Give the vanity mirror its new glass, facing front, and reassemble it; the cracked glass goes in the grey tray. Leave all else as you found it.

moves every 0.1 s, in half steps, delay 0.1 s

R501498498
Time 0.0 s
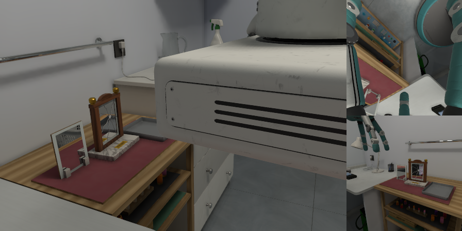C520 R563541457500600500445500417158t500410647i585472647m553573647r447573647l415472647e551407386

B501496500
B504487500
B507474500
B511461500
B513451500
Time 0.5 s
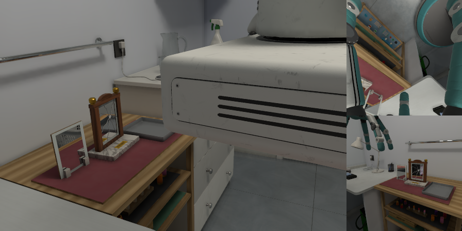C520 R566541464500600500445501417158t500410647i585472647m553573647r447573647l415472647e553406392

B515445500
B516442501
B516443501
B515446500
B513452500
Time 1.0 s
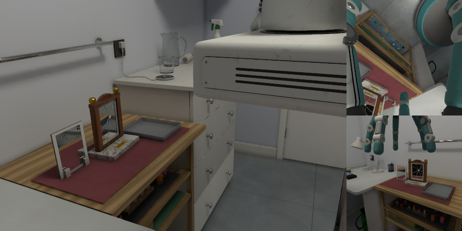C520 R576541496500600500445500416158t500410647i585472647m553573647r447573647l415472647e562406421

B511460500
B508472500
B504485500
hold
hold
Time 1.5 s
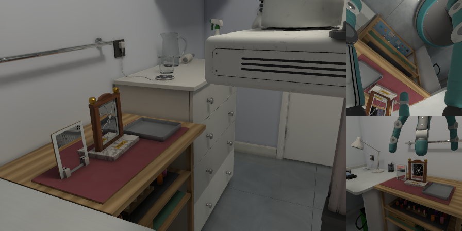C520 R581541512500600500445500416158t500410647i585472647m553573647r447573647l415472647e568406440

hold
hold
R501502504
hold
hold
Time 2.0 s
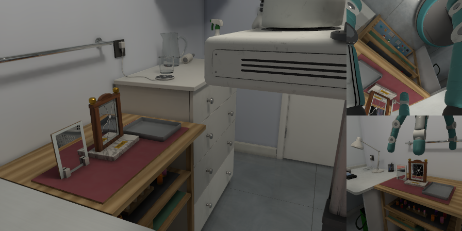C520 R581541511500600500445500416158t500410647i585472647m553573647r447573647l415472647e569407440

hold
R492498497t500501500i499500500m499499500r501499500l501500500
R484500499t500505500i495502500m497496500r503496500l505502500
R466502501500502500500t500508500i492503500m495494500r505494500l508503500
R451504503500504500500t500510500i491503500m494492500r506492500l509503500
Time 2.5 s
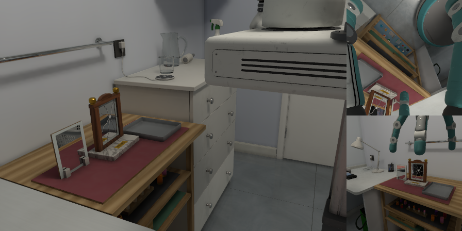C520 R578541511500600500445500417157t500413647i582473647m551570647r449570647l418473647e568406440

R434504503500504500500t500510500i490503500m494492500r506492500l510503500
R417506502500504500500t500508500i490503500m494491500r506491500l510503500
R402508503500506500500t500506500i490503500m494491500r506491500l510503500
R391508506502506501500t500505500i490503500m494491500r506491500l510503500
R386508506501506503500t500506500i490503500m494491500r506491500l510503500
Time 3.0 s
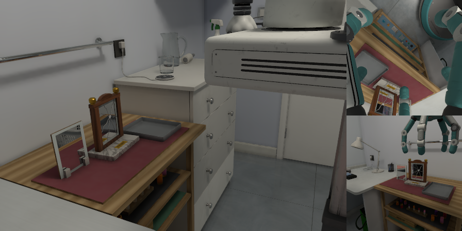C520 R553544513501600500440501420124t500427647i566479647m541556647r459556647l434479647e558408443

R385508504499508502500t500507500i496501500m498497500r502497500l504501500
R384508506499508502500t500508500i496501500m498497500r502497500l504501500
R384508506501506503500t500508500i497501500m498497500r502497500l503501500
R385510504502506501500t500506500i485505499m490487499r510487499l515505499
R387510504500506500500t500497500i500500499m500500499r500500499l500500499
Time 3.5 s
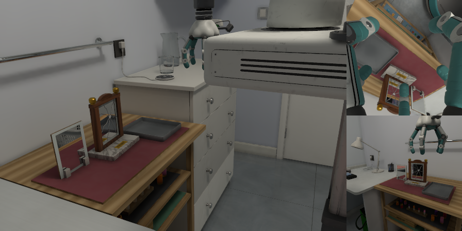C520 R523546515500600500436501423108t500438647i559481647m537550647r463550647l441481647e548411446

R386508506499506502500t500499500i501500500m500501500r500501500l499500500
R386508506501508503500t500501500i501500500m500501500r500501500l499500500
R389508505501508503500i502500500m501502500r499502500l498500500
R391508506499506502500i501500500m501501500r499501500
R399506504499504502500
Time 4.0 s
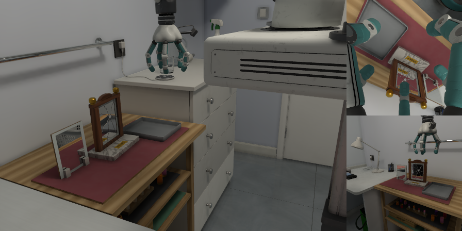C520 R491549517501600500431501428103t500439647i556482647m534548647r466548647l444482647e533418451

R413506503501504503500
R432504503501504503500
R447502501500504500500
R466500501
R480500502
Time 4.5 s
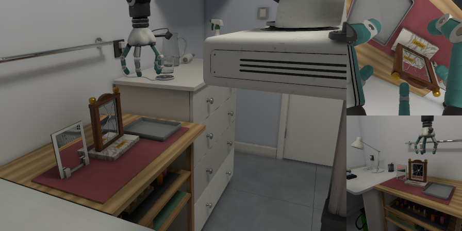C520 R470551518501600500428501431105t500439647i557482647m535549647r465549647l443482646e521427453

R494500500
hold
hold
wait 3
R503496499
hold
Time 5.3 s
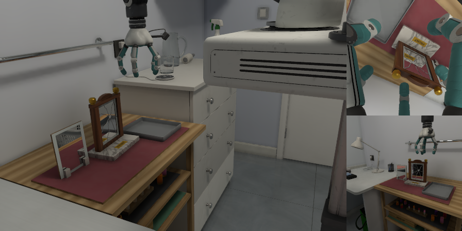C520 R469551518501600500428500431105t500439647i557482647m535549647r465549647l443482646e520428454

hold
R503498499
hold
R503498499499504502500t500501499i498500500m499499500r501499500l502500500
R498498499499516502500t500505499i495501500m497496500r503496500l505501500
R494500500500534500500t500508500i492503500m495493500r505493500l509503500
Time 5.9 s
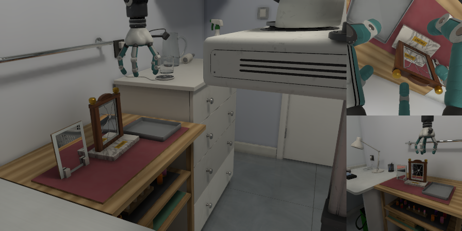C520 R469551518500600500426500433104t500440647i557482647m535548647r465548647l443482646e520428453

R487502500500560500500t500510500i490504500m494491500r506491500l511503500
R481504500502584501500t500511500i489504500m493490500r507490500l511504500
R479504499500596500500t500511500i489504500m493490500r507490500l511504500
R479504499500600500500t500511500i488503500m493490500r507490500l511504500
R478504501500600500500t500511500i488504500m493490500r507490500l511504500
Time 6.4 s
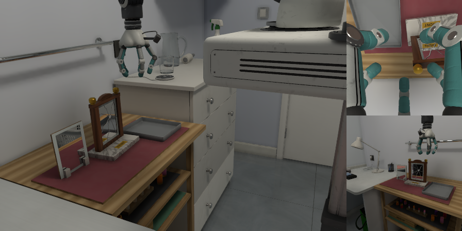C520 R464552519500600500400500497073t500455647i543486647m526536647r474536647l458486647e518430454

R477504501500600500500t500512500i488504500m493490500r507490500l511504500
R477504501500602500500t500512500i489504500m493490500r507490500l511504500
R479504499501602503500t500504499i498501499m499498499r501498499l502500499
R479504499501602503500t500510496i484505494m490487494r510487494l515505494
R478502501500600500500t500501500i498500500m499499500r501499500l501500500
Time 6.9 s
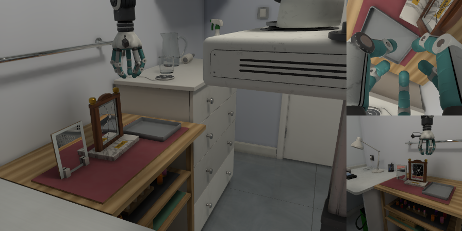C520 R457554519500600500441500581045t500470646i529491646m518524646r482524646l471491646e514434455

R478504501500600500500t500502501i497501501m498498501r502498501l502501501
R478506501499602502500t500500503l499499503
R478504501499602502500t500510496i486505493m491488493r509488493l514504494
R478502501500600500500t500501500i500500501m500499500r500499500l500500501
R477504499500600500500i502499501m501502501r499502501l498500501
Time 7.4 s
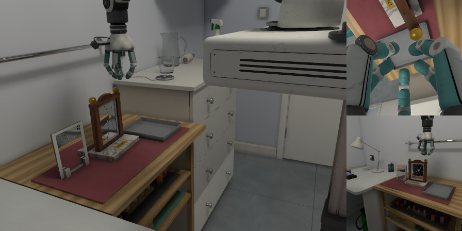C520 R450555520500600500542500591023t500478644i518495643m511515643r489515643l481494643e510440456

R477504499500600500500l494498503
R479504499500600500500
R480502502502594501500
R487502502502570501500
R492500499499546502500
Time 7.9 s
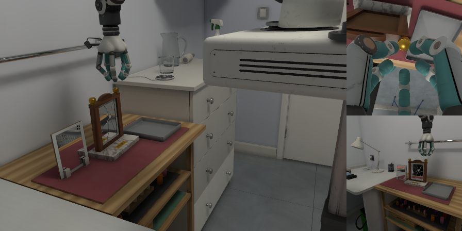C520 R444557520500600500595500532036t500474646i524492646m515521646r485521646l476492646e507444456

R498500499499522502500
hold
R503498499
R503498499500500500500
hold
Rt500501500i499500500m500499500r500499500l501500500
R503504499t500502499i497501499m498497499r502497499l503501499
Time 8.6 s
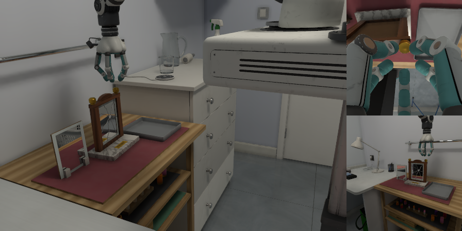C520 R443557520500600500598500518036t500474646i524492646m515521646r485521646l476492646e506445456

R503510499t500509496i488504494m493489494r507489494l512504494
R503522499t500501500i499500500m500499500r500499500l500501500
R504532499t500506498i492503497m495494497r505494497l508503497
R504536499t500496502i505498503m503505503r497505503l495498503
R502532501t500501500i498501500m499499500r501499500l502500500
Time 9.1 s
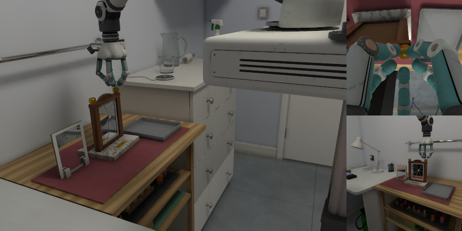C520 R444564520500600500598500518022t500479645i517494644m511515644r489515644l483495644e505448458

R502522501t500497502i506498503m503504503r497504503l494498503
R503512499
R503506499t500498501
hold
Rm501501500r499501500
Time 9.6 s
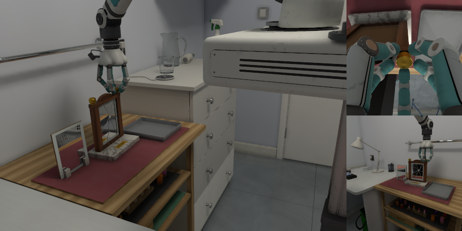C520 R443568520500600500598500518030t500476646i522493647m513519647r487519647l477493647e505451459

hold
Rt500502500i498501500m499498500r501498500l502501500
R503498499500498500500t500505500i495502500m497496500r503496500l505502500
R503498499500494500500
R503498499500486500500t500505500i494502500m497496500r503496500l506502500
R503498499500472500500t500505500i494502500m497496500r503496500l506502500
R503498499500442500500t500505500i494502500m498497500r503496500l506502500
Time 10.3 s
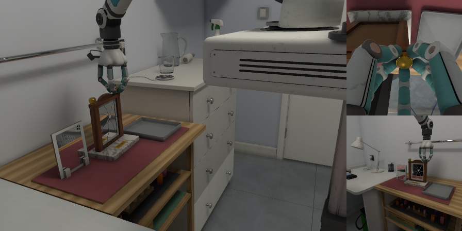C520 R443568520500600500595500530021t500482647i518495648m511516647r489515647l482495648e505451459

R503500499500412500500t500502499i496501498m498497498r502497498l504501498
R503500499500400500500t500504497i492502495m495493495r505494495l508502495
R503500499500396500500t500508495i487503492m493489492r508490492l512504492
R503500499500396500500i487504492m493488493r508489493l513504492
R503498499500396500500r508490494
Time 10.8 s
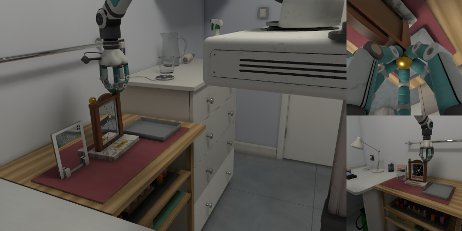C520 R444568520500600500543500590019t500483646i516495647m510515646r490514646l483495647e504451459

R503498499500396500500t500508496m493490494
R503498499500396500500
R503498499500396500500
R503498499500396500500
R503498499500396500500
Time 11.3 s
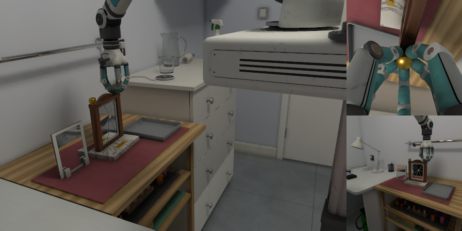C520 R444568520500600500448500585018t500483646i516495647m510515646r490514647l484495647e504451458

R503498499500396500500
R503498499500396500500
R503498499500396500500
R503498499500398500500
R503498499500398500500
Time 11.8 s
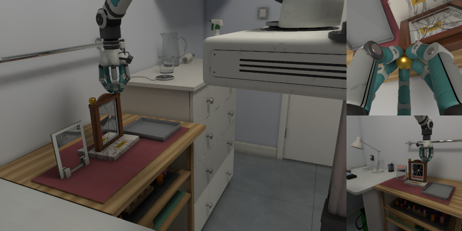C520 R444568520500600500400500503018t500483646i516495647m510515646r490514647l483495647e505451458

R501498498500396500500
R501498498500396500500m494489493r508490493l513503493
R503498499500396500500
R503498499500396500500
R503498499500396500500
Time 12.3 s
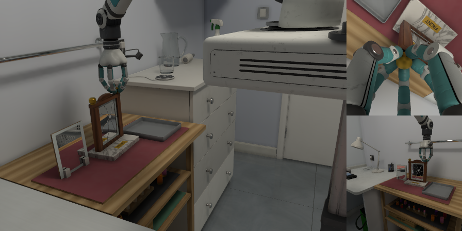C520 R444568520500600500443500418018t500483646i516495647m510514646r490514646l484495647e505451459

R503498499500396500500
R503498499500396500500
R503498499500396500500
R503498499500398500500
R503498499500432500500
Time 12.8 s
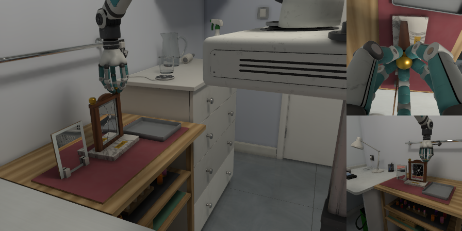C520 R444568520500600500546500411018t500483646i516495647m510514646r490513646l484495647e504451458

R503498499499474502500
hold
hold
R503498499500502500500t500507496i489504494m495492495r507493495l511503494
R503498499500504500500t500503498i496502498m498496498r503497498l505501498
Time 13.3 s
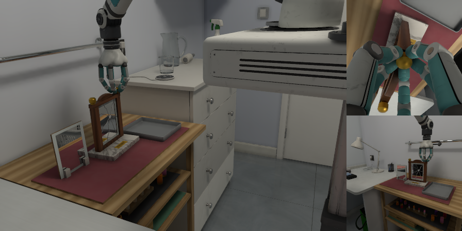C520 R444568520500600500555500417018t500483646i516495647m510514646r490514646l484495647e505451459

R503498499500506500500t500499500i501500500m500501500r499500500l499500500
R503498499500508500500r499500500
R503498499500512500500t500499500m500501500r499500500
R503498499500522500500i501500500m500501500r499501500l499499500
R503498499500554500500t500498500i502500500m502502500r499502500l498499500
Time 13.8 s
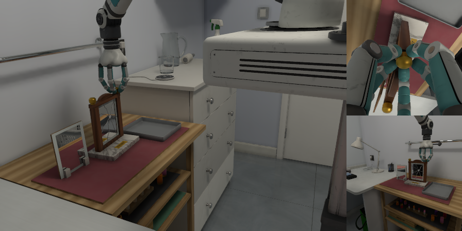C520 R444568520500600500548500412022t500481647i518494647m511516647r489515647l482495647e505451459

R503498499500586500500t500495499i505498499m503504499r497504499l495498499
R500498500500600500500t500495500m503503500r498504500
R500498500500602500500t500497500i503499500r498503500
R503498499500600500500l499499500
R503498499500600500500
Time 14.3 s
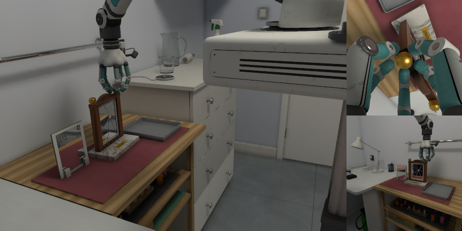C520 R443568520500600500467500406031t500476646i523492647m514519646r486519646l477493646e505451459

R503498499500602500500
R503498499500602500500
R503498499500602500500
R502498501500602500500
R502498501500600500500
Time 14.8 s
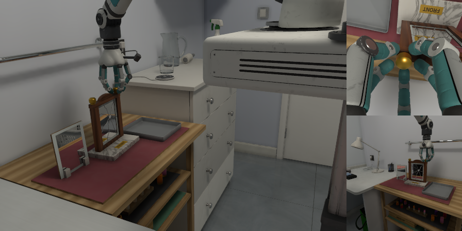C520 R444568520500600500403500474031t500476646i523492647m514519646r486519647l477492646e505451458

R503498499500600500500
R503498499500602500500
R503498499500602500500
R503498499499600502500
R503498499499600502500
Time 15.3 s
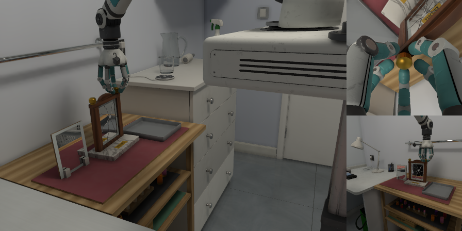C520 R444568520500600500430500572031t500476646i523492647m514519646r486519647l477492646e505451458

R502496501500602500500
R502498501500602500500
R503498499500602500500
R503498499500602500500
R503498499500600500500
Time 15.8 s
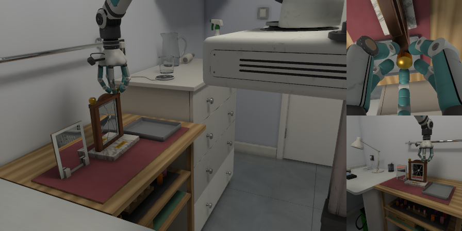C520 R444568520500600500511500599031t500476646i523492647m514519646r486519647l477492646e505451459

R503498499500600500500
R503498499500602500500
R503498499502602501500
R503498499502600501500
R501498498499600502500
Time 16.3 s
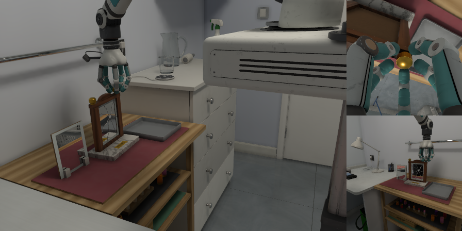C520 R444568520500600500588500548031t500476646i523492647m514519646r486519647l477492646e504451458

R500498500499602502500
R502498501500602500500
R503498499500602500500
R503498499500592500500
R503498499500554500500
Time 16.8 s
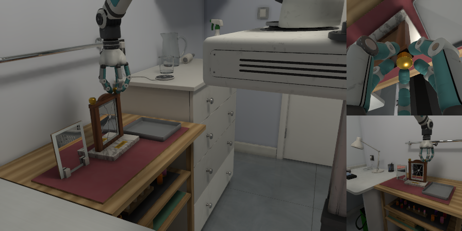C520 R443568520500600500589500455031t500476646i523492647m514519646r486519647l477492646e505451458

hold
R503498499
hold
Rt500502500i497501500m499499500r501498500l501501500
R503498499500498500500t500505500i495502500m497496500r503496500l504502500
R503498499500494500500i494502499
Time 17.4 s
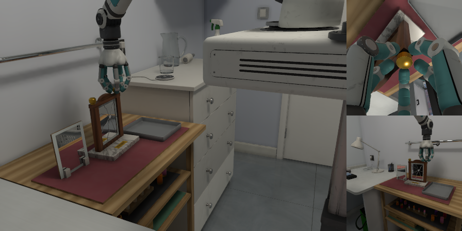C520 R444568520500600500582500443029t500477647i521493647m513518647r487518647l478493646e505451458

R503498499500484500500t500505500i494502499m497496500r503496500l504501500
R502498501500470500500t500505500i494502500m497496500r503496500l505501500
R502498501500440500500t500505500i499500500m497496500r503496500
R503498499500412500500t500499500m500500499r501500500l502501500
R503498499500400500500t500503497i494502496m497495496r504495496l504502497
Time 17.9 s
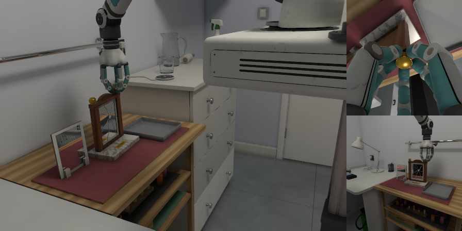C520 R444568520500600500597500475020t500482648i517495648m511515648r489514648l482494647e504451459

R503500499500398500500t500507496i489504494m494491494r507492494l509503495
R501498498500398500500t500510495i486505492m492489493r508489492l511504493
R501496498500400500500i487504493r508490494
R503496499500400500500r508490493
R503496499500398500500m493489494l510503495
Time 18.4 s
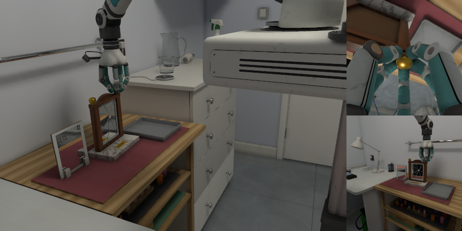C520 R444568520500600500576500565018t500483646i516495646m510514646r490514647l483495646e504451458

R503496499500398500500
R503496499500398500500
R503496499500398500500
R503496499500400500500
R503496499500400500500
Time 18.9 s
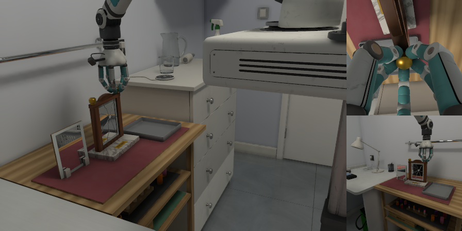C520 R444568520500600501488499599018t500483646i516495646m510514646r490514646l483495646e505450458

R503496499500398500500
R503496499500398500500l511502494
R503496499500398500500
R503496499500398500500
R503496499500398500500
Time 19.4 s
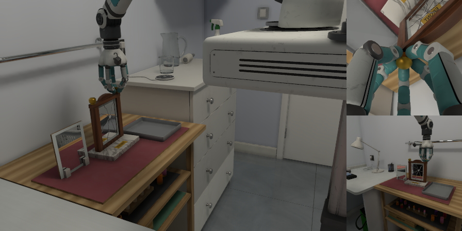C520 R444568520499600500411499546018t500483646i516495646m510514646r489513646l483495646e505450458

R503496499501400498500
R503496499501400498500
R503496499500398500500
R503496499500398500500
R503496499500398500500i488504494m494489493r509491493
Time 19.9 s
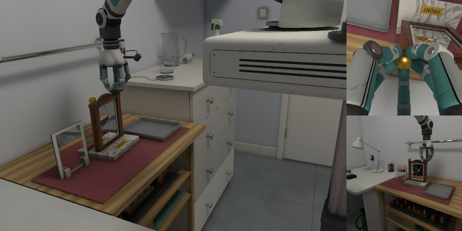C520 R444568520500600500412500453018t500482646i516495646m510514646r489513646l483495646e505451458

R503498499500398500500
R503496499500400500500
R503496499500400500500
R503496499500398500500
R503496499500398500500
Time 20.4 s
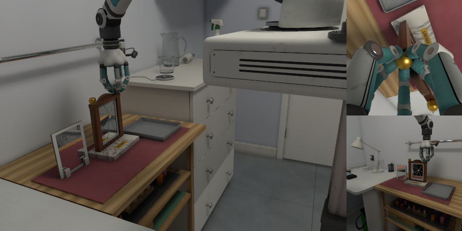C520 R444568520500600500498500400018t500482646i516495647m510513646r490513646l483494646e504451458

R503496499500398500500
R503496499499412502500
R503496499499450502500
hold
R501498498502498501500
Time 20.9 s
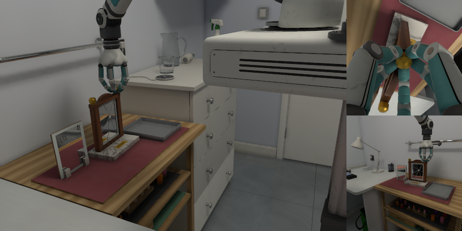C520 R444568520500600500556500417018t500482646i516495647m511513646r490513646l483494646e505451459

Rm493491494r509491494
hold
Rt500506497i492503496m495494496r506494496l507501496
R503496499500504500500t500501499i498501499m499498499r501498499l502500499
Rt500499500i501500500m501500500r499500500l499500500
R503498499500504500500r500501500
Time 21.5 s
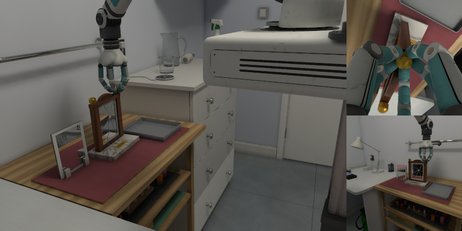C520 R444568520500600501555501416020t500481647i517494647m511514646r490514647l483494646e505450458

R502498501500508500500t500499500i501500500m501500500r500501500l499500500
R502498501500514500500m500501500r499501500
R503498499500528500500t500496499i503499499m502503499r498503499l496498499
R503498499499562502500t500496500i505499499m503505499r497504499l496498500
R503498499499590502500m502504500
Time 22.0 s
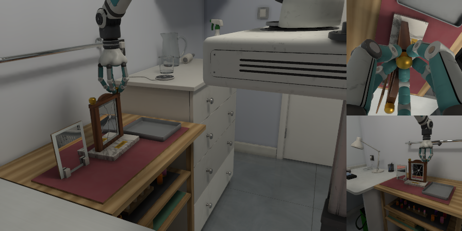C520 R444568520500600501543500410024t500480647i519494647m512516647r488516647l481494646e504451458

R503498499500600500500i503499500
R503498499500600500500
R501498498500600500500
R502498501500602500500
R503498499500602500500
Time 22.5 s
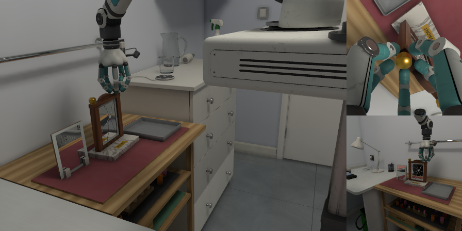C520 R443568520500600501446500416031t500477647i523493646m514519647r486519646l478492646e504450458

R503498499500602500500
R503498499499600502500
R503498499499600502500
R502498501500602500500
R502498501500602500500
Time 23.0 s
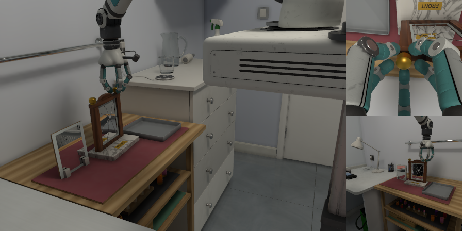C520 R444568520500600500400500496031t500477647i523493646m514519647r486519646l478492646e505450458

R503498499500602500500
R503498499500602500500
R503498499499600502500
R503498499499600502500
R503498499500602500500
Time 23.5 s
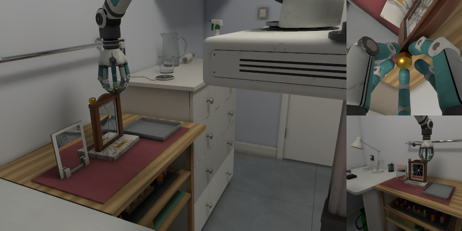C520 R444568520500600500440500580031t500477647i523493646m514519647r486519646l478492646e505450458

R501498498500602500500
R503498499500600500500
R502498501500600500500
R502498501499602502500
R503498499499602502500
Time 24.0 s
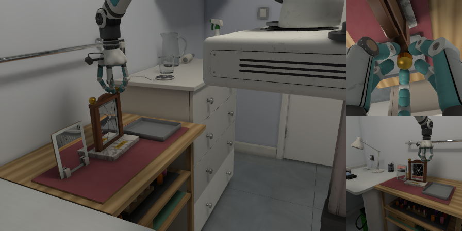C520 R444568520500600500523500597031t500477647i523493646m514519647r486519646l478492646e504451458

R503498499500602500500
R503498499500600500500
R503498499500600500500
R503496499500602500500
R503498499500602500500
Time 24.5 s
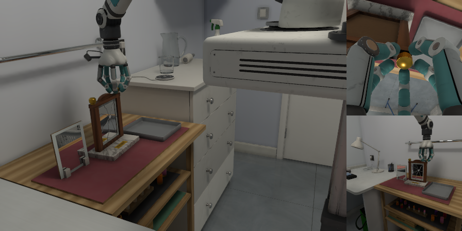C520 R444568520500600500593500536031t500477647i523493646m514519647r486519646l478492646e505451458

R503498499500602500500
R503498499500600500500
R502498501500584500500
R502498501500546500500
hold
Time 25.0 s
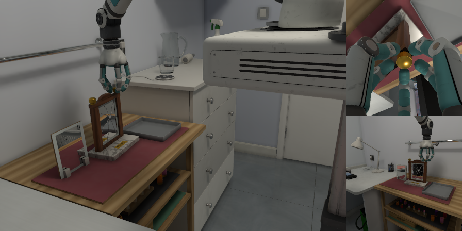C520 R444568520500600500585500447031t500477647i523493646m514519647r486519646l478492646e505451459

hold
R501498498502498501500t500501500i499500500m499499500
R501498498502494501500t500505500i496501500m497496500r502497500l503501500
R503498499500486500500l504501500
R503498499500472500500t500505500i496502500m497496500
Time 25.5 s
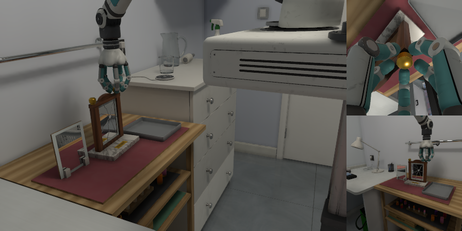C520 R443568520500600501583500444030t500478647i522493646m514519647r486519646l478493646e505450458

R503498499500442500500t500505500i495502500m497496500r502497500l504502500
R503498499500414500500t500501500m497496500r502497500l504502500
R503498499500402500500i495501500m500500499l504502500
R503498499500398500500i500500499l500500501
R503498499500398500500t500506498i494501497m496494497r502497498l504501498
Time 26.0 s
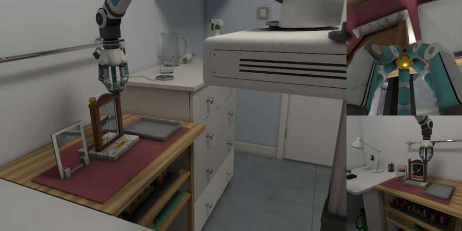C520 R444568520500600500600500502021t500481647i518495647m511515648r489515647l483494647e505450458

R503498499500398500500t500509496i490503494m493490495r505494496l509503495
R503498499500398500500t500511495i486504493m491487493r507491494l512505492
R503498499500400500500m492488493
R503498499500400500500
R503498499500398500500m493488493r507491494
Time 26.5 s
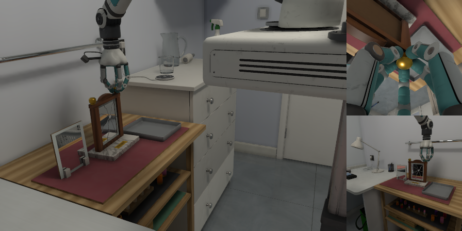C520 R443568520500600500555500584019t500484647i516495646m510515647r489515646l484494646e505450458

R502498501500398500500i489503494l511505494
R502498501500398500500
R502496501500398500500
R502498501500400500500
R502498501500400500500
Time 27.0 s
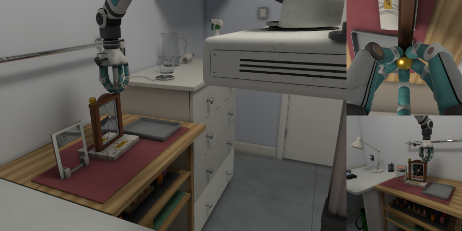C520 R444568520500600500462500592018t500484647i516495646m510515647r489514646l484494646e505450458

R503496499500398500500
R503498499500398500500m494488493l511506493
R500498500502398501500
R501498498502398501500
R501498498500398500500
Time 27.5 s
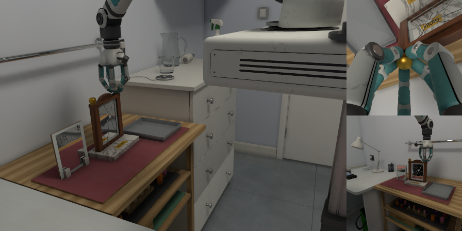C520 R444568520500600500402500521018t500484647i516495646m510515647r489514646l484494646e505450458

R503498499501400498500
R503498499500400500500i489505493
R501498498500398500500
R501498498500398500500
R501496496502398501500
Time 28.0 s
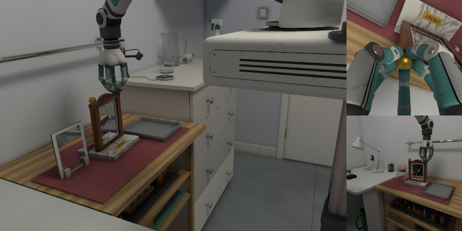C520 R444568520500600500427500431018t500484647i516495646m510515647r489515646l484495646e505451459

R503496497502398501500
R503498497500398500500
R503498497500400500500
R501496496500400500500
R501498496500408500500
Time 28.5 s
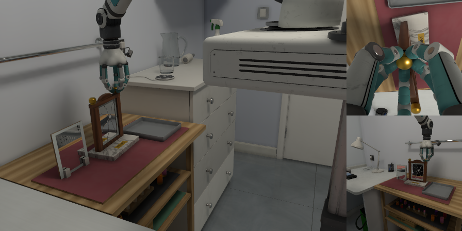C520 R444568520500600500525501403018t500484647i516495646m510514647r489514646l484495646e505450458

R503498497500446500500
R503498499500482500500
Ri489506494m494488494
Rt500507496i491505495m495489495r505492495l509505495
Rt500504498i495503497m497494497r503495497l505503497
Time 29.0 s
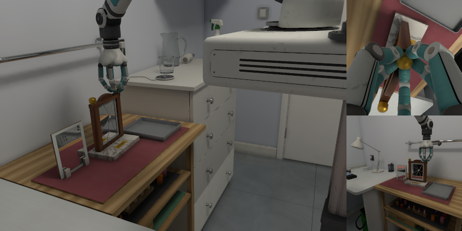C520 R443568520500600500556500417018t500484647i516495646m510514647r490515646l484495646e505450458

R503498499500504500500t500501499i498501499m499498499r501499499l501501499
R503498499500506500500t500499500i500500499m500500499r499500500l499500500
R503498499500506500500i500500499
R503498499500506500500t500499500i500500499m500501500r499500500l499500500
R503498499500512500500i501500500r500501500
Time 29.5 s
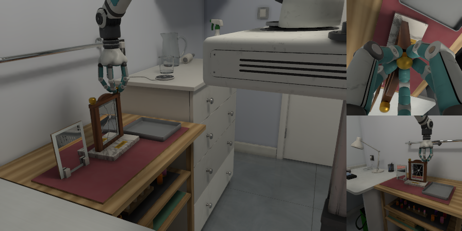C520 R444568520500600500553500415021t500482647i518494646m511516647r489516646l482494646e505450458

R503498499500526500500t500497500i503499500m502503500r498503500l497499500
R503498499500558500500t500493499i506498500m503504499r497505500l495498500
R503498499499588502500t500494499i504498500r497504500
R503498499499598502500t500497500m502502500
R503498499500600500500r500500501l499500500
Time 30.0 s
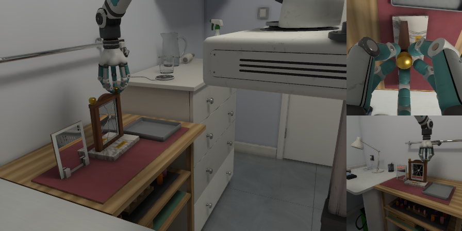C520 R444568520500600500503500400032t500476646i523493646m514519646r486520646l478493646e505450458

R500498500500602500500
R500498500500602500500
R503498499500602500500
R503498499500600500500
R503498499500600500500
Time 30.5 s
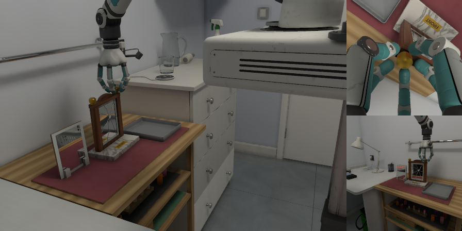C520 R443568520500600500426500433032t500476647i523492646m514520647r486520647l477493646e505450458

R503498499500602500500
R503498499500602500500
R503498499499600502500
R503498499499600502500
R502498501500602500500
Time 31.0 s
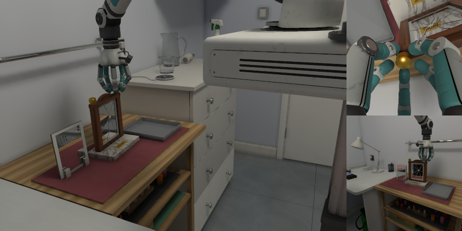C520 R444568520500600500405500532032t500476647i523492646m514520647r486519647l477493646e505450458

R502498501500602500500
R503498499500602500500
R503498499500602500500
R503498499500600500500
R503498499499600502500
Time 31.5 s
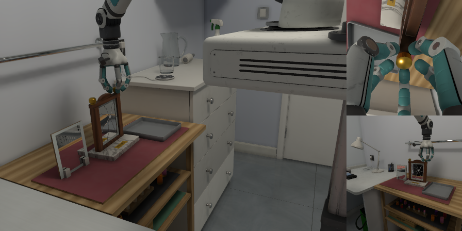C520 R444568520500600500465500593032t500476647i523492646m514520647r486519647l477493646e504451458

R502498501499602502500
R502498501500602500500
R503498499500600500500
R503498499500600500500
R503496499500602500500
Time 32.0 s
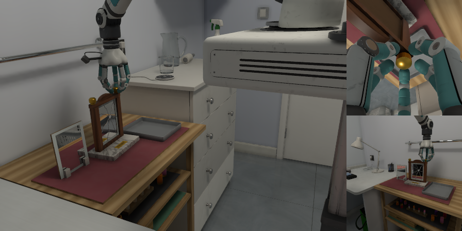C520 R444568520500600500557500582032t500476647i523492646m514520647r486519647l477493646e505451458

R503498499500602500500
R503498499500602500500
R503498499500602500500
R503498499502600501500
R503498499502600501500
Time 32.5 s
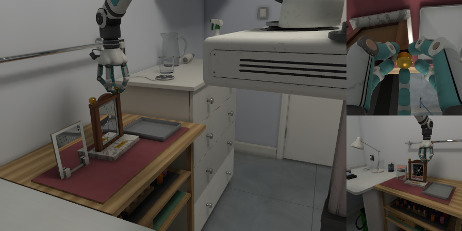C520 R444568520500600500600500499032t500476647i523492646m514520647r486519647l477493646e505451458

R501498498500588500500
R500498500500550500500
hold
R503498499500502500500
hold
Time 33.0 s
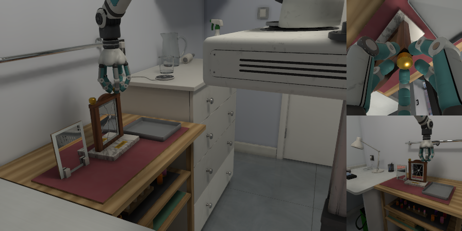C520 R443568520500600500582500443032t500476647i523492646m514520647r486519647l477493646e504451458

hold
R504498499500496500500t500503500i499501501m498498500r502497500l501500501
R504498499500494500500t500505500i496502501m497496500r503495500l504501501
R503498499500486500500t500505500i496502500m497496500l504501500
R503498499500472500500t500505500i494502500m497496500r504495500l506502500
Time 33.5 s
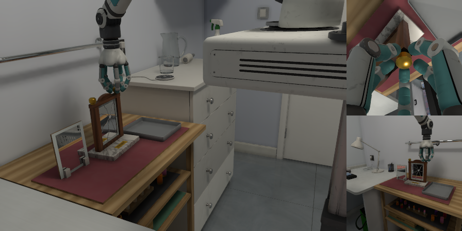C520 R444568520500600500585500447024t500480647i520493647m512517647r488516647l479493647e505450458

R503498499500442500500t500505500i494502500m497496500r504495500l506502500
R503498499499414502500t500501500i495502500m497495500r504495500
R503498499500402500500t500502499i498501499m499499499r502497498l502500499
R503500499500400500500t500505497i493502496m497495496r505493495l506502496
R501500498500398500500t500509495i489504493m494492494r507490493l510503494
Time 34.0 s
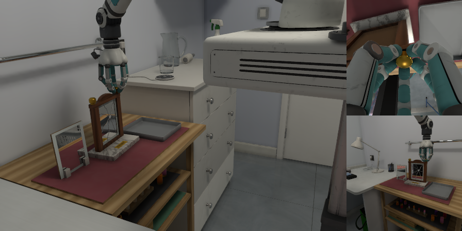C520 R444568520500600500598500521020t500481647i518494648m511515647r490514648l483494647e505450458

R503498499500398500500t500511495i485505492m492489493r509488492l513504493
R503498499500398500500
R503498499500400500500i487504493
R503498499500400500500l512503494
R503496499500398500500
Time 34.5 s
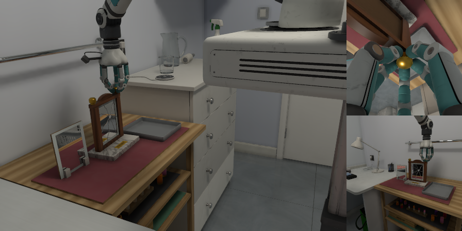C520 R444568520500600500538500593018t500483647i517495647m510514646r491514647l484495646e505450458

R503496499500398500500
R503498499500398500500
R503498499500398500500
R503498499500400500500
R501498498500400500500
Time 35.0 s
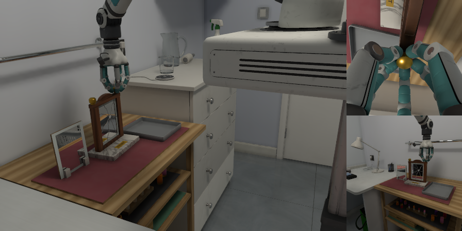C520 R444568520500600500453499588018t500483647i517495647m510515646r491514647l484495647e505450458

R501498498500398500500
R503498499500398500500
R503498499500400500500i487505493m494489494r508487492
R503496497501400498500
R503496497501398498500
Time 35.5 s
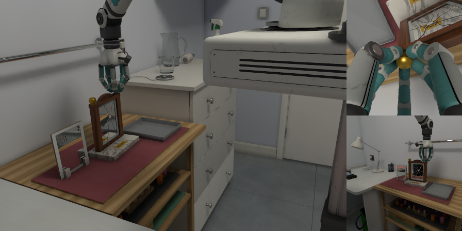C520 R444568520500600500401500512018t500483647i517495647m510514646r490514647l484495647e505450458

R503498499500398500500
R503498499500398500500
R503498499500398500500
R503498499500400500500
R503498499500400500500
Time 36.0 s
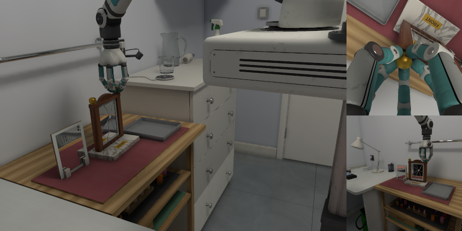C520 R444568520500600500435500424018t500483647i517495647m510514646r490513647l483495647e505450458

R503496499500398500500
R503496499500398500500
R503498499500398500500
R503498499500398500500
R503496499500410500500
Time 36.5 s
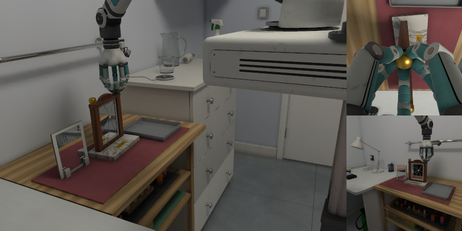C520 R444568520500600500526500403018t500483647i517495647m510514646r490513647l484495647e505450458

R503492499500446500500
R503490499i487504493m495489494r510488492
R503492499
hold
hold
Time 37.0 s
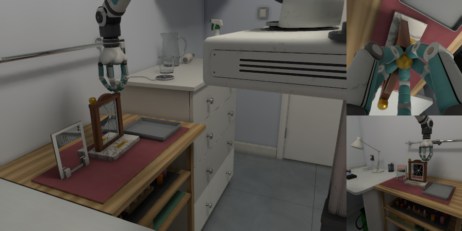C520 R444567520500600500556500417018t500483647i517494647m510514646r491514647l484495647e505450458

R502488501
R503480499499502502500
R513472492501512503500
R529470482500526500500
R553480467500548500500
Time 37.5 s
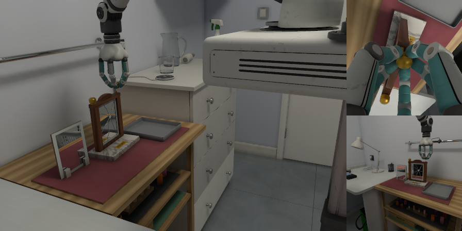C520 R447562518500600500547500412018t500483647i517494647m510514646r491514647l484495647e507444456

R572494454500568500500
R583502446498584499500i487506493m494490494r508487492
R586512444498594499500
R577530452500598500500
R564548460500598500500
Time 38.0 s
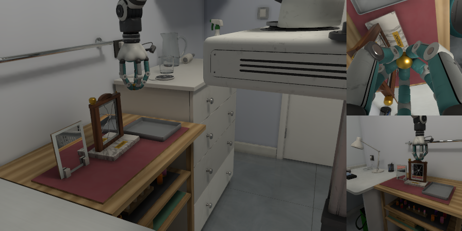C520 R466563506499600500479500402018t500483647i517495647m510514646r490513647l484495647e515430452

R546568471498598499500
R529586482498600499500
R515602492498600499500
R505612497500598500500t500510494l512502493
R503612499500596500500
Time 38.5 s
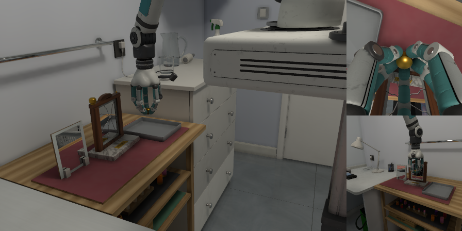C520 R474590500500600500405500469018t500483647i517495647m510514646r490513647l484495647e511442458

R503606499500590500500
R503590499500578500500
R501574498502562501500
R500554500502542501500
R503538499500522500500
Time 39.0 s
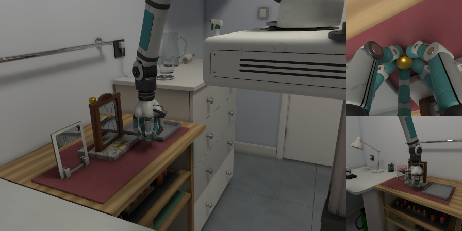C520 R474613500500600500405500531018t500483647i517495647m510514646r490513647l484495646e506458464

R502524501
R503514499502502501500
R503506499
R501500498499500502500
hold
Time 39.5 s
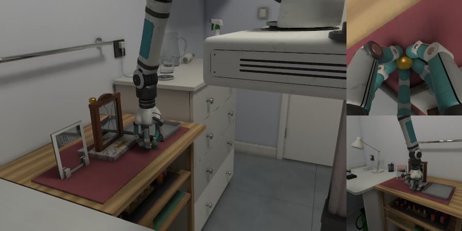C520 R474618500500600501407500538018t500483647i517495647m510514646r490513647l484494646e505464465

hold
Rt500507497i490504495m496492496r507491494l508502496
R503498499t500503499i496501498m499497499r502497498l503501499
Rt500499500i501500500m500501500r500501500l499500500
hold
R502498501i501500500m501501500r499500500
R502496501t500499500r499500500l499499500
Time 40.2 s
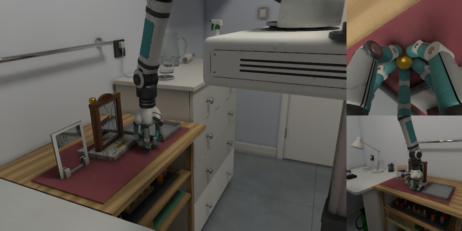C520 R474618500499600500407499538021t500481647i519494648m511516647r490515648l482494647e505464465

R503490499t500497499i503499499m502502499r498502499l497499499
R503480499t500493499i506498499m504505499r495507499l493498499
R501464498m504505500l494498500
R501448498500504500500r497505500
R502430501500520500500
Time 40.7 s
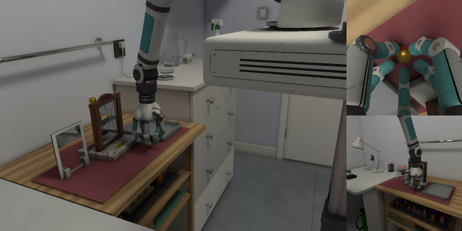C520 R474610500499600500408499539035t500474646i524492647m515520646r485521647l476492646e506457464

R502414501500540500500
R503396499500560500500t500500501
R501386498498576499500
R501382498498584499500
R498382499498586499500
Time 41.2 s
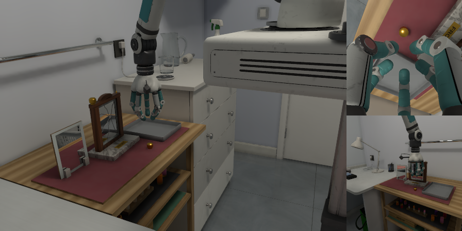C520 R474585500499600500439499579036t500474647i525492647m515521647r485521647l476492646e512440458

R485390495498588499500
R470404490500590500500
R449428483500590500500
R430450477498588499500
R415470472498584499500
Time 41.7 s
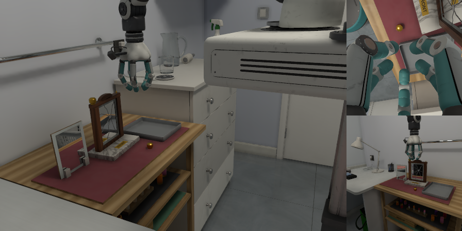C520 R465560497500600500519500598036t500474647i525492647m515521647r485521647l476492646e517425447

R403486468500582500500
R401494467500578500500
R410498468499572502500
R425498473499560502500
R439498480499548502500
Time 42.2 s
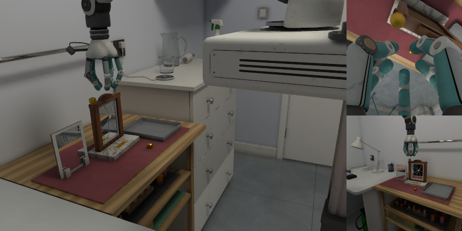C520 R439557489500600500580500561036t500474647i525492647m515521647r485521647l476492646e506431442

R456498485499536502500
R473498491500522500500
R489498496502510501500
R498498499501504503500
hold
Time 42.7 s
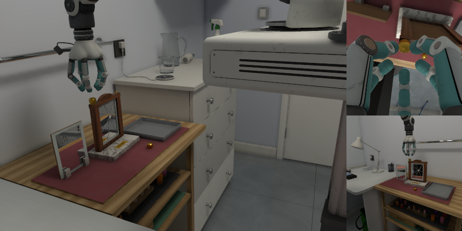C520 R430557486500600500592500540036t500474647i525492647m515521647r485521647l476492646e500436440

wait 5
R504498501
hold
hold
hold
R503504499t500502499i498500499m499499499r501498499l501500499
R504512501t500505498i494502498m496495498r504494498l506502498
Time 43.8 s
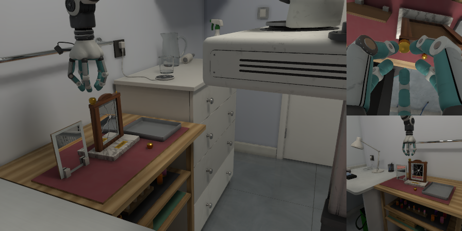C520 R430557486500600500592500540036t500474647i525492647m515521647r485521647l476492646e501435440

R504524501t500502500i499500500m499499500r501498500l501500500
R504532501498500499500t500501499i498501499m499498499r501498499l501501499
R504534499t500499501i501500501m501501501r499502501l498500501
R504532501i501500501l499500501
R502522501
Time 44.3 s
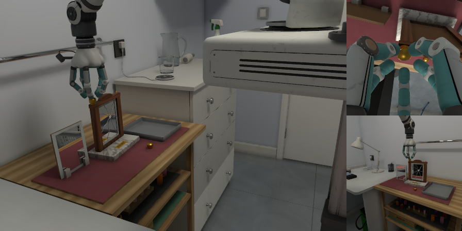C520 R430564486500600499592500540029t500477646i522493646m513518646r487518646l478493645e498440442

R503514499
R503506499
hold
hold
R502496501500498500500t500502500i498501500m499499500r501498500l502500500
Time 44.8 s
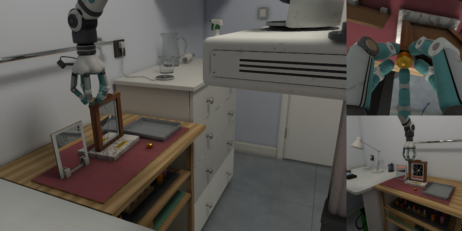C520 R430568486500600500592500540031t500476647i523493647m514519646r486519647l477493647e497442443

R501496503500494500500t500505500i495502500m497496500r503496500l505501500
R502498501500486500500t500505500
R502498501500474500500t500505500i495502500m497496500r503496500l505502500
R503498499500442500500t500505500i494501500m497496500r503495500l505502500
R504498499500412500500t500501500i495501500m497496500r502497500l505502500
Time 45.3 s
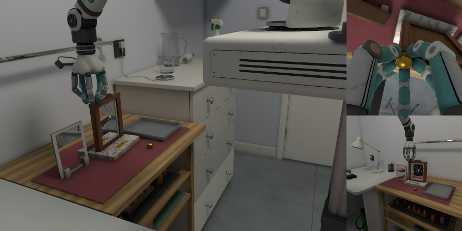C520 R430568486500600500579500562021t500482647i518495647m511515647r489515647l482494647e497442443

R504498501500398500500t500502499i497500499m499498499r502498499l502501499
R504500501500396500500t500505497i493502496m497494496r505495496l506503496
R504500501499396502500t500509495i489504492m494491493r507491493l511504493
R504498501499396502500t500510495i487505492m493489493r508490493l513505493
R502498501500396500500
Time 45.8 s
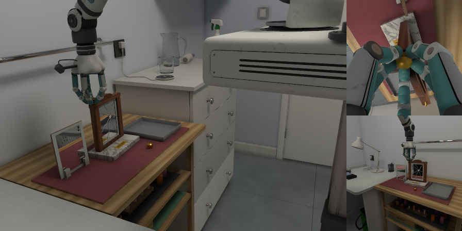C520 R430568486500600500502500600018t500483647i517494647m510514646r490514646l483494646e497442443

R502496501500396500500m494490494l511505494
R502496501500398500500
R502496501500398500500
R504496501500396500500
R504496501500396500500
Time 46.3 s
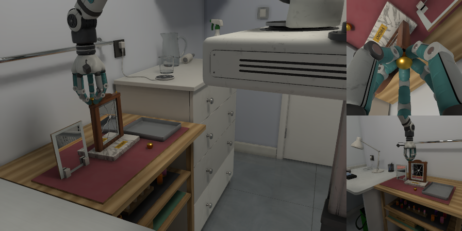C520 R430568486500600500418500557018t500483647i516494646m510514646r490514646l484494646e497442443

R502496501500396500500
R502496501499396502500
R502496501499396502500
R502496501500396500500
R502498501500396500500
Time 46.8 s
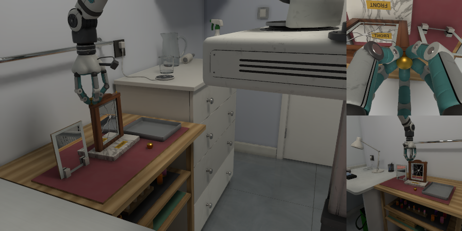C520 R430568486500600500407500462018t500483647i517495646m510514646r490514646l484494646e497442443

R504498501500396500500
R504496501500396500500i488505493m495489494r506490494l511504494
R502496501500396500500
R502498501500396500500
R504496499499396502500
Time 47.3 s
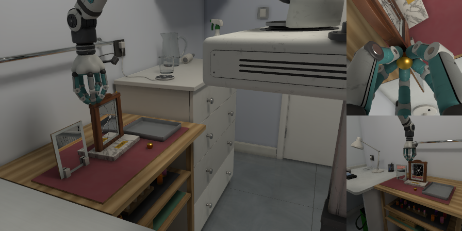C520 R430568486501600500491500400018t500483646i517495646m510514646r490514647l484494646e497442443

R504496499499398502500
R504498501500398500500
R502496501500398500500
R502496501500432500500
R504498501500474500500
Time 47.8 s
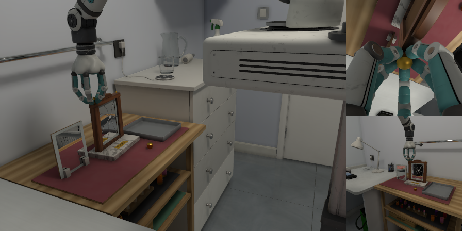C520 R430568486500600500569500427018t500483646i516495646m510514646r490514647l484494646e497442443

hold
hold
R504496501500502500500t500507497i490505495m495490495r506491495l510503495
R504496501500504500500t500503499i496502498m498496498r502496498l504501498
R502498501500506500500t500499500i501500500m500501500r499500500l499500500
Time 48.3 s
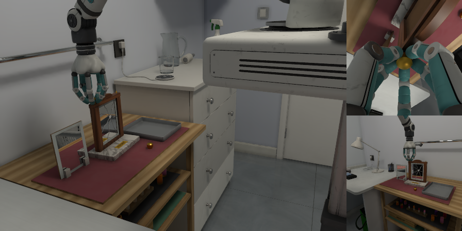C520 R430568486501600500572499430019t500483647i517495647m510514646r490514647l484494647e497442443

R502498501499508502500
R504498501499512502500m501500500r500500499
R504498501500522500500t500499500i501500500m501500500r500500499l499500500
R503498499500554500500t500498500i502499500m502502500r499501500l498499500
R503498499500586500500t500494500i505498500m503504500r497504500l495498500
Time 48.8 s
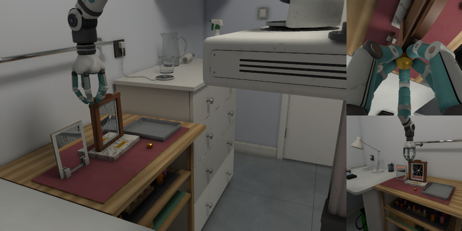C520 R430568486500600500559500419023t500481647i518494647m512516647r489516647l481494647e497442443

R502498501500598500500
R502498501500600500500t500497500r498503500l497499500
R502498501500602500500r499501500
R504498499500602500500
R504498499500602500500
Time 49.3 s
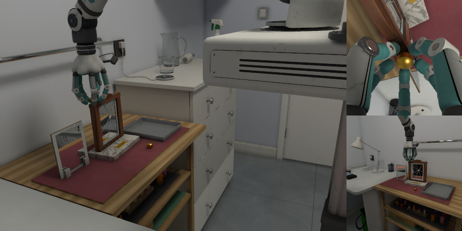C520 R430568486500600500460500408032t500476647i523493647m514519647r486520647l477492647e497442443

R502498501500602500500
R502498501500600500500
R502498501500600500500
R502496501500602500500
R502498501500602500500
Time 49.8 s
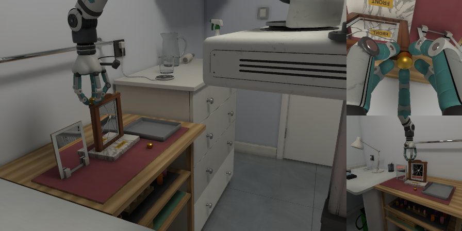C520 R430568486500600500404500471032t500476647i523493647m514519647r486520647l477492647e497442443

R503498499500602500500
R504498499500602500500
R504498501500600500500
R504498501500600500500
R502498501500602500500
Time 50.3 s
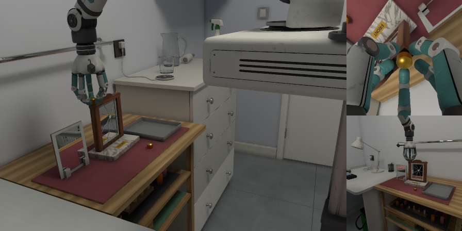C520 R430568486500600500428500570032t500476647i523493647m514519647r486520647l477492647e497442443

R502498501499602502500
R503498499499602502500
R504498499500602500500
R502498501500600500500
R502498501500600500500
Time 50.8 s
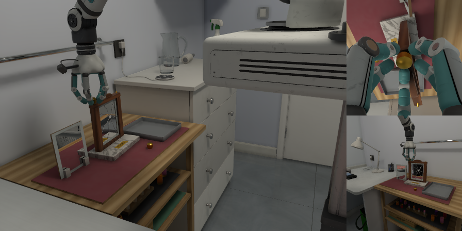C520 R430568486500600500508500600032t500476647i523493647m514519647r486520647l477492647e497442443

R504498501500602500500
R504498499500602500500
R503498499500600500500
R502498501500600500500
R502498501500602500500
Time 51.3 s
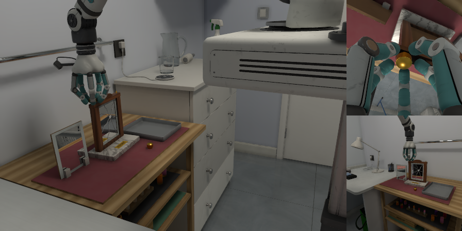C520 R430568486500600500586500550032t500476647i523493647m514519647r486520647l477492647e497442443

R504498499500602500500
R504498499502602501500
R502498501502592501500
R502498501500554500500
hold
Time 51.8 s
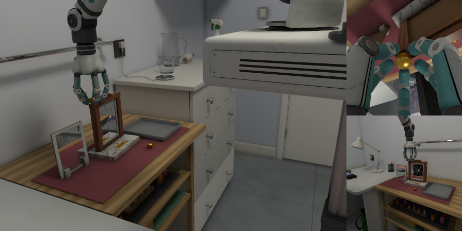C520 R430568486500600500593500464032t500476647i523493647m514519647r486520647l477492647e497442443

hold
Rt500501500i499500500m499499500r500499500l501501500
R503496499500498500500t500504500i496501500m497497500r503496500l504502500
R504496499500494500500t500506500i495502500m497496500l505502500
R504498501500486500500t500506500i495502500m497495500r504495500l506502500
R502498501499472502500t500506500i495502500m497495500r504495500l506502500
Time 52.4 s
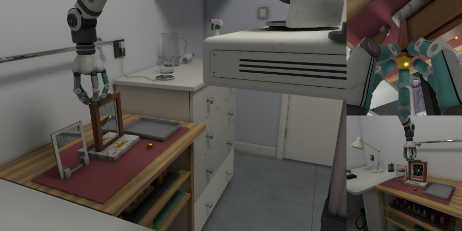C520 R430568486501600500593499464024t500481647i519494647m512517647r488517647l481494647e497442443

R502498501499442502500t500500499i495502500m497495500r504495500l501500500
R504498501500414500500t500502499i498500499m499498499r501498499l503501499
R504500501500402500500t500506497i494502497m496495496r504494496l507503496
R503500499500398500500t500510496i490503494m494492494r507491493l512505493
R504498499500398500500t500511495i488504493m493489493r509489492l515506492
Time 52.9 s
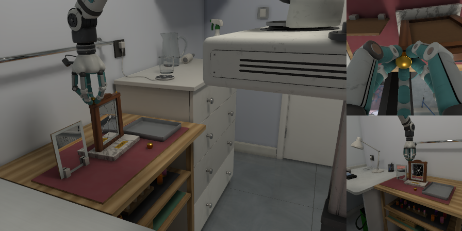C520 R430568486500600500597500523020t500482647i517494647m510514647r489514648l482494648e497442443

R504498501500398500500i488504493
R504498501500398500500l513505493
R504496501499400502500r507489493
R504498501499400502500
R504498501500398500500
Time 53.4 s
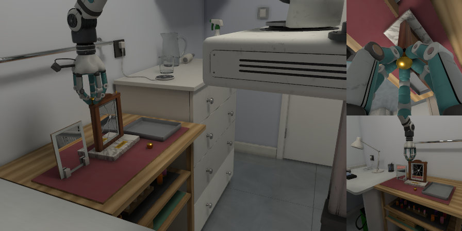C520 R430568486500600500536500593018t500483647i516495647m510514647r490514647l484494647e497442443

R504496501500398500500
R504498501500398500500
R504498501500398500500
R502496501500398500500
R502498501500400500500
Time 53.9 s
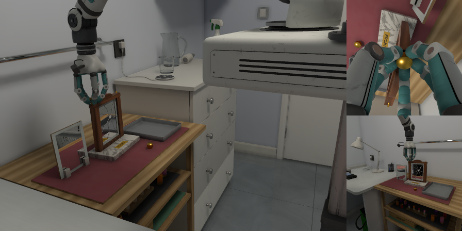C520 R430568486500600500443500582018t500483647i516495647m510514647r490514647l484495647e497442443

R504498501500400500500
R504496501500398500500
R504498501500398500500
R504498501500398500500
R504496501500398500500
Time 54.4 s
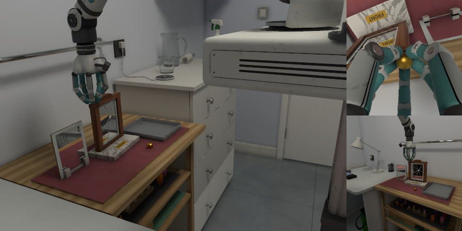C520 R430568486500600500400500500018t500483647i516495647m510514647r490514647l484495647e497442443

R502498501500398500500
R502498501499398502500
R504496501499400502500m494488493
R504498501500400500500
R502498501500398500500
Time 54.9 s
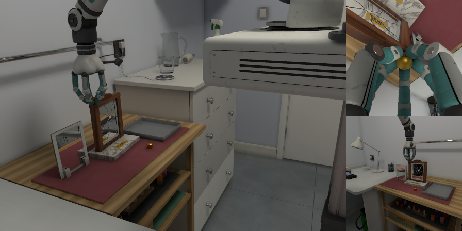C520 R430568486500600500444500417018t500484647i516495646m510514647r490514647l484495647e497442443

R502496501500398500500
R504498501500398500500
R504498501500398500500
R504496501499398502500r506488493
R504498501499408502500
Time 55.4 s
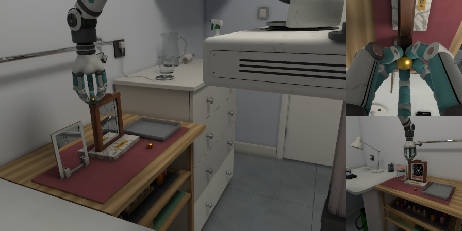C520 R430568486500600500546500411018t500484647i516495646m510514647r490514647l484495647e497442443

R504498501500446500500
hold
hold
Rt500509495i489504494l512505493
R504498501500502500500t500504498i495502497m497494497r503494497l506502497
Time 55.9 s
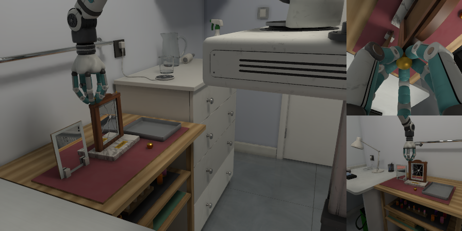C520 R430568486500600500573500431018t500483647i516495646m510514647r490514647l483495647e497442443

R504498501500504500500t500499500i500500501m500500501r500500501l501500500
R504498501500506500500i501500500m500501500r500501500l499500500
R502498501500506500500m501501500
R503498499500512500500t500499500i501500499r499500499l500500499
R503498499500524500500i502500499m501501499r499501499l499499499
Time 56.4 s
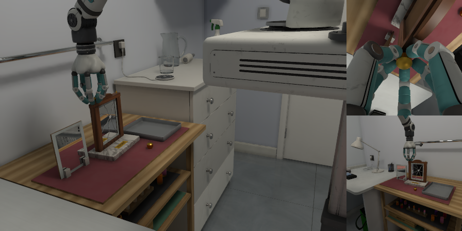C520 R430568486500600500568500426022t500482647i518494647m511516647r489516648l481494647e497442443

R504498501500554500500t500494499i505498499m503504499r496504499l495498499
R504498501500586500500i506498500
R503498499502600501500i504499501r498503500
R503498499502600501500l499500500
R502498501500600500500
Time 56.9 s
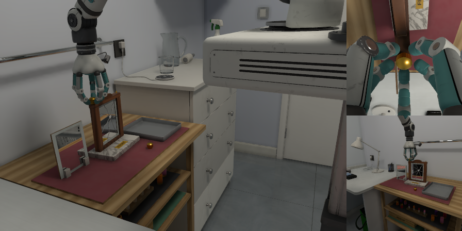C520 R430568486500600500508500400032t500476646i523493647m514519646r486520647l477493646e497442443

R502498501499602502500
R502498501500602500500
R504496501500602500500
R502498501500600500500
R503498499500600500500
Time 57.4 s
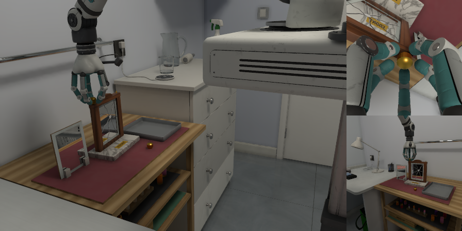C520 R430568486500600500417500445032t500476646i523493647m514520646r486520647l477493646e497442443

R503498499500602500500
R504498501500602500500
R504498501500602500500
R502498501500602500500
R503498499500600500500
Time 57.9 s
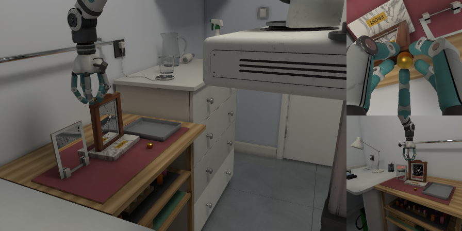C520 R430568486500600500404500529032t500476646i523493647m514520646r486520647l477493646e497442443

R503498499500600500500
R504498501500602500500
R504498501500602500500
R504498501500600500500
R503498499502600501500
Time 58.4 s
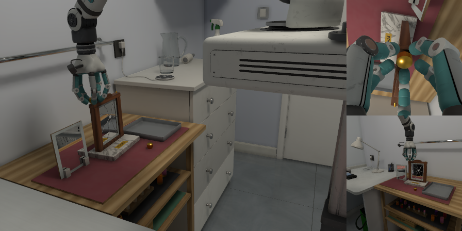C520 R430568486501600500479500598032t500476646i523493647m514520646r486520647l477493646e497442443

R503498499502602501500
R502498501499602502500
R502498501499602502500
R504498501500602500500
R502498501500600500500
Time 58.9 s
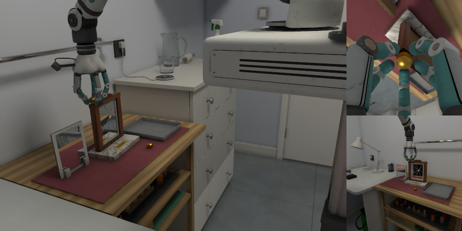C520 R430568486500600500561500579032t500476646i523493647m514520646r486520647l477493646e497442443

R502498501500600500500
R503498499500602500500
R504498499500602500500
R504498501500600500500
R502498501500590500500
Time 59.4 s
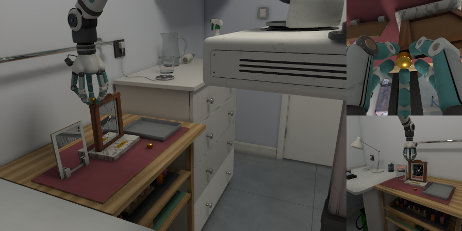C520 R430568486500600500600500494032t500476646i523493647m514520646r486520647l477493646e497442443

R502498501500554500500
R503498499500518500500
hold
hold
R502496501502498501500t500501501i497501500m499499501r501498500l501500501
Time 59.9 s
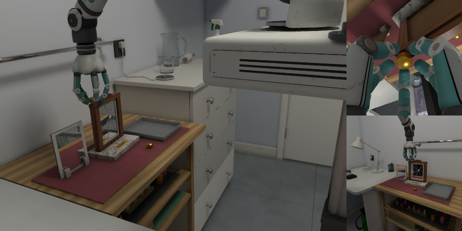C520 R430568486500600500592500461032t500476646i523493647m514520646r486520647l477493646e497442443

R502498501500494500500t500504501i494501500m497497501r503496500l504501501
R504498501500486500500t500505500m497496500r503496500l505501500
R504498501500472500500t500506500i494502500m496495500r503495500l506502500
R503498499500442500500t500506499i494502499m496495499r503495499l506502499
R503498499500414500500t500505500i494502500m497495500r503495500l501501500
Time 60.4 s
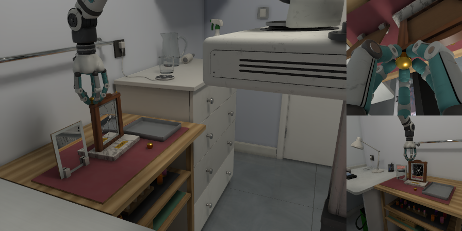C520 R430568486500600500598500478022t500481647i517494647m511516647r489516647l481494647e497442443

R504498501500402500500t500502499i497501498m499497499r502498499l503501498
R504498501500398500500t500505497i492502495m496494496r505495496l508503496
R504500499500398500500t500508495i488503492m494490493r508491493l513504493
R503498499499398502500t500510494i486504492m493489492r509490492l514505492
R504496501498398499500t500509495r508491494l513504493
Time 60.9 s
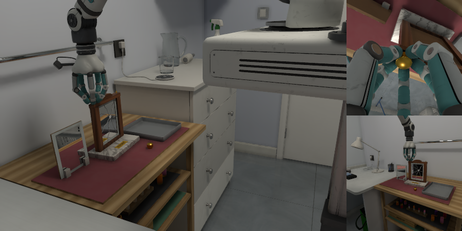C520 R430568486500600500575500566019t500482647i516495647m510514647r490514647l483494647e497442442

R504496501500400500500
R502496501500400500500m493490494
R502496501500398500500
R502496501500398500500
R504496501499398502500
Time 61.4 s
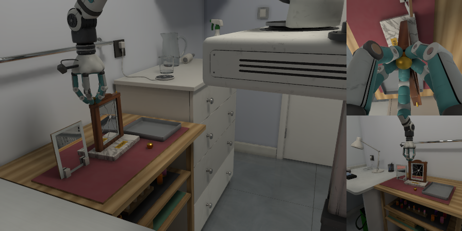C520 R430568486500600500488500599018t500482646i516494647m510514646r490514646l483495647e497442442

R504496501500398500500
R504496501500398500500i487505493l513502494
R502498501500398500500
R502496501500400500500
R504496501500400500500
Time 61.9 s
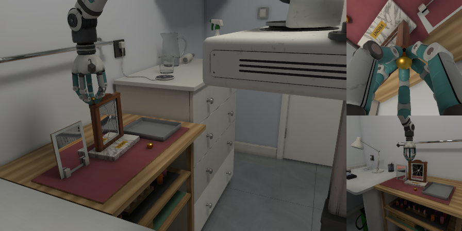C520 R430568486500600500411500546018t500482646i516495647m510514647r490514646l483494647e497441442

R503498503500398500500
R501496503500398500500
R502496501500398500500
R504498501500398500500
R504496501500400500500
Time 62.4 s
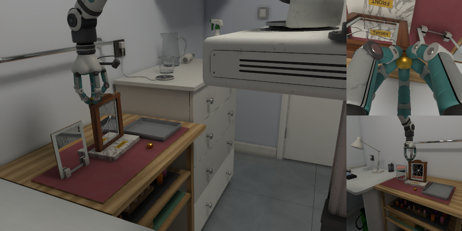C520 R430568486500600500412500452018t500483646i516495647m510514647r490514646l484494647e497442443

R504496501500400500500
R504498501500398500500
R504498501500398500500
R504496501500398500500
R504496501500398500500i486503493m494489493r508491493
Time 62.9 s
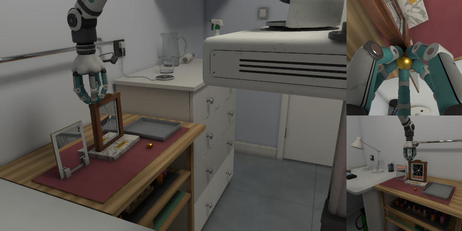C520 R430568486500600500489500401018t500483646i516495647m510514647r489514647l483494647e497442443

R502498501500398500500
R502496501499400502500
R504496501499410502500
R504498501500446500500
R502498501500482500500
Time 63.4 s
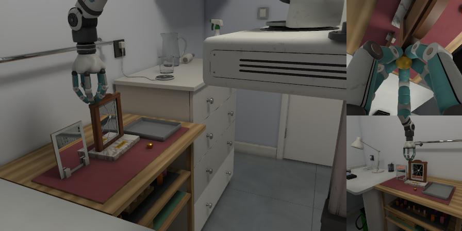C520 R430568486500600500572500430018t500483646i516494647m510514646r490514646l483494647e497441443

hold
hold
R504498501500502500500t500506497i490503495m495493496r505494496l509502495
R502498501500504500500t500502499i497501499m499498499r502498499l503500499
R502498501500506500500t500499500i501500500m501500500r500501500l499500500
R503498499500506500500m501500500
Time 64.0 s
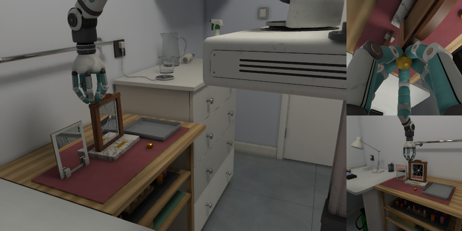C520 R430568486500600500571500430020t500482647i516494647m511514647r489514646l483494647e497442443

R504498499500512500500t500499500m500500499r500500499
R504498501500524500500i501500499m500501499r499500499l499499499
R504498501500554500500t500497500i503499500m502503500r498503500l497498500
R502498501500586500500t500495500i507498499m503505500r496505500l494498499
R503498499500600500500t500496500i505498500m503504500r497504500l495498500
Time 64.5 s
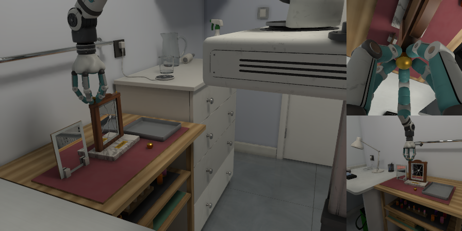C520 R430568486500600500553500415023t500480647i518494647m512516646r488516646l481494647e497442443

R503498499500600500500i503499500m501502500r499502500l498499500
R502498501500600500500
R502498501500602500500
R504498499500602500500l500501500
R504498499500600500500
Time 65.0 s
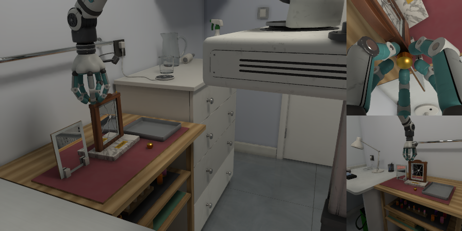C520 R430568486500600500452500412031t500476647i523492647m514519646r486519646l477492647e497441443

R502498501500600500500
R502498501500602500500
R502498501500602500500
R504498501500602500500
R504498501500602500500
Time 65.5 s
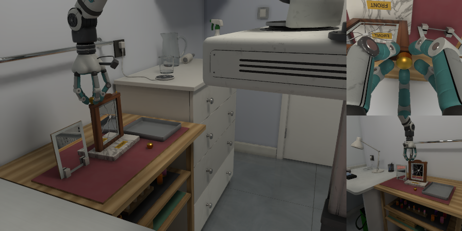C520 R430568486500600500402500481031t500476647i523492647m514519646r486519646l477493647e497442443

R503498499500600500500
R503498499500600500500
R502498501500602500500
R504498501500602500500
R504498501500602500500
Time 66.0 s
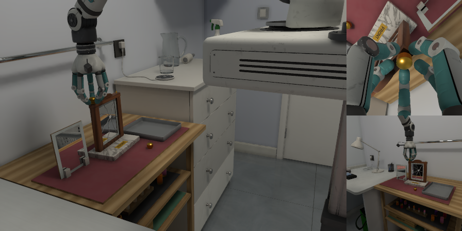C520 R430568486500600500436500577031t500476647i523492647m514519646r486519646l477493647e497442443

R502498501500602500500
R503498499500600500500
R503498499500600500500
R502496501502602501500
R504498501502602501500
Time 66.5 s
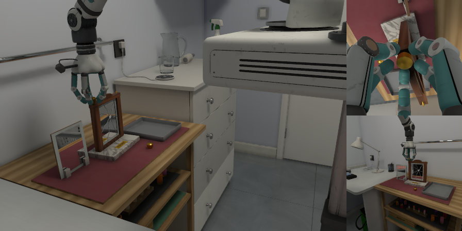C520 R430568486500600500517500599031t500476647i523492647m514519646r486519646l477493647e497442443

R504498499500600500500
R502498501499600502500
R502498501499602502500
R504498499500602500500
R502498501500602500500
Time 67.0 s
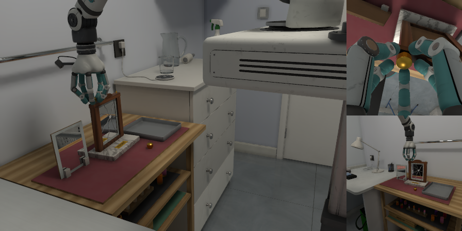C520 R430568486500600500591500541031t500476647i523492647m514519646r486519646l477493647e497441443

R502498501500600500500
R502498501500590500500
R503498499500554500500
R503498499500518500500
hold
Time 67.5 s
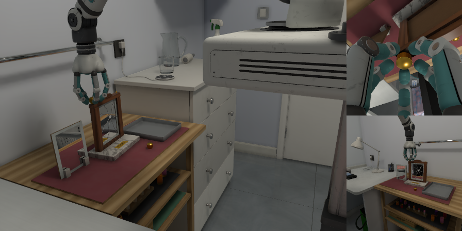C520 R430568486500600500593500463031t500476647i523492647m514519646r486519646l477493647e497442443

hold
R504498501500498500500t500502500i497501500m499499500r500499501l503500500
R504498501500494500500t500505500i495502500m497496500r502497501l506501500
R504498501500486500500t500505500i495502500
R502498501500472500500t500505500i494502500m497496500r503495500l506502500
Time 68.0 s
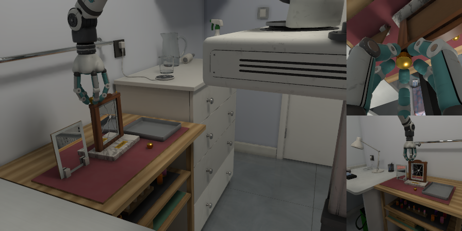C520 R430568486500600500593500465027t500479647i520493647m513518647r487518647l480493647e497442443

R503498499500442500500t500505500i494502500m497496500r504495500l506502500
R503498499500414500500t500505500i494502499m497496500r504495499l501501499
R504498501500402500500t500502499i496501498m499498499r502497498l504502498
R504498501499398502500t500505497i492503495m496494496r505493495l509503495
R504498499499398502500t500508495i488504493m493491493r508490493l514505493
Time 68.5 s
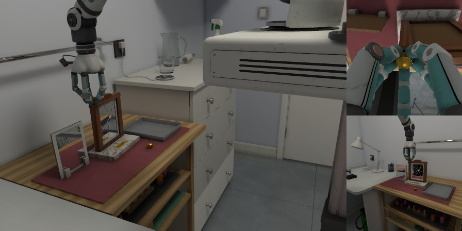C520 R430568486500600500594500533020t500482648i516494648m511515647r489515648l482494647e497442442

R504498501500400500500t500509494i487504492m493490493r508489492l514505492
R504498501500398500500t500509495
R504496501500398500500m493491494r507490493
R502496501500400500500r507491494l512504493
R502498501500400500500m492492494
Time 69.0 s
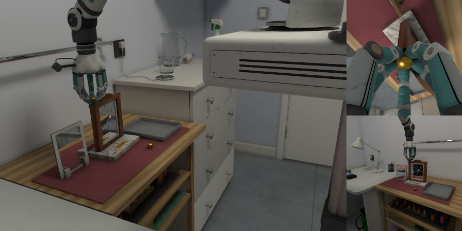C520 R430568486500600500517500599019t500483646i516495647m511514646r489514646l484495647e497441442

R504498501500398500500
R504498501500398500500
R502496501500398500500
R502496501500398500500
R504498501500400500500
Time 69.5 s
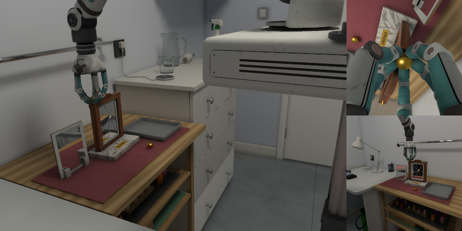C520 R430568486500600500428500569019t500483646i516495647m510514646r489514646l484494647e497441442

R504498501500400500500
R502498501500398500500
R502498501500398500500
R502498501500398500500
R502496501500398500500
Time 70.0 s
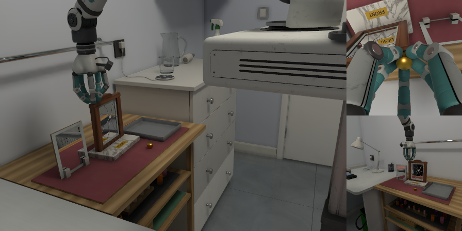C520 R430568486500600500401500489019t500483646i516495647m510514646r489514646l484494647e497441442

R504496501500400500500
R504498501500400500500
R502498501500398500500
R503498499500398500500
R503498499500398500500
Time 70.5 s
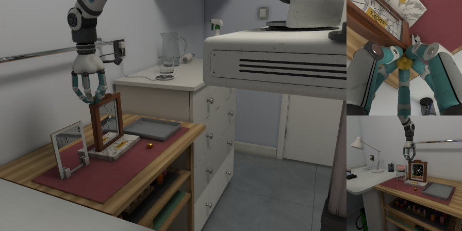C520 R430568486500600500461500408019t500483646i516495647m510514646r489514646l484495647e497441442

R502496501500400500500
R504496501500400500500
R504498499500398500500
R504498499500398500500i487503493l512503494
R502496501500408500500
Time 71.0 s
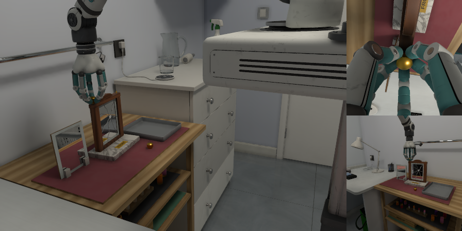C520 R430568486500600500546500411019t500483646i516495647m510514646r489514646l484494647e497441442

R502492501500446500500
R504490499
R504492499
Ri487502493m493491494r508492495
hold
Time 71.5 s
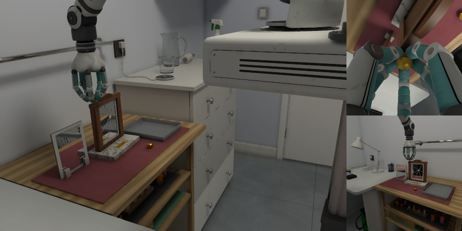C520 R430566486500600501572500431019t500483646i516495647m510514646r489514646l484494647e498440442

R502498501
R502496501
R502488501
R506478500499502502500
R522472497499514502500
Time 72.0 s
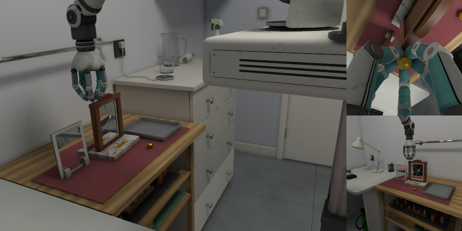C520 R430565486500600500572500431019t500483646i516494646m510514646r490515647l484494647e498440442

R540472492500534500500
R568482487498560499500i487503493m492491494r507490494
R590494484498580499500
R601506483500592500500
R598514484500600500500
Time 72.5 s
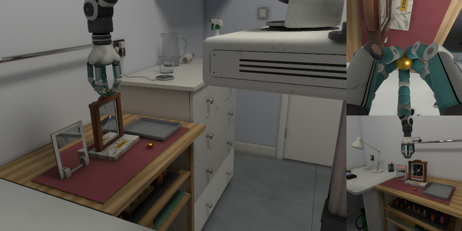C520 R449561482499600500519500402019t500483646i516495646m510514646r489515647l484494647e508427440

R583530485500602500500
R565548488501602498500
R547568490499604497500
R532584494498604499500
R516598497500602500500
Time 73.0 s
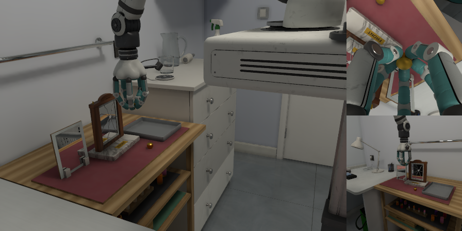C520 R465575480500600500436500423019t500483646i516495646m510514646r489515647l484494647e510427442

R506606500502602501500
R502608501502602501500
R503606499500598500500
R503594499499586502500
R502576501501570503500
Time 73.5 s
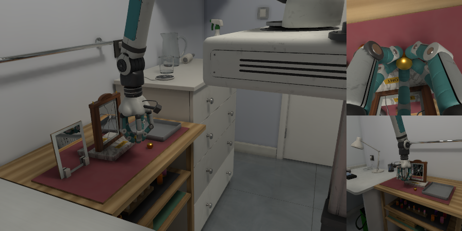C520 R466604479501600500400501507019t500483646i516495646m510514646r489515647l484494647e500447451

R502556501502548501500
R503540499500526500500
R503524499500510500500
R502514501
R502504501
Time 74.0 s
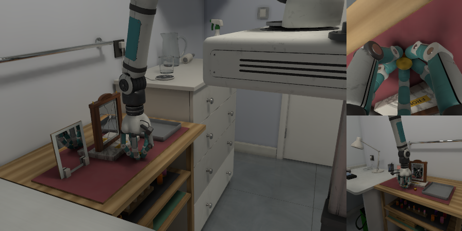C520 R466617479500600500408500538019t500483646i516495646m510514646r489515647l484494647e496460454

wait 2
Ri488503494m493491494r507491494
Rt500504498i494501497m496496497r504496497l506502497
Rt500499500i499500500m499500500r500500501l500500501
Ri501500500m500501500r500501500l499500500
Rt500499500i501500500m500501500r499501500
R502496501m501501499l499500499
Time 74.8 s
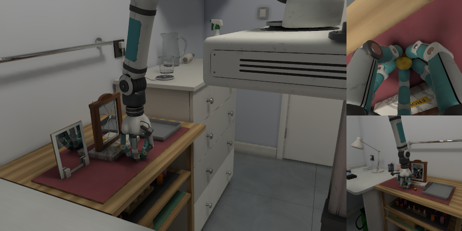C520 R466618479500600500407500538021t500481647i517494647m511515646r488516648l482494648e496461455

Rt500499499i501499499r499501499l499499499
R502492501t500495499i505498499m503504499r497504499l494498499
R503486499t500492500i508497500m505507501r496506500l492497500
R503476499t500489500i511497500m507509501r494508500l489497500
R500466500t500488500i512496500m508510501r493509500l489497500
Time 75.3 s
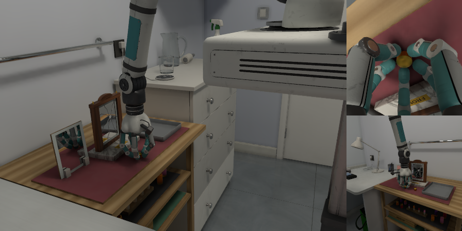C520 R466616479500600500407500538030t500477646i521493646m513519646r486519646l478492646e496459454

R502462501t500488500i512496500m508510500r493510500l489497500
R503464499t500488500i512496500m508510500r493510500l489496500
R503472499t500491500i510497500m506508500r494508500l490497500
R502482501m503505500
Rr498503500
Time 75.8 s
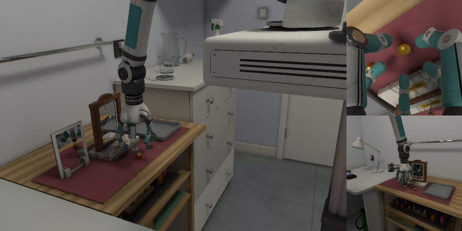C520 R466607479500600500407500538064t500459646i538488646m524533646r476532647l462488647e498452453

hold
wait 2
Rt500493503i511496503m504505502r496506502l491497502
Rt500478505i533489502m513518504r487518504l470490503
Rt500463503i551483495m519526503r481527503l442481491
Rt500464498i558481483m523532498r477532498l445482486
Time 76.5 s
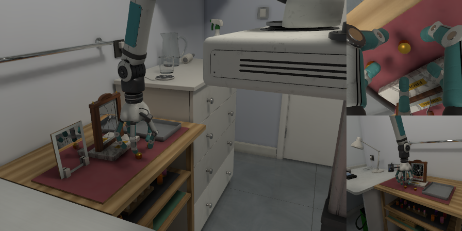C520 R466607480500600500407500538084t500449649i552483649m529540649r470540649l450484649e499451452

Rt500473495i542486481m517523496l462488485
Rt500486496i519494489l482494489
Ri508498494l490497493
Ri506499495l492497493
Ri508498493
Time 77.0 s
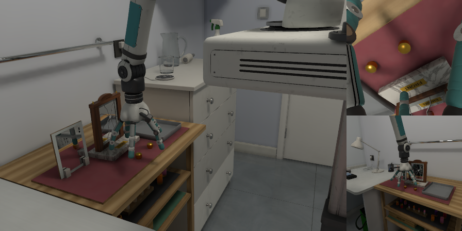C520 R466607480500600500407500538158t500410646i606465635m552572647r448572647l393465634e499451452

Rt500506501i505498495m499499500r501499500
R503494499t500511500i502499498m497496500r503496500
R503490499t500513500m495493500r505494500
R502484501t500510500m494492500r506492500
R502478501t500507500m494491500r506492500
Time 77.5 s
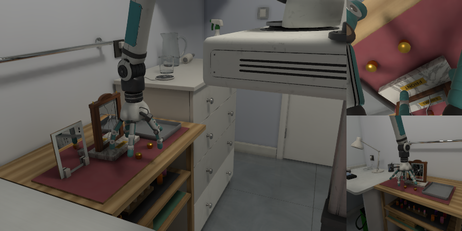C520 R466606479500600500407500538150t500420647i613463629m549568647r451568647l391464632e499450452

R503464499t500505500m494491500r506491500
R503448499t500505500m494491500r506492500
R503428499t500505500m493491500r506492500
R503412499t500506500m493491500r506492500
R500396500t500507500m493491500r506492500
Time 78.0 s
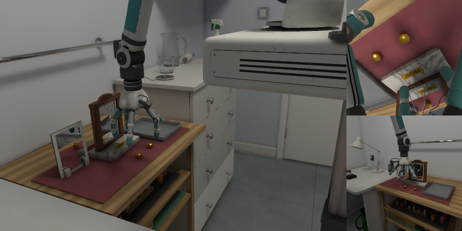C520 R466591479500600501407500538119t500430647i613463629m539553647r461555647l391464632e505437447

R496388505t500507500m493491500r506491500
R480388516t500507500m493491500r506491500
R462400532t500508500m493491500r506491500
R437428551t500508500m493490500r507491500
R420458564t500508500m493490500r507490500
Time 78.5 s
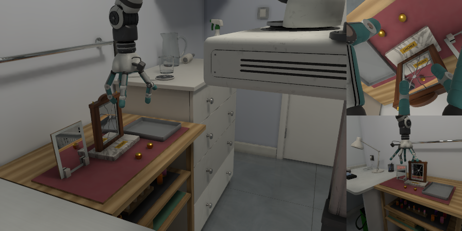C520 R461565483500600501407500538094t500440647i613463629m530542647r468543647l391464632e512424441

R420482564t500509500m493490500r507490500
R429494556t500510500m493490500r507490500
R442498546t500511500m493490500r507490500
R456498536t500511499m493491499r507490499
R472498522t500511499m496495499r504495499
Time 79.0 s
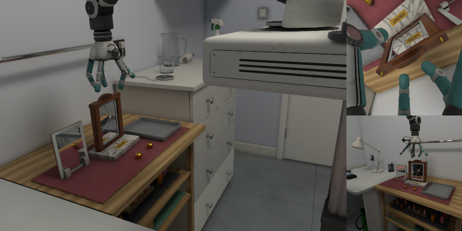C520 R441559499501600500407501538062t500454647i613463629m520528647r478530647l391464632e505436447

R485498514t500511500m497496500r504495500
R494498506t500511500m499498500
Rt500503500r501499500
Rt500503498i499500501m497496498r504495498l498500498
Rt500501500i499500500m500499500r501499499l497499497
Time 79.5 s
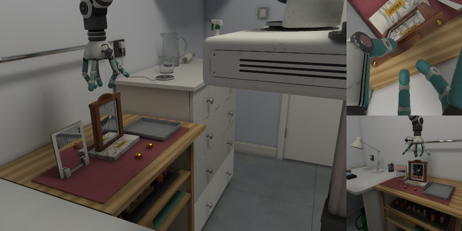C520 R436559503501600500407500538040t500470646i613463629m516521647r484522647l391464632e502441449

Rt500504501
Rt500502501
Rt500499500m500501500
R502504501t500503498i503499497m498498498r502497499l497499497
R502514501t500502500m500501500r500500501l496499496
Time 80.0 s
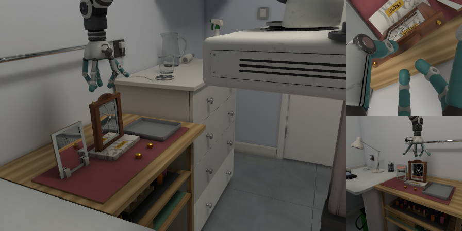C520 R436559503500600500407500538037t500472647i608465633m515520647r485521646l391464632e502441449

R500526500
R500536500499500502500r499501501
R501540498
R503536499
R503526499
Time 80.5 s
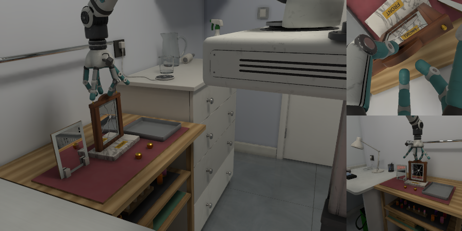C520 R435568503500600500407500538036t500474647i608465633m515521646r485521647l391464632e500447451

R504516499
hold
R502500501
hold
hold
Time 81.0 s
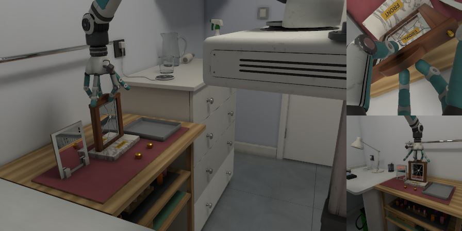C520 R436572503500600500407500538036t500474647i608465633m515521646r485521647l391464632e500448451

R503498499t500502500i504499496m499499500r501498500l497499497
Rt500505500m497496500r503495500
hold
Rt500505500m497496500r504495500
Rt500505500m497496500r504495499
Rt500505500m497496500r504495499
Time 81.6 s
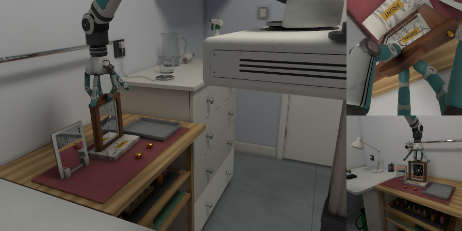C520 R436572503500600500407500538025t500479647i608465633m512517647r488516647l391464632e499448451

Rt500499500m497496500r504495500
Rt500499499m497496500r500499500
Rm497495500r500500499
Rm497495499
Rt500505498m499498498r503496498
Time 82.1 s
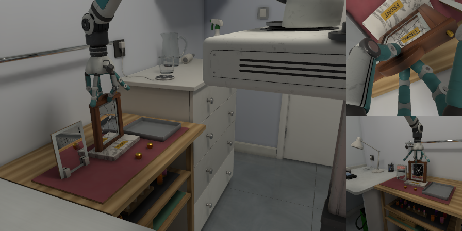C520 R436572503500600500407500538019t500478647i608465633m508512648r490514647l391464632e499448451

Rt500510496i502499498m497495496r505492497l499500499
Rt500514494i498501501m495492494r507489495l503501502
Rt500513494i496501504m495491494l505502504
Ri495502504r505490494l505502504
R502494501i496501503l503501502
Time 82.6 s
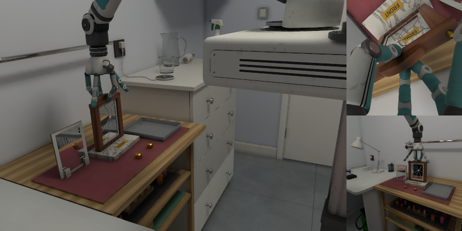C520 R436572503500600500407500538016t500480647i604466637m507512646r493512647l397467638e499448451

R502488501i496501503l501500501
R503480499i496501503m496492495
R504474499i498501501m497492496l499499499
R503470499
R503470499
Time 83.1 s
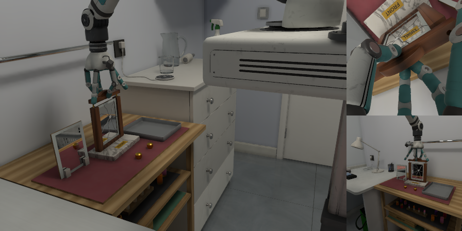C520 R436568503500600500407500538015t500480647i599468641m507512646r493512646l401468641e500446450

R503476499
R502484501m497491495r503489494
hold
hold
hold
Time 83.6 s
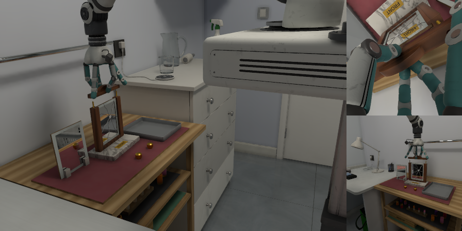C520 R436563503500600500407500538015t500480647i595469643m508511646r493511646l404468642e501443449

R503498492m498492496
R504498480
R506496464
R505496447
R508498427500502500500
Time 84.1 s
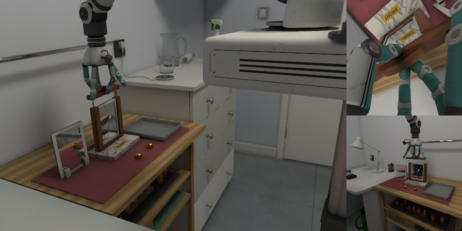C520 R436563495500600500407500538015t500479647i595469643m508511646r493511646l404468642e502439446

R508498408
R508498393501502498500m499491496r502488494
R509500383499504497500
R510510381498504499500
R510526387
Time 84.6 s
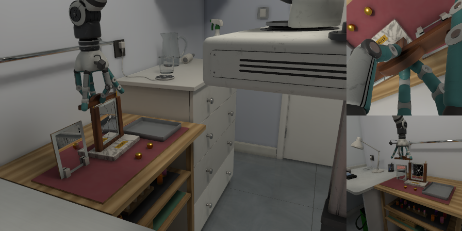C520 R437564469501600500408500540015t500479647i595469643m508511646r493511646l404468642e501431435

R509558408498504499500
R507588435
R505608466498504499500t500513493m500492497
R504616489
R504616499500502500500
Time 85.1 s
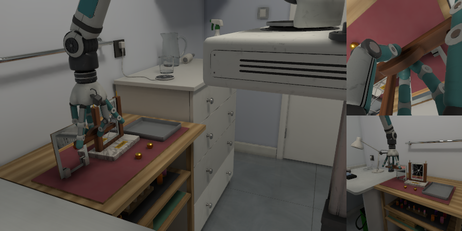C520 R439586450502600500410502543015t500479647i595469643m508511646r493511646l404468642e493437428

R504608501500502500500
R503592499
R502576501499502502500
R502556501
R504540501
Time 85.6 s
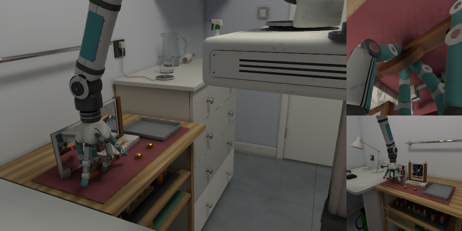C520 R439613450502600499411502545015t500479647i595469643m508511646r493511646l404468642e483459432

R502526501m501492497r502487494
R502514501
R504506501
hold
hold
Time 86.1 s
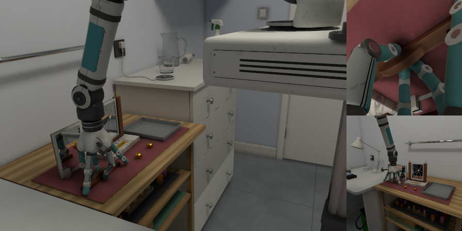C520 R439618450502600499411502545015t500479647i595469643m508511646r493510646l403468642e482465433

R502500501t500510495i504499498m500494498r502492496l498500499
R502498501t500504498i501500499m500498499r500497498l499500500
Rt500499500i499500500m500501500r500501500
Ri499500501m501501500r499501500
hold
R503496499t500499500m501501500r499500500l501500501
R503488499t500497500i502499499m503504500r497503500l498499499
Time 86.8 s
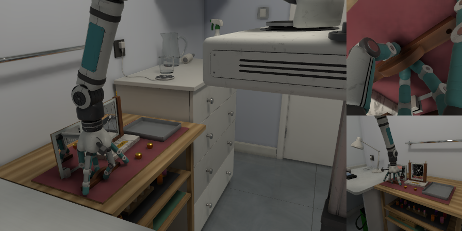C520 R439618450502600499411502545019t500477647i596469643m509512646r492512646l403468642e482465433

R502480501t500493499i507498495m506508500r493509500l493498495
R504466501i508497494m506508500r493509500
R504450501t500497499i512496491l489497492
R502430501t500501500l490497492
R502416501t500503500i508497494l494498495
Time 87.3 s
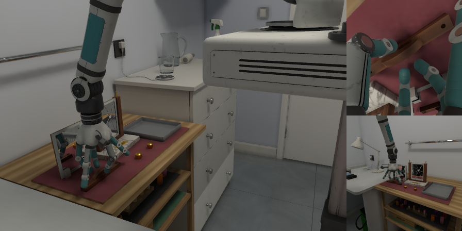C520 R439611450501600499411502545036t500470646i601467639m514520646r486520646l396466637e483459432

R502400501500498500500l496499496
R504390501t500502500i504499496l497499497
R503384505500496500500i505499495l497499497
R501386515
R501398542500496500500
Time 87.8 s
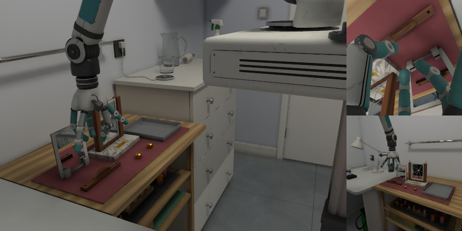C520 R439583450501600500410501543036t500474646i610464632m515521646r485522646l390465632e493437428

R499418571500496500500l497499497
R498448596l497499497
R495474610500498500500
R498490615500496500500
R498496613502496501500
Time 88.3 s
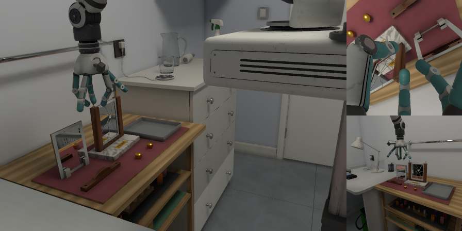C520 R438565471501600500409501540036t500474646i613464629m515521646r485522646l389464631e501431435

R498498602
R498498590502498501500
R499498571
R501498555
R501498536501498503500
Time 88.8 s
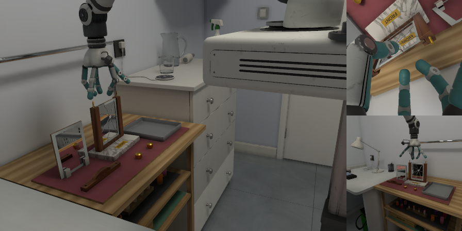C520 R437564498501600500408501538036t500474646i613464629m515521646r485522646l389464631e501441447

R501498522
R503498509500500500500
hold
hold
hold
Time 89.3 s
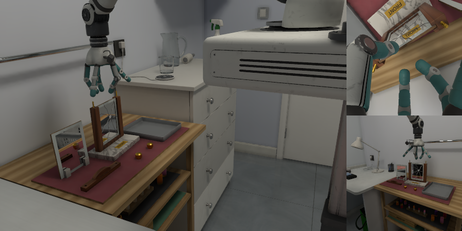C520 R437564503500600500407500537036t500474646i613464629m515521646r485522646l389464631e502443450

hold
hold
R501498498
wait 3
R502504501t500503500m498498500r501497500l499499499
R502512501t500505500m497497500r502496500
R502522501m497497500
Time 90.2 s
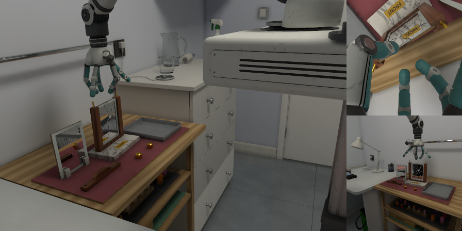C520 R436565503500600500407500537034t500475646i613464629m515520646r485521646l389464630e501444450

R503532499t500502500m499498500r501498500l499500499
R503540499t500503499i499500501m498497499r502497499
R503544499t500501500i500499500m500499500r501499500
R504540499t500502499i500500501
R502532501t500505498i497501503m497496498r503496498l501500500
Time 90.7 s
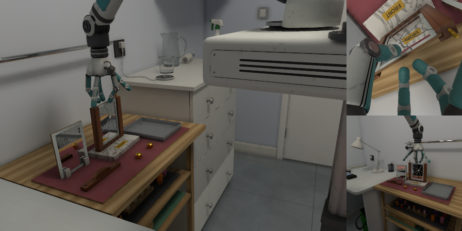C520 R436576503500600500407500537025t500480646i613463629m512517646r488517646l389464631e499451452

R502522501t500499500i500500501m500501500r501500500l498499498
R503514499t500503499i499500501m498497499r502497499l499500499
Rt500506497i498501501m497495497r504495497l501500500
Rt500510495i494502505m495493496r505493496l505502504
R502498501t500496503i502500498m501502502r498502502l496499496
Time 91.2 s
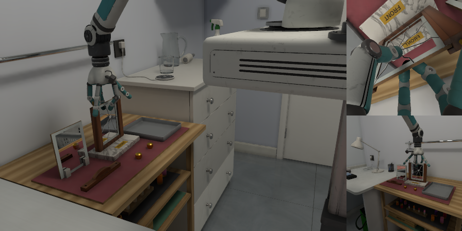C520 R436581503500600500407500537018t500484644i611464631m510514645r490514645l391464633e498453453

Rt500493504l495499496
Rt500492504m503504503r497504503l491497492
Rm499499501r501498501
Ri501499499m498496500r503496500
hold
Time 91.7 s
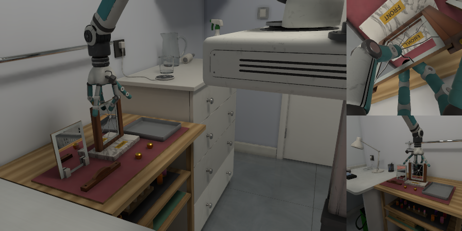C520 R436581503500600500407500537021t500480646i612464629m511515646r489515646l390464632e498454453

Rm497496500r503496500
Rm497496500r503496500
Rm497496500r503496500
Rm497496500r503496500
Rm496496500r504495501
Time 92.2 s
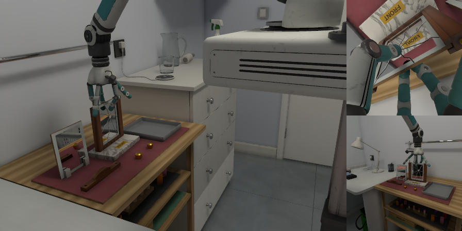C520 R436581503500600500407500537013t500480646i613463629m507510647r493509647l389464631e498454453

Rm495495501r505494502
Rt500501500m495495501
Rt500506498i498501502m495496496r505495495l499500499
Rt500501500i500500501m496497499r504497498l498499498
Rt500503500
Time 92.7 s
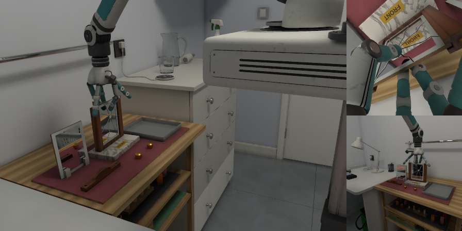C520 R436581503500600500407500537007t500482646i613463629m506506650r494505651l389464631e498454453

Rt500503501m497498499
Rm496498498
Rt500505500
Rt500505500
Rt500503500
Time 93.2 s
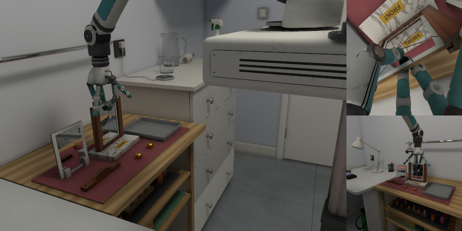C520 R436581503500600500407500537004t500487647i612464630m506506650r494505651l387463629e498454453

Rt500504497m493494496r507493496l501500500
Rt500509494i497501502m490490493r510489493l503501503
Rt500512491i494502505m488487490r512486490l506502506
Rt500512493i492503506l507503506
R504492499i495502504m488487492r512487491l507503506
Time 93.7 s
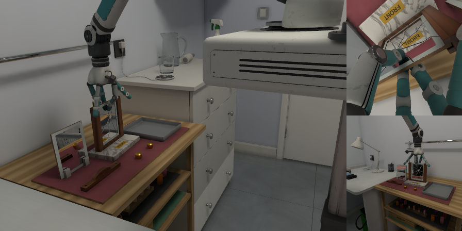C520 R436581503500600500407500537001t500488646i607465634m506505650r494504650l391464633e498454453

R504486499i497501502l506502505
R503478499l505502504
R503470499
R503458499
R502448501
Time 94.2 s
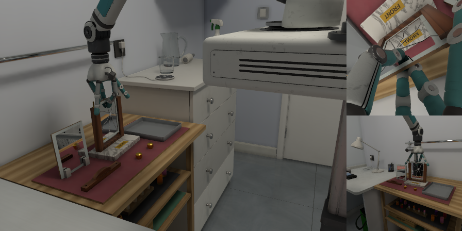C520 R436577503500600500407500537001t500488646i597469642m505503650r494504650l400468640e499451452

R502438501
R503430499t500513492i503499498
R503422499
R502418501
R504420501
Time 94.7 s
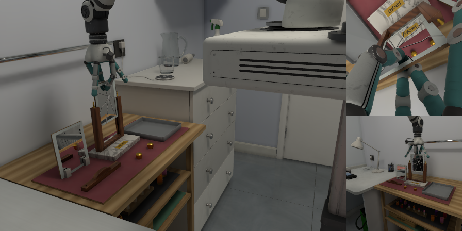C520 R436560503500600500407500537001t500488646i597469642m505503650r494503650l401468640e503441449

R504424499
R503432499
R503440499
R502452501
R502462501
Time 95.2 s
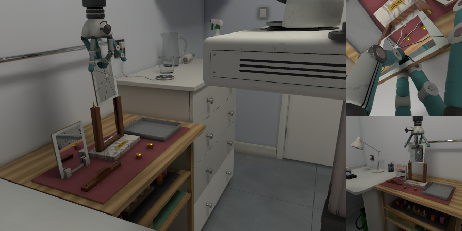C520 R436540503500600500407500537001t500488646i598468642m505503650r494503650l401468640e507432445

R503476499t500512493m489488491
R503484499
R502490501
hold
hold
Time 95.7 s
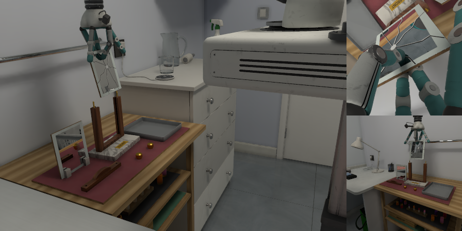C520 R436534503500600500407500537001t500488646i598468642m505504650r494503650l401468640e509430444

hold
R505498504
R508498507
R511498516501500503500
R515498524
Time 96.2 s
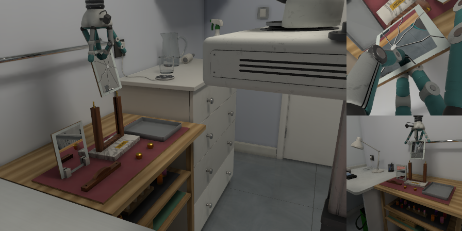C520 R437535504500600500407500537001t500488646i598468642m505504650r494504650l401468640e509430444

R520496534501502503500
R524498542503502505500
R530498550503502505500
R534496558503502505500
R539496568504502506500
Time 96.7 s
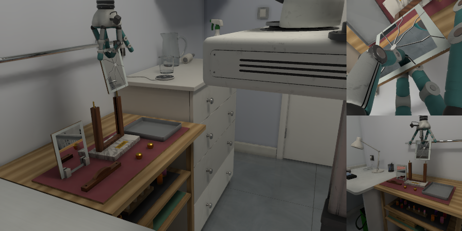C520 R443534516496600502408496539001t500488646i598468642m505504650r494504650l401468640e512430448

R542498575504502508500t500511494m489487491
R548498583504504508500
R550502590506504508500
R550518590507504511500
R546542583506504513500
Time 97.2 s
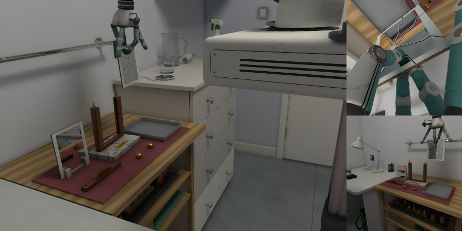C520 R456536541488599507410486541001t500488646i598468642m505504650r494503650l401468640e519436460

R531570552504504512500
R514592521505504510500
R505596504506504508500
R503588497506502508500
R501576496504502508500
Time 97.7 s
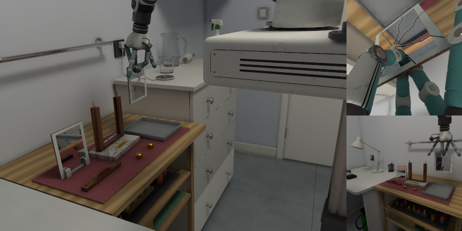C520 R460558549480597511413477543001t500488646i598468642m505503650r494503650l401468640e520444467

R503568497503502505500
R503556499503502505500
R501546496503502505500
R501536496503502505500
R501528498
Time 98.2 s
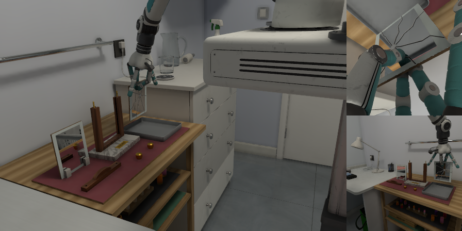C520 R460575549475596513415472544001t500488646i598468642m505503650r494503650l401468640e519453471

R501518498m489486490
R501508498502500501500
hold
hold
R501498498
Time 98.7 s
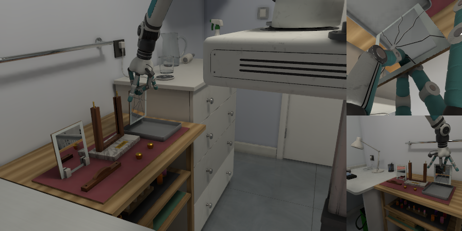C520 R460579549474596514415470544001t500488646i598468642m505503650r494503650l401468640e518456472

hold
hold
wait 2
R501496496
hold
hold
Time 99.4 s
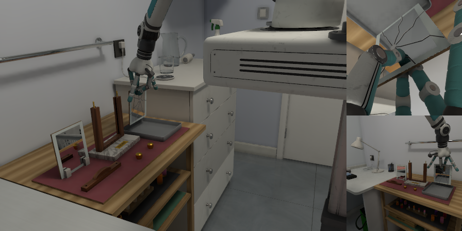C520 R460579549474596514415470544001t500488646i598468642m505503650r494503650l401468640e518456472

hold
R500500500
R496504501
R489510503
R484514505
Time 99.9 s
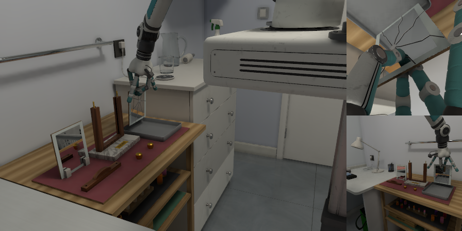C520 R459580549474596514415470545001t500488646i598468642m505503650r494503650l401468640e518457472

R483516507
R483518507
R486516504
R491514501
R500512500
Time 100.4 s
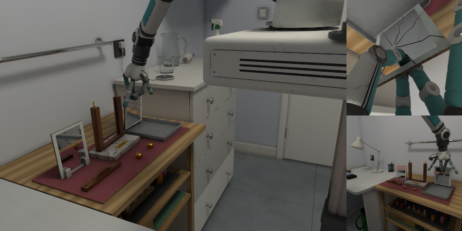C520 R454585551474596514415471544001t500488646i598468642m505503650r494503650l401468640e515464473

R508510496499500502500
R520508492
R532506485
R533504484
R528506486
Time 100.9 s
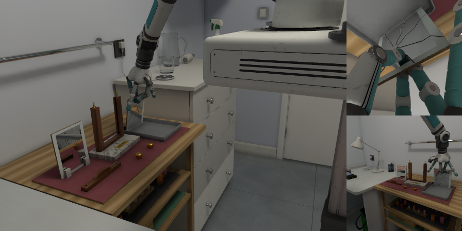C520 R459588549473595514416470545001t500488646i598468642m505503650r494503650l401468640e517464474

R518506489
R511504493
hold
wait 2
Rt500506497i501500499m494493496r506494496
Rt500501500i501500500m499500500r500499500
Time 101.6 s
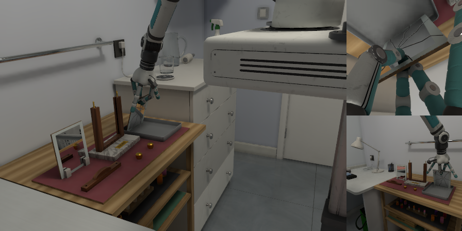C520 R462589548473595514416470545001t500487647i598468642m505503650r494503650l401468640e518461474

Rt500499500m500501499r500501500
Rm503504499r499501498
Rt500500499m502502497r498504499
Rt500500499i499500501m502503498r499503498
Rt500496499i500500501m503505498r498505498l499500499
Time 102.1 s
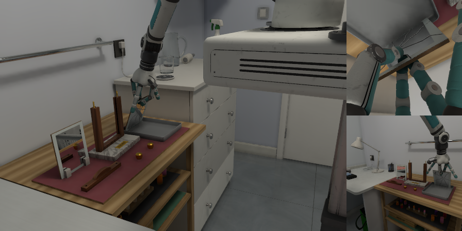C520 R462590548473595514416470545005t500485648i598468641m507504649r492505649l401468640e518462474

Rt500491499i507497495m505510499r496509498l494498495
Rt500490500m506511499r495511499l491497493
Rt500490500i512496491m507512500r494512500l491497493
Rt500490500m507511500r494511500
Rt500490500i507498494m507511500r493510500l493497493
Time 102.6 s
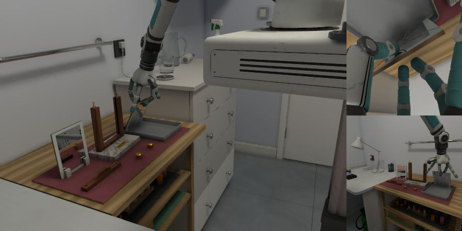C520 R462590548473595514416470545027t500474647i604466637m513515647r488516647l395466637e518462474

Rt500489500m506511500r493510500l494498494
Rt500491500i504499496m505508500r495508500l495498495
Rt500493499
Rt500496499i502499498
R506500496
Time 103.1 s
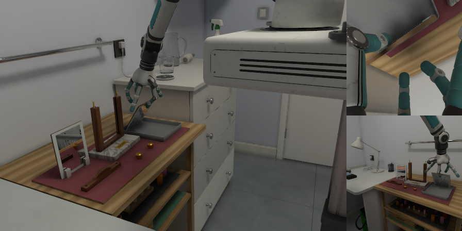C520 R462590548473595514416470545058t500459647i610464632m521528647r480528647l388464630e518462474

R513506494503500503500i504499496
R520512490504500506500t500501500i502500498
R523518487503500505500t500502500i501500499
R525522487503500505500i502499498
R523524487502500507500t500503500i503499497
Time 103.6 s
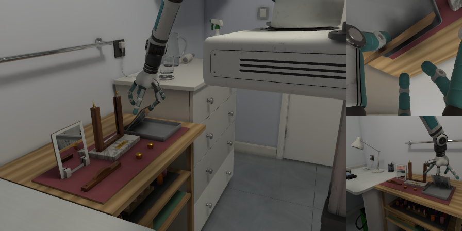C520 R465592546471594516417467544060t500457646i611464631m521529647r479529647l388464629e520460474

R521524486502500507500
R521526488503500505500
R520528490504500506500t500502500
R518528489504500506500
R514528490
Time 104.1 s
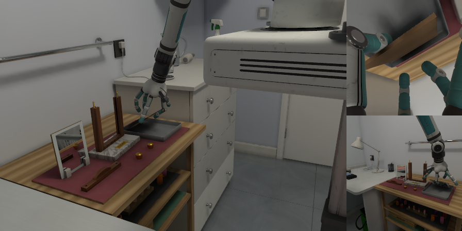C520 R471600543465592518419461543058t500460646i612464630m521529647r479529647l388464629e522462476

R511530491501500503500
R511532493
R513532494
R513526494t500500501
R510516495
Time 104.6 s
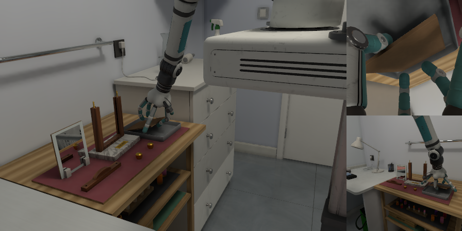C520 R475610541464591519419459543058t500461646i612464630m521529647r479529647l388464629e523469478

R508510494499500497500
R509510492496500494500
R507508492494500492500t500500499
R506504494494500487500
R508502494493500483500
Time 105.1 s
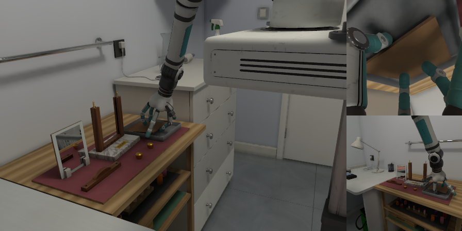C520 R477614540468593516418464544059t500460647i612464630m521529647r479529647l388464629e522471478

R510502495491500482500
R509502492491500484500t500501500
R508502494492500485500t500501500
R508504494494500485500t500502500
R510504495494500485500t500503500
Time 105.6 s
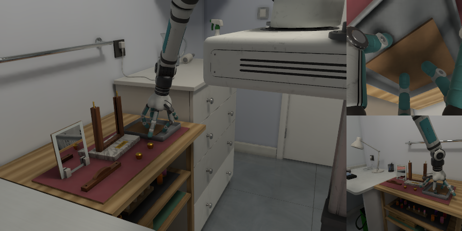C520 R479615539483598509413481546058t500461646i612464630m521529647r479529647l388464629e520473478

R508500494495500490500t500503500
R506498496497500495500
R503498499
hold
hold
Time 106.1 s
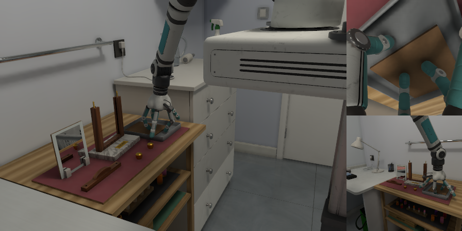C520 R481616538489599506412488546056t500464646i612464630m521529647r479529647l388464629e519475477

R501494498t500503500i501499499m498497500r502497500
R501490498t500502499m499498499r501498499
R501486498t500506498i499500501m496495498r504494498l502501502
R501480498t500502500i501500499m499498500r501498500l499500500
R501464498t500503500m498498500r502498500l500500501
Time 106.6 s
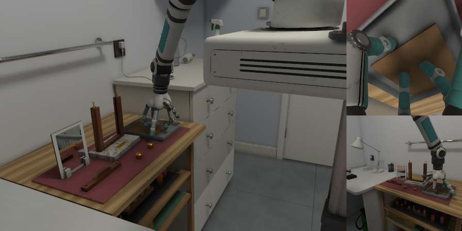C520 R481614538489599506412488546048t500468645i612463630m519526645r481526646l388464630e519473477

R501448498t500498501m501501501r499501501l499499499
R503430499498500499500t500501500m499500500r501499500
R503416499t500499501i502499498m500501501r499501501
R501398498r499501500l497499498
R501388498499500497500
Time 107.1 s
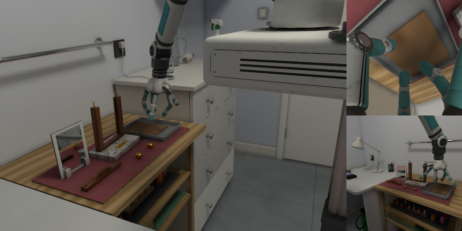C520 R481596538489599505412488546047t500468646i611464631m518526646r482525647l390464631e521460475

R497382495i501500499l498500498
R492384487499500497500
R475396468499498497500
R454414447497498497500
R440444427i502499498
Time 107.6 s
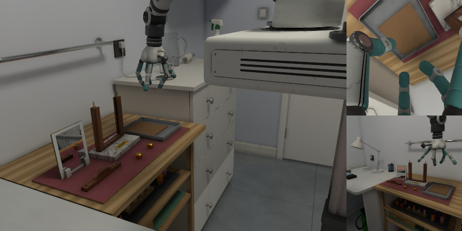C520 R475564531491600504412490546048t500468647i611464631m519526647r481526646l387463629e522436462

R430472413499500497500
R425490410499500497500
R425496410i501500499
R427498410498500499500
R427498410
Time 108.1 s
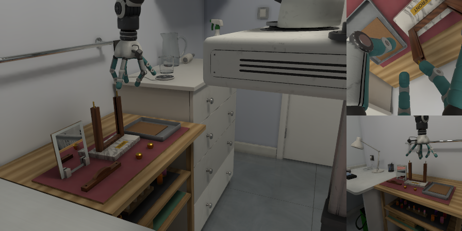C520 R456560510493600504411492546048t500468647i613463629m519526647r481526646l387463629e515431452

R425498410498498499500
R425498410499498497500
R427498410
R427498410498500499500i502499498
R427498410
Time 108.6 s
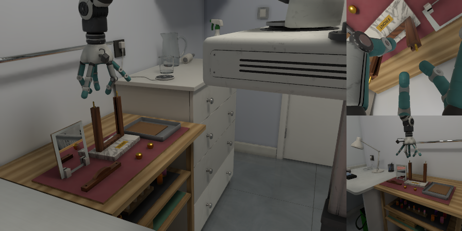C520 R435560485495600503411495545048t500468647i611464631m519526647r481526646l387463629e504432441

R430500413498500499500
R437506424
R449518437498500499500
R467532460
R485540480498498499500
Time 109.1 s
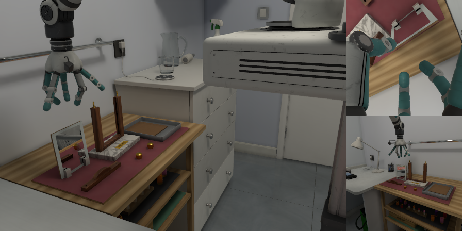C520 R417563464497600502411496545048t500468647i613463629m519526647r481526646l387463629e494437431

R497532495
R501520498
R502508501
hold
hold
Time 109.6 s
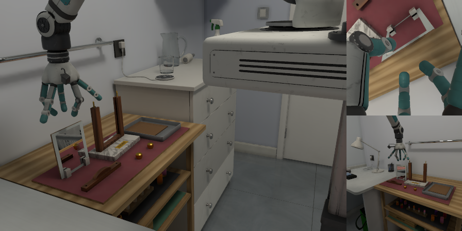C520 R416570462497600501411497545048t500468647i613463629m519526647r481526646l387463629e490443431

hold
hold
R504498501
R506498502
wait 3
R502506501
R502518501
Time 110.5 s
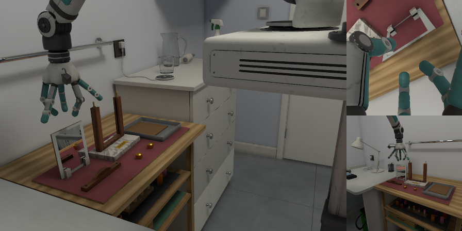C520 R416571463497600501411497545048t500468647i613463629m519526647r481526646l387463629e490443431

R503534503498502499500
R503546503499502497500
R504552501
R502548501
R502534501
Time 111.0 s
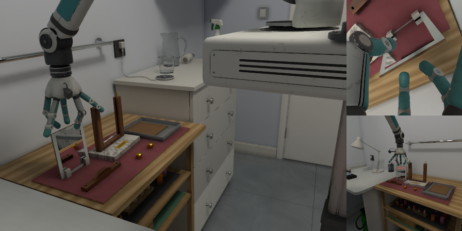C520 R416582463499600501411499546048t500468647i613463629m519526647r481526646l387463629e487450432

R504520501
R504508499
hold
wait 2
Rt500504500m498496500r502498500
Rt500505500m497495500r503496500
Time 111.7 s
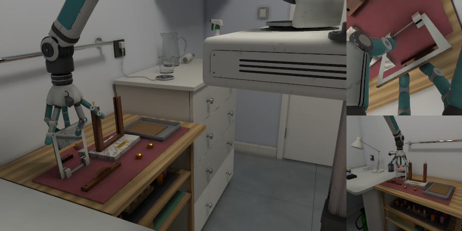C520 R416586463499600501411498546048t500468647i613463629m519526647r481526646l387463629e486454433

Rt500505500
Rt500505500m497495500r503496500
Rt500505500m497495500r503496500
Rt500505500m496495500r503496500
Rt500505500m496495499r503496500
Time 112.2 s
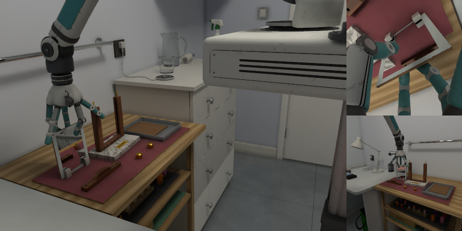C520 R416586463499600501411498546035t500475647i613463629m515520647r485522647l387463629e486454433

Rt500505500m496495499r503496500
Rt500505500m496495500r503496500
Rt500505500m497496500r503496500
Rt500505500m497496500r503496500
Rt500505500m497495500r503496500
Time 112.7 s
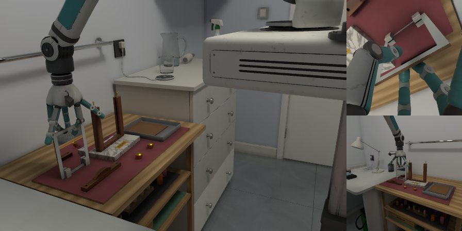C520 R416586463499600501411498546019t500483647i613463629m510513647r489516647l387463629e486454433

Rt500505500m497496500r503496500
Rt500506500m497495500r503495500
Rt500506500m496495500r503495500
Rt500506500m496494502r503495500
Rt500500499m499499499r504495499
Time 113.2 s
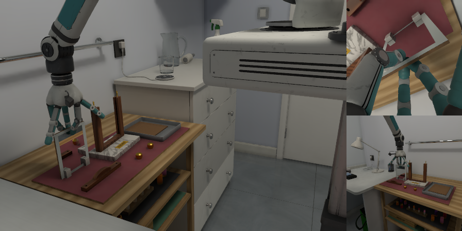C520 R416586463499600501411498546006t500490647i613463629m506508648r492510647l387463629e486454433

Rr505494501
Rt500512493i498501501m492489492r507492494l502501502
Rt500521488i496502504m487483488r511487488l506502505
Rt500527483i493502506m483478484r514482482
Rt500525483i493502506m484478483r514482483l506502505
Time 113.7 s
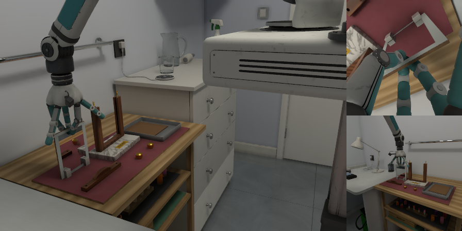C520 R416586463499600501411498546002t500492647i610464632m506507649r494507648l389464631e486454433

R504496501i493502505l506502505
R504492501i494502505l506502505
R502482501r513483485l506502504
R502472501i495502503m484477482l506502504
R502462501i497501502l507502504
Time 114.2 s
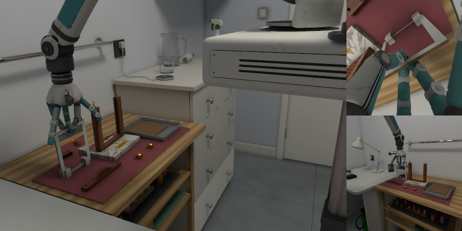C520 R416585463498600501411498546001t500493647i601467639m505507649r494507647l398467638e486453433

R504452501l507502504
R504444499i497501502m484477481l507502504
R502436501r513484486l507502503
R502428501
R504420501498498499500
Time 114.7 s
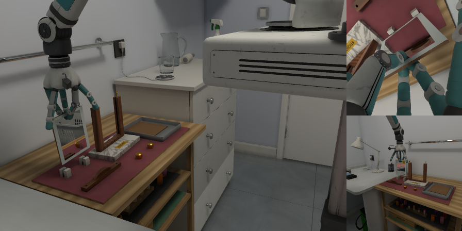C520 R416572463498600501411498546001t500492647i596469642m505507649r494507647l408470643e490444431

R504410501m483476480l501500501
R502400501498498499500
R504390501497498501500
R506384506496496501500
R518398529t499524483r512485487
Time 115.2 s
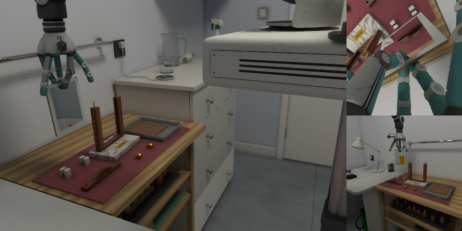C520 R416546463498600499410498544001t500493647i595469643m505507649r494507647l410471645e498431428

R534426564496496499500
R546458589496496501500
R551484599497496501500t499524483m482475479
R551496595497496501500
R547498587
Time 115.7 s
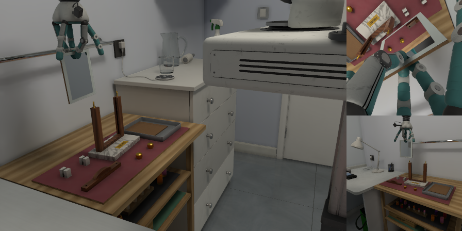C520 R425530481497600496409499540001t500493647i595469643m505507649r494507647l411471645e506425434

R543498580498498499500
R540498570t499524483m482475478r512486488
R534502558500498500500
R525508544500498500500
R516518528500498500500
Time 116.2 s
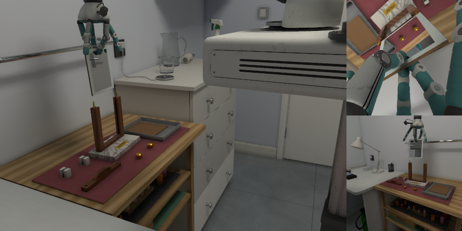C520 R436530501497600494408500538001t500493647i595469643m504507649r493507647l411471645e510429444

R507524511
R504522501t499524483m482474477r511486489
R503514499t499524483r511487489
R503506499t499524483
Rt499524483
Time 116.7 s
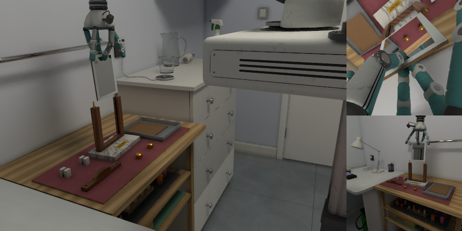C520 R438536505498600494407500537001t500492647i595469643m504507649r493507647l411471645e509432447

Rt498524483m482474476
Rt498524483
Rt498524483m481473476r511487490
Rt498524483r511488490
Rt498524483
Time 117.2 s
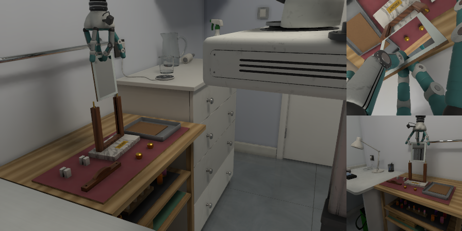C520 R438536505498600494407500538001t500492647i595469643m504507649r493507647l411471645e509432447

R503498499t498524483
Rt498523483m481473475
Rt498523483
Rt498523484r511488491
Rt498523484m481472475
Rt498523484
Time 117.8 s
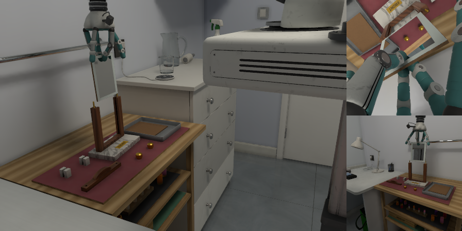C520 R437536505498600494407500538001t500493647i595469643m504507649r493508648l411471645e509432447

R501498498497500501500t498522485m483473477r514482484
R500500500t498523484m482473476r514483485
R499504502497502501500t498523484r514484485
R497506501495502503500t498523484m482473476
R497508501495502503500t498523484
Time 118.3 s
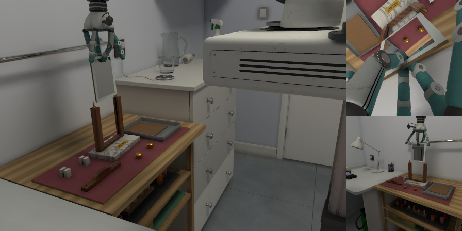C520 R437537505497600492408500538001t500492647i595469643m505506649r494507647l411471645e509433448

R500508500495500503500t498523484
R500508500497500501500t498523484m482472475r513485486
R502506501t498523484
R504504501t498523484
R505504504t498523484r513485487
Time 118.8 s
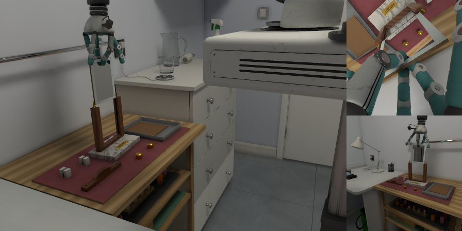C520 R436540505495599489408500539001t500492647i595469643m505506649r494507647l411471645e508435450

R504504501503500499500t498523484
R501504496507500498500t498523484
R499502491507500498500t498523484
R497500489507500498500t498523484m482471474
R499500491505500497500t498523484
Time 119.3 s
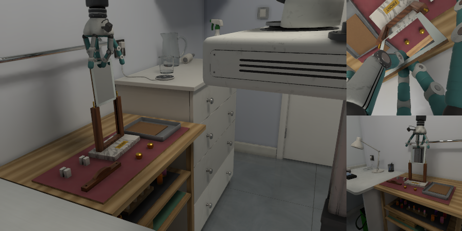C520 R436542505497600493408500539001t500492647i595469643m505506649r494507647l411471645e507435449

R501500496504500499500t498523484r512485487
Rt498523485
R503496499500500500500t498523485r512485488
Rt498523484
Rt498523484
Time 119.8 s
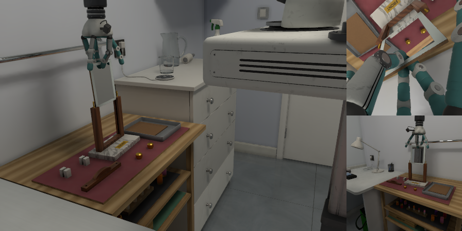C520 R435542504498600496408500539001t500492648i595469643m505506649r494507647l411471645e507434447

R503498499t498523484
R503502499t498523484
R504508499t498523484
R504518499t498523484
R504526499t498523484m482471474
R503534499t498523484
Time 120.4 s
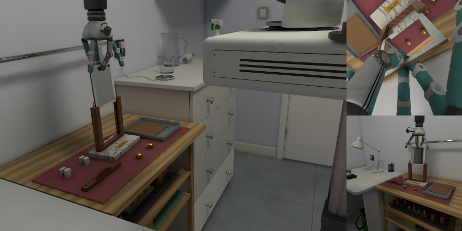C520 R436545504498600495408500539001t500492648i595469643m505506649r494507647l411471645e506435448

R505542497t498523484
R505550497t498523484r511486488
R505558497t498523484
R505560497t498523484
R505558497t498523484m483471474
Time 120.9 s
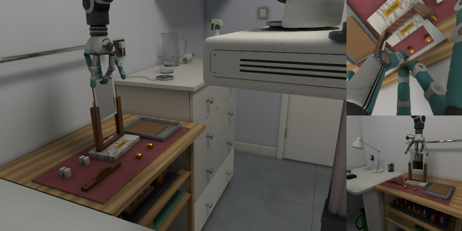C520 R436559503498600495408500539001t500492648i595469643m505506649r494507647l411471645e503442451

R505554497t498524484
R505550497t498524484r511486489
R505542497500502500500t498524484
R503532499t498524483m483470473
R503522497t498524483
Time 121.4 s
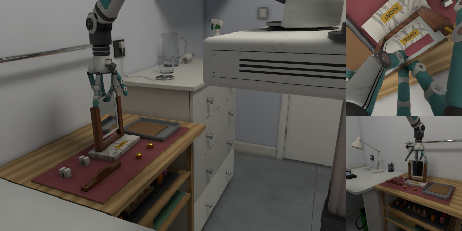C520 R437574503498600495408500540001t500492648i595469643m505506649r494507647l411471645e500450453

R503514497t498524483
R504512499t498524483
R504510499t498524483
Rt498524483
Rt498524483r510487489
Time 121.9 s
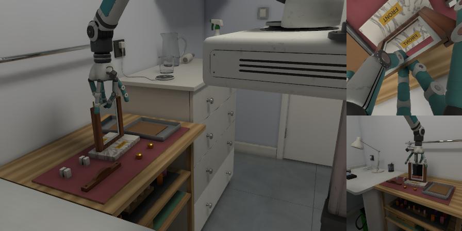C520 R437578503498600495408500540001t500492648i595469643m505506649r494507647l411471645e499452454

Rt498524483
Rt498524483
Rt499518488m486477481r508490492
Rt500506497m495491495r503496498
R503496499t500499500m500500499r500501500
Rm501501499
Rt500500499r500500499
Rt500500499m500500498r500500499
R502494501t500497499m501502498r498502499
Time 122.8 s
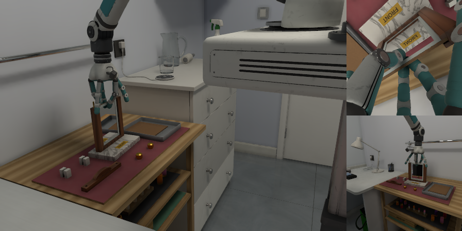C520 R437578503498600495408500540006t500489648i595469643m507508649r493509647l411471645e500452454

R502488501t500494499i506498496m504506498r497504500l492498496
R502478501t500491499i510497493m505508498r496507500l485495491
R503462499t500491499i513496490m506509499r495509500l482494488
R503446499t500490500i512496491m506509500r494510500l487496491
R503432491i508497493l490497492
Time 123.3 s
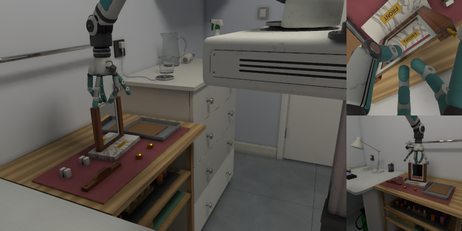C520 R437572503498600496408500540024t500480646i605466636m512516646r488516646l396466636e501449453

R504428474i505498495r497504500l494498495
R502452435503502499500i503499497l496499496
R505482396
R505496377l498499499
R506498375500502500500
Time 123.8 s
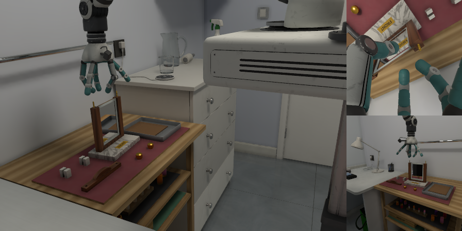C520 R438560482498600497409500540036t500474647i612463629m515521646r484521646l388464630e504432440

R506504375
R506516380501502498500
R507546397501502498500
R506576418500502500500
R504602451500504500500
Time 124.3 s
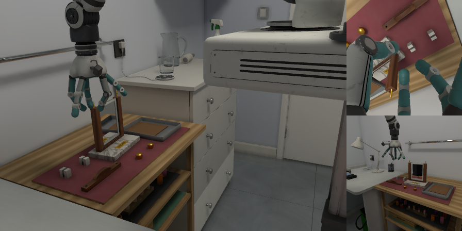C520 R438568454499600498409500542036t500474647i612463629m515521646r484521646l387463629e501427428

R503614480
R502610494500502500500
R503598499
R504580499502500501500
R504560499
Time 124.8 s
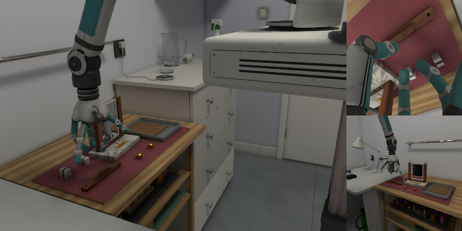C520 R438597449500600499410501544036t500474647i612463629m515521646r484521646l387463629e489445430

R502538501
R502522501
R501508503
R504502501500502500500
hold
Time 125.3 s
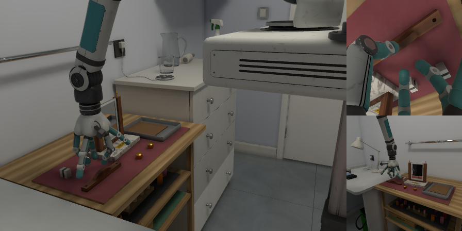C520 R438605449500600500410500544036t500474647i612463629m515521646r484521646l387463629e485453431

hold
R504504499
R504512499
R506526500
R508536501
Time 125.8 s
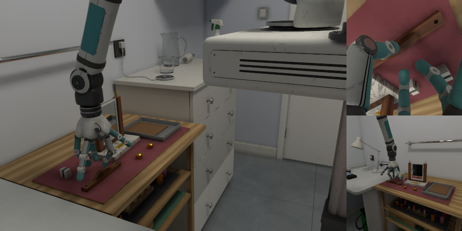C520 R439608449500600500411500545036t500474647i612463629m515521646r484521646l387463629e485455431

R506540500
R503536499
R503526499
R504516501
R504506501
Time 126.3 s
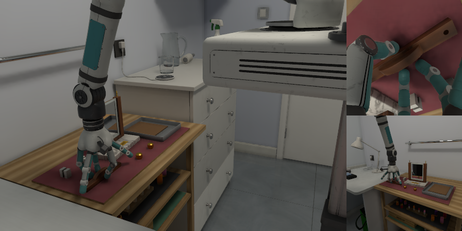C520 R439617449500600500411500545036t500474647i612463629m515521646r484521646l387463629e482463432

hold
hold
Rt500504500m498498500r502498500
Rt500505500m497496500r503496500
R502498501t500505500
Rt500505500m497496500r503496500
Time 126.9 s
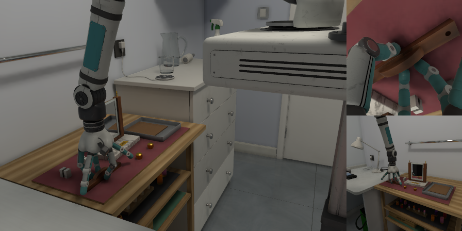C520 R440618449500600500411500545030t500478647i612463629m513519647r486519647l387463629e482464432

Rt500505500m497496500r503496500
Rt500505500m497496500r503496500
Rt500501500m499498500r503496500
Rt500504498m499497499r501498499
Rt500509495i497501503m497494496r503495496l504502504
Rt500513492i494502505m494491494r505492494l506502505
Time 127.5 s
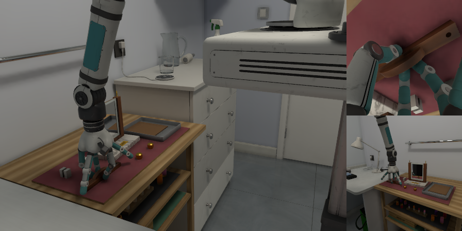C520 R440618449500600500411500545021t500482647i612463629m511515647r489515647l387463629e482464432

R502494501r505491494l506502505
R502488501t500513493i494502505m495491495l506502505
R502476501t500512494i494502505l506502505
R502464501i494502504m497490495r503491496l506502505
R502448501i494502504l506502504
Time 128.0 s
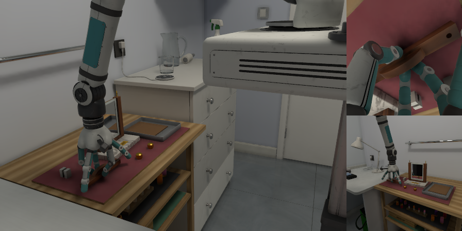C520 R439614449500600500411500545018t500483646i604466636m509515646r491515646l396466637e482462432

R504434499500498500500i494502504l506502504
R504418501i493502504l507502504
R502404501500498500500i493502504r502491496l507502504
R502392501500498500500i493502504m498491496l506502503
R504382501500498500500i494502503l505502503
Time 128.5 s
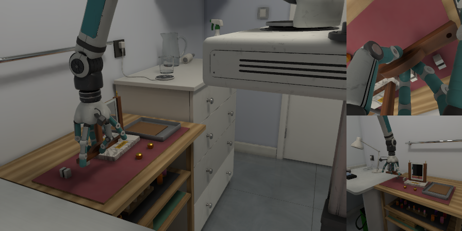C520 R440593449500600500410500543018t500483647i594469642m509515646r491515646l405469643e488445430

R503380511500496500500
R500384532m498490496l503501502
R499404561499498497500
R496434589499496497500
R493464609500496500500
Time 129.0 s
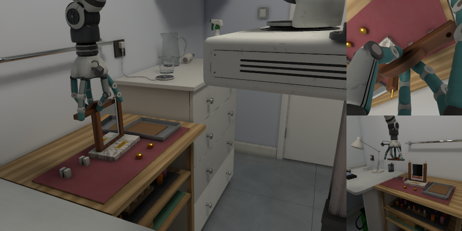C520 R439564458500600500409500541018t500483647i590471645m509514646r491515646l410471645e502427428

R494484620r501490496l500500499
R495496616500498500500
R496498606
R496498594502498501500
R496498581502498501500t500513493m499490495r501491496
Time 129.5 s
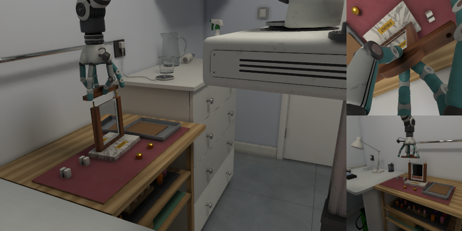C520 R437561489500600499408500539018t500482647i589471645m509514646r490514646l411471645e503434442

R498502563
R501506542
R501508523502498501500
R502512507
R502510501
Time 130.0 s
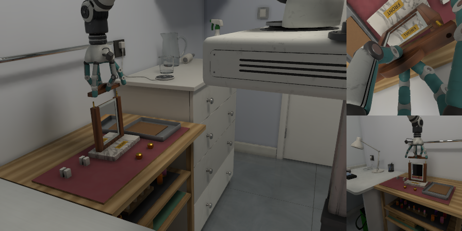C520 R436563502500600500407500537018t500482647i589471645m509514646r490514646l410471644e502442449

Rm500490496r500490496l501500501
hold
hold
R503500499
R503502499498500499500
R501506496499500497500
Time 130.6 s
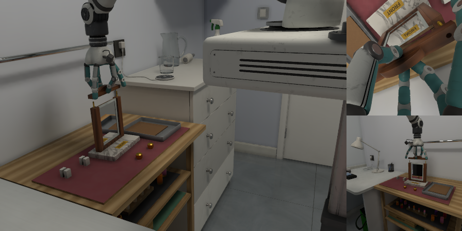C520 R436564502500600499407500537018t500482647i589471645m510514646r490514646l411471645e501443450

R501508496499500496500
R503510497
R503508499m501490496r499490496
R502506501
R502504501
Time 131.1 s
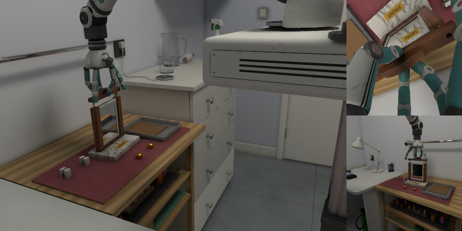C520 R436567502502600499407502537018t500482647i589471645m510514646r490514646l411471645e500445450

hold
hold
hold
R503502499
R503508499
R503514499
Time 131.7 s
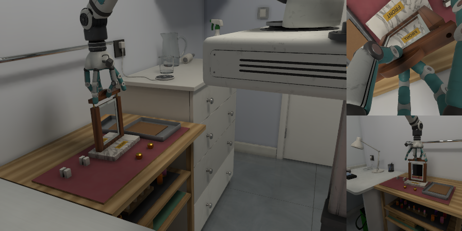C520 R436569502502600499407502537018t500482647i589471645m510514646r490514646l411471645e500446450

R502516501
R502514501t500514492m502490496
R504510501
hold
hold
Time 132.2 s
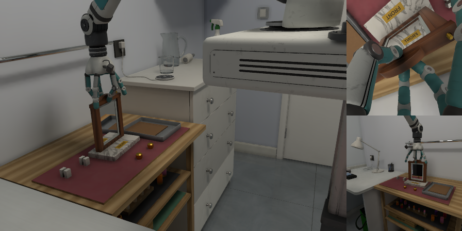C520 R436572502502600499407502537018t500482647i589471645m510514646r490514646l411471645e499448451

hold
Rt500511495m499494498r500494498
Rt500504498m500497499r500498499
R503496499t500499500m501500500r499500500
Rm501500500r499500500
Rt500499500m501501500r499500500
R502496501m501501500r499501500
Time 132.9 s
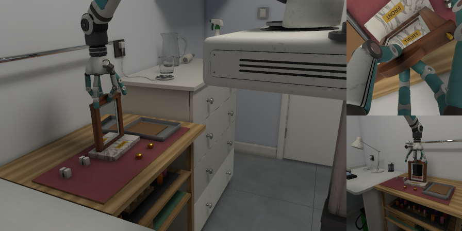C520 R436572502502600499407502537022t500480647i589471645m510515646r490515646l411471645e499448451

R502492501t500498499m502502499r498502499
R503486499t500493499i508498496m504505500r495506500l492497496
R503476499t500490499i513496493m506508500r494508500l487496492
R503466499t500489500i513496492m508510501r493510501l487496492
R503460499t500489500i513496491m508511501r492510501l487496491
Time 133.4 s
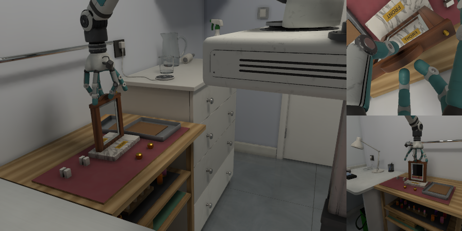C520 R436568502502600499407502537037t500472646i598468640m515521646r485521646l403468641e500446450

R503464499t500489500i511496492m508511500r492510500l489497492
R502472501t500490500m507509500r493510500l491497493
R502482501t500493500i506498495r496507500l493498495
hold
Rr499501500
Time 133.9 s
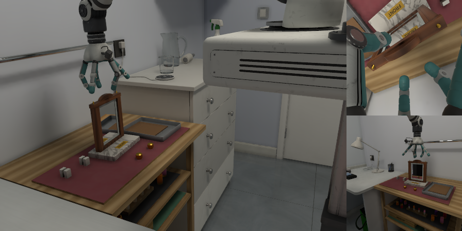C520 R436561502502600499407502537068t500458646i612464630m525534647r476534646l388464630e502442449

hold
Rl499499498
Rm500501500
Rt500493502i497501503m504506502r496506502l502500501
Rt500478504i488504509m513518504r487518504l509503507
Rt500466503i479507514m522530502r478530502l518506511
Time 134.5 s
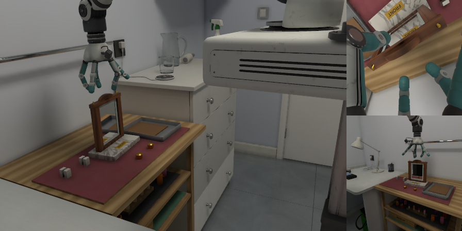C520 R436561502502600499407502537076t500453648i611464631m527537648r473537648l393465634e502442449

Rt500462498i477508514m523532498r477532498l519507511
Rt500474496i483506509r483523496l514505507
Rt500486497
Ri496501502l503501501
hold
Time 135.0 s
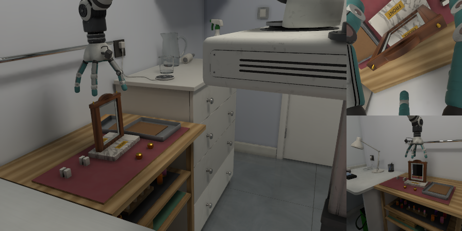C520 R436561502502600499407502537158t500412647i587472646m551571647r448572647l413472646e502442449

hold
R504494501t500503500i498501500m500499500r501499500l502500500
R504488501t500506500i495502500m497496500r503496500l505502500
R503484499t500509500i492503500m495494500r505493500l508503500
R503478499t500510500i491503500m494492500r506492500l509503500
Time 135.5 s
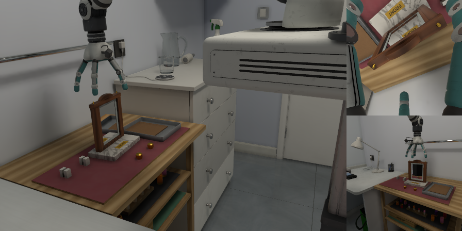C520 R436560502502600499407502537158t500413647i583473647m551571647r448571647l417473647e502441449

R505462497t500509499i490503499m494492499r506491499l510503499
R511450493t500506499i490503499m494492499r506491499l510503499
R537458472t500505500i490503500m494492500r506491500l510503500
R567476451t500505500i490503500m494491500r506492500l510503500
R587490436t500506500i489503500m494491500r507491500l511503500
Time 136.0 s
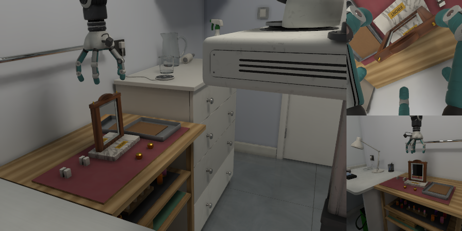C520 R440551499502600499407502537129t500426647i568478646m542558647r458558646l432478646e506433445

R595506430t500507500i489504500m493490500r507491500l511504500
R590536433500500500500t500508500i489504500m493491500r507490500l511504500
R576566443t500509500i489504500m493490500r507490500l511504500
R551596462499500502500t500509500i488504500m493490500r507490500l511504500
R525614483t500509500i489503500m493490500r507491500l511504500
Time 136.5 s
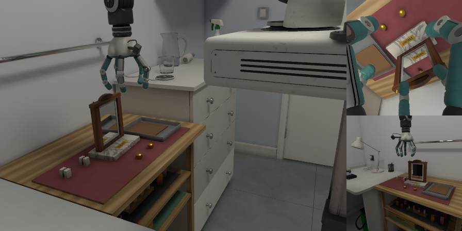C520 R463558481501600500407501537099t500437647i553483647m532545647r467544647l447483647e515420438

R511622493t500508500i489503500m493490500r507491500l511504500
R505620497500502500500t500509500i489503500m493490500r507490500l512503500
R504612499t500510500i489504500m493490500r507490500l512503500
R503598499501500503500t500511500i489504500m493490500r507490500l512503500
R502580501t500512500i489504500m493491500r507490500l511504500
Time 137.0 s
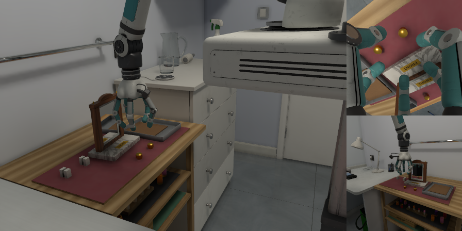C520 R466590479501600499407501538067t500451647i537488647m522530647r477531647l464488647e504439448

R502560501t500512500i495502500m497495500r503496500l505502500
R503540499t500511500i495502500m497496500r503496500l505502500
R503524499t500511500i497501500
Rt500502499i497501499m498497499r502497499l504501499
R502500501t500505497i490503496m494493496r506492496l509503496
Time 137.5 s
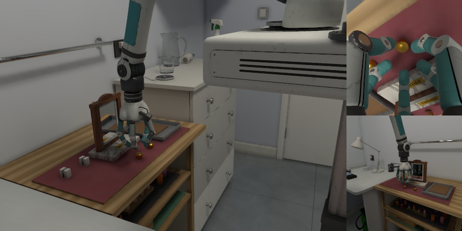C520 R466606479500600500407500538041t500468647i527492647m516522647r484522647l474492647e499451452

Rt500503500i499500500m499500500r501500500l501500500
Rt500502500i498500499m499498499r501499499l502501499
Rt500505499i495501498m497495498r503496498l505502498
R502500501t500500501i501500501m501501501r499500501l499500501
R502504501t500503501i501500502r499501502
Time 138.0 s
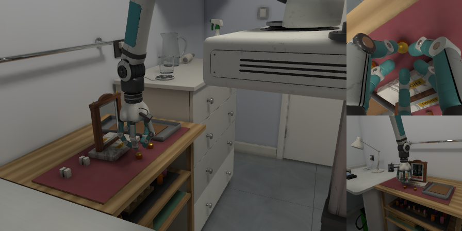C520 R466606479500600500407500538029t500474645i520493644m512516645r488517644l481494644e499451452

R504510501t500501500i500500501m500500501r500500501l500500501
R506522502t500506498i492502497m495493497r505494497l508502497
R506532502t500501500i499500500m499500500r501500500l500499500
R504536501i503499501m502503501r498503501l497499501
R502532501
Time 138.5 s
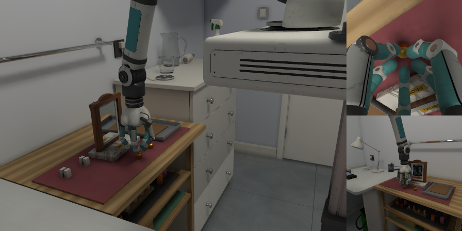C520 R466612479500600500407500538023t500478645i517494644m511515645r489515644l483494644e498455454

R503524499
R503516499
hold
hold
hold
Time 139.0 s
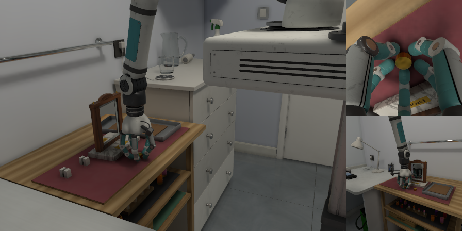C520 R466618479500600500407500538032t500476646i522492646m514519646r486520646l478493646e496461455

Rt500503500i497501500m498498500r502497500l503501500
Rt500505500i496502500m498496500r503496500l504501500
Rm497496500
Rt500505500i496502500m497496500r503496500l504501500
Rt500505500i496501500m497496500r503496500l504502500
Rt500503500i495501500m497496500r503496500l504502500
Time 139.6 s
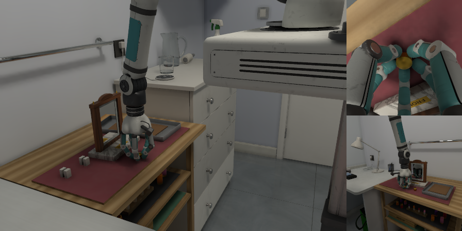C520 R466618479500600500407500538022t500481647i518494647m511515647r489516647l482494647e496461455

Rt500501500i499500500m499499500r501499500l501500500
Rt500504497i495501497m497495496r503495496l505501497
Rt500508496i491503494m494492494r506491494l510503494
R502500501t500510495i488504493m492489493r508488493l512504493
R502494501m493490494
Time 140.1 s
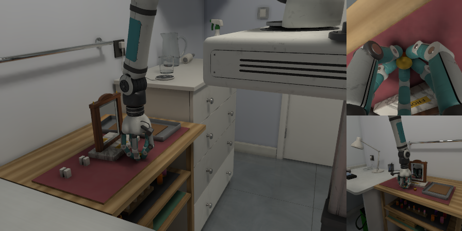C520 R466618479500600500407500538019t500482647i517495646m510514646r490515647l484494646e496461455

R502486501r507490493
R502474501500496500500i489503494
R502458501500486500500
R503438499500466500500
R503420499500440500500
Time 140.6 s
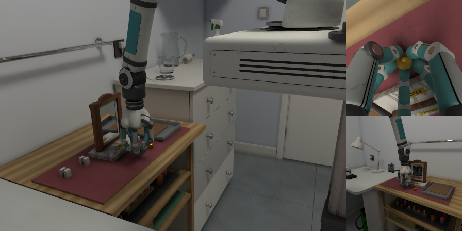C520 R466611479500600500405500530018t500483647i517495646m510514646r490514646l484494646e497456454

R503406499500420500500
R502398501500410500500
R502392501500404500500
R503392499500402500500
R496398501500402500500
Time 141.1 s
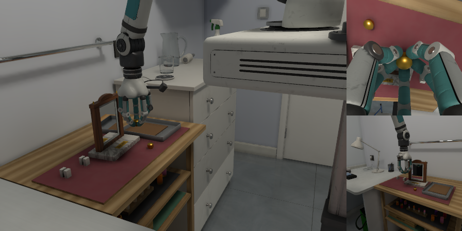C520 R466584479500600500413500451018t500483647i517495646m510514646r490514646l484494646e506435447

R486408504500402500500
R471422505501404498500
R453440508501404498500t500509495i488502494m492491494r507491494l510505494
R435458512500402500500
R421474516500402500500
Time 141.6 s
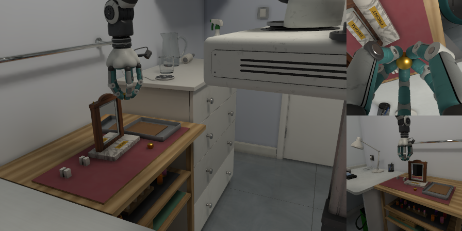C520 R458562481500600501487501401018t500483647i517495646m510514646r490514646l484495646e512423439

R413486515500406500500
R413496515500414500500
R423498515500426500500
R439498511500440500500
R460502508499460502500
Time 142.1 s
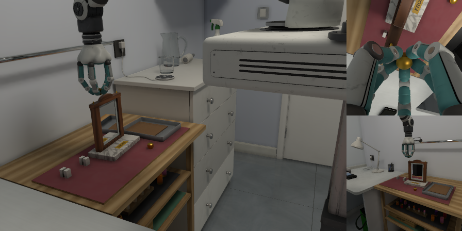C520 R435560485501600500562500422018t500483646i516495646m510514646r490515646l484495646e502433440

R482508503499482502500
R497510501501494503500
hold
hold
Ri489502494l511503494
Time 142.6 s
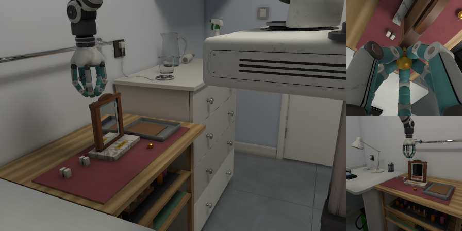C520 R430562486500600500573501431018t500483646i516495646m510514646r490515646l484495646e499438441

hold
R504500501
R504502501
R503508499
R503514499
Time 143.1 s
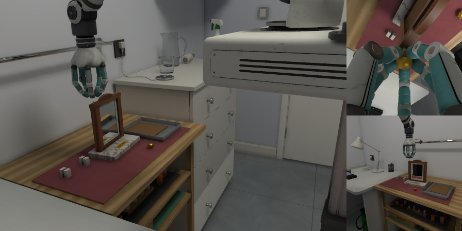C520 R431563486499600500573501431018t500483646i516495646m510514646r490515646l484494646e499438441

R502516501
R504514501
R504512501
R504508501
R502504501500512500500m493490493l510505494
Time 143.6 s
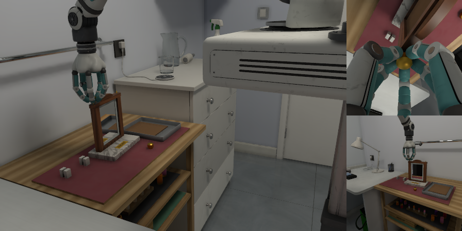C520 R431568486500600500573501431018t500483646i516495646m510514646r490515646l484494646e498441442

R503500499500534500500
R503498499500560500500
R503498499500584500500
R503498499499598502500l511502494
R502498501499604502500
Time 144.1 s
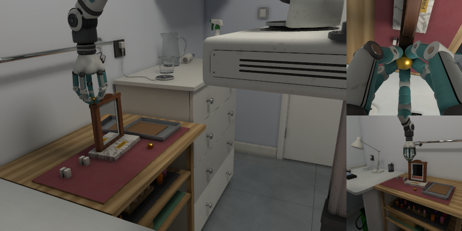C520 R431568486500600501528501404018t500483646i516494646m511513646r491515646l483496646e498441442

R502498501498606499500i490505494m490492494r505490495l511501494
R502498501498606499500
R502498501500604500500
R503498499500604500500
R503498499500604500500
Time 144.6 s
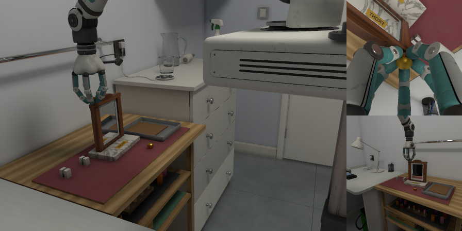C520 R431568486500600500434500425019t500483646i516496646m510514646r489514646l484494646e498441442

R502498501500604500500
R502498501499604502500
R502498501499606502500t500509495i489502494m493490493r508491494l511504494
R502498501500606500500
R502498501500604500500
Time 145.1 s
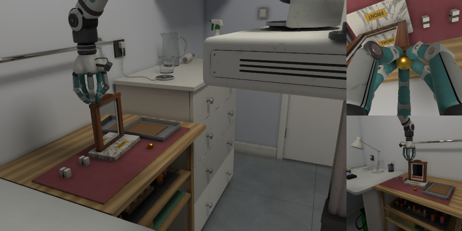C520 R431568486500600500403500525018t500483646i516495646m510514646r490514646l484494646e498441442

R502498501500604500500
R502498501500604500500
R502498501499604502500
R502498501499606502500
R504498501500606500500
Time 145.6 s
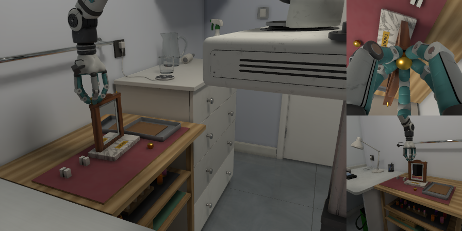C520 R431568486500600500459500591018t500483646i516495646m510514646r490515646l484494646e497441442

R502498501500604500500
R502498501499604502500
R504498501499604502500
R504498501500604500500
R503498499500606500500
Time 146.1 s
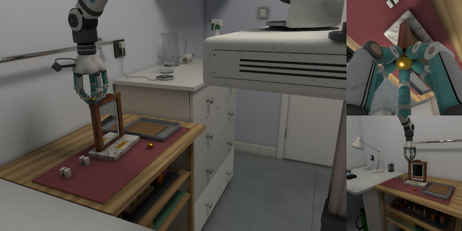C520 R431568486500600500555500584018t500483646i516495646m510514646r490515646l484494646e498441442

R503498499500606500500
R504496501499604502500
R504498501499604502500
R503498499500604500500
R503498499500600500500
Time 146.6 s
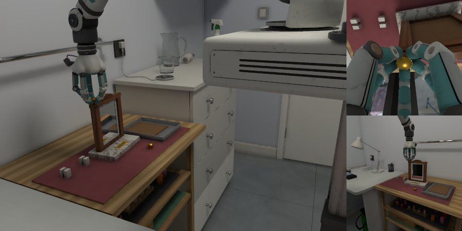C520 R431568486500600500599500489019t500483646i516495646m510514646r490515646l484495646e498441442

R503498499500564500500
R503496499500524500500i490502495m492491494r506489494l511503495
Rt500508496i491502496m493493496r505491495l509502496
Rt500507497i492502497m494494496r504492496l508502497
R502498501t500506497i493502497m494494497r504494497l507502497
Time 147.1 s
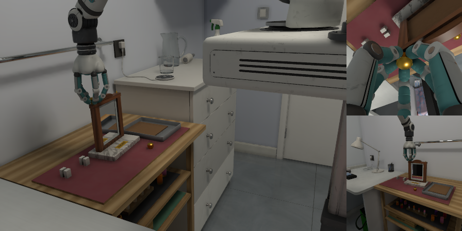C520 R431568486500600500592500461019t500483646i517495646m510514646r490514646l484494646e498441442

R504498501500498500500t500503499i497501499m498498499r502498499l503501499
R504498501500496500500t500500499i500500499m500500499r500500499l500500499
R503498499500494500500t500499499m500500499r500500499l499500499
R503500499500494500500t500499499i501499499m501500499r500500499
R502498501500488500500t500499500m501501500r499501500l499500500
R502498501500478500500t500498500i502499500m502502500r498502500l497499500
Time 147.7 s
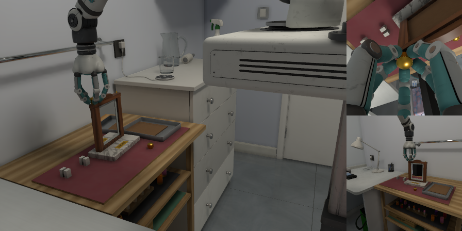C520 R431568486500600500594500465022t500481646i518495646m511515646r489515646l482494646e497441442

R502498501500450500500t500496500i504498500m502504500r497504500l496499500
R504498501500418500500i503499500m502502500r498503500
R504498501499402502500m501502500
R502498501499400502500
R503498499500400500500
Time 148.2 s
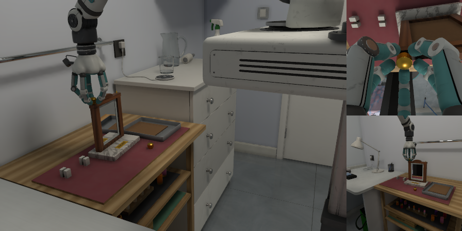C520 R431568486500600500595500531030t500477646i522493646m514518646r486519646l478493646e498441442

R503498499500400500500i501500500l499500500
R502498501500400500500
R504498501500400500500t500499501i501500501l499500501
R504498501500398500500
R502496501500398500500
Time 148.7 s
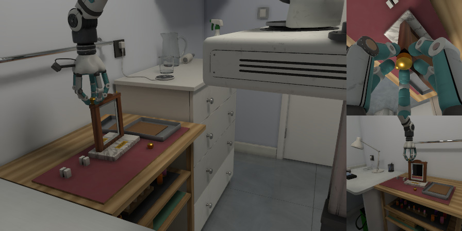C520 R431568486500600500539500592031t500477646i522493646m514519646r486519646l478493646e497441442

R502496501500400500500
R503498499500400500500
R504498499500400500500
R504498501500400500500
R502498501500400500500
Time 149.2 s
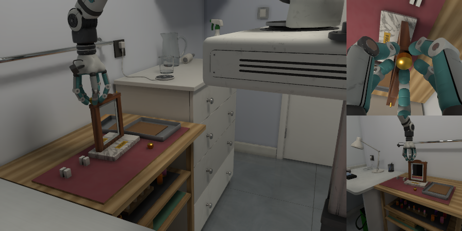C520 R431568486500600500446500584031t500476647i523493647m514519646r486519646l477493647e497441442

R502498501500398500500
R502498501500398500500
R502498501500400500500
R504498499500400500500
R504498499500400500500
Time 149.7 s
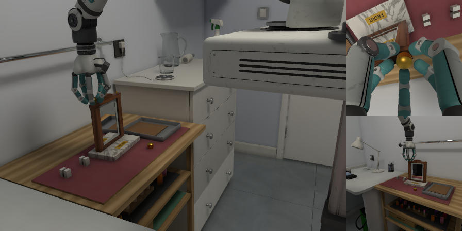C520 R430568486500600500400500494031t500476647i523493647m514519646r486519646l477493647e497441442

R502498501500400500500
R502498501500400500500
R503498499500400500500
R503498499499398502500
R502498501499398502500
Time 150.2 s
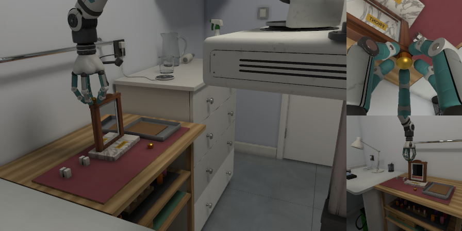C520 R431568486500600500440500420031t500476647i523493647m514519646r486519646l477493647e497441442

R504498501502400501500
R504498501502400501500
R503498499500400500500
R504498499500416500500
R504498501500454500500
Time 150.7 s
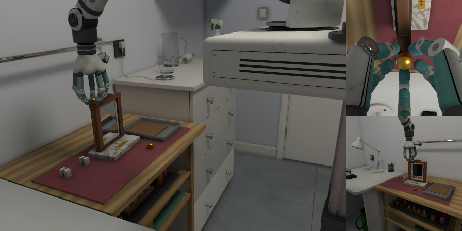C520 R430568486500600500531500405031t500476647i523493647m514519646r486519646l477493647e498441442

R502498501
hold
hold
R504496501500502500500t500504500i497501500m499499501r501498501l503501500
R504496501500506500500t500506500i495501500m498497501r503496501l506502500
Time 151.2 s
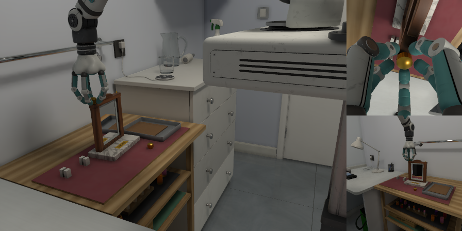C520 R430568486500600500550500413031t500476647i523493647m514519646r486519646l477493647e497441442

R502496501500514500500t500506500i494501500m497496500r503496500
R502498501500528500500t500506499i494502499m496495499r504495499l506502499
R502498501500558500500t500506499i494502499m496495499r504495499l506502499
R503498499500586500500t500501500i499501500m500499500r502497500l501500500
R504498499500598500500t500503498i495502497m497496497r503495497l506501497
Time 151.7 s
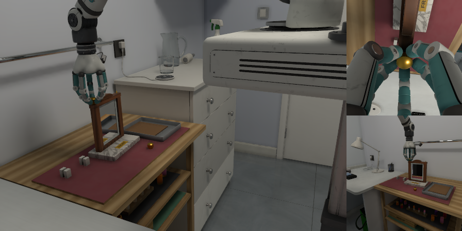C520 R430568486500600500526500403020t500483647i517494647m511515647r490515647l483495647e498441442

R504500499499600502500t500507496i490504494m494492494r505491494l510502494
R502500501499600502500t500510494i487505492m492490493r507489492l514504492
R502498501500600500500l513504493
R503496499500602500500
R503496499500602500500t500508496
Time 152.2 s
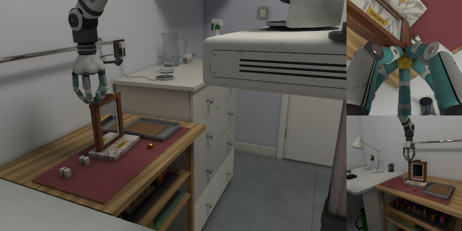C520 R431568486500600500429500429018t500483646i516494646m511514646r490514646l484495646e498441442

R503496499500600500500
R502496501500600500500
R502496501499600502500
R502496501499602502500
R502496501499602502500
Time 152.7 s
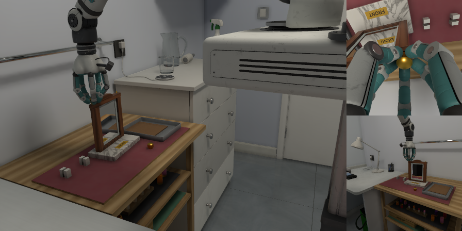C520 R431568486500600501400500508018t500483646i516494646m510514646r490514646l484495647e498441442

R502498501500600500500
R502498501500600500500i489506494r505489494l512503493
R502496501499600502500
R502496501499600502500
R502496501499602502500
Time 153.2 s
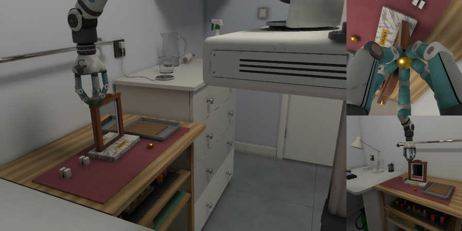C520 R431568486500600501450499586018t500483646i516494646m510514646r490514646l484495646e498441442

R502496501500602500500
R504498501500600500500
R504498501499600502500
R504496501499602502500
R504496501500602500500
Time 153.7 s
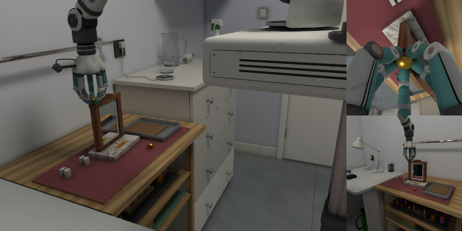C520 R430568486499600500551500586018t500483646i516494646m510514646r490514646l484495646e498441442

R504498501500600500500m494490494
R504498499500600500500
R504496499500600500500
R504496501500600500500
R504498501499600502500
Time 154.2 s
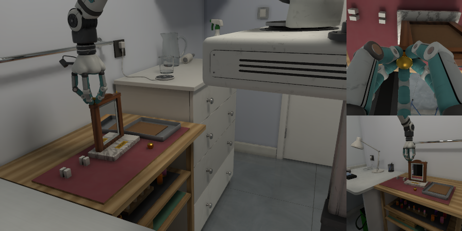C520 R430568486500600500600500508018t500483646i516494647m510514646r490514646l484494646e497441442

R504498501499582502500
R504496501500542500500
hold
Rm495490494r507490493l512505493
hold
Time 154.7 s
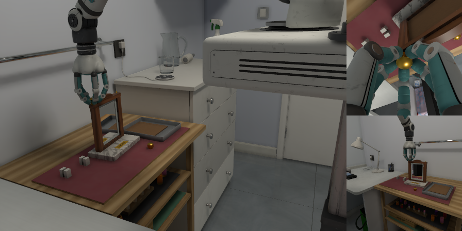C520 R430568486500600500592500461018t500483646i516494646m510514646r490514646l484495646e498441442

Rt500505498i493503497m497494497r504494497l507503497
R504496501500496500500t500501500i499500500m500499500r500499500l501500500
Rt500499500i501500500m500501500r499500500l500499500
R504498501500496500500m501501500r500501500l500499500
R502498501500492500500t500499499i501500499r500501499l500500499
R503498499500484500500i501500499m501501499r500501499l499500499
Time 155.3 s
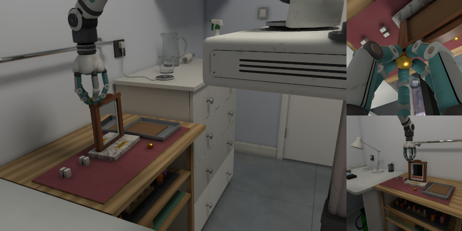C520 R431568486500600500593500464022t500481647i518494647m511516647r488515647l482494647e498441442

R503498499500464500500t500496500i504499500m503503500r497504500l496499499
R504498501500432500500t500495500i505499500m503504500r497504500l495499499
R504498501500408500500l496499500
R502498501500400500500m501501500
R503498499500400500500r500501500
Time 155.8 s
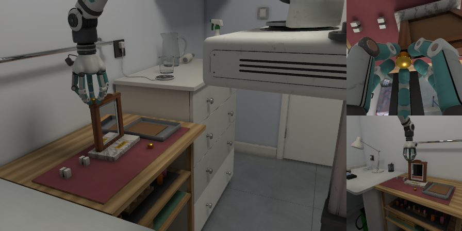C520 R431568486500600500599500512031t500476647i522493646m514519646r486519646l478493646e498441442

R503498499500400500500
R502498501500400500500
R502498501500400500500
R504498501500400500500
R504498501500400500500
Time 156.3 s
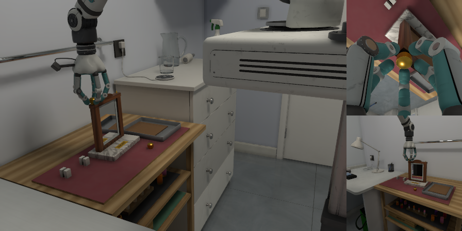C520 R430568486500600501547500588032t500476647i523493646m514519646r486520646l477493646e497441442

R504498501500398500500
R503498499500398500500
R503498499500400500500
R502498501500400500500
R504498501500400500500
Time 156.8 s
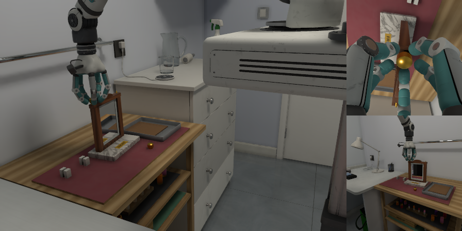C520 R430568486500600501454499589032t500476647i523493646m514519646r486520646l477493646e498441442

R504498499500400500500
R503498499500400500500
R502498501500400500500
R502498501500398500500
R502498501500398500500
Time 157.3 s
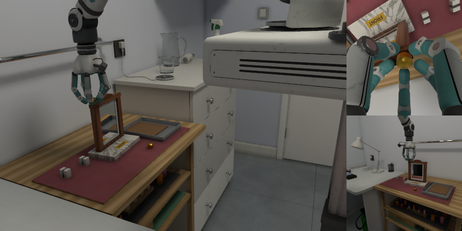C520 R431568486499600500400499504032t500476647i523493646m514519646r486520646l477493646e498441442

R502498501500400500500
R504498501502400501500
R504498499502400501500
R503498499500400500500
R503498499500400500500
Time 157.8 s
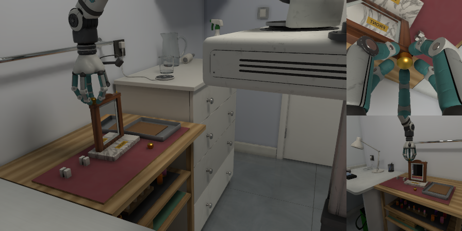C520 R431568486499600500432500426032t500476647i523493646m514519646r486520646l477493646e498441442

R502498501500400500500
R502498501502398501500
R504498501502398501500
R504496501500402500500
R503498499500434500500
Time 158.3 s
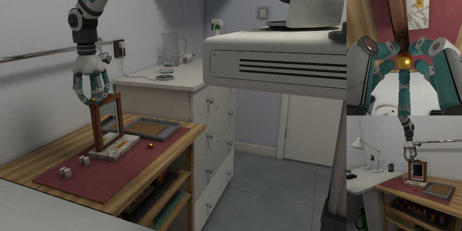C520 R431568486500600500531501405032t500476647i523493646m514519646r486520646l477493646e498441442

hold
R502498501500496500500
hold
R504498501t500501500i499500500r500499500
R504498501500502500500t500505500i496501500m498497500r502497500l504501500
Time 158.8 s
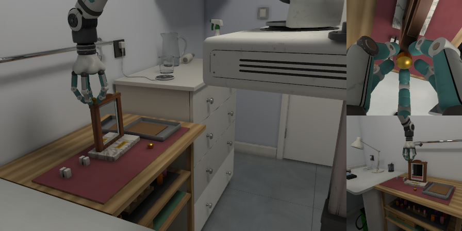C520 R430568486500600500550500413032t500476647i523493646m514519646r486520646l477493646e497441442

R502498501500506500500r503496500
R503498499500512500500t500505500i495501500m497497500r503496500l504501500
R503498499500522500500t500505500i495502500m497496500r503496500l504502500
R502498501499550502500t500505500i495502500r503496500l504502500
R504498501499582502500t500500499i495502500m497496500r502498500l504502500
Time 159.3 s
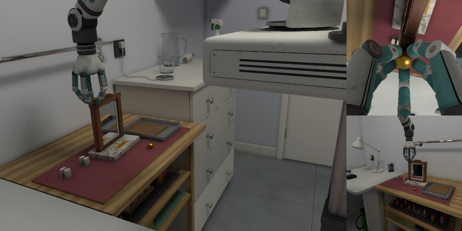C520 R430568486500600500541500409022t500481647i518494647m511516646r489516647l481494646e497441442

R504498499500598500500t500499499i500500499m500500499r500500499l503501500
R503498499500600500500t500505497i495502497m496496497r504494496l505501497
R502498501500600500500t500509497i491504494m494493495r506490494l510502494
R504498501500602500500t500511495i486505492m492489493r508489493l513503492
R502498501500602500500
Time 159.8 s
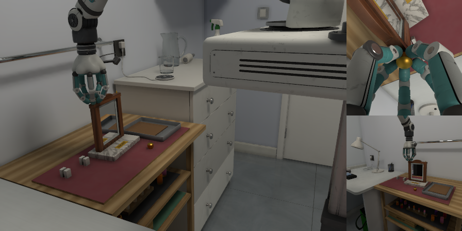C520 R431568486500600500447500415019t500483647i516494647m511515646r490514646l483496646e498441442

R503498499499600502500i487504493m492489493
R503498499499600502500l512502494
R502498501498600499500i488505493
R502498501498600499500
R502498501500602500500
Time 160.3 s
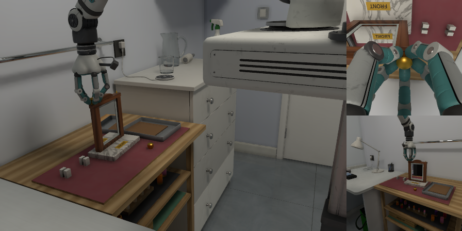C520 R431568486500600500401500485018t500483646i516494646m511514646r490515646l483496646e497441442

R502496501500602500500
R502498501499600502500
R504498501501600503500
R504496501500600500500
R502498501500600500500
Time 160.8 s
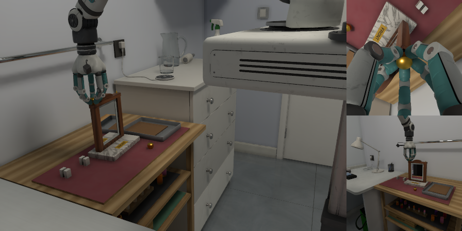C520 R431568486499600500431499573018t500483646i516494646m511514646r490514646l483496646e498441442

R502498501500602500500t500510495i488506493l511501494
R504496501499602502500
R504498501499600502500
R504498501500600500500
R504498501500600500500
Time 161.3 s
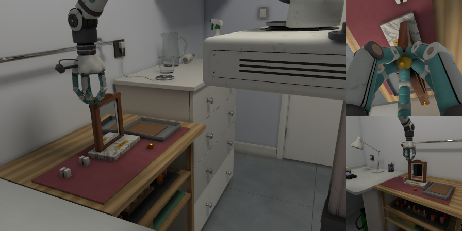C520 R430568486500600500520500598018t500483646i516494646m511514646r490514646l483496646e498441442

R504498501500600500500
R504498501500602500500
R504498501500602500500
R504498499499600502500
R503498499499600502500
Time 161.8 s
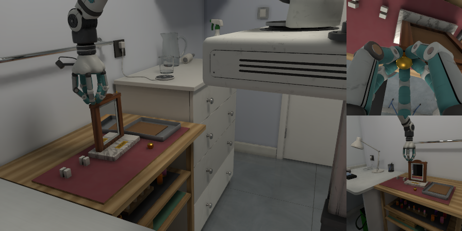C520 R430568486500600500595500530018t500483646i516494646m511514646r490514646l483496646e498441442

R502498501500600500500
R502498501500588500500
R503496499500550500500
R504496499500516500500t500509496i491505496m494493496r505492496l508499497
Rt500508496i492505496
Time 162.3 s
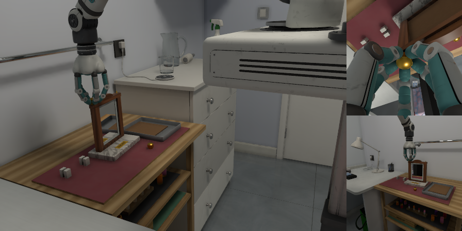C520 R430568486500600500592500461018t500483646i516494646m511514646r491515646l483496646e498441442

Rt500509495i490506494m493492494r505491495l509499496
Rt500510494i489506493m492490493r506489494l511500495
Rt500510495i489506494m492491494r506490494l510501495
R502498501500498500500t500504498i495503498m497496498r503496498l505501498
R503498499500496500500t500500501i501500500m501500500r500501500l499500500
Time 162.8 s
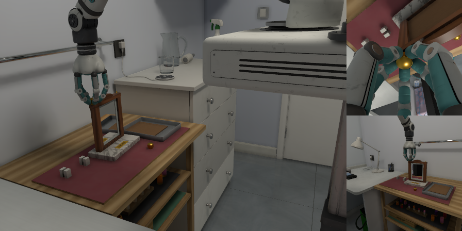C520 R431568486500600500592500461018t500483646i516494647m511514646r490514647l483495646e498441442

R503498499500496500500t500499500m501501500
R502498501500496500500i501500500r499501500
R504498501500490500500t500499499i501500500m500501500l499499500
R504498501500482500500t500498500i502499500m501502500r499502500l498499500
R502498501500456500500t500494500i506498500m503504500r497504500l495498500
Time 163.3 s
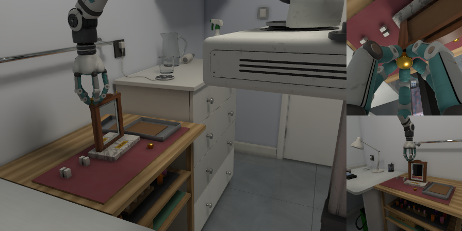C520 R431568486500600500594500467022t500481647i518494647m512516647r489516647l481495647e497441442

R503498499500422500500i505499500
R503498499500404500500m501502500r498502500l497498500
R502498501500400500500t500499500m500501500l499499500
R502498501500400500500r499500500
R504498501500400500500
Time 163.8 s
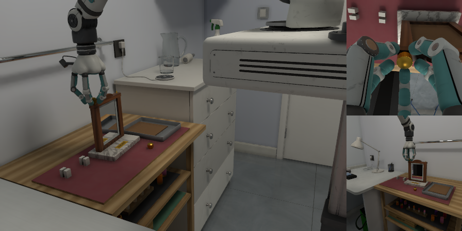C520 R430568486500600500593500536032t500476647i523492647m514519647r487519647l477493647e497441442

R504498501499400502500
R502498501499400502500
R502498501500398500500
R503498499500398500500
R504498499500400500500
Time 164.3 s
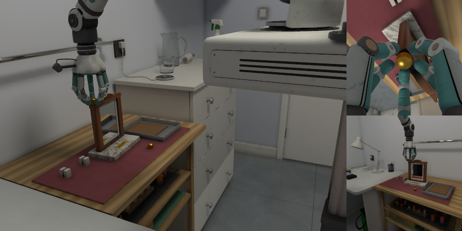C520 R430568486500600500523500597032t500476647i523492647m514519647r486519647l477493647e497441442

R504498501500400500500
R502498501500400500500
R502498501500400500500
R502498501502400501500
R502498501502398501500
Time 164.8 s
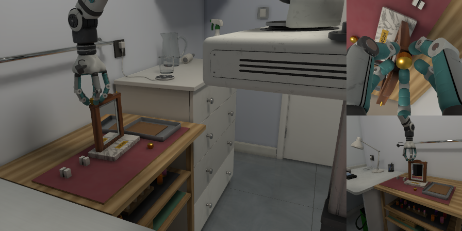C520 R430568486500600500434500575032t500476647i523492647m514519647r486519647l477493647e497441442

R503496499500398500500
R504498499500400500500
R504498501500400500500
R504498501500400500500
R502498501500400500500
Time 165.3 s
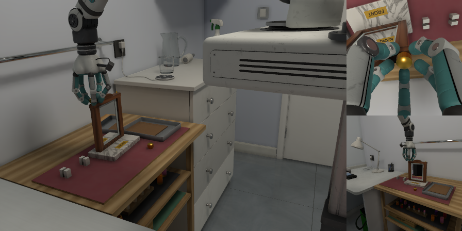C520 R431568486500600500402500479032t500476647i523492647m514519647r486519647l477493647e498441442

R503498499500400500500
R503498499502398501500
R502498501502398501500
R502498501500400500500
R504498499500400500500
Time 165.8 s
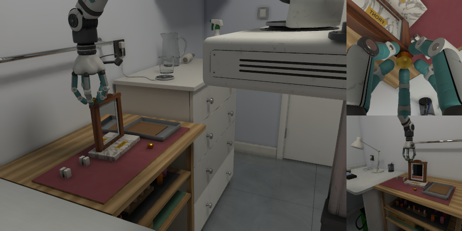C520 R430568486499600500453500412032t500476647i523492647m514519647r486519647l477493647e498441442

R504498501500400500500
R502498501500400500500
R502498501500410500500
R502498501502446501500
hold
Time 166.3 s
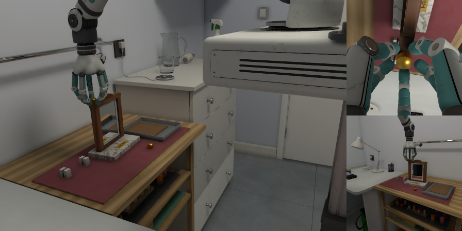C520 R430568486500600500543500410032t500476647i523492647m514519647r486519647l477493647e497441443

R503498499500498500500
hold
Rt500503500i497501500m499498500r502498500l502500500
R504498501499502502500t500506500i494502500m497496500r503495500l505501500
R504496501499506502500i494502499
R504496501500516500500t500506500i493502499m497496500r503495500l505502500
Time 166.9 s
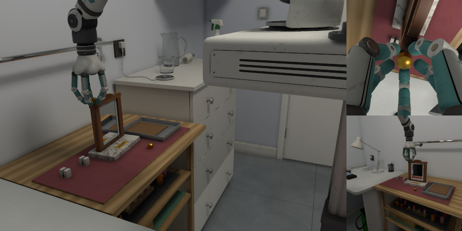C520 R430568486500600500550500413028t500478647i521493647m513518647r487518647l478493647e497441442

R503498499500530500500t500506500i494502500m497496500r504495500l505502500
R503500499500560500500t500502500i499500500m497496500r501499500l505502500
R503500499500588500500t500503498i497501498m499498499r502497498l502500499
R503500499500600500500t500504497i495502496m496497497r503495496l504500497
R504498501500602500500i495503497r503495497
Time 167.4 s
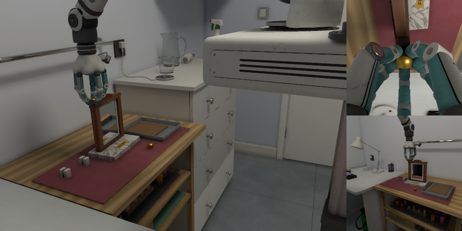C520 R430568486500600501497501400020t500482648i517493647m512515648r490515648l482495648e497441442

R504498501500602500500r502495498l504500498
R502498501499602502500
R503498499499600502500
R503498499500600500500i497505499r501494498
R502498501498602499500
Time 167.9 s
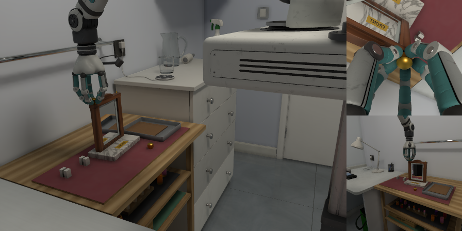C520 R431568486499600501422500438020t500483647i516493647m511514647r490516648l483495647e498441442

R502498501499602502500
R502498501499602502500
R503498499500602500500i495502497
R502498501500602500500
R502498501500602500500
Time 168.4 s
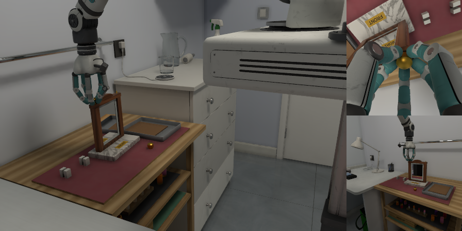C520 R431568486500600501408500539020t500482647i517495647m511514647r489515648l483495647e497441442

R502498501499602502500
R502498501499600502500
R504498501500600500500
R504498501500602500500
R502498501499602502500
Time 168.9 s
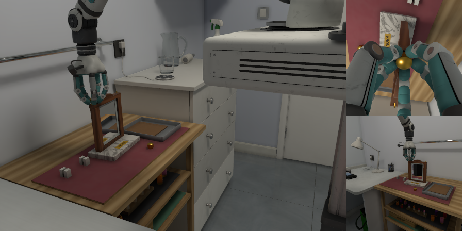C520 R431568486500600501470499595020t500482647i517494647m511514647r490515648l482495647e497441442

R504498501499602502500
R504498501500602500500
R503498499500602500500
R503498499499602502500
R504498501499602502500
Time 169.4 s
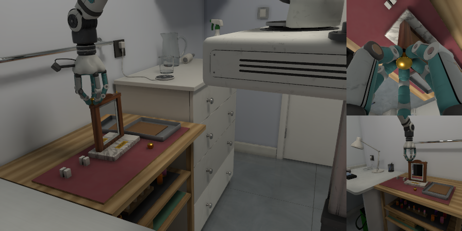C520 R430568486500600500562500579020t500482647i517494647m511514647r489515648l482495647e497441442

R504498501500600500500
R504498499500600500500
R503498499500572500500
hold
R504498501500506500500
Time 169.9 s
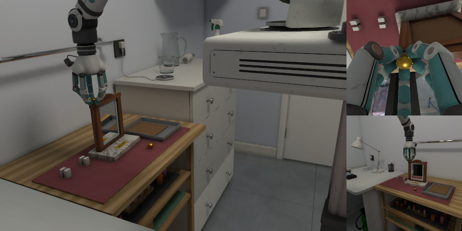C520 R430568486500600500600500501020t500482647i517494647m512514647r489515648l483495647e497441442

hold
Ri496502498m495499499r502494497l505499498
R503498499499516502500t500507497i491504496m492495496r505491495l510500496
R503498499499538502500t500510495i487505493m489491493r508487492l514502493
R504498501500548500500m491490493
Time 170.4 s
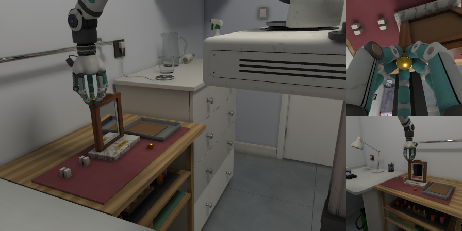C520 R430568486500600500600500495019t500483647i517494647m511515647r489514647l483495647e497441442

R504498501500550500500
R502498501500536500500i488507492
R502496501500516500500r505487492
Ri488509493r505486492
hold
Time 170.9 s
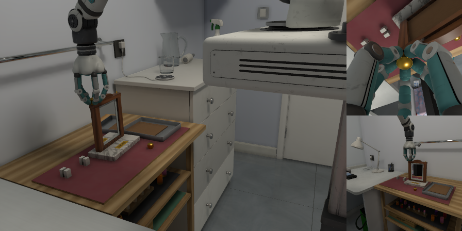C520 R430568486500600500592500462018t500483647i515493646m510514646r491515647l484494646e497441442

hold
Ri489509493m493490493r504486492l512503493
hold
R504496501
hold
Ri489510493r504485493l512504494
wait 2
Rt500506497i492506495m495493496r503490495l508503495
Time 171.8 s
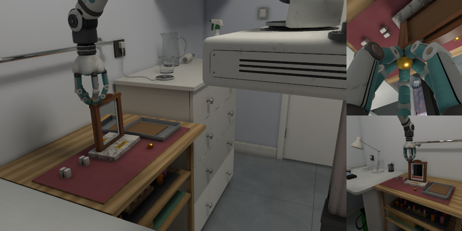C520 R430568486500600500592501462018t500483647i516493647m510514646r490514647l484494647e497441442

R504494499t500501499i498501499m499498499r501498499l502501499
Rt500499500i500499500m501500500r500501500l500500499
R502494501i501500500m501501500l499500500
Rt500499500r499500500
R502496501i501500499m500501499r499500499
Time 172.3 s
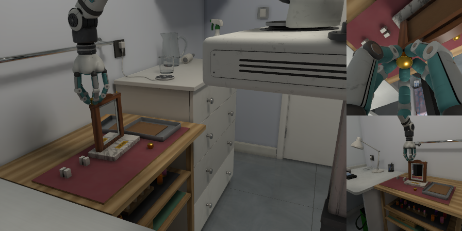C520 R430568486500600500592501461022t500481647i517492647m512516647r489516648l482494647e498441442

R504490501t500496500i504499500m502503500r498502499l497499500
R504482499t500493500i508499500m504506500r495506499l492497500
R504466499i507499500l492498499
R508456501500494500500i505500500m502503500r497504500l495499500
R532458511500472500500m501501500r499501500
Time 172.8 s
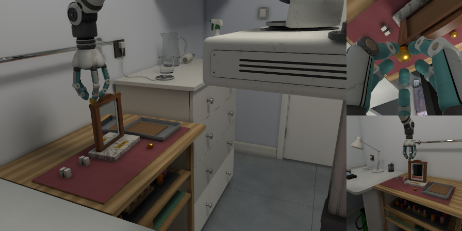C520 R431562486499600501592501462035t500475647i523491647m515521647r485521647l476492646e499438442

R561468520500446500500
R580482527500428500500
R589494530500418500500
R592500528499414497500
R592502528501414498500
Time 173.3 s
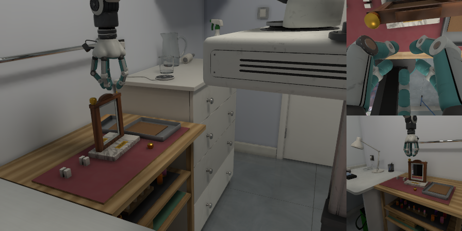C520 R449557492499600500598501521036t500474647i525492647m515521647r484521647l475492647e509428443

R585508528500412500500
R576518525500410500500
R565532520500408500500
R554548516501406498500
R540564511501404498500
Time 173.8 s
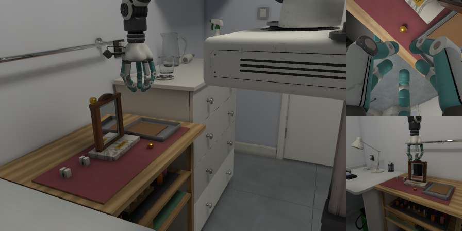C520 R470563499499600500548501588036t500474647i525492647m515521647r484521647l475492647e517425447

R525578508500404500500
R514590503500404500500
R506598500502404501500
R503596499502408501500
R500590500500416500500
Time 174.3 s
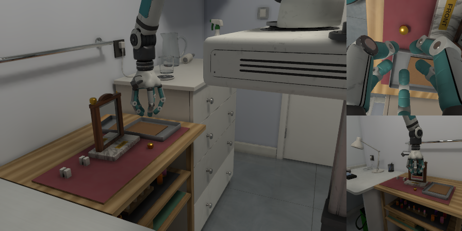C520 R475590500500600500452500588036t500474647i525492647m515521647r484521647l475492647e511442458

R501576498500428500500
R503560499501442503500
R503542499501458503500
R503526499500474500500
R500512500500486500500
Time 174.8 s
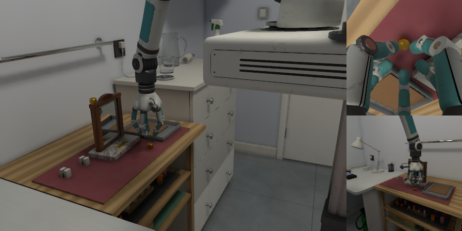C520 R474605500500600500417500556036t500474647i525492647m515521647r484521647l475492647e508453463

R503504499
hold
hold
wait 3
R501500498
hold
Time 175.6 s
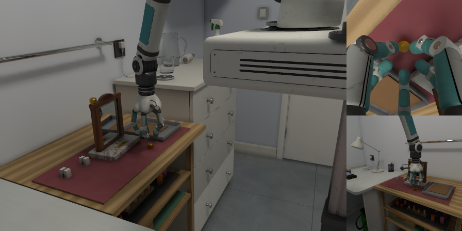C520 R475606500500600500415500553036t500474647i525492647m515521647r484521647l475492647e507454463

hold
hold
R503504499t500502499i498501499r501499499l501500499
R503510499t500505498i494502498m497495498r504495498l506502498
R504522499t500502500i498501500m499499500r501499500l501500500
R504532499502498501500t500501499i498501499m499498499r501499499l502501499
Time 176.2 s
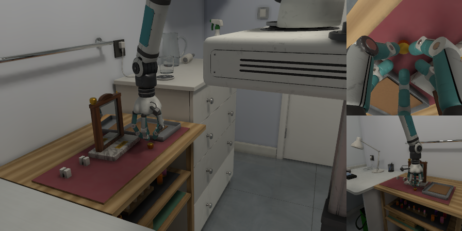C520 R475609500500600499415500553030t500478646i521493646m514519646r486519646l478493646e507457464

R503536499t500498501i501500501m500501501r499501501l499500501
R503534499500500500500r500500501l500500501
R503524499t500499501
R503514499
hold
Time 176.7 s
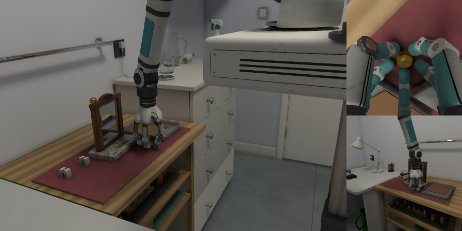C520 R475617500500600500415500552032t500476647i522493647m514520647r486519647l477493647e505464465

R503500499
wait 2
Rt500502500i498501500m499498500r501498500l502501500
Rt500506500i495502500m497496500r503496500l505502500
Rm497496500r503496500l505502500
Rt500506500i494501500m497496500r503495500l506502500
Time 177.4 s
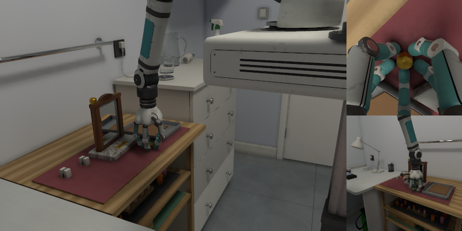C520 R475618500500600500415500552028t500478647i521493647m513518647r487518647l479493647e505464465

Rt500506500i494502500m497495500r503495500l506502500
Rt500502500i499500500m497495500r501499500l506502500
Rt500503498i496501497m498497498r503496497l504501497
Rt500506496i491503494m495493495r506492494l508502494
Rt500509494i486504492m492490492r508489492l512504492
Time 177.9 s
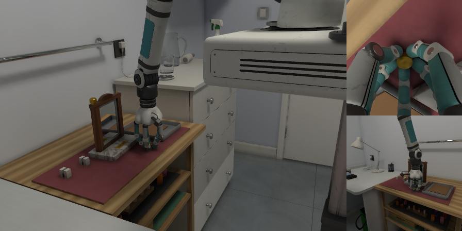C520 R475617500500600500415500552020t500482648i518494648m511515648r489515648l483495648e505464465

Rt500509495m492490493r508489493l513504493
hold
R500490500l512505494
R500480500
R503466499500490500500
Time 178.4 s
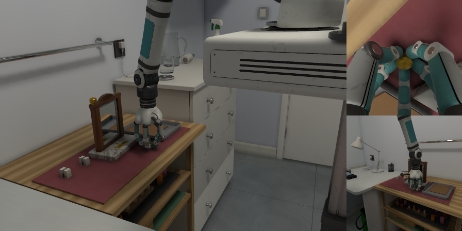C520 R475617500500600500415500552018t500483646i517495647m510514646r490514646l484494647e505463465

R503450499500478500500
R501430498500456500500
R501414498500432500500
R502402501500416500500
R502394501500408500500m494490494r507489494l512505493
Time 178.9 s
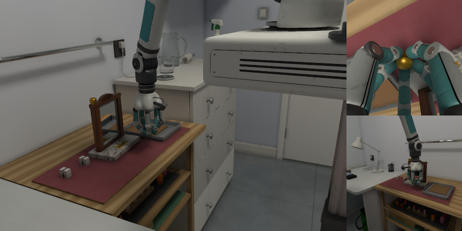C520 R475599500500600500401500513018t500483646i517495646m510514646r490514646l484495647e510446460

R503390499500404500500
R500392500500404500500
R492400506501404498500
R481414513501404498500
R465432522498402499500
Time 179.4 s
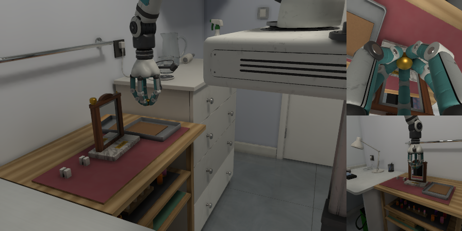C520 R474573500500600501423500436018t500483646i517495646m510514646r490514647l484495647e516430452

R451448532498402499500
R436468542500404500500
R425482547500406500500
R425492549500412500500
R430496546502422501500
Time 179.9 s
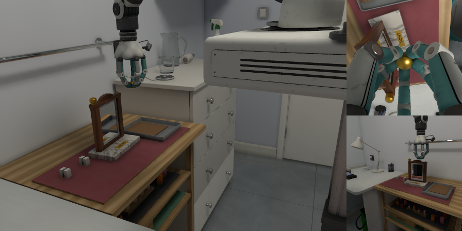C520 R459560510500600500504500400018t500483646i517495646m510514646r490514647l484495647e513433453

R441498537501436503500
R457500528499450502500
R478506516500472500500
R492510506502490501500
R500506500
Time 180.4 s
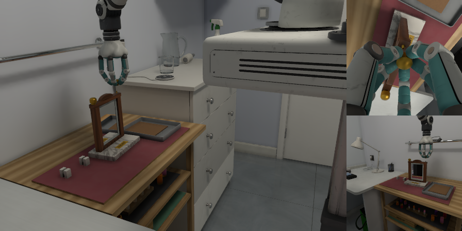C520 R444561519501600500555499416018t500483646i517495646m510514646r490514647l484495647e506446457

R503500499
hold
hold
R502502501
R502506501
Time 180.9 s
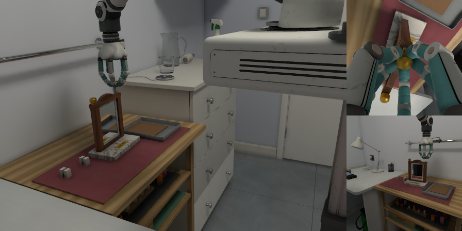C520 R444562520500600500556500417018t500483646i517495646m510514646r490514647l484495647e506447457

R503512499m493490493r506488493l512506493
R503516499
R503516499
R502514501
R502510501
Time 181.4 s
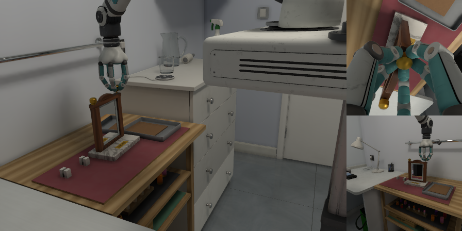C520 R444566520500600500556500417018t500483646i517495646m510514646r489514647l484495647e505449458

R503506499500504500500
R503502499499522502500r508489493l512505493
R503498499499544502500
R503498499500572500500
R503498499500594500500
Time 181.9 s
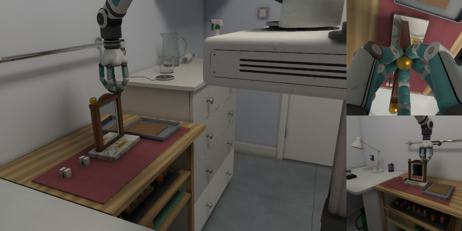C520 R444568520500600500534500406018t500483646i517494647m511514646r490514647l484495647e505450458

R503498499500602500500
R503498499500604500500
R503498499500606500500
R503498499500606500500
R503498499500604500500i488504494m492491493l512503493
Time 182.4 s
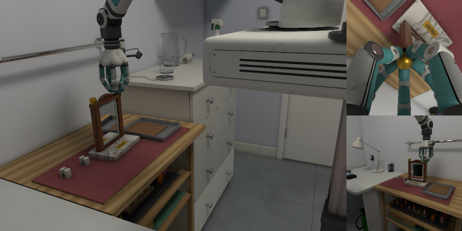C520 R444568520500600500440500420018t500483646i517494647m511514646r490514647l484495647e505450458

R501498498500604500500
R501498498500604500500
R503498499500604500500
R503498499500604500500
R503498499499604502500
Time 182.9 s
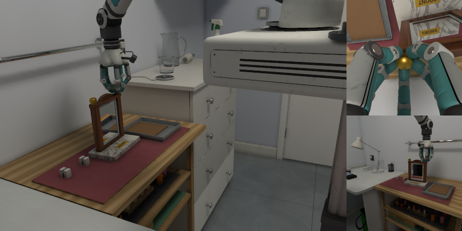C520 R444568520500600500400500506018t500483646i517495647m510514646r490514647l484494646e505450458

R503498499499606502500
R503498499500606500500
R501498498500604500500
R501498498500604500500
R503498499500604500500
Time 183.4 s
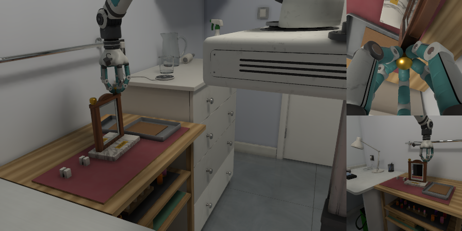C520 R444568520500600500451500587018t500483646i517495647m510514646r489514647l484494646e505450458

R503498499499604502500
R503498499499604502500
R502498501500606500500
R500498500500606500500
R501498498500604500500m493491495l512505494
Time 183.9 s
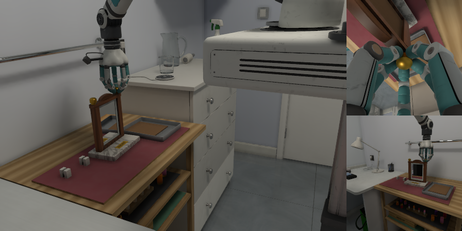C520 R444568520500600500548500588018t500483646i517495647m510514646r489514647l484494646e505450458

R503498499500604500500
R503498499500604500500
R503498499502604501500
R502498501502604501500
R502498501500606500500
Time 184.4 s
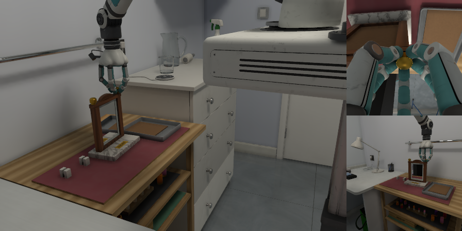C520 R444568520500600500600500498018t500483646i517495647m510514646r489514647l484495647e505450458

R503498499500606500500
R503498499500584500500
R503498499500542500500
hold
hold
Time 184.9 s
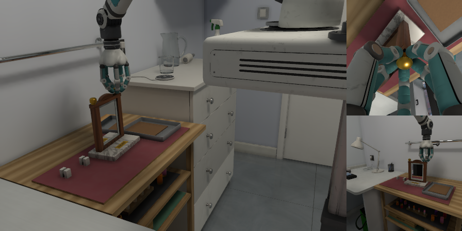C520 R444568520500600500582500442018t500483646i517495647m510514646r490514647l484495647e505450458

R503498499500498500500t500507497i489502495m494492495r506491495l510504495
R503498499500496500500t500503499i496501498m498497498r502497498l504502498
R503498499500494500500t500499500i501500500m500501500r500501500l499500500
R503498499500494500500
R503500499500488500500i501500500m500501500r500501500
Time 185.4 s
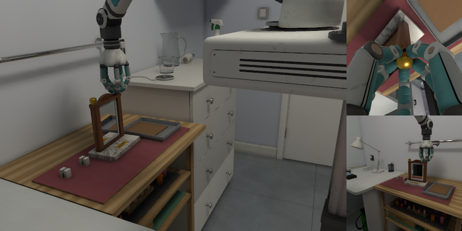C520 R444568520500600500584500445021t500482647i518494647m511515647r489515647l483494647e505450458

R503500499500476500500t500499500m501501500r499501500l499500500
R502498501500446500500t500497500i502499500m502502500r498502500l498499500
R502498501500416500500t500494499i505498499m503504499r497504499l494498499
R503498499500402500500t500496500m503503500
R503498499500400500500i503499500m502502500l496499500
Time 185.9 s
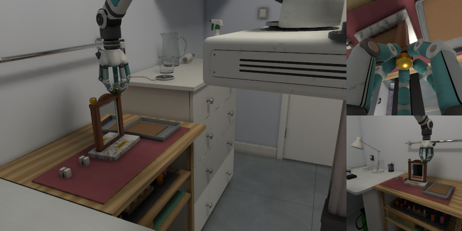C520 R444568520500600500600500492028t500477646i521493647m513518646r487518646l479493647e505450458

R503498499499400502500l499500500
R502498501500400500500
R502498501500400500500
R501498498500398500500
R503498499500398500500
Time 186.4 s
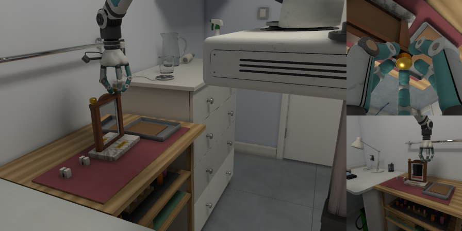C520 R444568520500600500564500577032t500476647i523492647m514519646r486519646l477493646e505450458

R503496499500400500500
R503498499500400500500
R503498499500400500500
R503498499500400500500
R502498501500400500500
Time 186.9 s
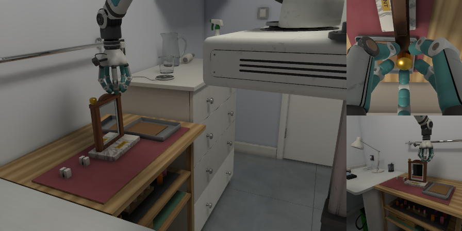C520 R444568520500600500464500593032t500476647i523492647m514519646r486519646l477493646e505450458

R502498501500400500500
R503498499500398500500
R503498499500398500500
R503498499500400500500
R503498499500400500500
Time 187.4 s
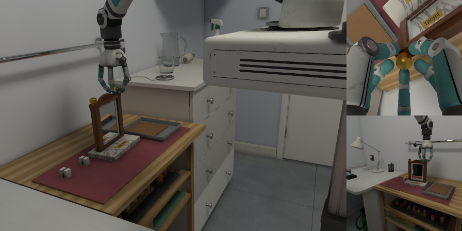C520 R444568520500600500405500532032t500476647i523492647m514519646r486519646l477493646e505450458

R503498499500400500500
R502498501500400500500
R502498501500400500500
R501498498502398501500
R501498498502398501500
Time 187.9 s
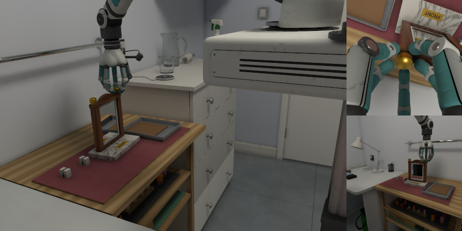C520 R444568520500600500419500441032t500476647i523492647m514519646r486519646l477493646e505450459

R503498499500400500500
R503498499500400500500
R503498499500400500500
R503498499500400500500
R503498499500418500500
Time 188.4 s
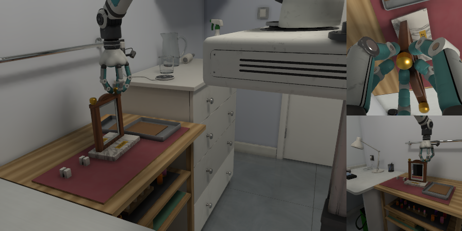C520 R444568520500600500502500400032t500476647i523492647m514519646r486519646l477493646e505450458

R503498499500458500500
hold
hold
R502496501502504501500t500502499i498501499m499499500l501500500
R502496501502506501500t500506499i495502499m497496500r502497500l504501500
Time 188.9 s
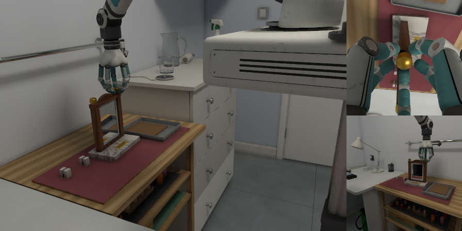C520 R444568520500600500530500405032t500476647i523492647m514519646r486519646l477493646e505450458

R502496501500514500500t500505500i495502500
R503498499500528500500t500504500i496501500m497496500r502497500l505501500
R503498499500558500500t500504500i496501500m497496500r503497500l505502500
R503498499500586500500t500505500i495501500m497496500r503497500l505502500
R503498499499598502500t500499500i498501500m500500499r503497501l505502500
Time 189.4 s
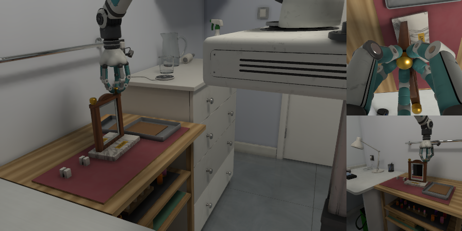C520 R444568520500600500495500400022t500482647i518494647m511515647r488516646l482494647e505450458

R503498499499600502500t500501499i498501499m498497498r500499499l502501499
R501500498500600500500t500505497i494503496m495493496r503495497l507502496
R501500498500600500500t500509496i489504494m492490494r505491494l511503493
R503498499500602500500t500510495i487505492m491489493r506490493l513503492
R502498501500602500500i488505493r506491494l512503493
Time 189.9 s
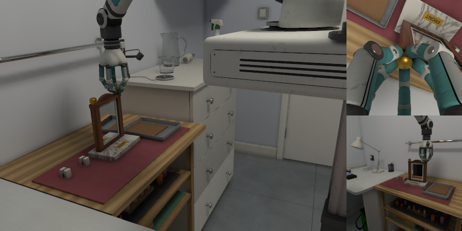C520 R444568520500600500416500446019t500483647i517494647m511514647r490515646l484495647e505450458

R500498500500600500500
R501496498500600500500
R503498499499600502500
R502498501499602502500
R502496501500602500500
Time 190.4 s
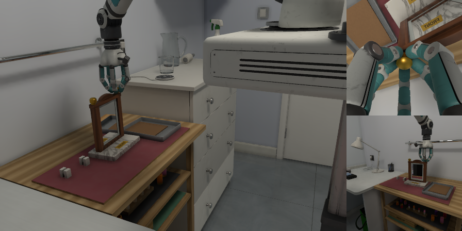C520 R444568520500600500408500538018t500483646i517494646m510514647r490515646l484494646e505450458

R500498500500600500500
R500498500500600500500
R503496499500600500500
R503498499502600501500
R502498501502602501500i488503494m493489494l512505494
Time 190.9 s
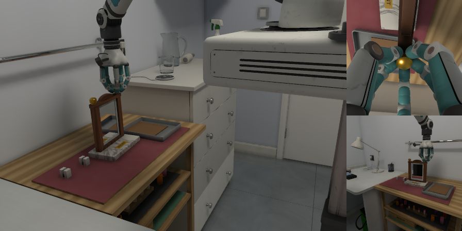C520 R444568520500600500479500598018t500483646i516495646m510514647r490515646l484494646e505450458

R502496501500602500500
R502498501500600500500
R502498501499600502500
R502498501499602502500
R502498501500602500500
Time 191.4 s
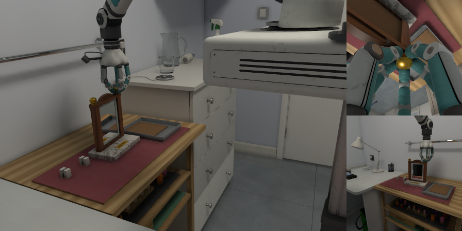C520 R444568520500600500568500573018t500483646i516494646m510514647r490515646l484495647e505450458

R503498499500600500500
R503498499500600500500i489505494r505491495l513503493
R503498499500600500500
R503498499500600500500
R503498499500602500500
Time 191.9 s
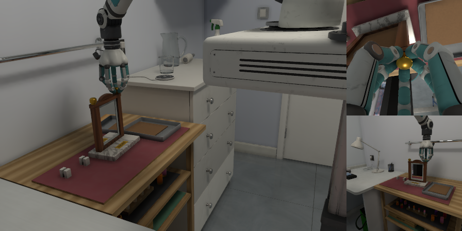C520 R444568520500600500599500486019t500483646i516494646m510514647r489515646l484494647e505450458

R503498499500582500500
R503498499500540500500
hold
hold
Rt500507497i491503495m495491495r504493496l510503495
R503498499500496500500t500503499i496501498m498497498r502497499l504501498
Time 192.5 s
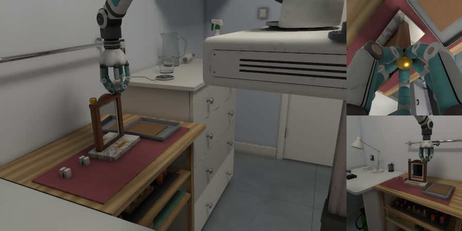C520 R444568520500600500582500442018t500483646i516494646m510514647r489515646l484494647e505450458

R503498499500494500500t500499500i501500500m500501500r500501500l499500500
R503498499500494500500
R503498499500488500500m501500500r499501500l499500500
R503498499500476500500t500499500i501500500m501500500
R503498499500446500500t500497500i502499500m502502500r498502500l498499500
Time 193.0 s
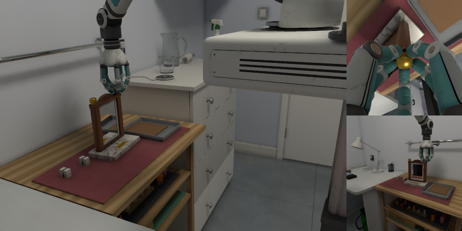C520 R444568520500600500585500448022t500481647i518494647m511515647r489516646l482494647e505450458

R503498499500416500500t500494499i505498499m504505499r497504500l494498499
R502498501500402500500m503504499l495499499
R502498501500400500500t500497500i503499500
R503498499500400500500r500501500l499500500
R503498499500398500500
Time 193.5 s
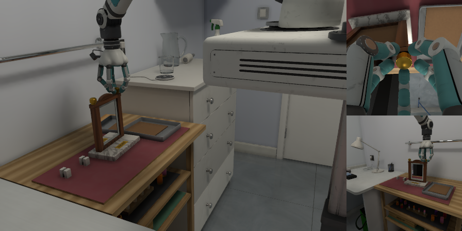C520 R444568520500600500598500520032t500476646i522492646m514519646r486519646l477492646e505450458

R503498499499398502500
R503498499499400502500
R502498501500400500500
R500498500500400500500
R501498498500400500500
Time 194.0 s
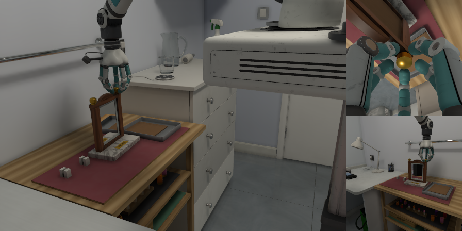C520 R444568520500600500539500592033t500476647i523492647m515520646r486520646l477492646e505450458

R503498499500400500500
R503498499500400500500
R503498499500400500500
R503498499500398500500
R502498501500398500500
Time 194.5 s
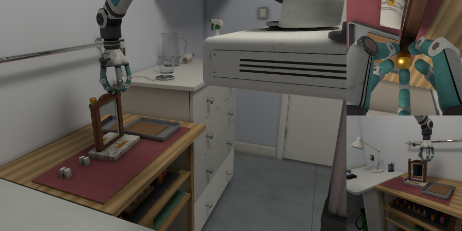C520 R444568520500600500447500585033t500476647i523492647m515520646r486520646l477492646e505450458

R502498501500400500500
R503498499500400500500
R503498499500400500500
R503498499500400500500
R503498499500400500500
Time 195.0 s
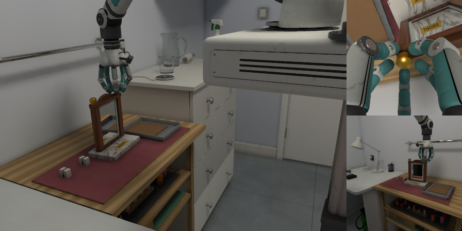C520 R444568520500600500400500505033t500476647i523492647m515520646r486520646l477492646e505450458

R503498499500398500500
R503498499500398500500
R503498499500400500500
R503498499500400500500
R502498501500400500500
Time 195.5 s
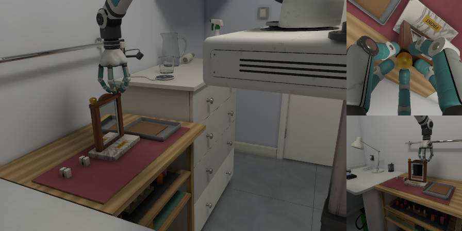C520 R444568520500600500439500421033t500476647i523492647m515520646r486520646l477492646e505450458

R502498501500400500500
R503498499499400502500
R503498499499418502500
R503496499502458501500
hold
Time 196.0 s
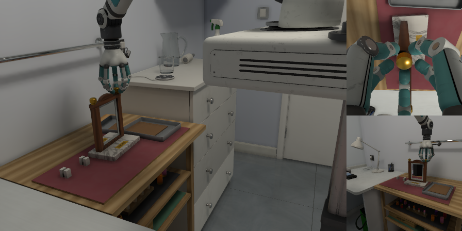C520 R444568520500600500525500403033t500476647i523492647m515520646r486520646l477492646e505450459

R501498498500500500500
hold
hold
R503498499500502500500t500503500i497501500m498498500r501498500l502501500
R503498499500506500500t500505500i495502500m497496500r502496500l504501500
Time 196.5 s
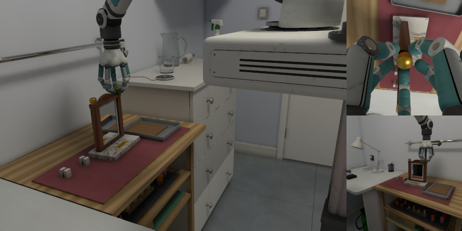C520 R444568520500600500529500404033t500476647i523492647m515520646r486520646l477492646e505450458

R502498501500514500500t500505500
R502498501500528500500t500505500i495502500m497496500r502496500l504502500
R503498499500558500500t500505500i495502500m497496500r503497500l504502500
R503498499500586500500t500505500i495502500m497496500r503497500l504502500
R503498499499598502500t500500499i500500499m500500499r503496500l505501500
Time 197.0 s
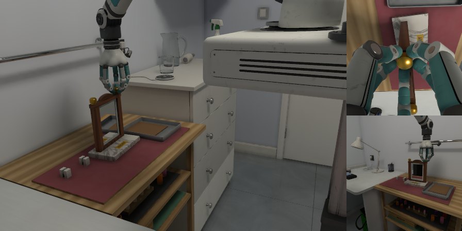C520 R444568520500600500504500400022t500482647i518494647m512516647r488516646l482494647e505450458

R503498499500600500500t500503498i495502497m497496497r502497498l503501498
R503498499500600500500t500506496i490504494m494492495r504493495l507502495
R503500499500600500500t500510496i486505493m492489494r507490493l511503493
R503498499500602500500t500510496i486506493l512503494
R501498498500602500500t500509496i488506493m493490494r506490494
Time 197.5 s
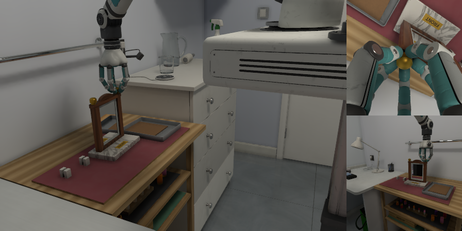C520 R444568520500600500421500438019t500483646i516494647m510514646r490515646l483495646e505450458

R500498500500600500500
R500498500500600500500l511504494
R500498500502600501500
R502498501502600501500
R503498499499602502500
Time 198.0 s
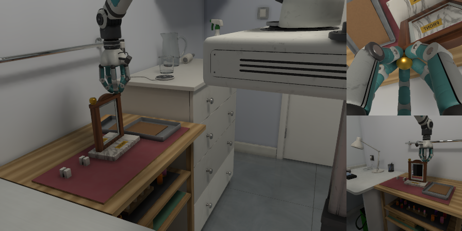C520 R444568520500600500404500529018t500484647i516494647m510514646r490515646l484495646e505450458

R502498501499602502500
R502498501500600500500
R502498501500600500500
R502498501500600500500
R502498501500600500500
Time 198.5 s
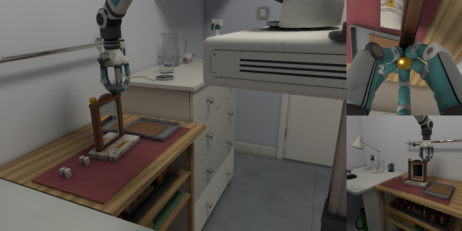C520 R444568520500600500479500598018t500484647i516494647m510514646r490515646l484495646e505450458

R502498501500602500500t500509495m494489494r506489494
R502498501502602501500
R502498501502600501500
R502498501500600500500
R504498501500600500500
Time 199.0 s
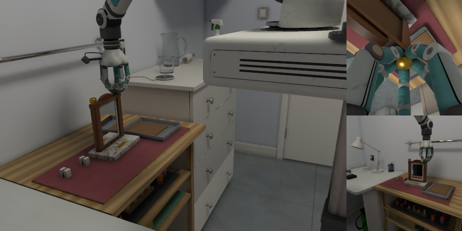C520 R444568520500600500561500579018t500484647i516494647m510514646r489514646l483495646e505450458

R504498499500600500500
R504498499500602500500
R503498499500602500500
R503498499502600501500
R503498499502600501500
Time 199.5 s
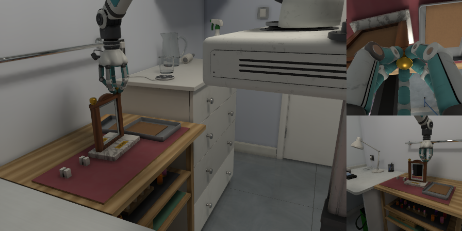C520 R444568520500600500600500495018t500484647i516494647m510514647r489514646l484495646e505451459

R503498499500582500500
R503498499500542500500
Rt500507496i491506495m496490495r506491494l509504495
Rt500506497i493505496m497492496r504492495l507504496
hold
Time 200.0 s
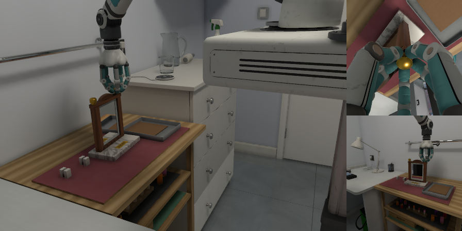C520 R444568520500600500581500442019t500483647i516494647m511514647r490515646l483495646e505450458

Rt500504499i496503498m498496498r502495498l504502498
R503498499499496502500t500501500i499500500m499499500r500499500l501500500
R503498499499494502500t500500499i500500499m500501500r500501500l500499500
R503498499500494500500t500499500r500501500l499500500
R503498499500492500500t500499499i501500499m501500499r499501499l499500499
R503498499500486500500t500499500m501501500r499501500
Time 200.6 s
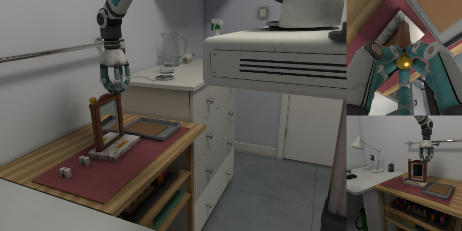C520 R444568520500600500583500445022t500482647i517494647m511516647r489516647l482494647e505450458

R503498499500466500500t500496500i504499500m503503500r497503500l496499500
R503498499500432500500t500494499i505499500m503504500r497504500l494498500
R502498501500408500500t500495500r498502500l496498500
R502498501500402500500t500498500r499501500l498499500
R503498499500400500500
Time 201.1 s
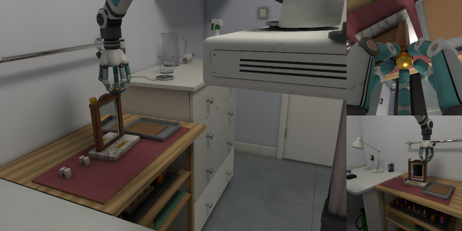C520 R444568520500600500600500500032t500476647i522493647m514519647r486519646l477493646e505450458

R503498499500398500500
R503498499500398500500
R503498499500400500500
R502498501500400500500
R502498501500400500500
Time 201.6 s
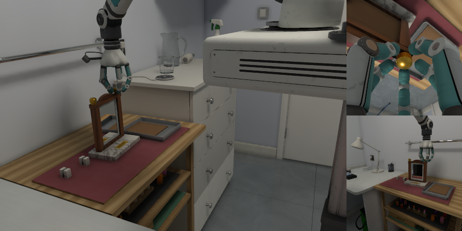C520 R444568520500600500557500582032t500476647i523492647m515520647r486519646l477493646e505450458

R503498499500400500500
R503498499500400500500
R501498498500400500500
R503498499500400500500
R503498499500398500500
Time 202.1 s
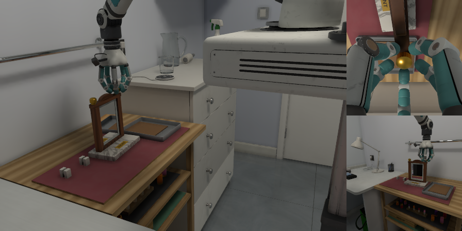C520 R444568520500600500466500594032t500476647i523492647m515520647r486519646l477493646e505450458

R502498501500398500500
R502498501500400500500
R503498499500400500500
R503498499500400500500
R503498499500400500500
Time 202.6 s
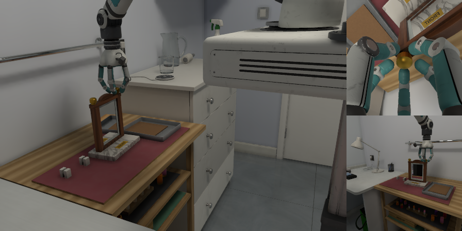C520 R444568520500600500406500535032t500476647i523492647m515520647r486519646l477493646e505450458

R503498499500400500500
R503498499500400500500
R501498498500398500500
R501498498500398500500
R503498499502400501500
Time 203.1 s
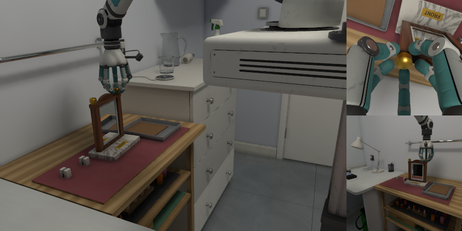C520 R444568520500600500418500443032t500476647i523492647m515520647r486519646l477493646e505450459

R502498501502400501500
R502496501500400500500
R503498499500400500500
R503498499500402500500
R503498499500434500500
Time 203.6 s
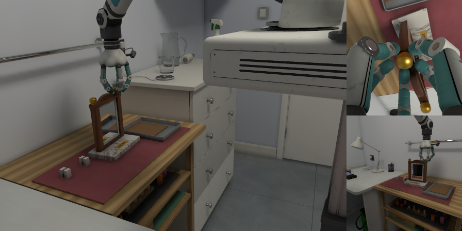C520 R444568520500600500500500400032t500476647i523492647m515520647r486519646l477493646e505450458

R503498499500474500500
hold
hold
R502498501500504500500t500503500i497501500m498498500r501498500l502501500
R502498501500506500500t500505500i495502500m497496500r503497500l504501500
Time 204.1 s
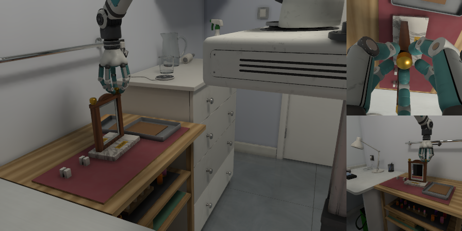C520 R444568520500600500530500405032t500476647i523492647m515520647r486519646l477493646e505450458

R503498499500514500500t500505500m497496500r503497500
R503498499500528500500t500505500i495502500m497495500r503496500l504501500
R503498499500558500500t500505500i495502500m497495500r502496500l504502500
R503498499500586500500t500502500i495502500m497495500r502496500l504502500
R503498499500598500500t500500499i499500499m499500499r500500499l505502500
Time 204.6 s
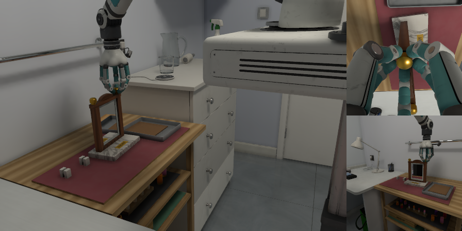C520 R444568520500600500504500400021t500482647i518494647m512515647r489516647l482494647e505451459

R501498498500600500500t500504498i495502497m496496497r502496498l503500498
R501498498502602501500i496502497m496497497
R503498499502602501500r502497499
R503498499500602500500i496504498
R500498500499602502500i497504498r501496498
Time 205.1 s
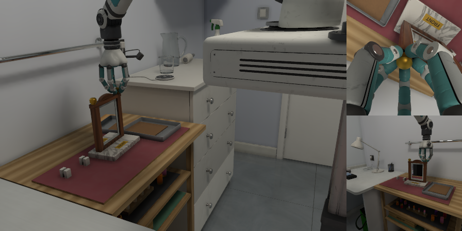C520 R444568520500600501415500447020t500483647i516493647m511514647r490516647l483494646e505450458

R500498500499600502500
R502498501500600500500
R502498501500602500500
R503498499500602500500
R502498501500602500500
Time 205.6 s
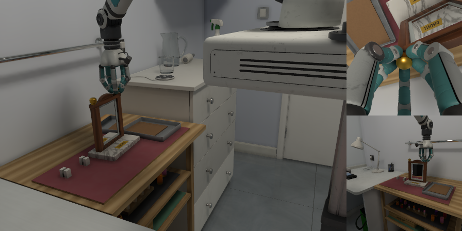C520 R444568520500600500408500540020t500483647i517495647m512514647r490515647l482494646e505450458

R502498501500602500500
R502498501500602500500
R503498499499602502500
R503498499501600503500
R504498501500600500500
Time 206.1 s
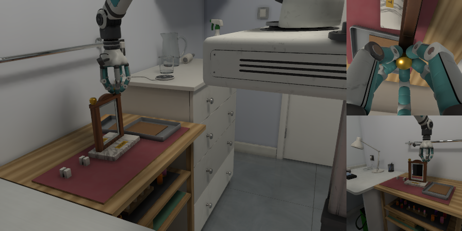C520 R444568520500600500472500596020t500483647i517495647m512514647r489515647l482495646e505450458

R503498499500602500500
R503498499500602500500i497501499m496499499l503499499
R504498499500602500500
R504498499500602500500
R503498499500602500500
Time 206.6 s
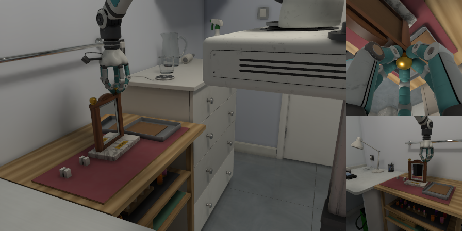C520 R444568520500600500563500578020t500483647i517495647m511515647r489515647l483494646e505450458

R502498501500600500500i496503498m497496498r501496499l502501500
R503500499500600500500
R503500499500602500500
R503498499500576500500l502502499
R503498499500532500500
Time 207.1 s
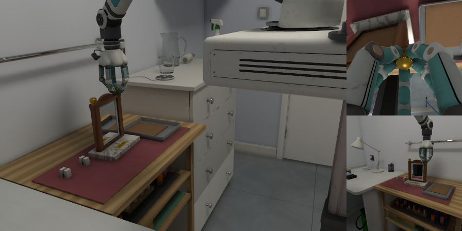C520 R444568520500600500600500493020t500483647i517495647m511514647r489515647l483494647e505451459

hold
hold
R503498499502522501500t500505497i495502498m494497497r503494497l505500497
R503498499502546501500t500508495i491504495m491493494r506491494l510501494
R503498499500552500500t500510494i488505493m490490492r507488492l513502493
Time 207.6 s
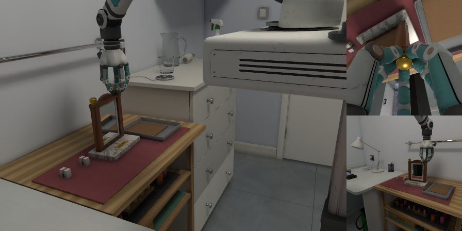C520 R444568520500600501595500467020t500483647i516494647m512514647r489515647l482495647e505450458

R503498499500548500500t500510495m490490493l512502494
R503496499500530500500m490491493
Ri490507494
R503496499499502502500
hold
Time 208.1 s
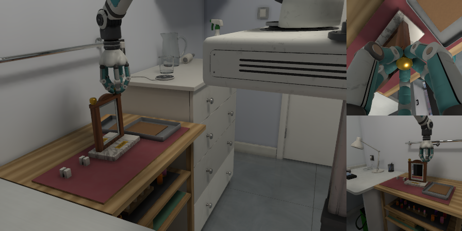C520 R444569520500600500582500442018t500484647i515493646m511514647r490515646l483494646e505451458

R503496499500500500500
hold
Ri490508493r504487493
hold
hold
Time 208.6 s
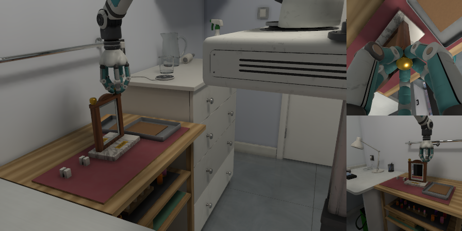C520 R444569520500600500582500442018t500484647i515494646m511514647r490515646l483494646e505450458

hold
Ri490509494m492490493
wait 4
R501496498t500508496i491506495m493491495r504489495l509503496
Rt500503498i496503498m497496498r502495498l504501498
R503494499t500499500i501500500m500501500r499500500l499500500
hold
Rt500499500m500501500r499500500
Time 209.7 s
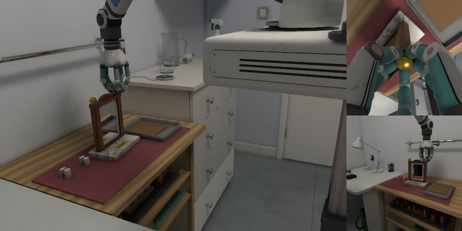C520 R444568520500600500582500442021t500482647i517494647m512515647r489516647l482494646e505450458

R503494499i501500499m500500499r500500499l499500499
R503488499t500498499i502500499m501501499r499502499l498499499
R503480499t500494499i506498499m504505499r496505499l494498500
R505462497500498500500t500491500i509497500m505507500r494508500l491497501
R513450494500494500500t500489500i511497500m506509500r493509500l488496501
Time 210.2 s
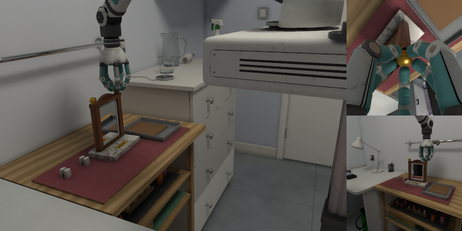C520 R444566520500600500582500442025t500480646i519493646m512517646r488518646l480493645e505449458

R540458480500474500500t500488501i511497501m507509501r493510501l488496501
R571470465500454500500t500488500i511497500m507510500r493510500l488496500
R596478452500438500500t500488500i512496500m507510500r493510500l488496500
R607480445500430500500m505508500
R611482444498428499500t500495500i506498500r497504500l495499500
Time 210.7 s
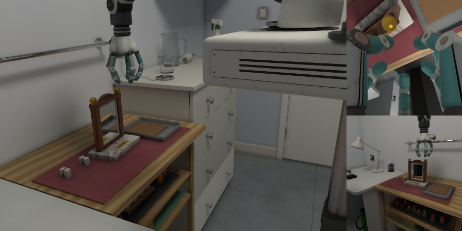C520 R458556513500600501596501471059t500462647i535489646m522530647r478531646l464488646e514432452

R609484446499428497500
R601486451501432498500m501501500
R589486454500440500500
R573488463498452499500
R558490473499462497500
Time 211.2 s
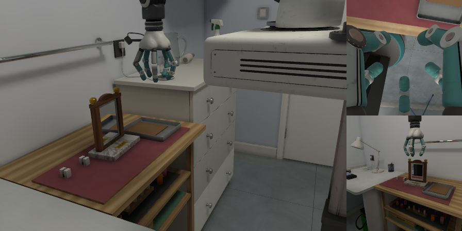C520 R486552498499600501594501535070t500457647i540487646m525535647r475535646l459487646e529415443

R540494482499474497500
R523496487498484499500
R511498493
R504498499
hold
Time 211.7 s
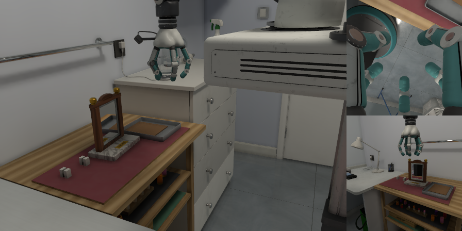C520 R495551494500600500584500555070t500457647i540487646m525535647r475535646l459487646e534411440

hold
hold
hold
hold
hold
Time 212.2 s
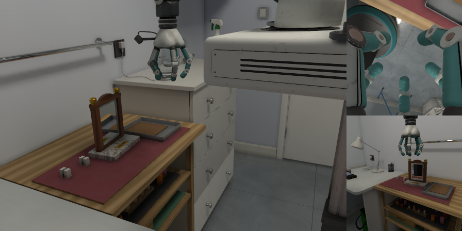C520 R495551494500600500584500555070t500457647i540487646m525535647r475535646l459487646e534411440

hold
hold
hold
hold
hold
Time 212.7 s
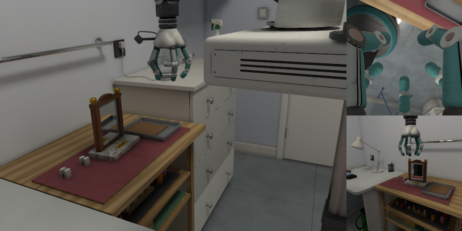C520 R495551494500600500584500555070t500457647i540487646m525535647r475535646l459487646e534411440

done
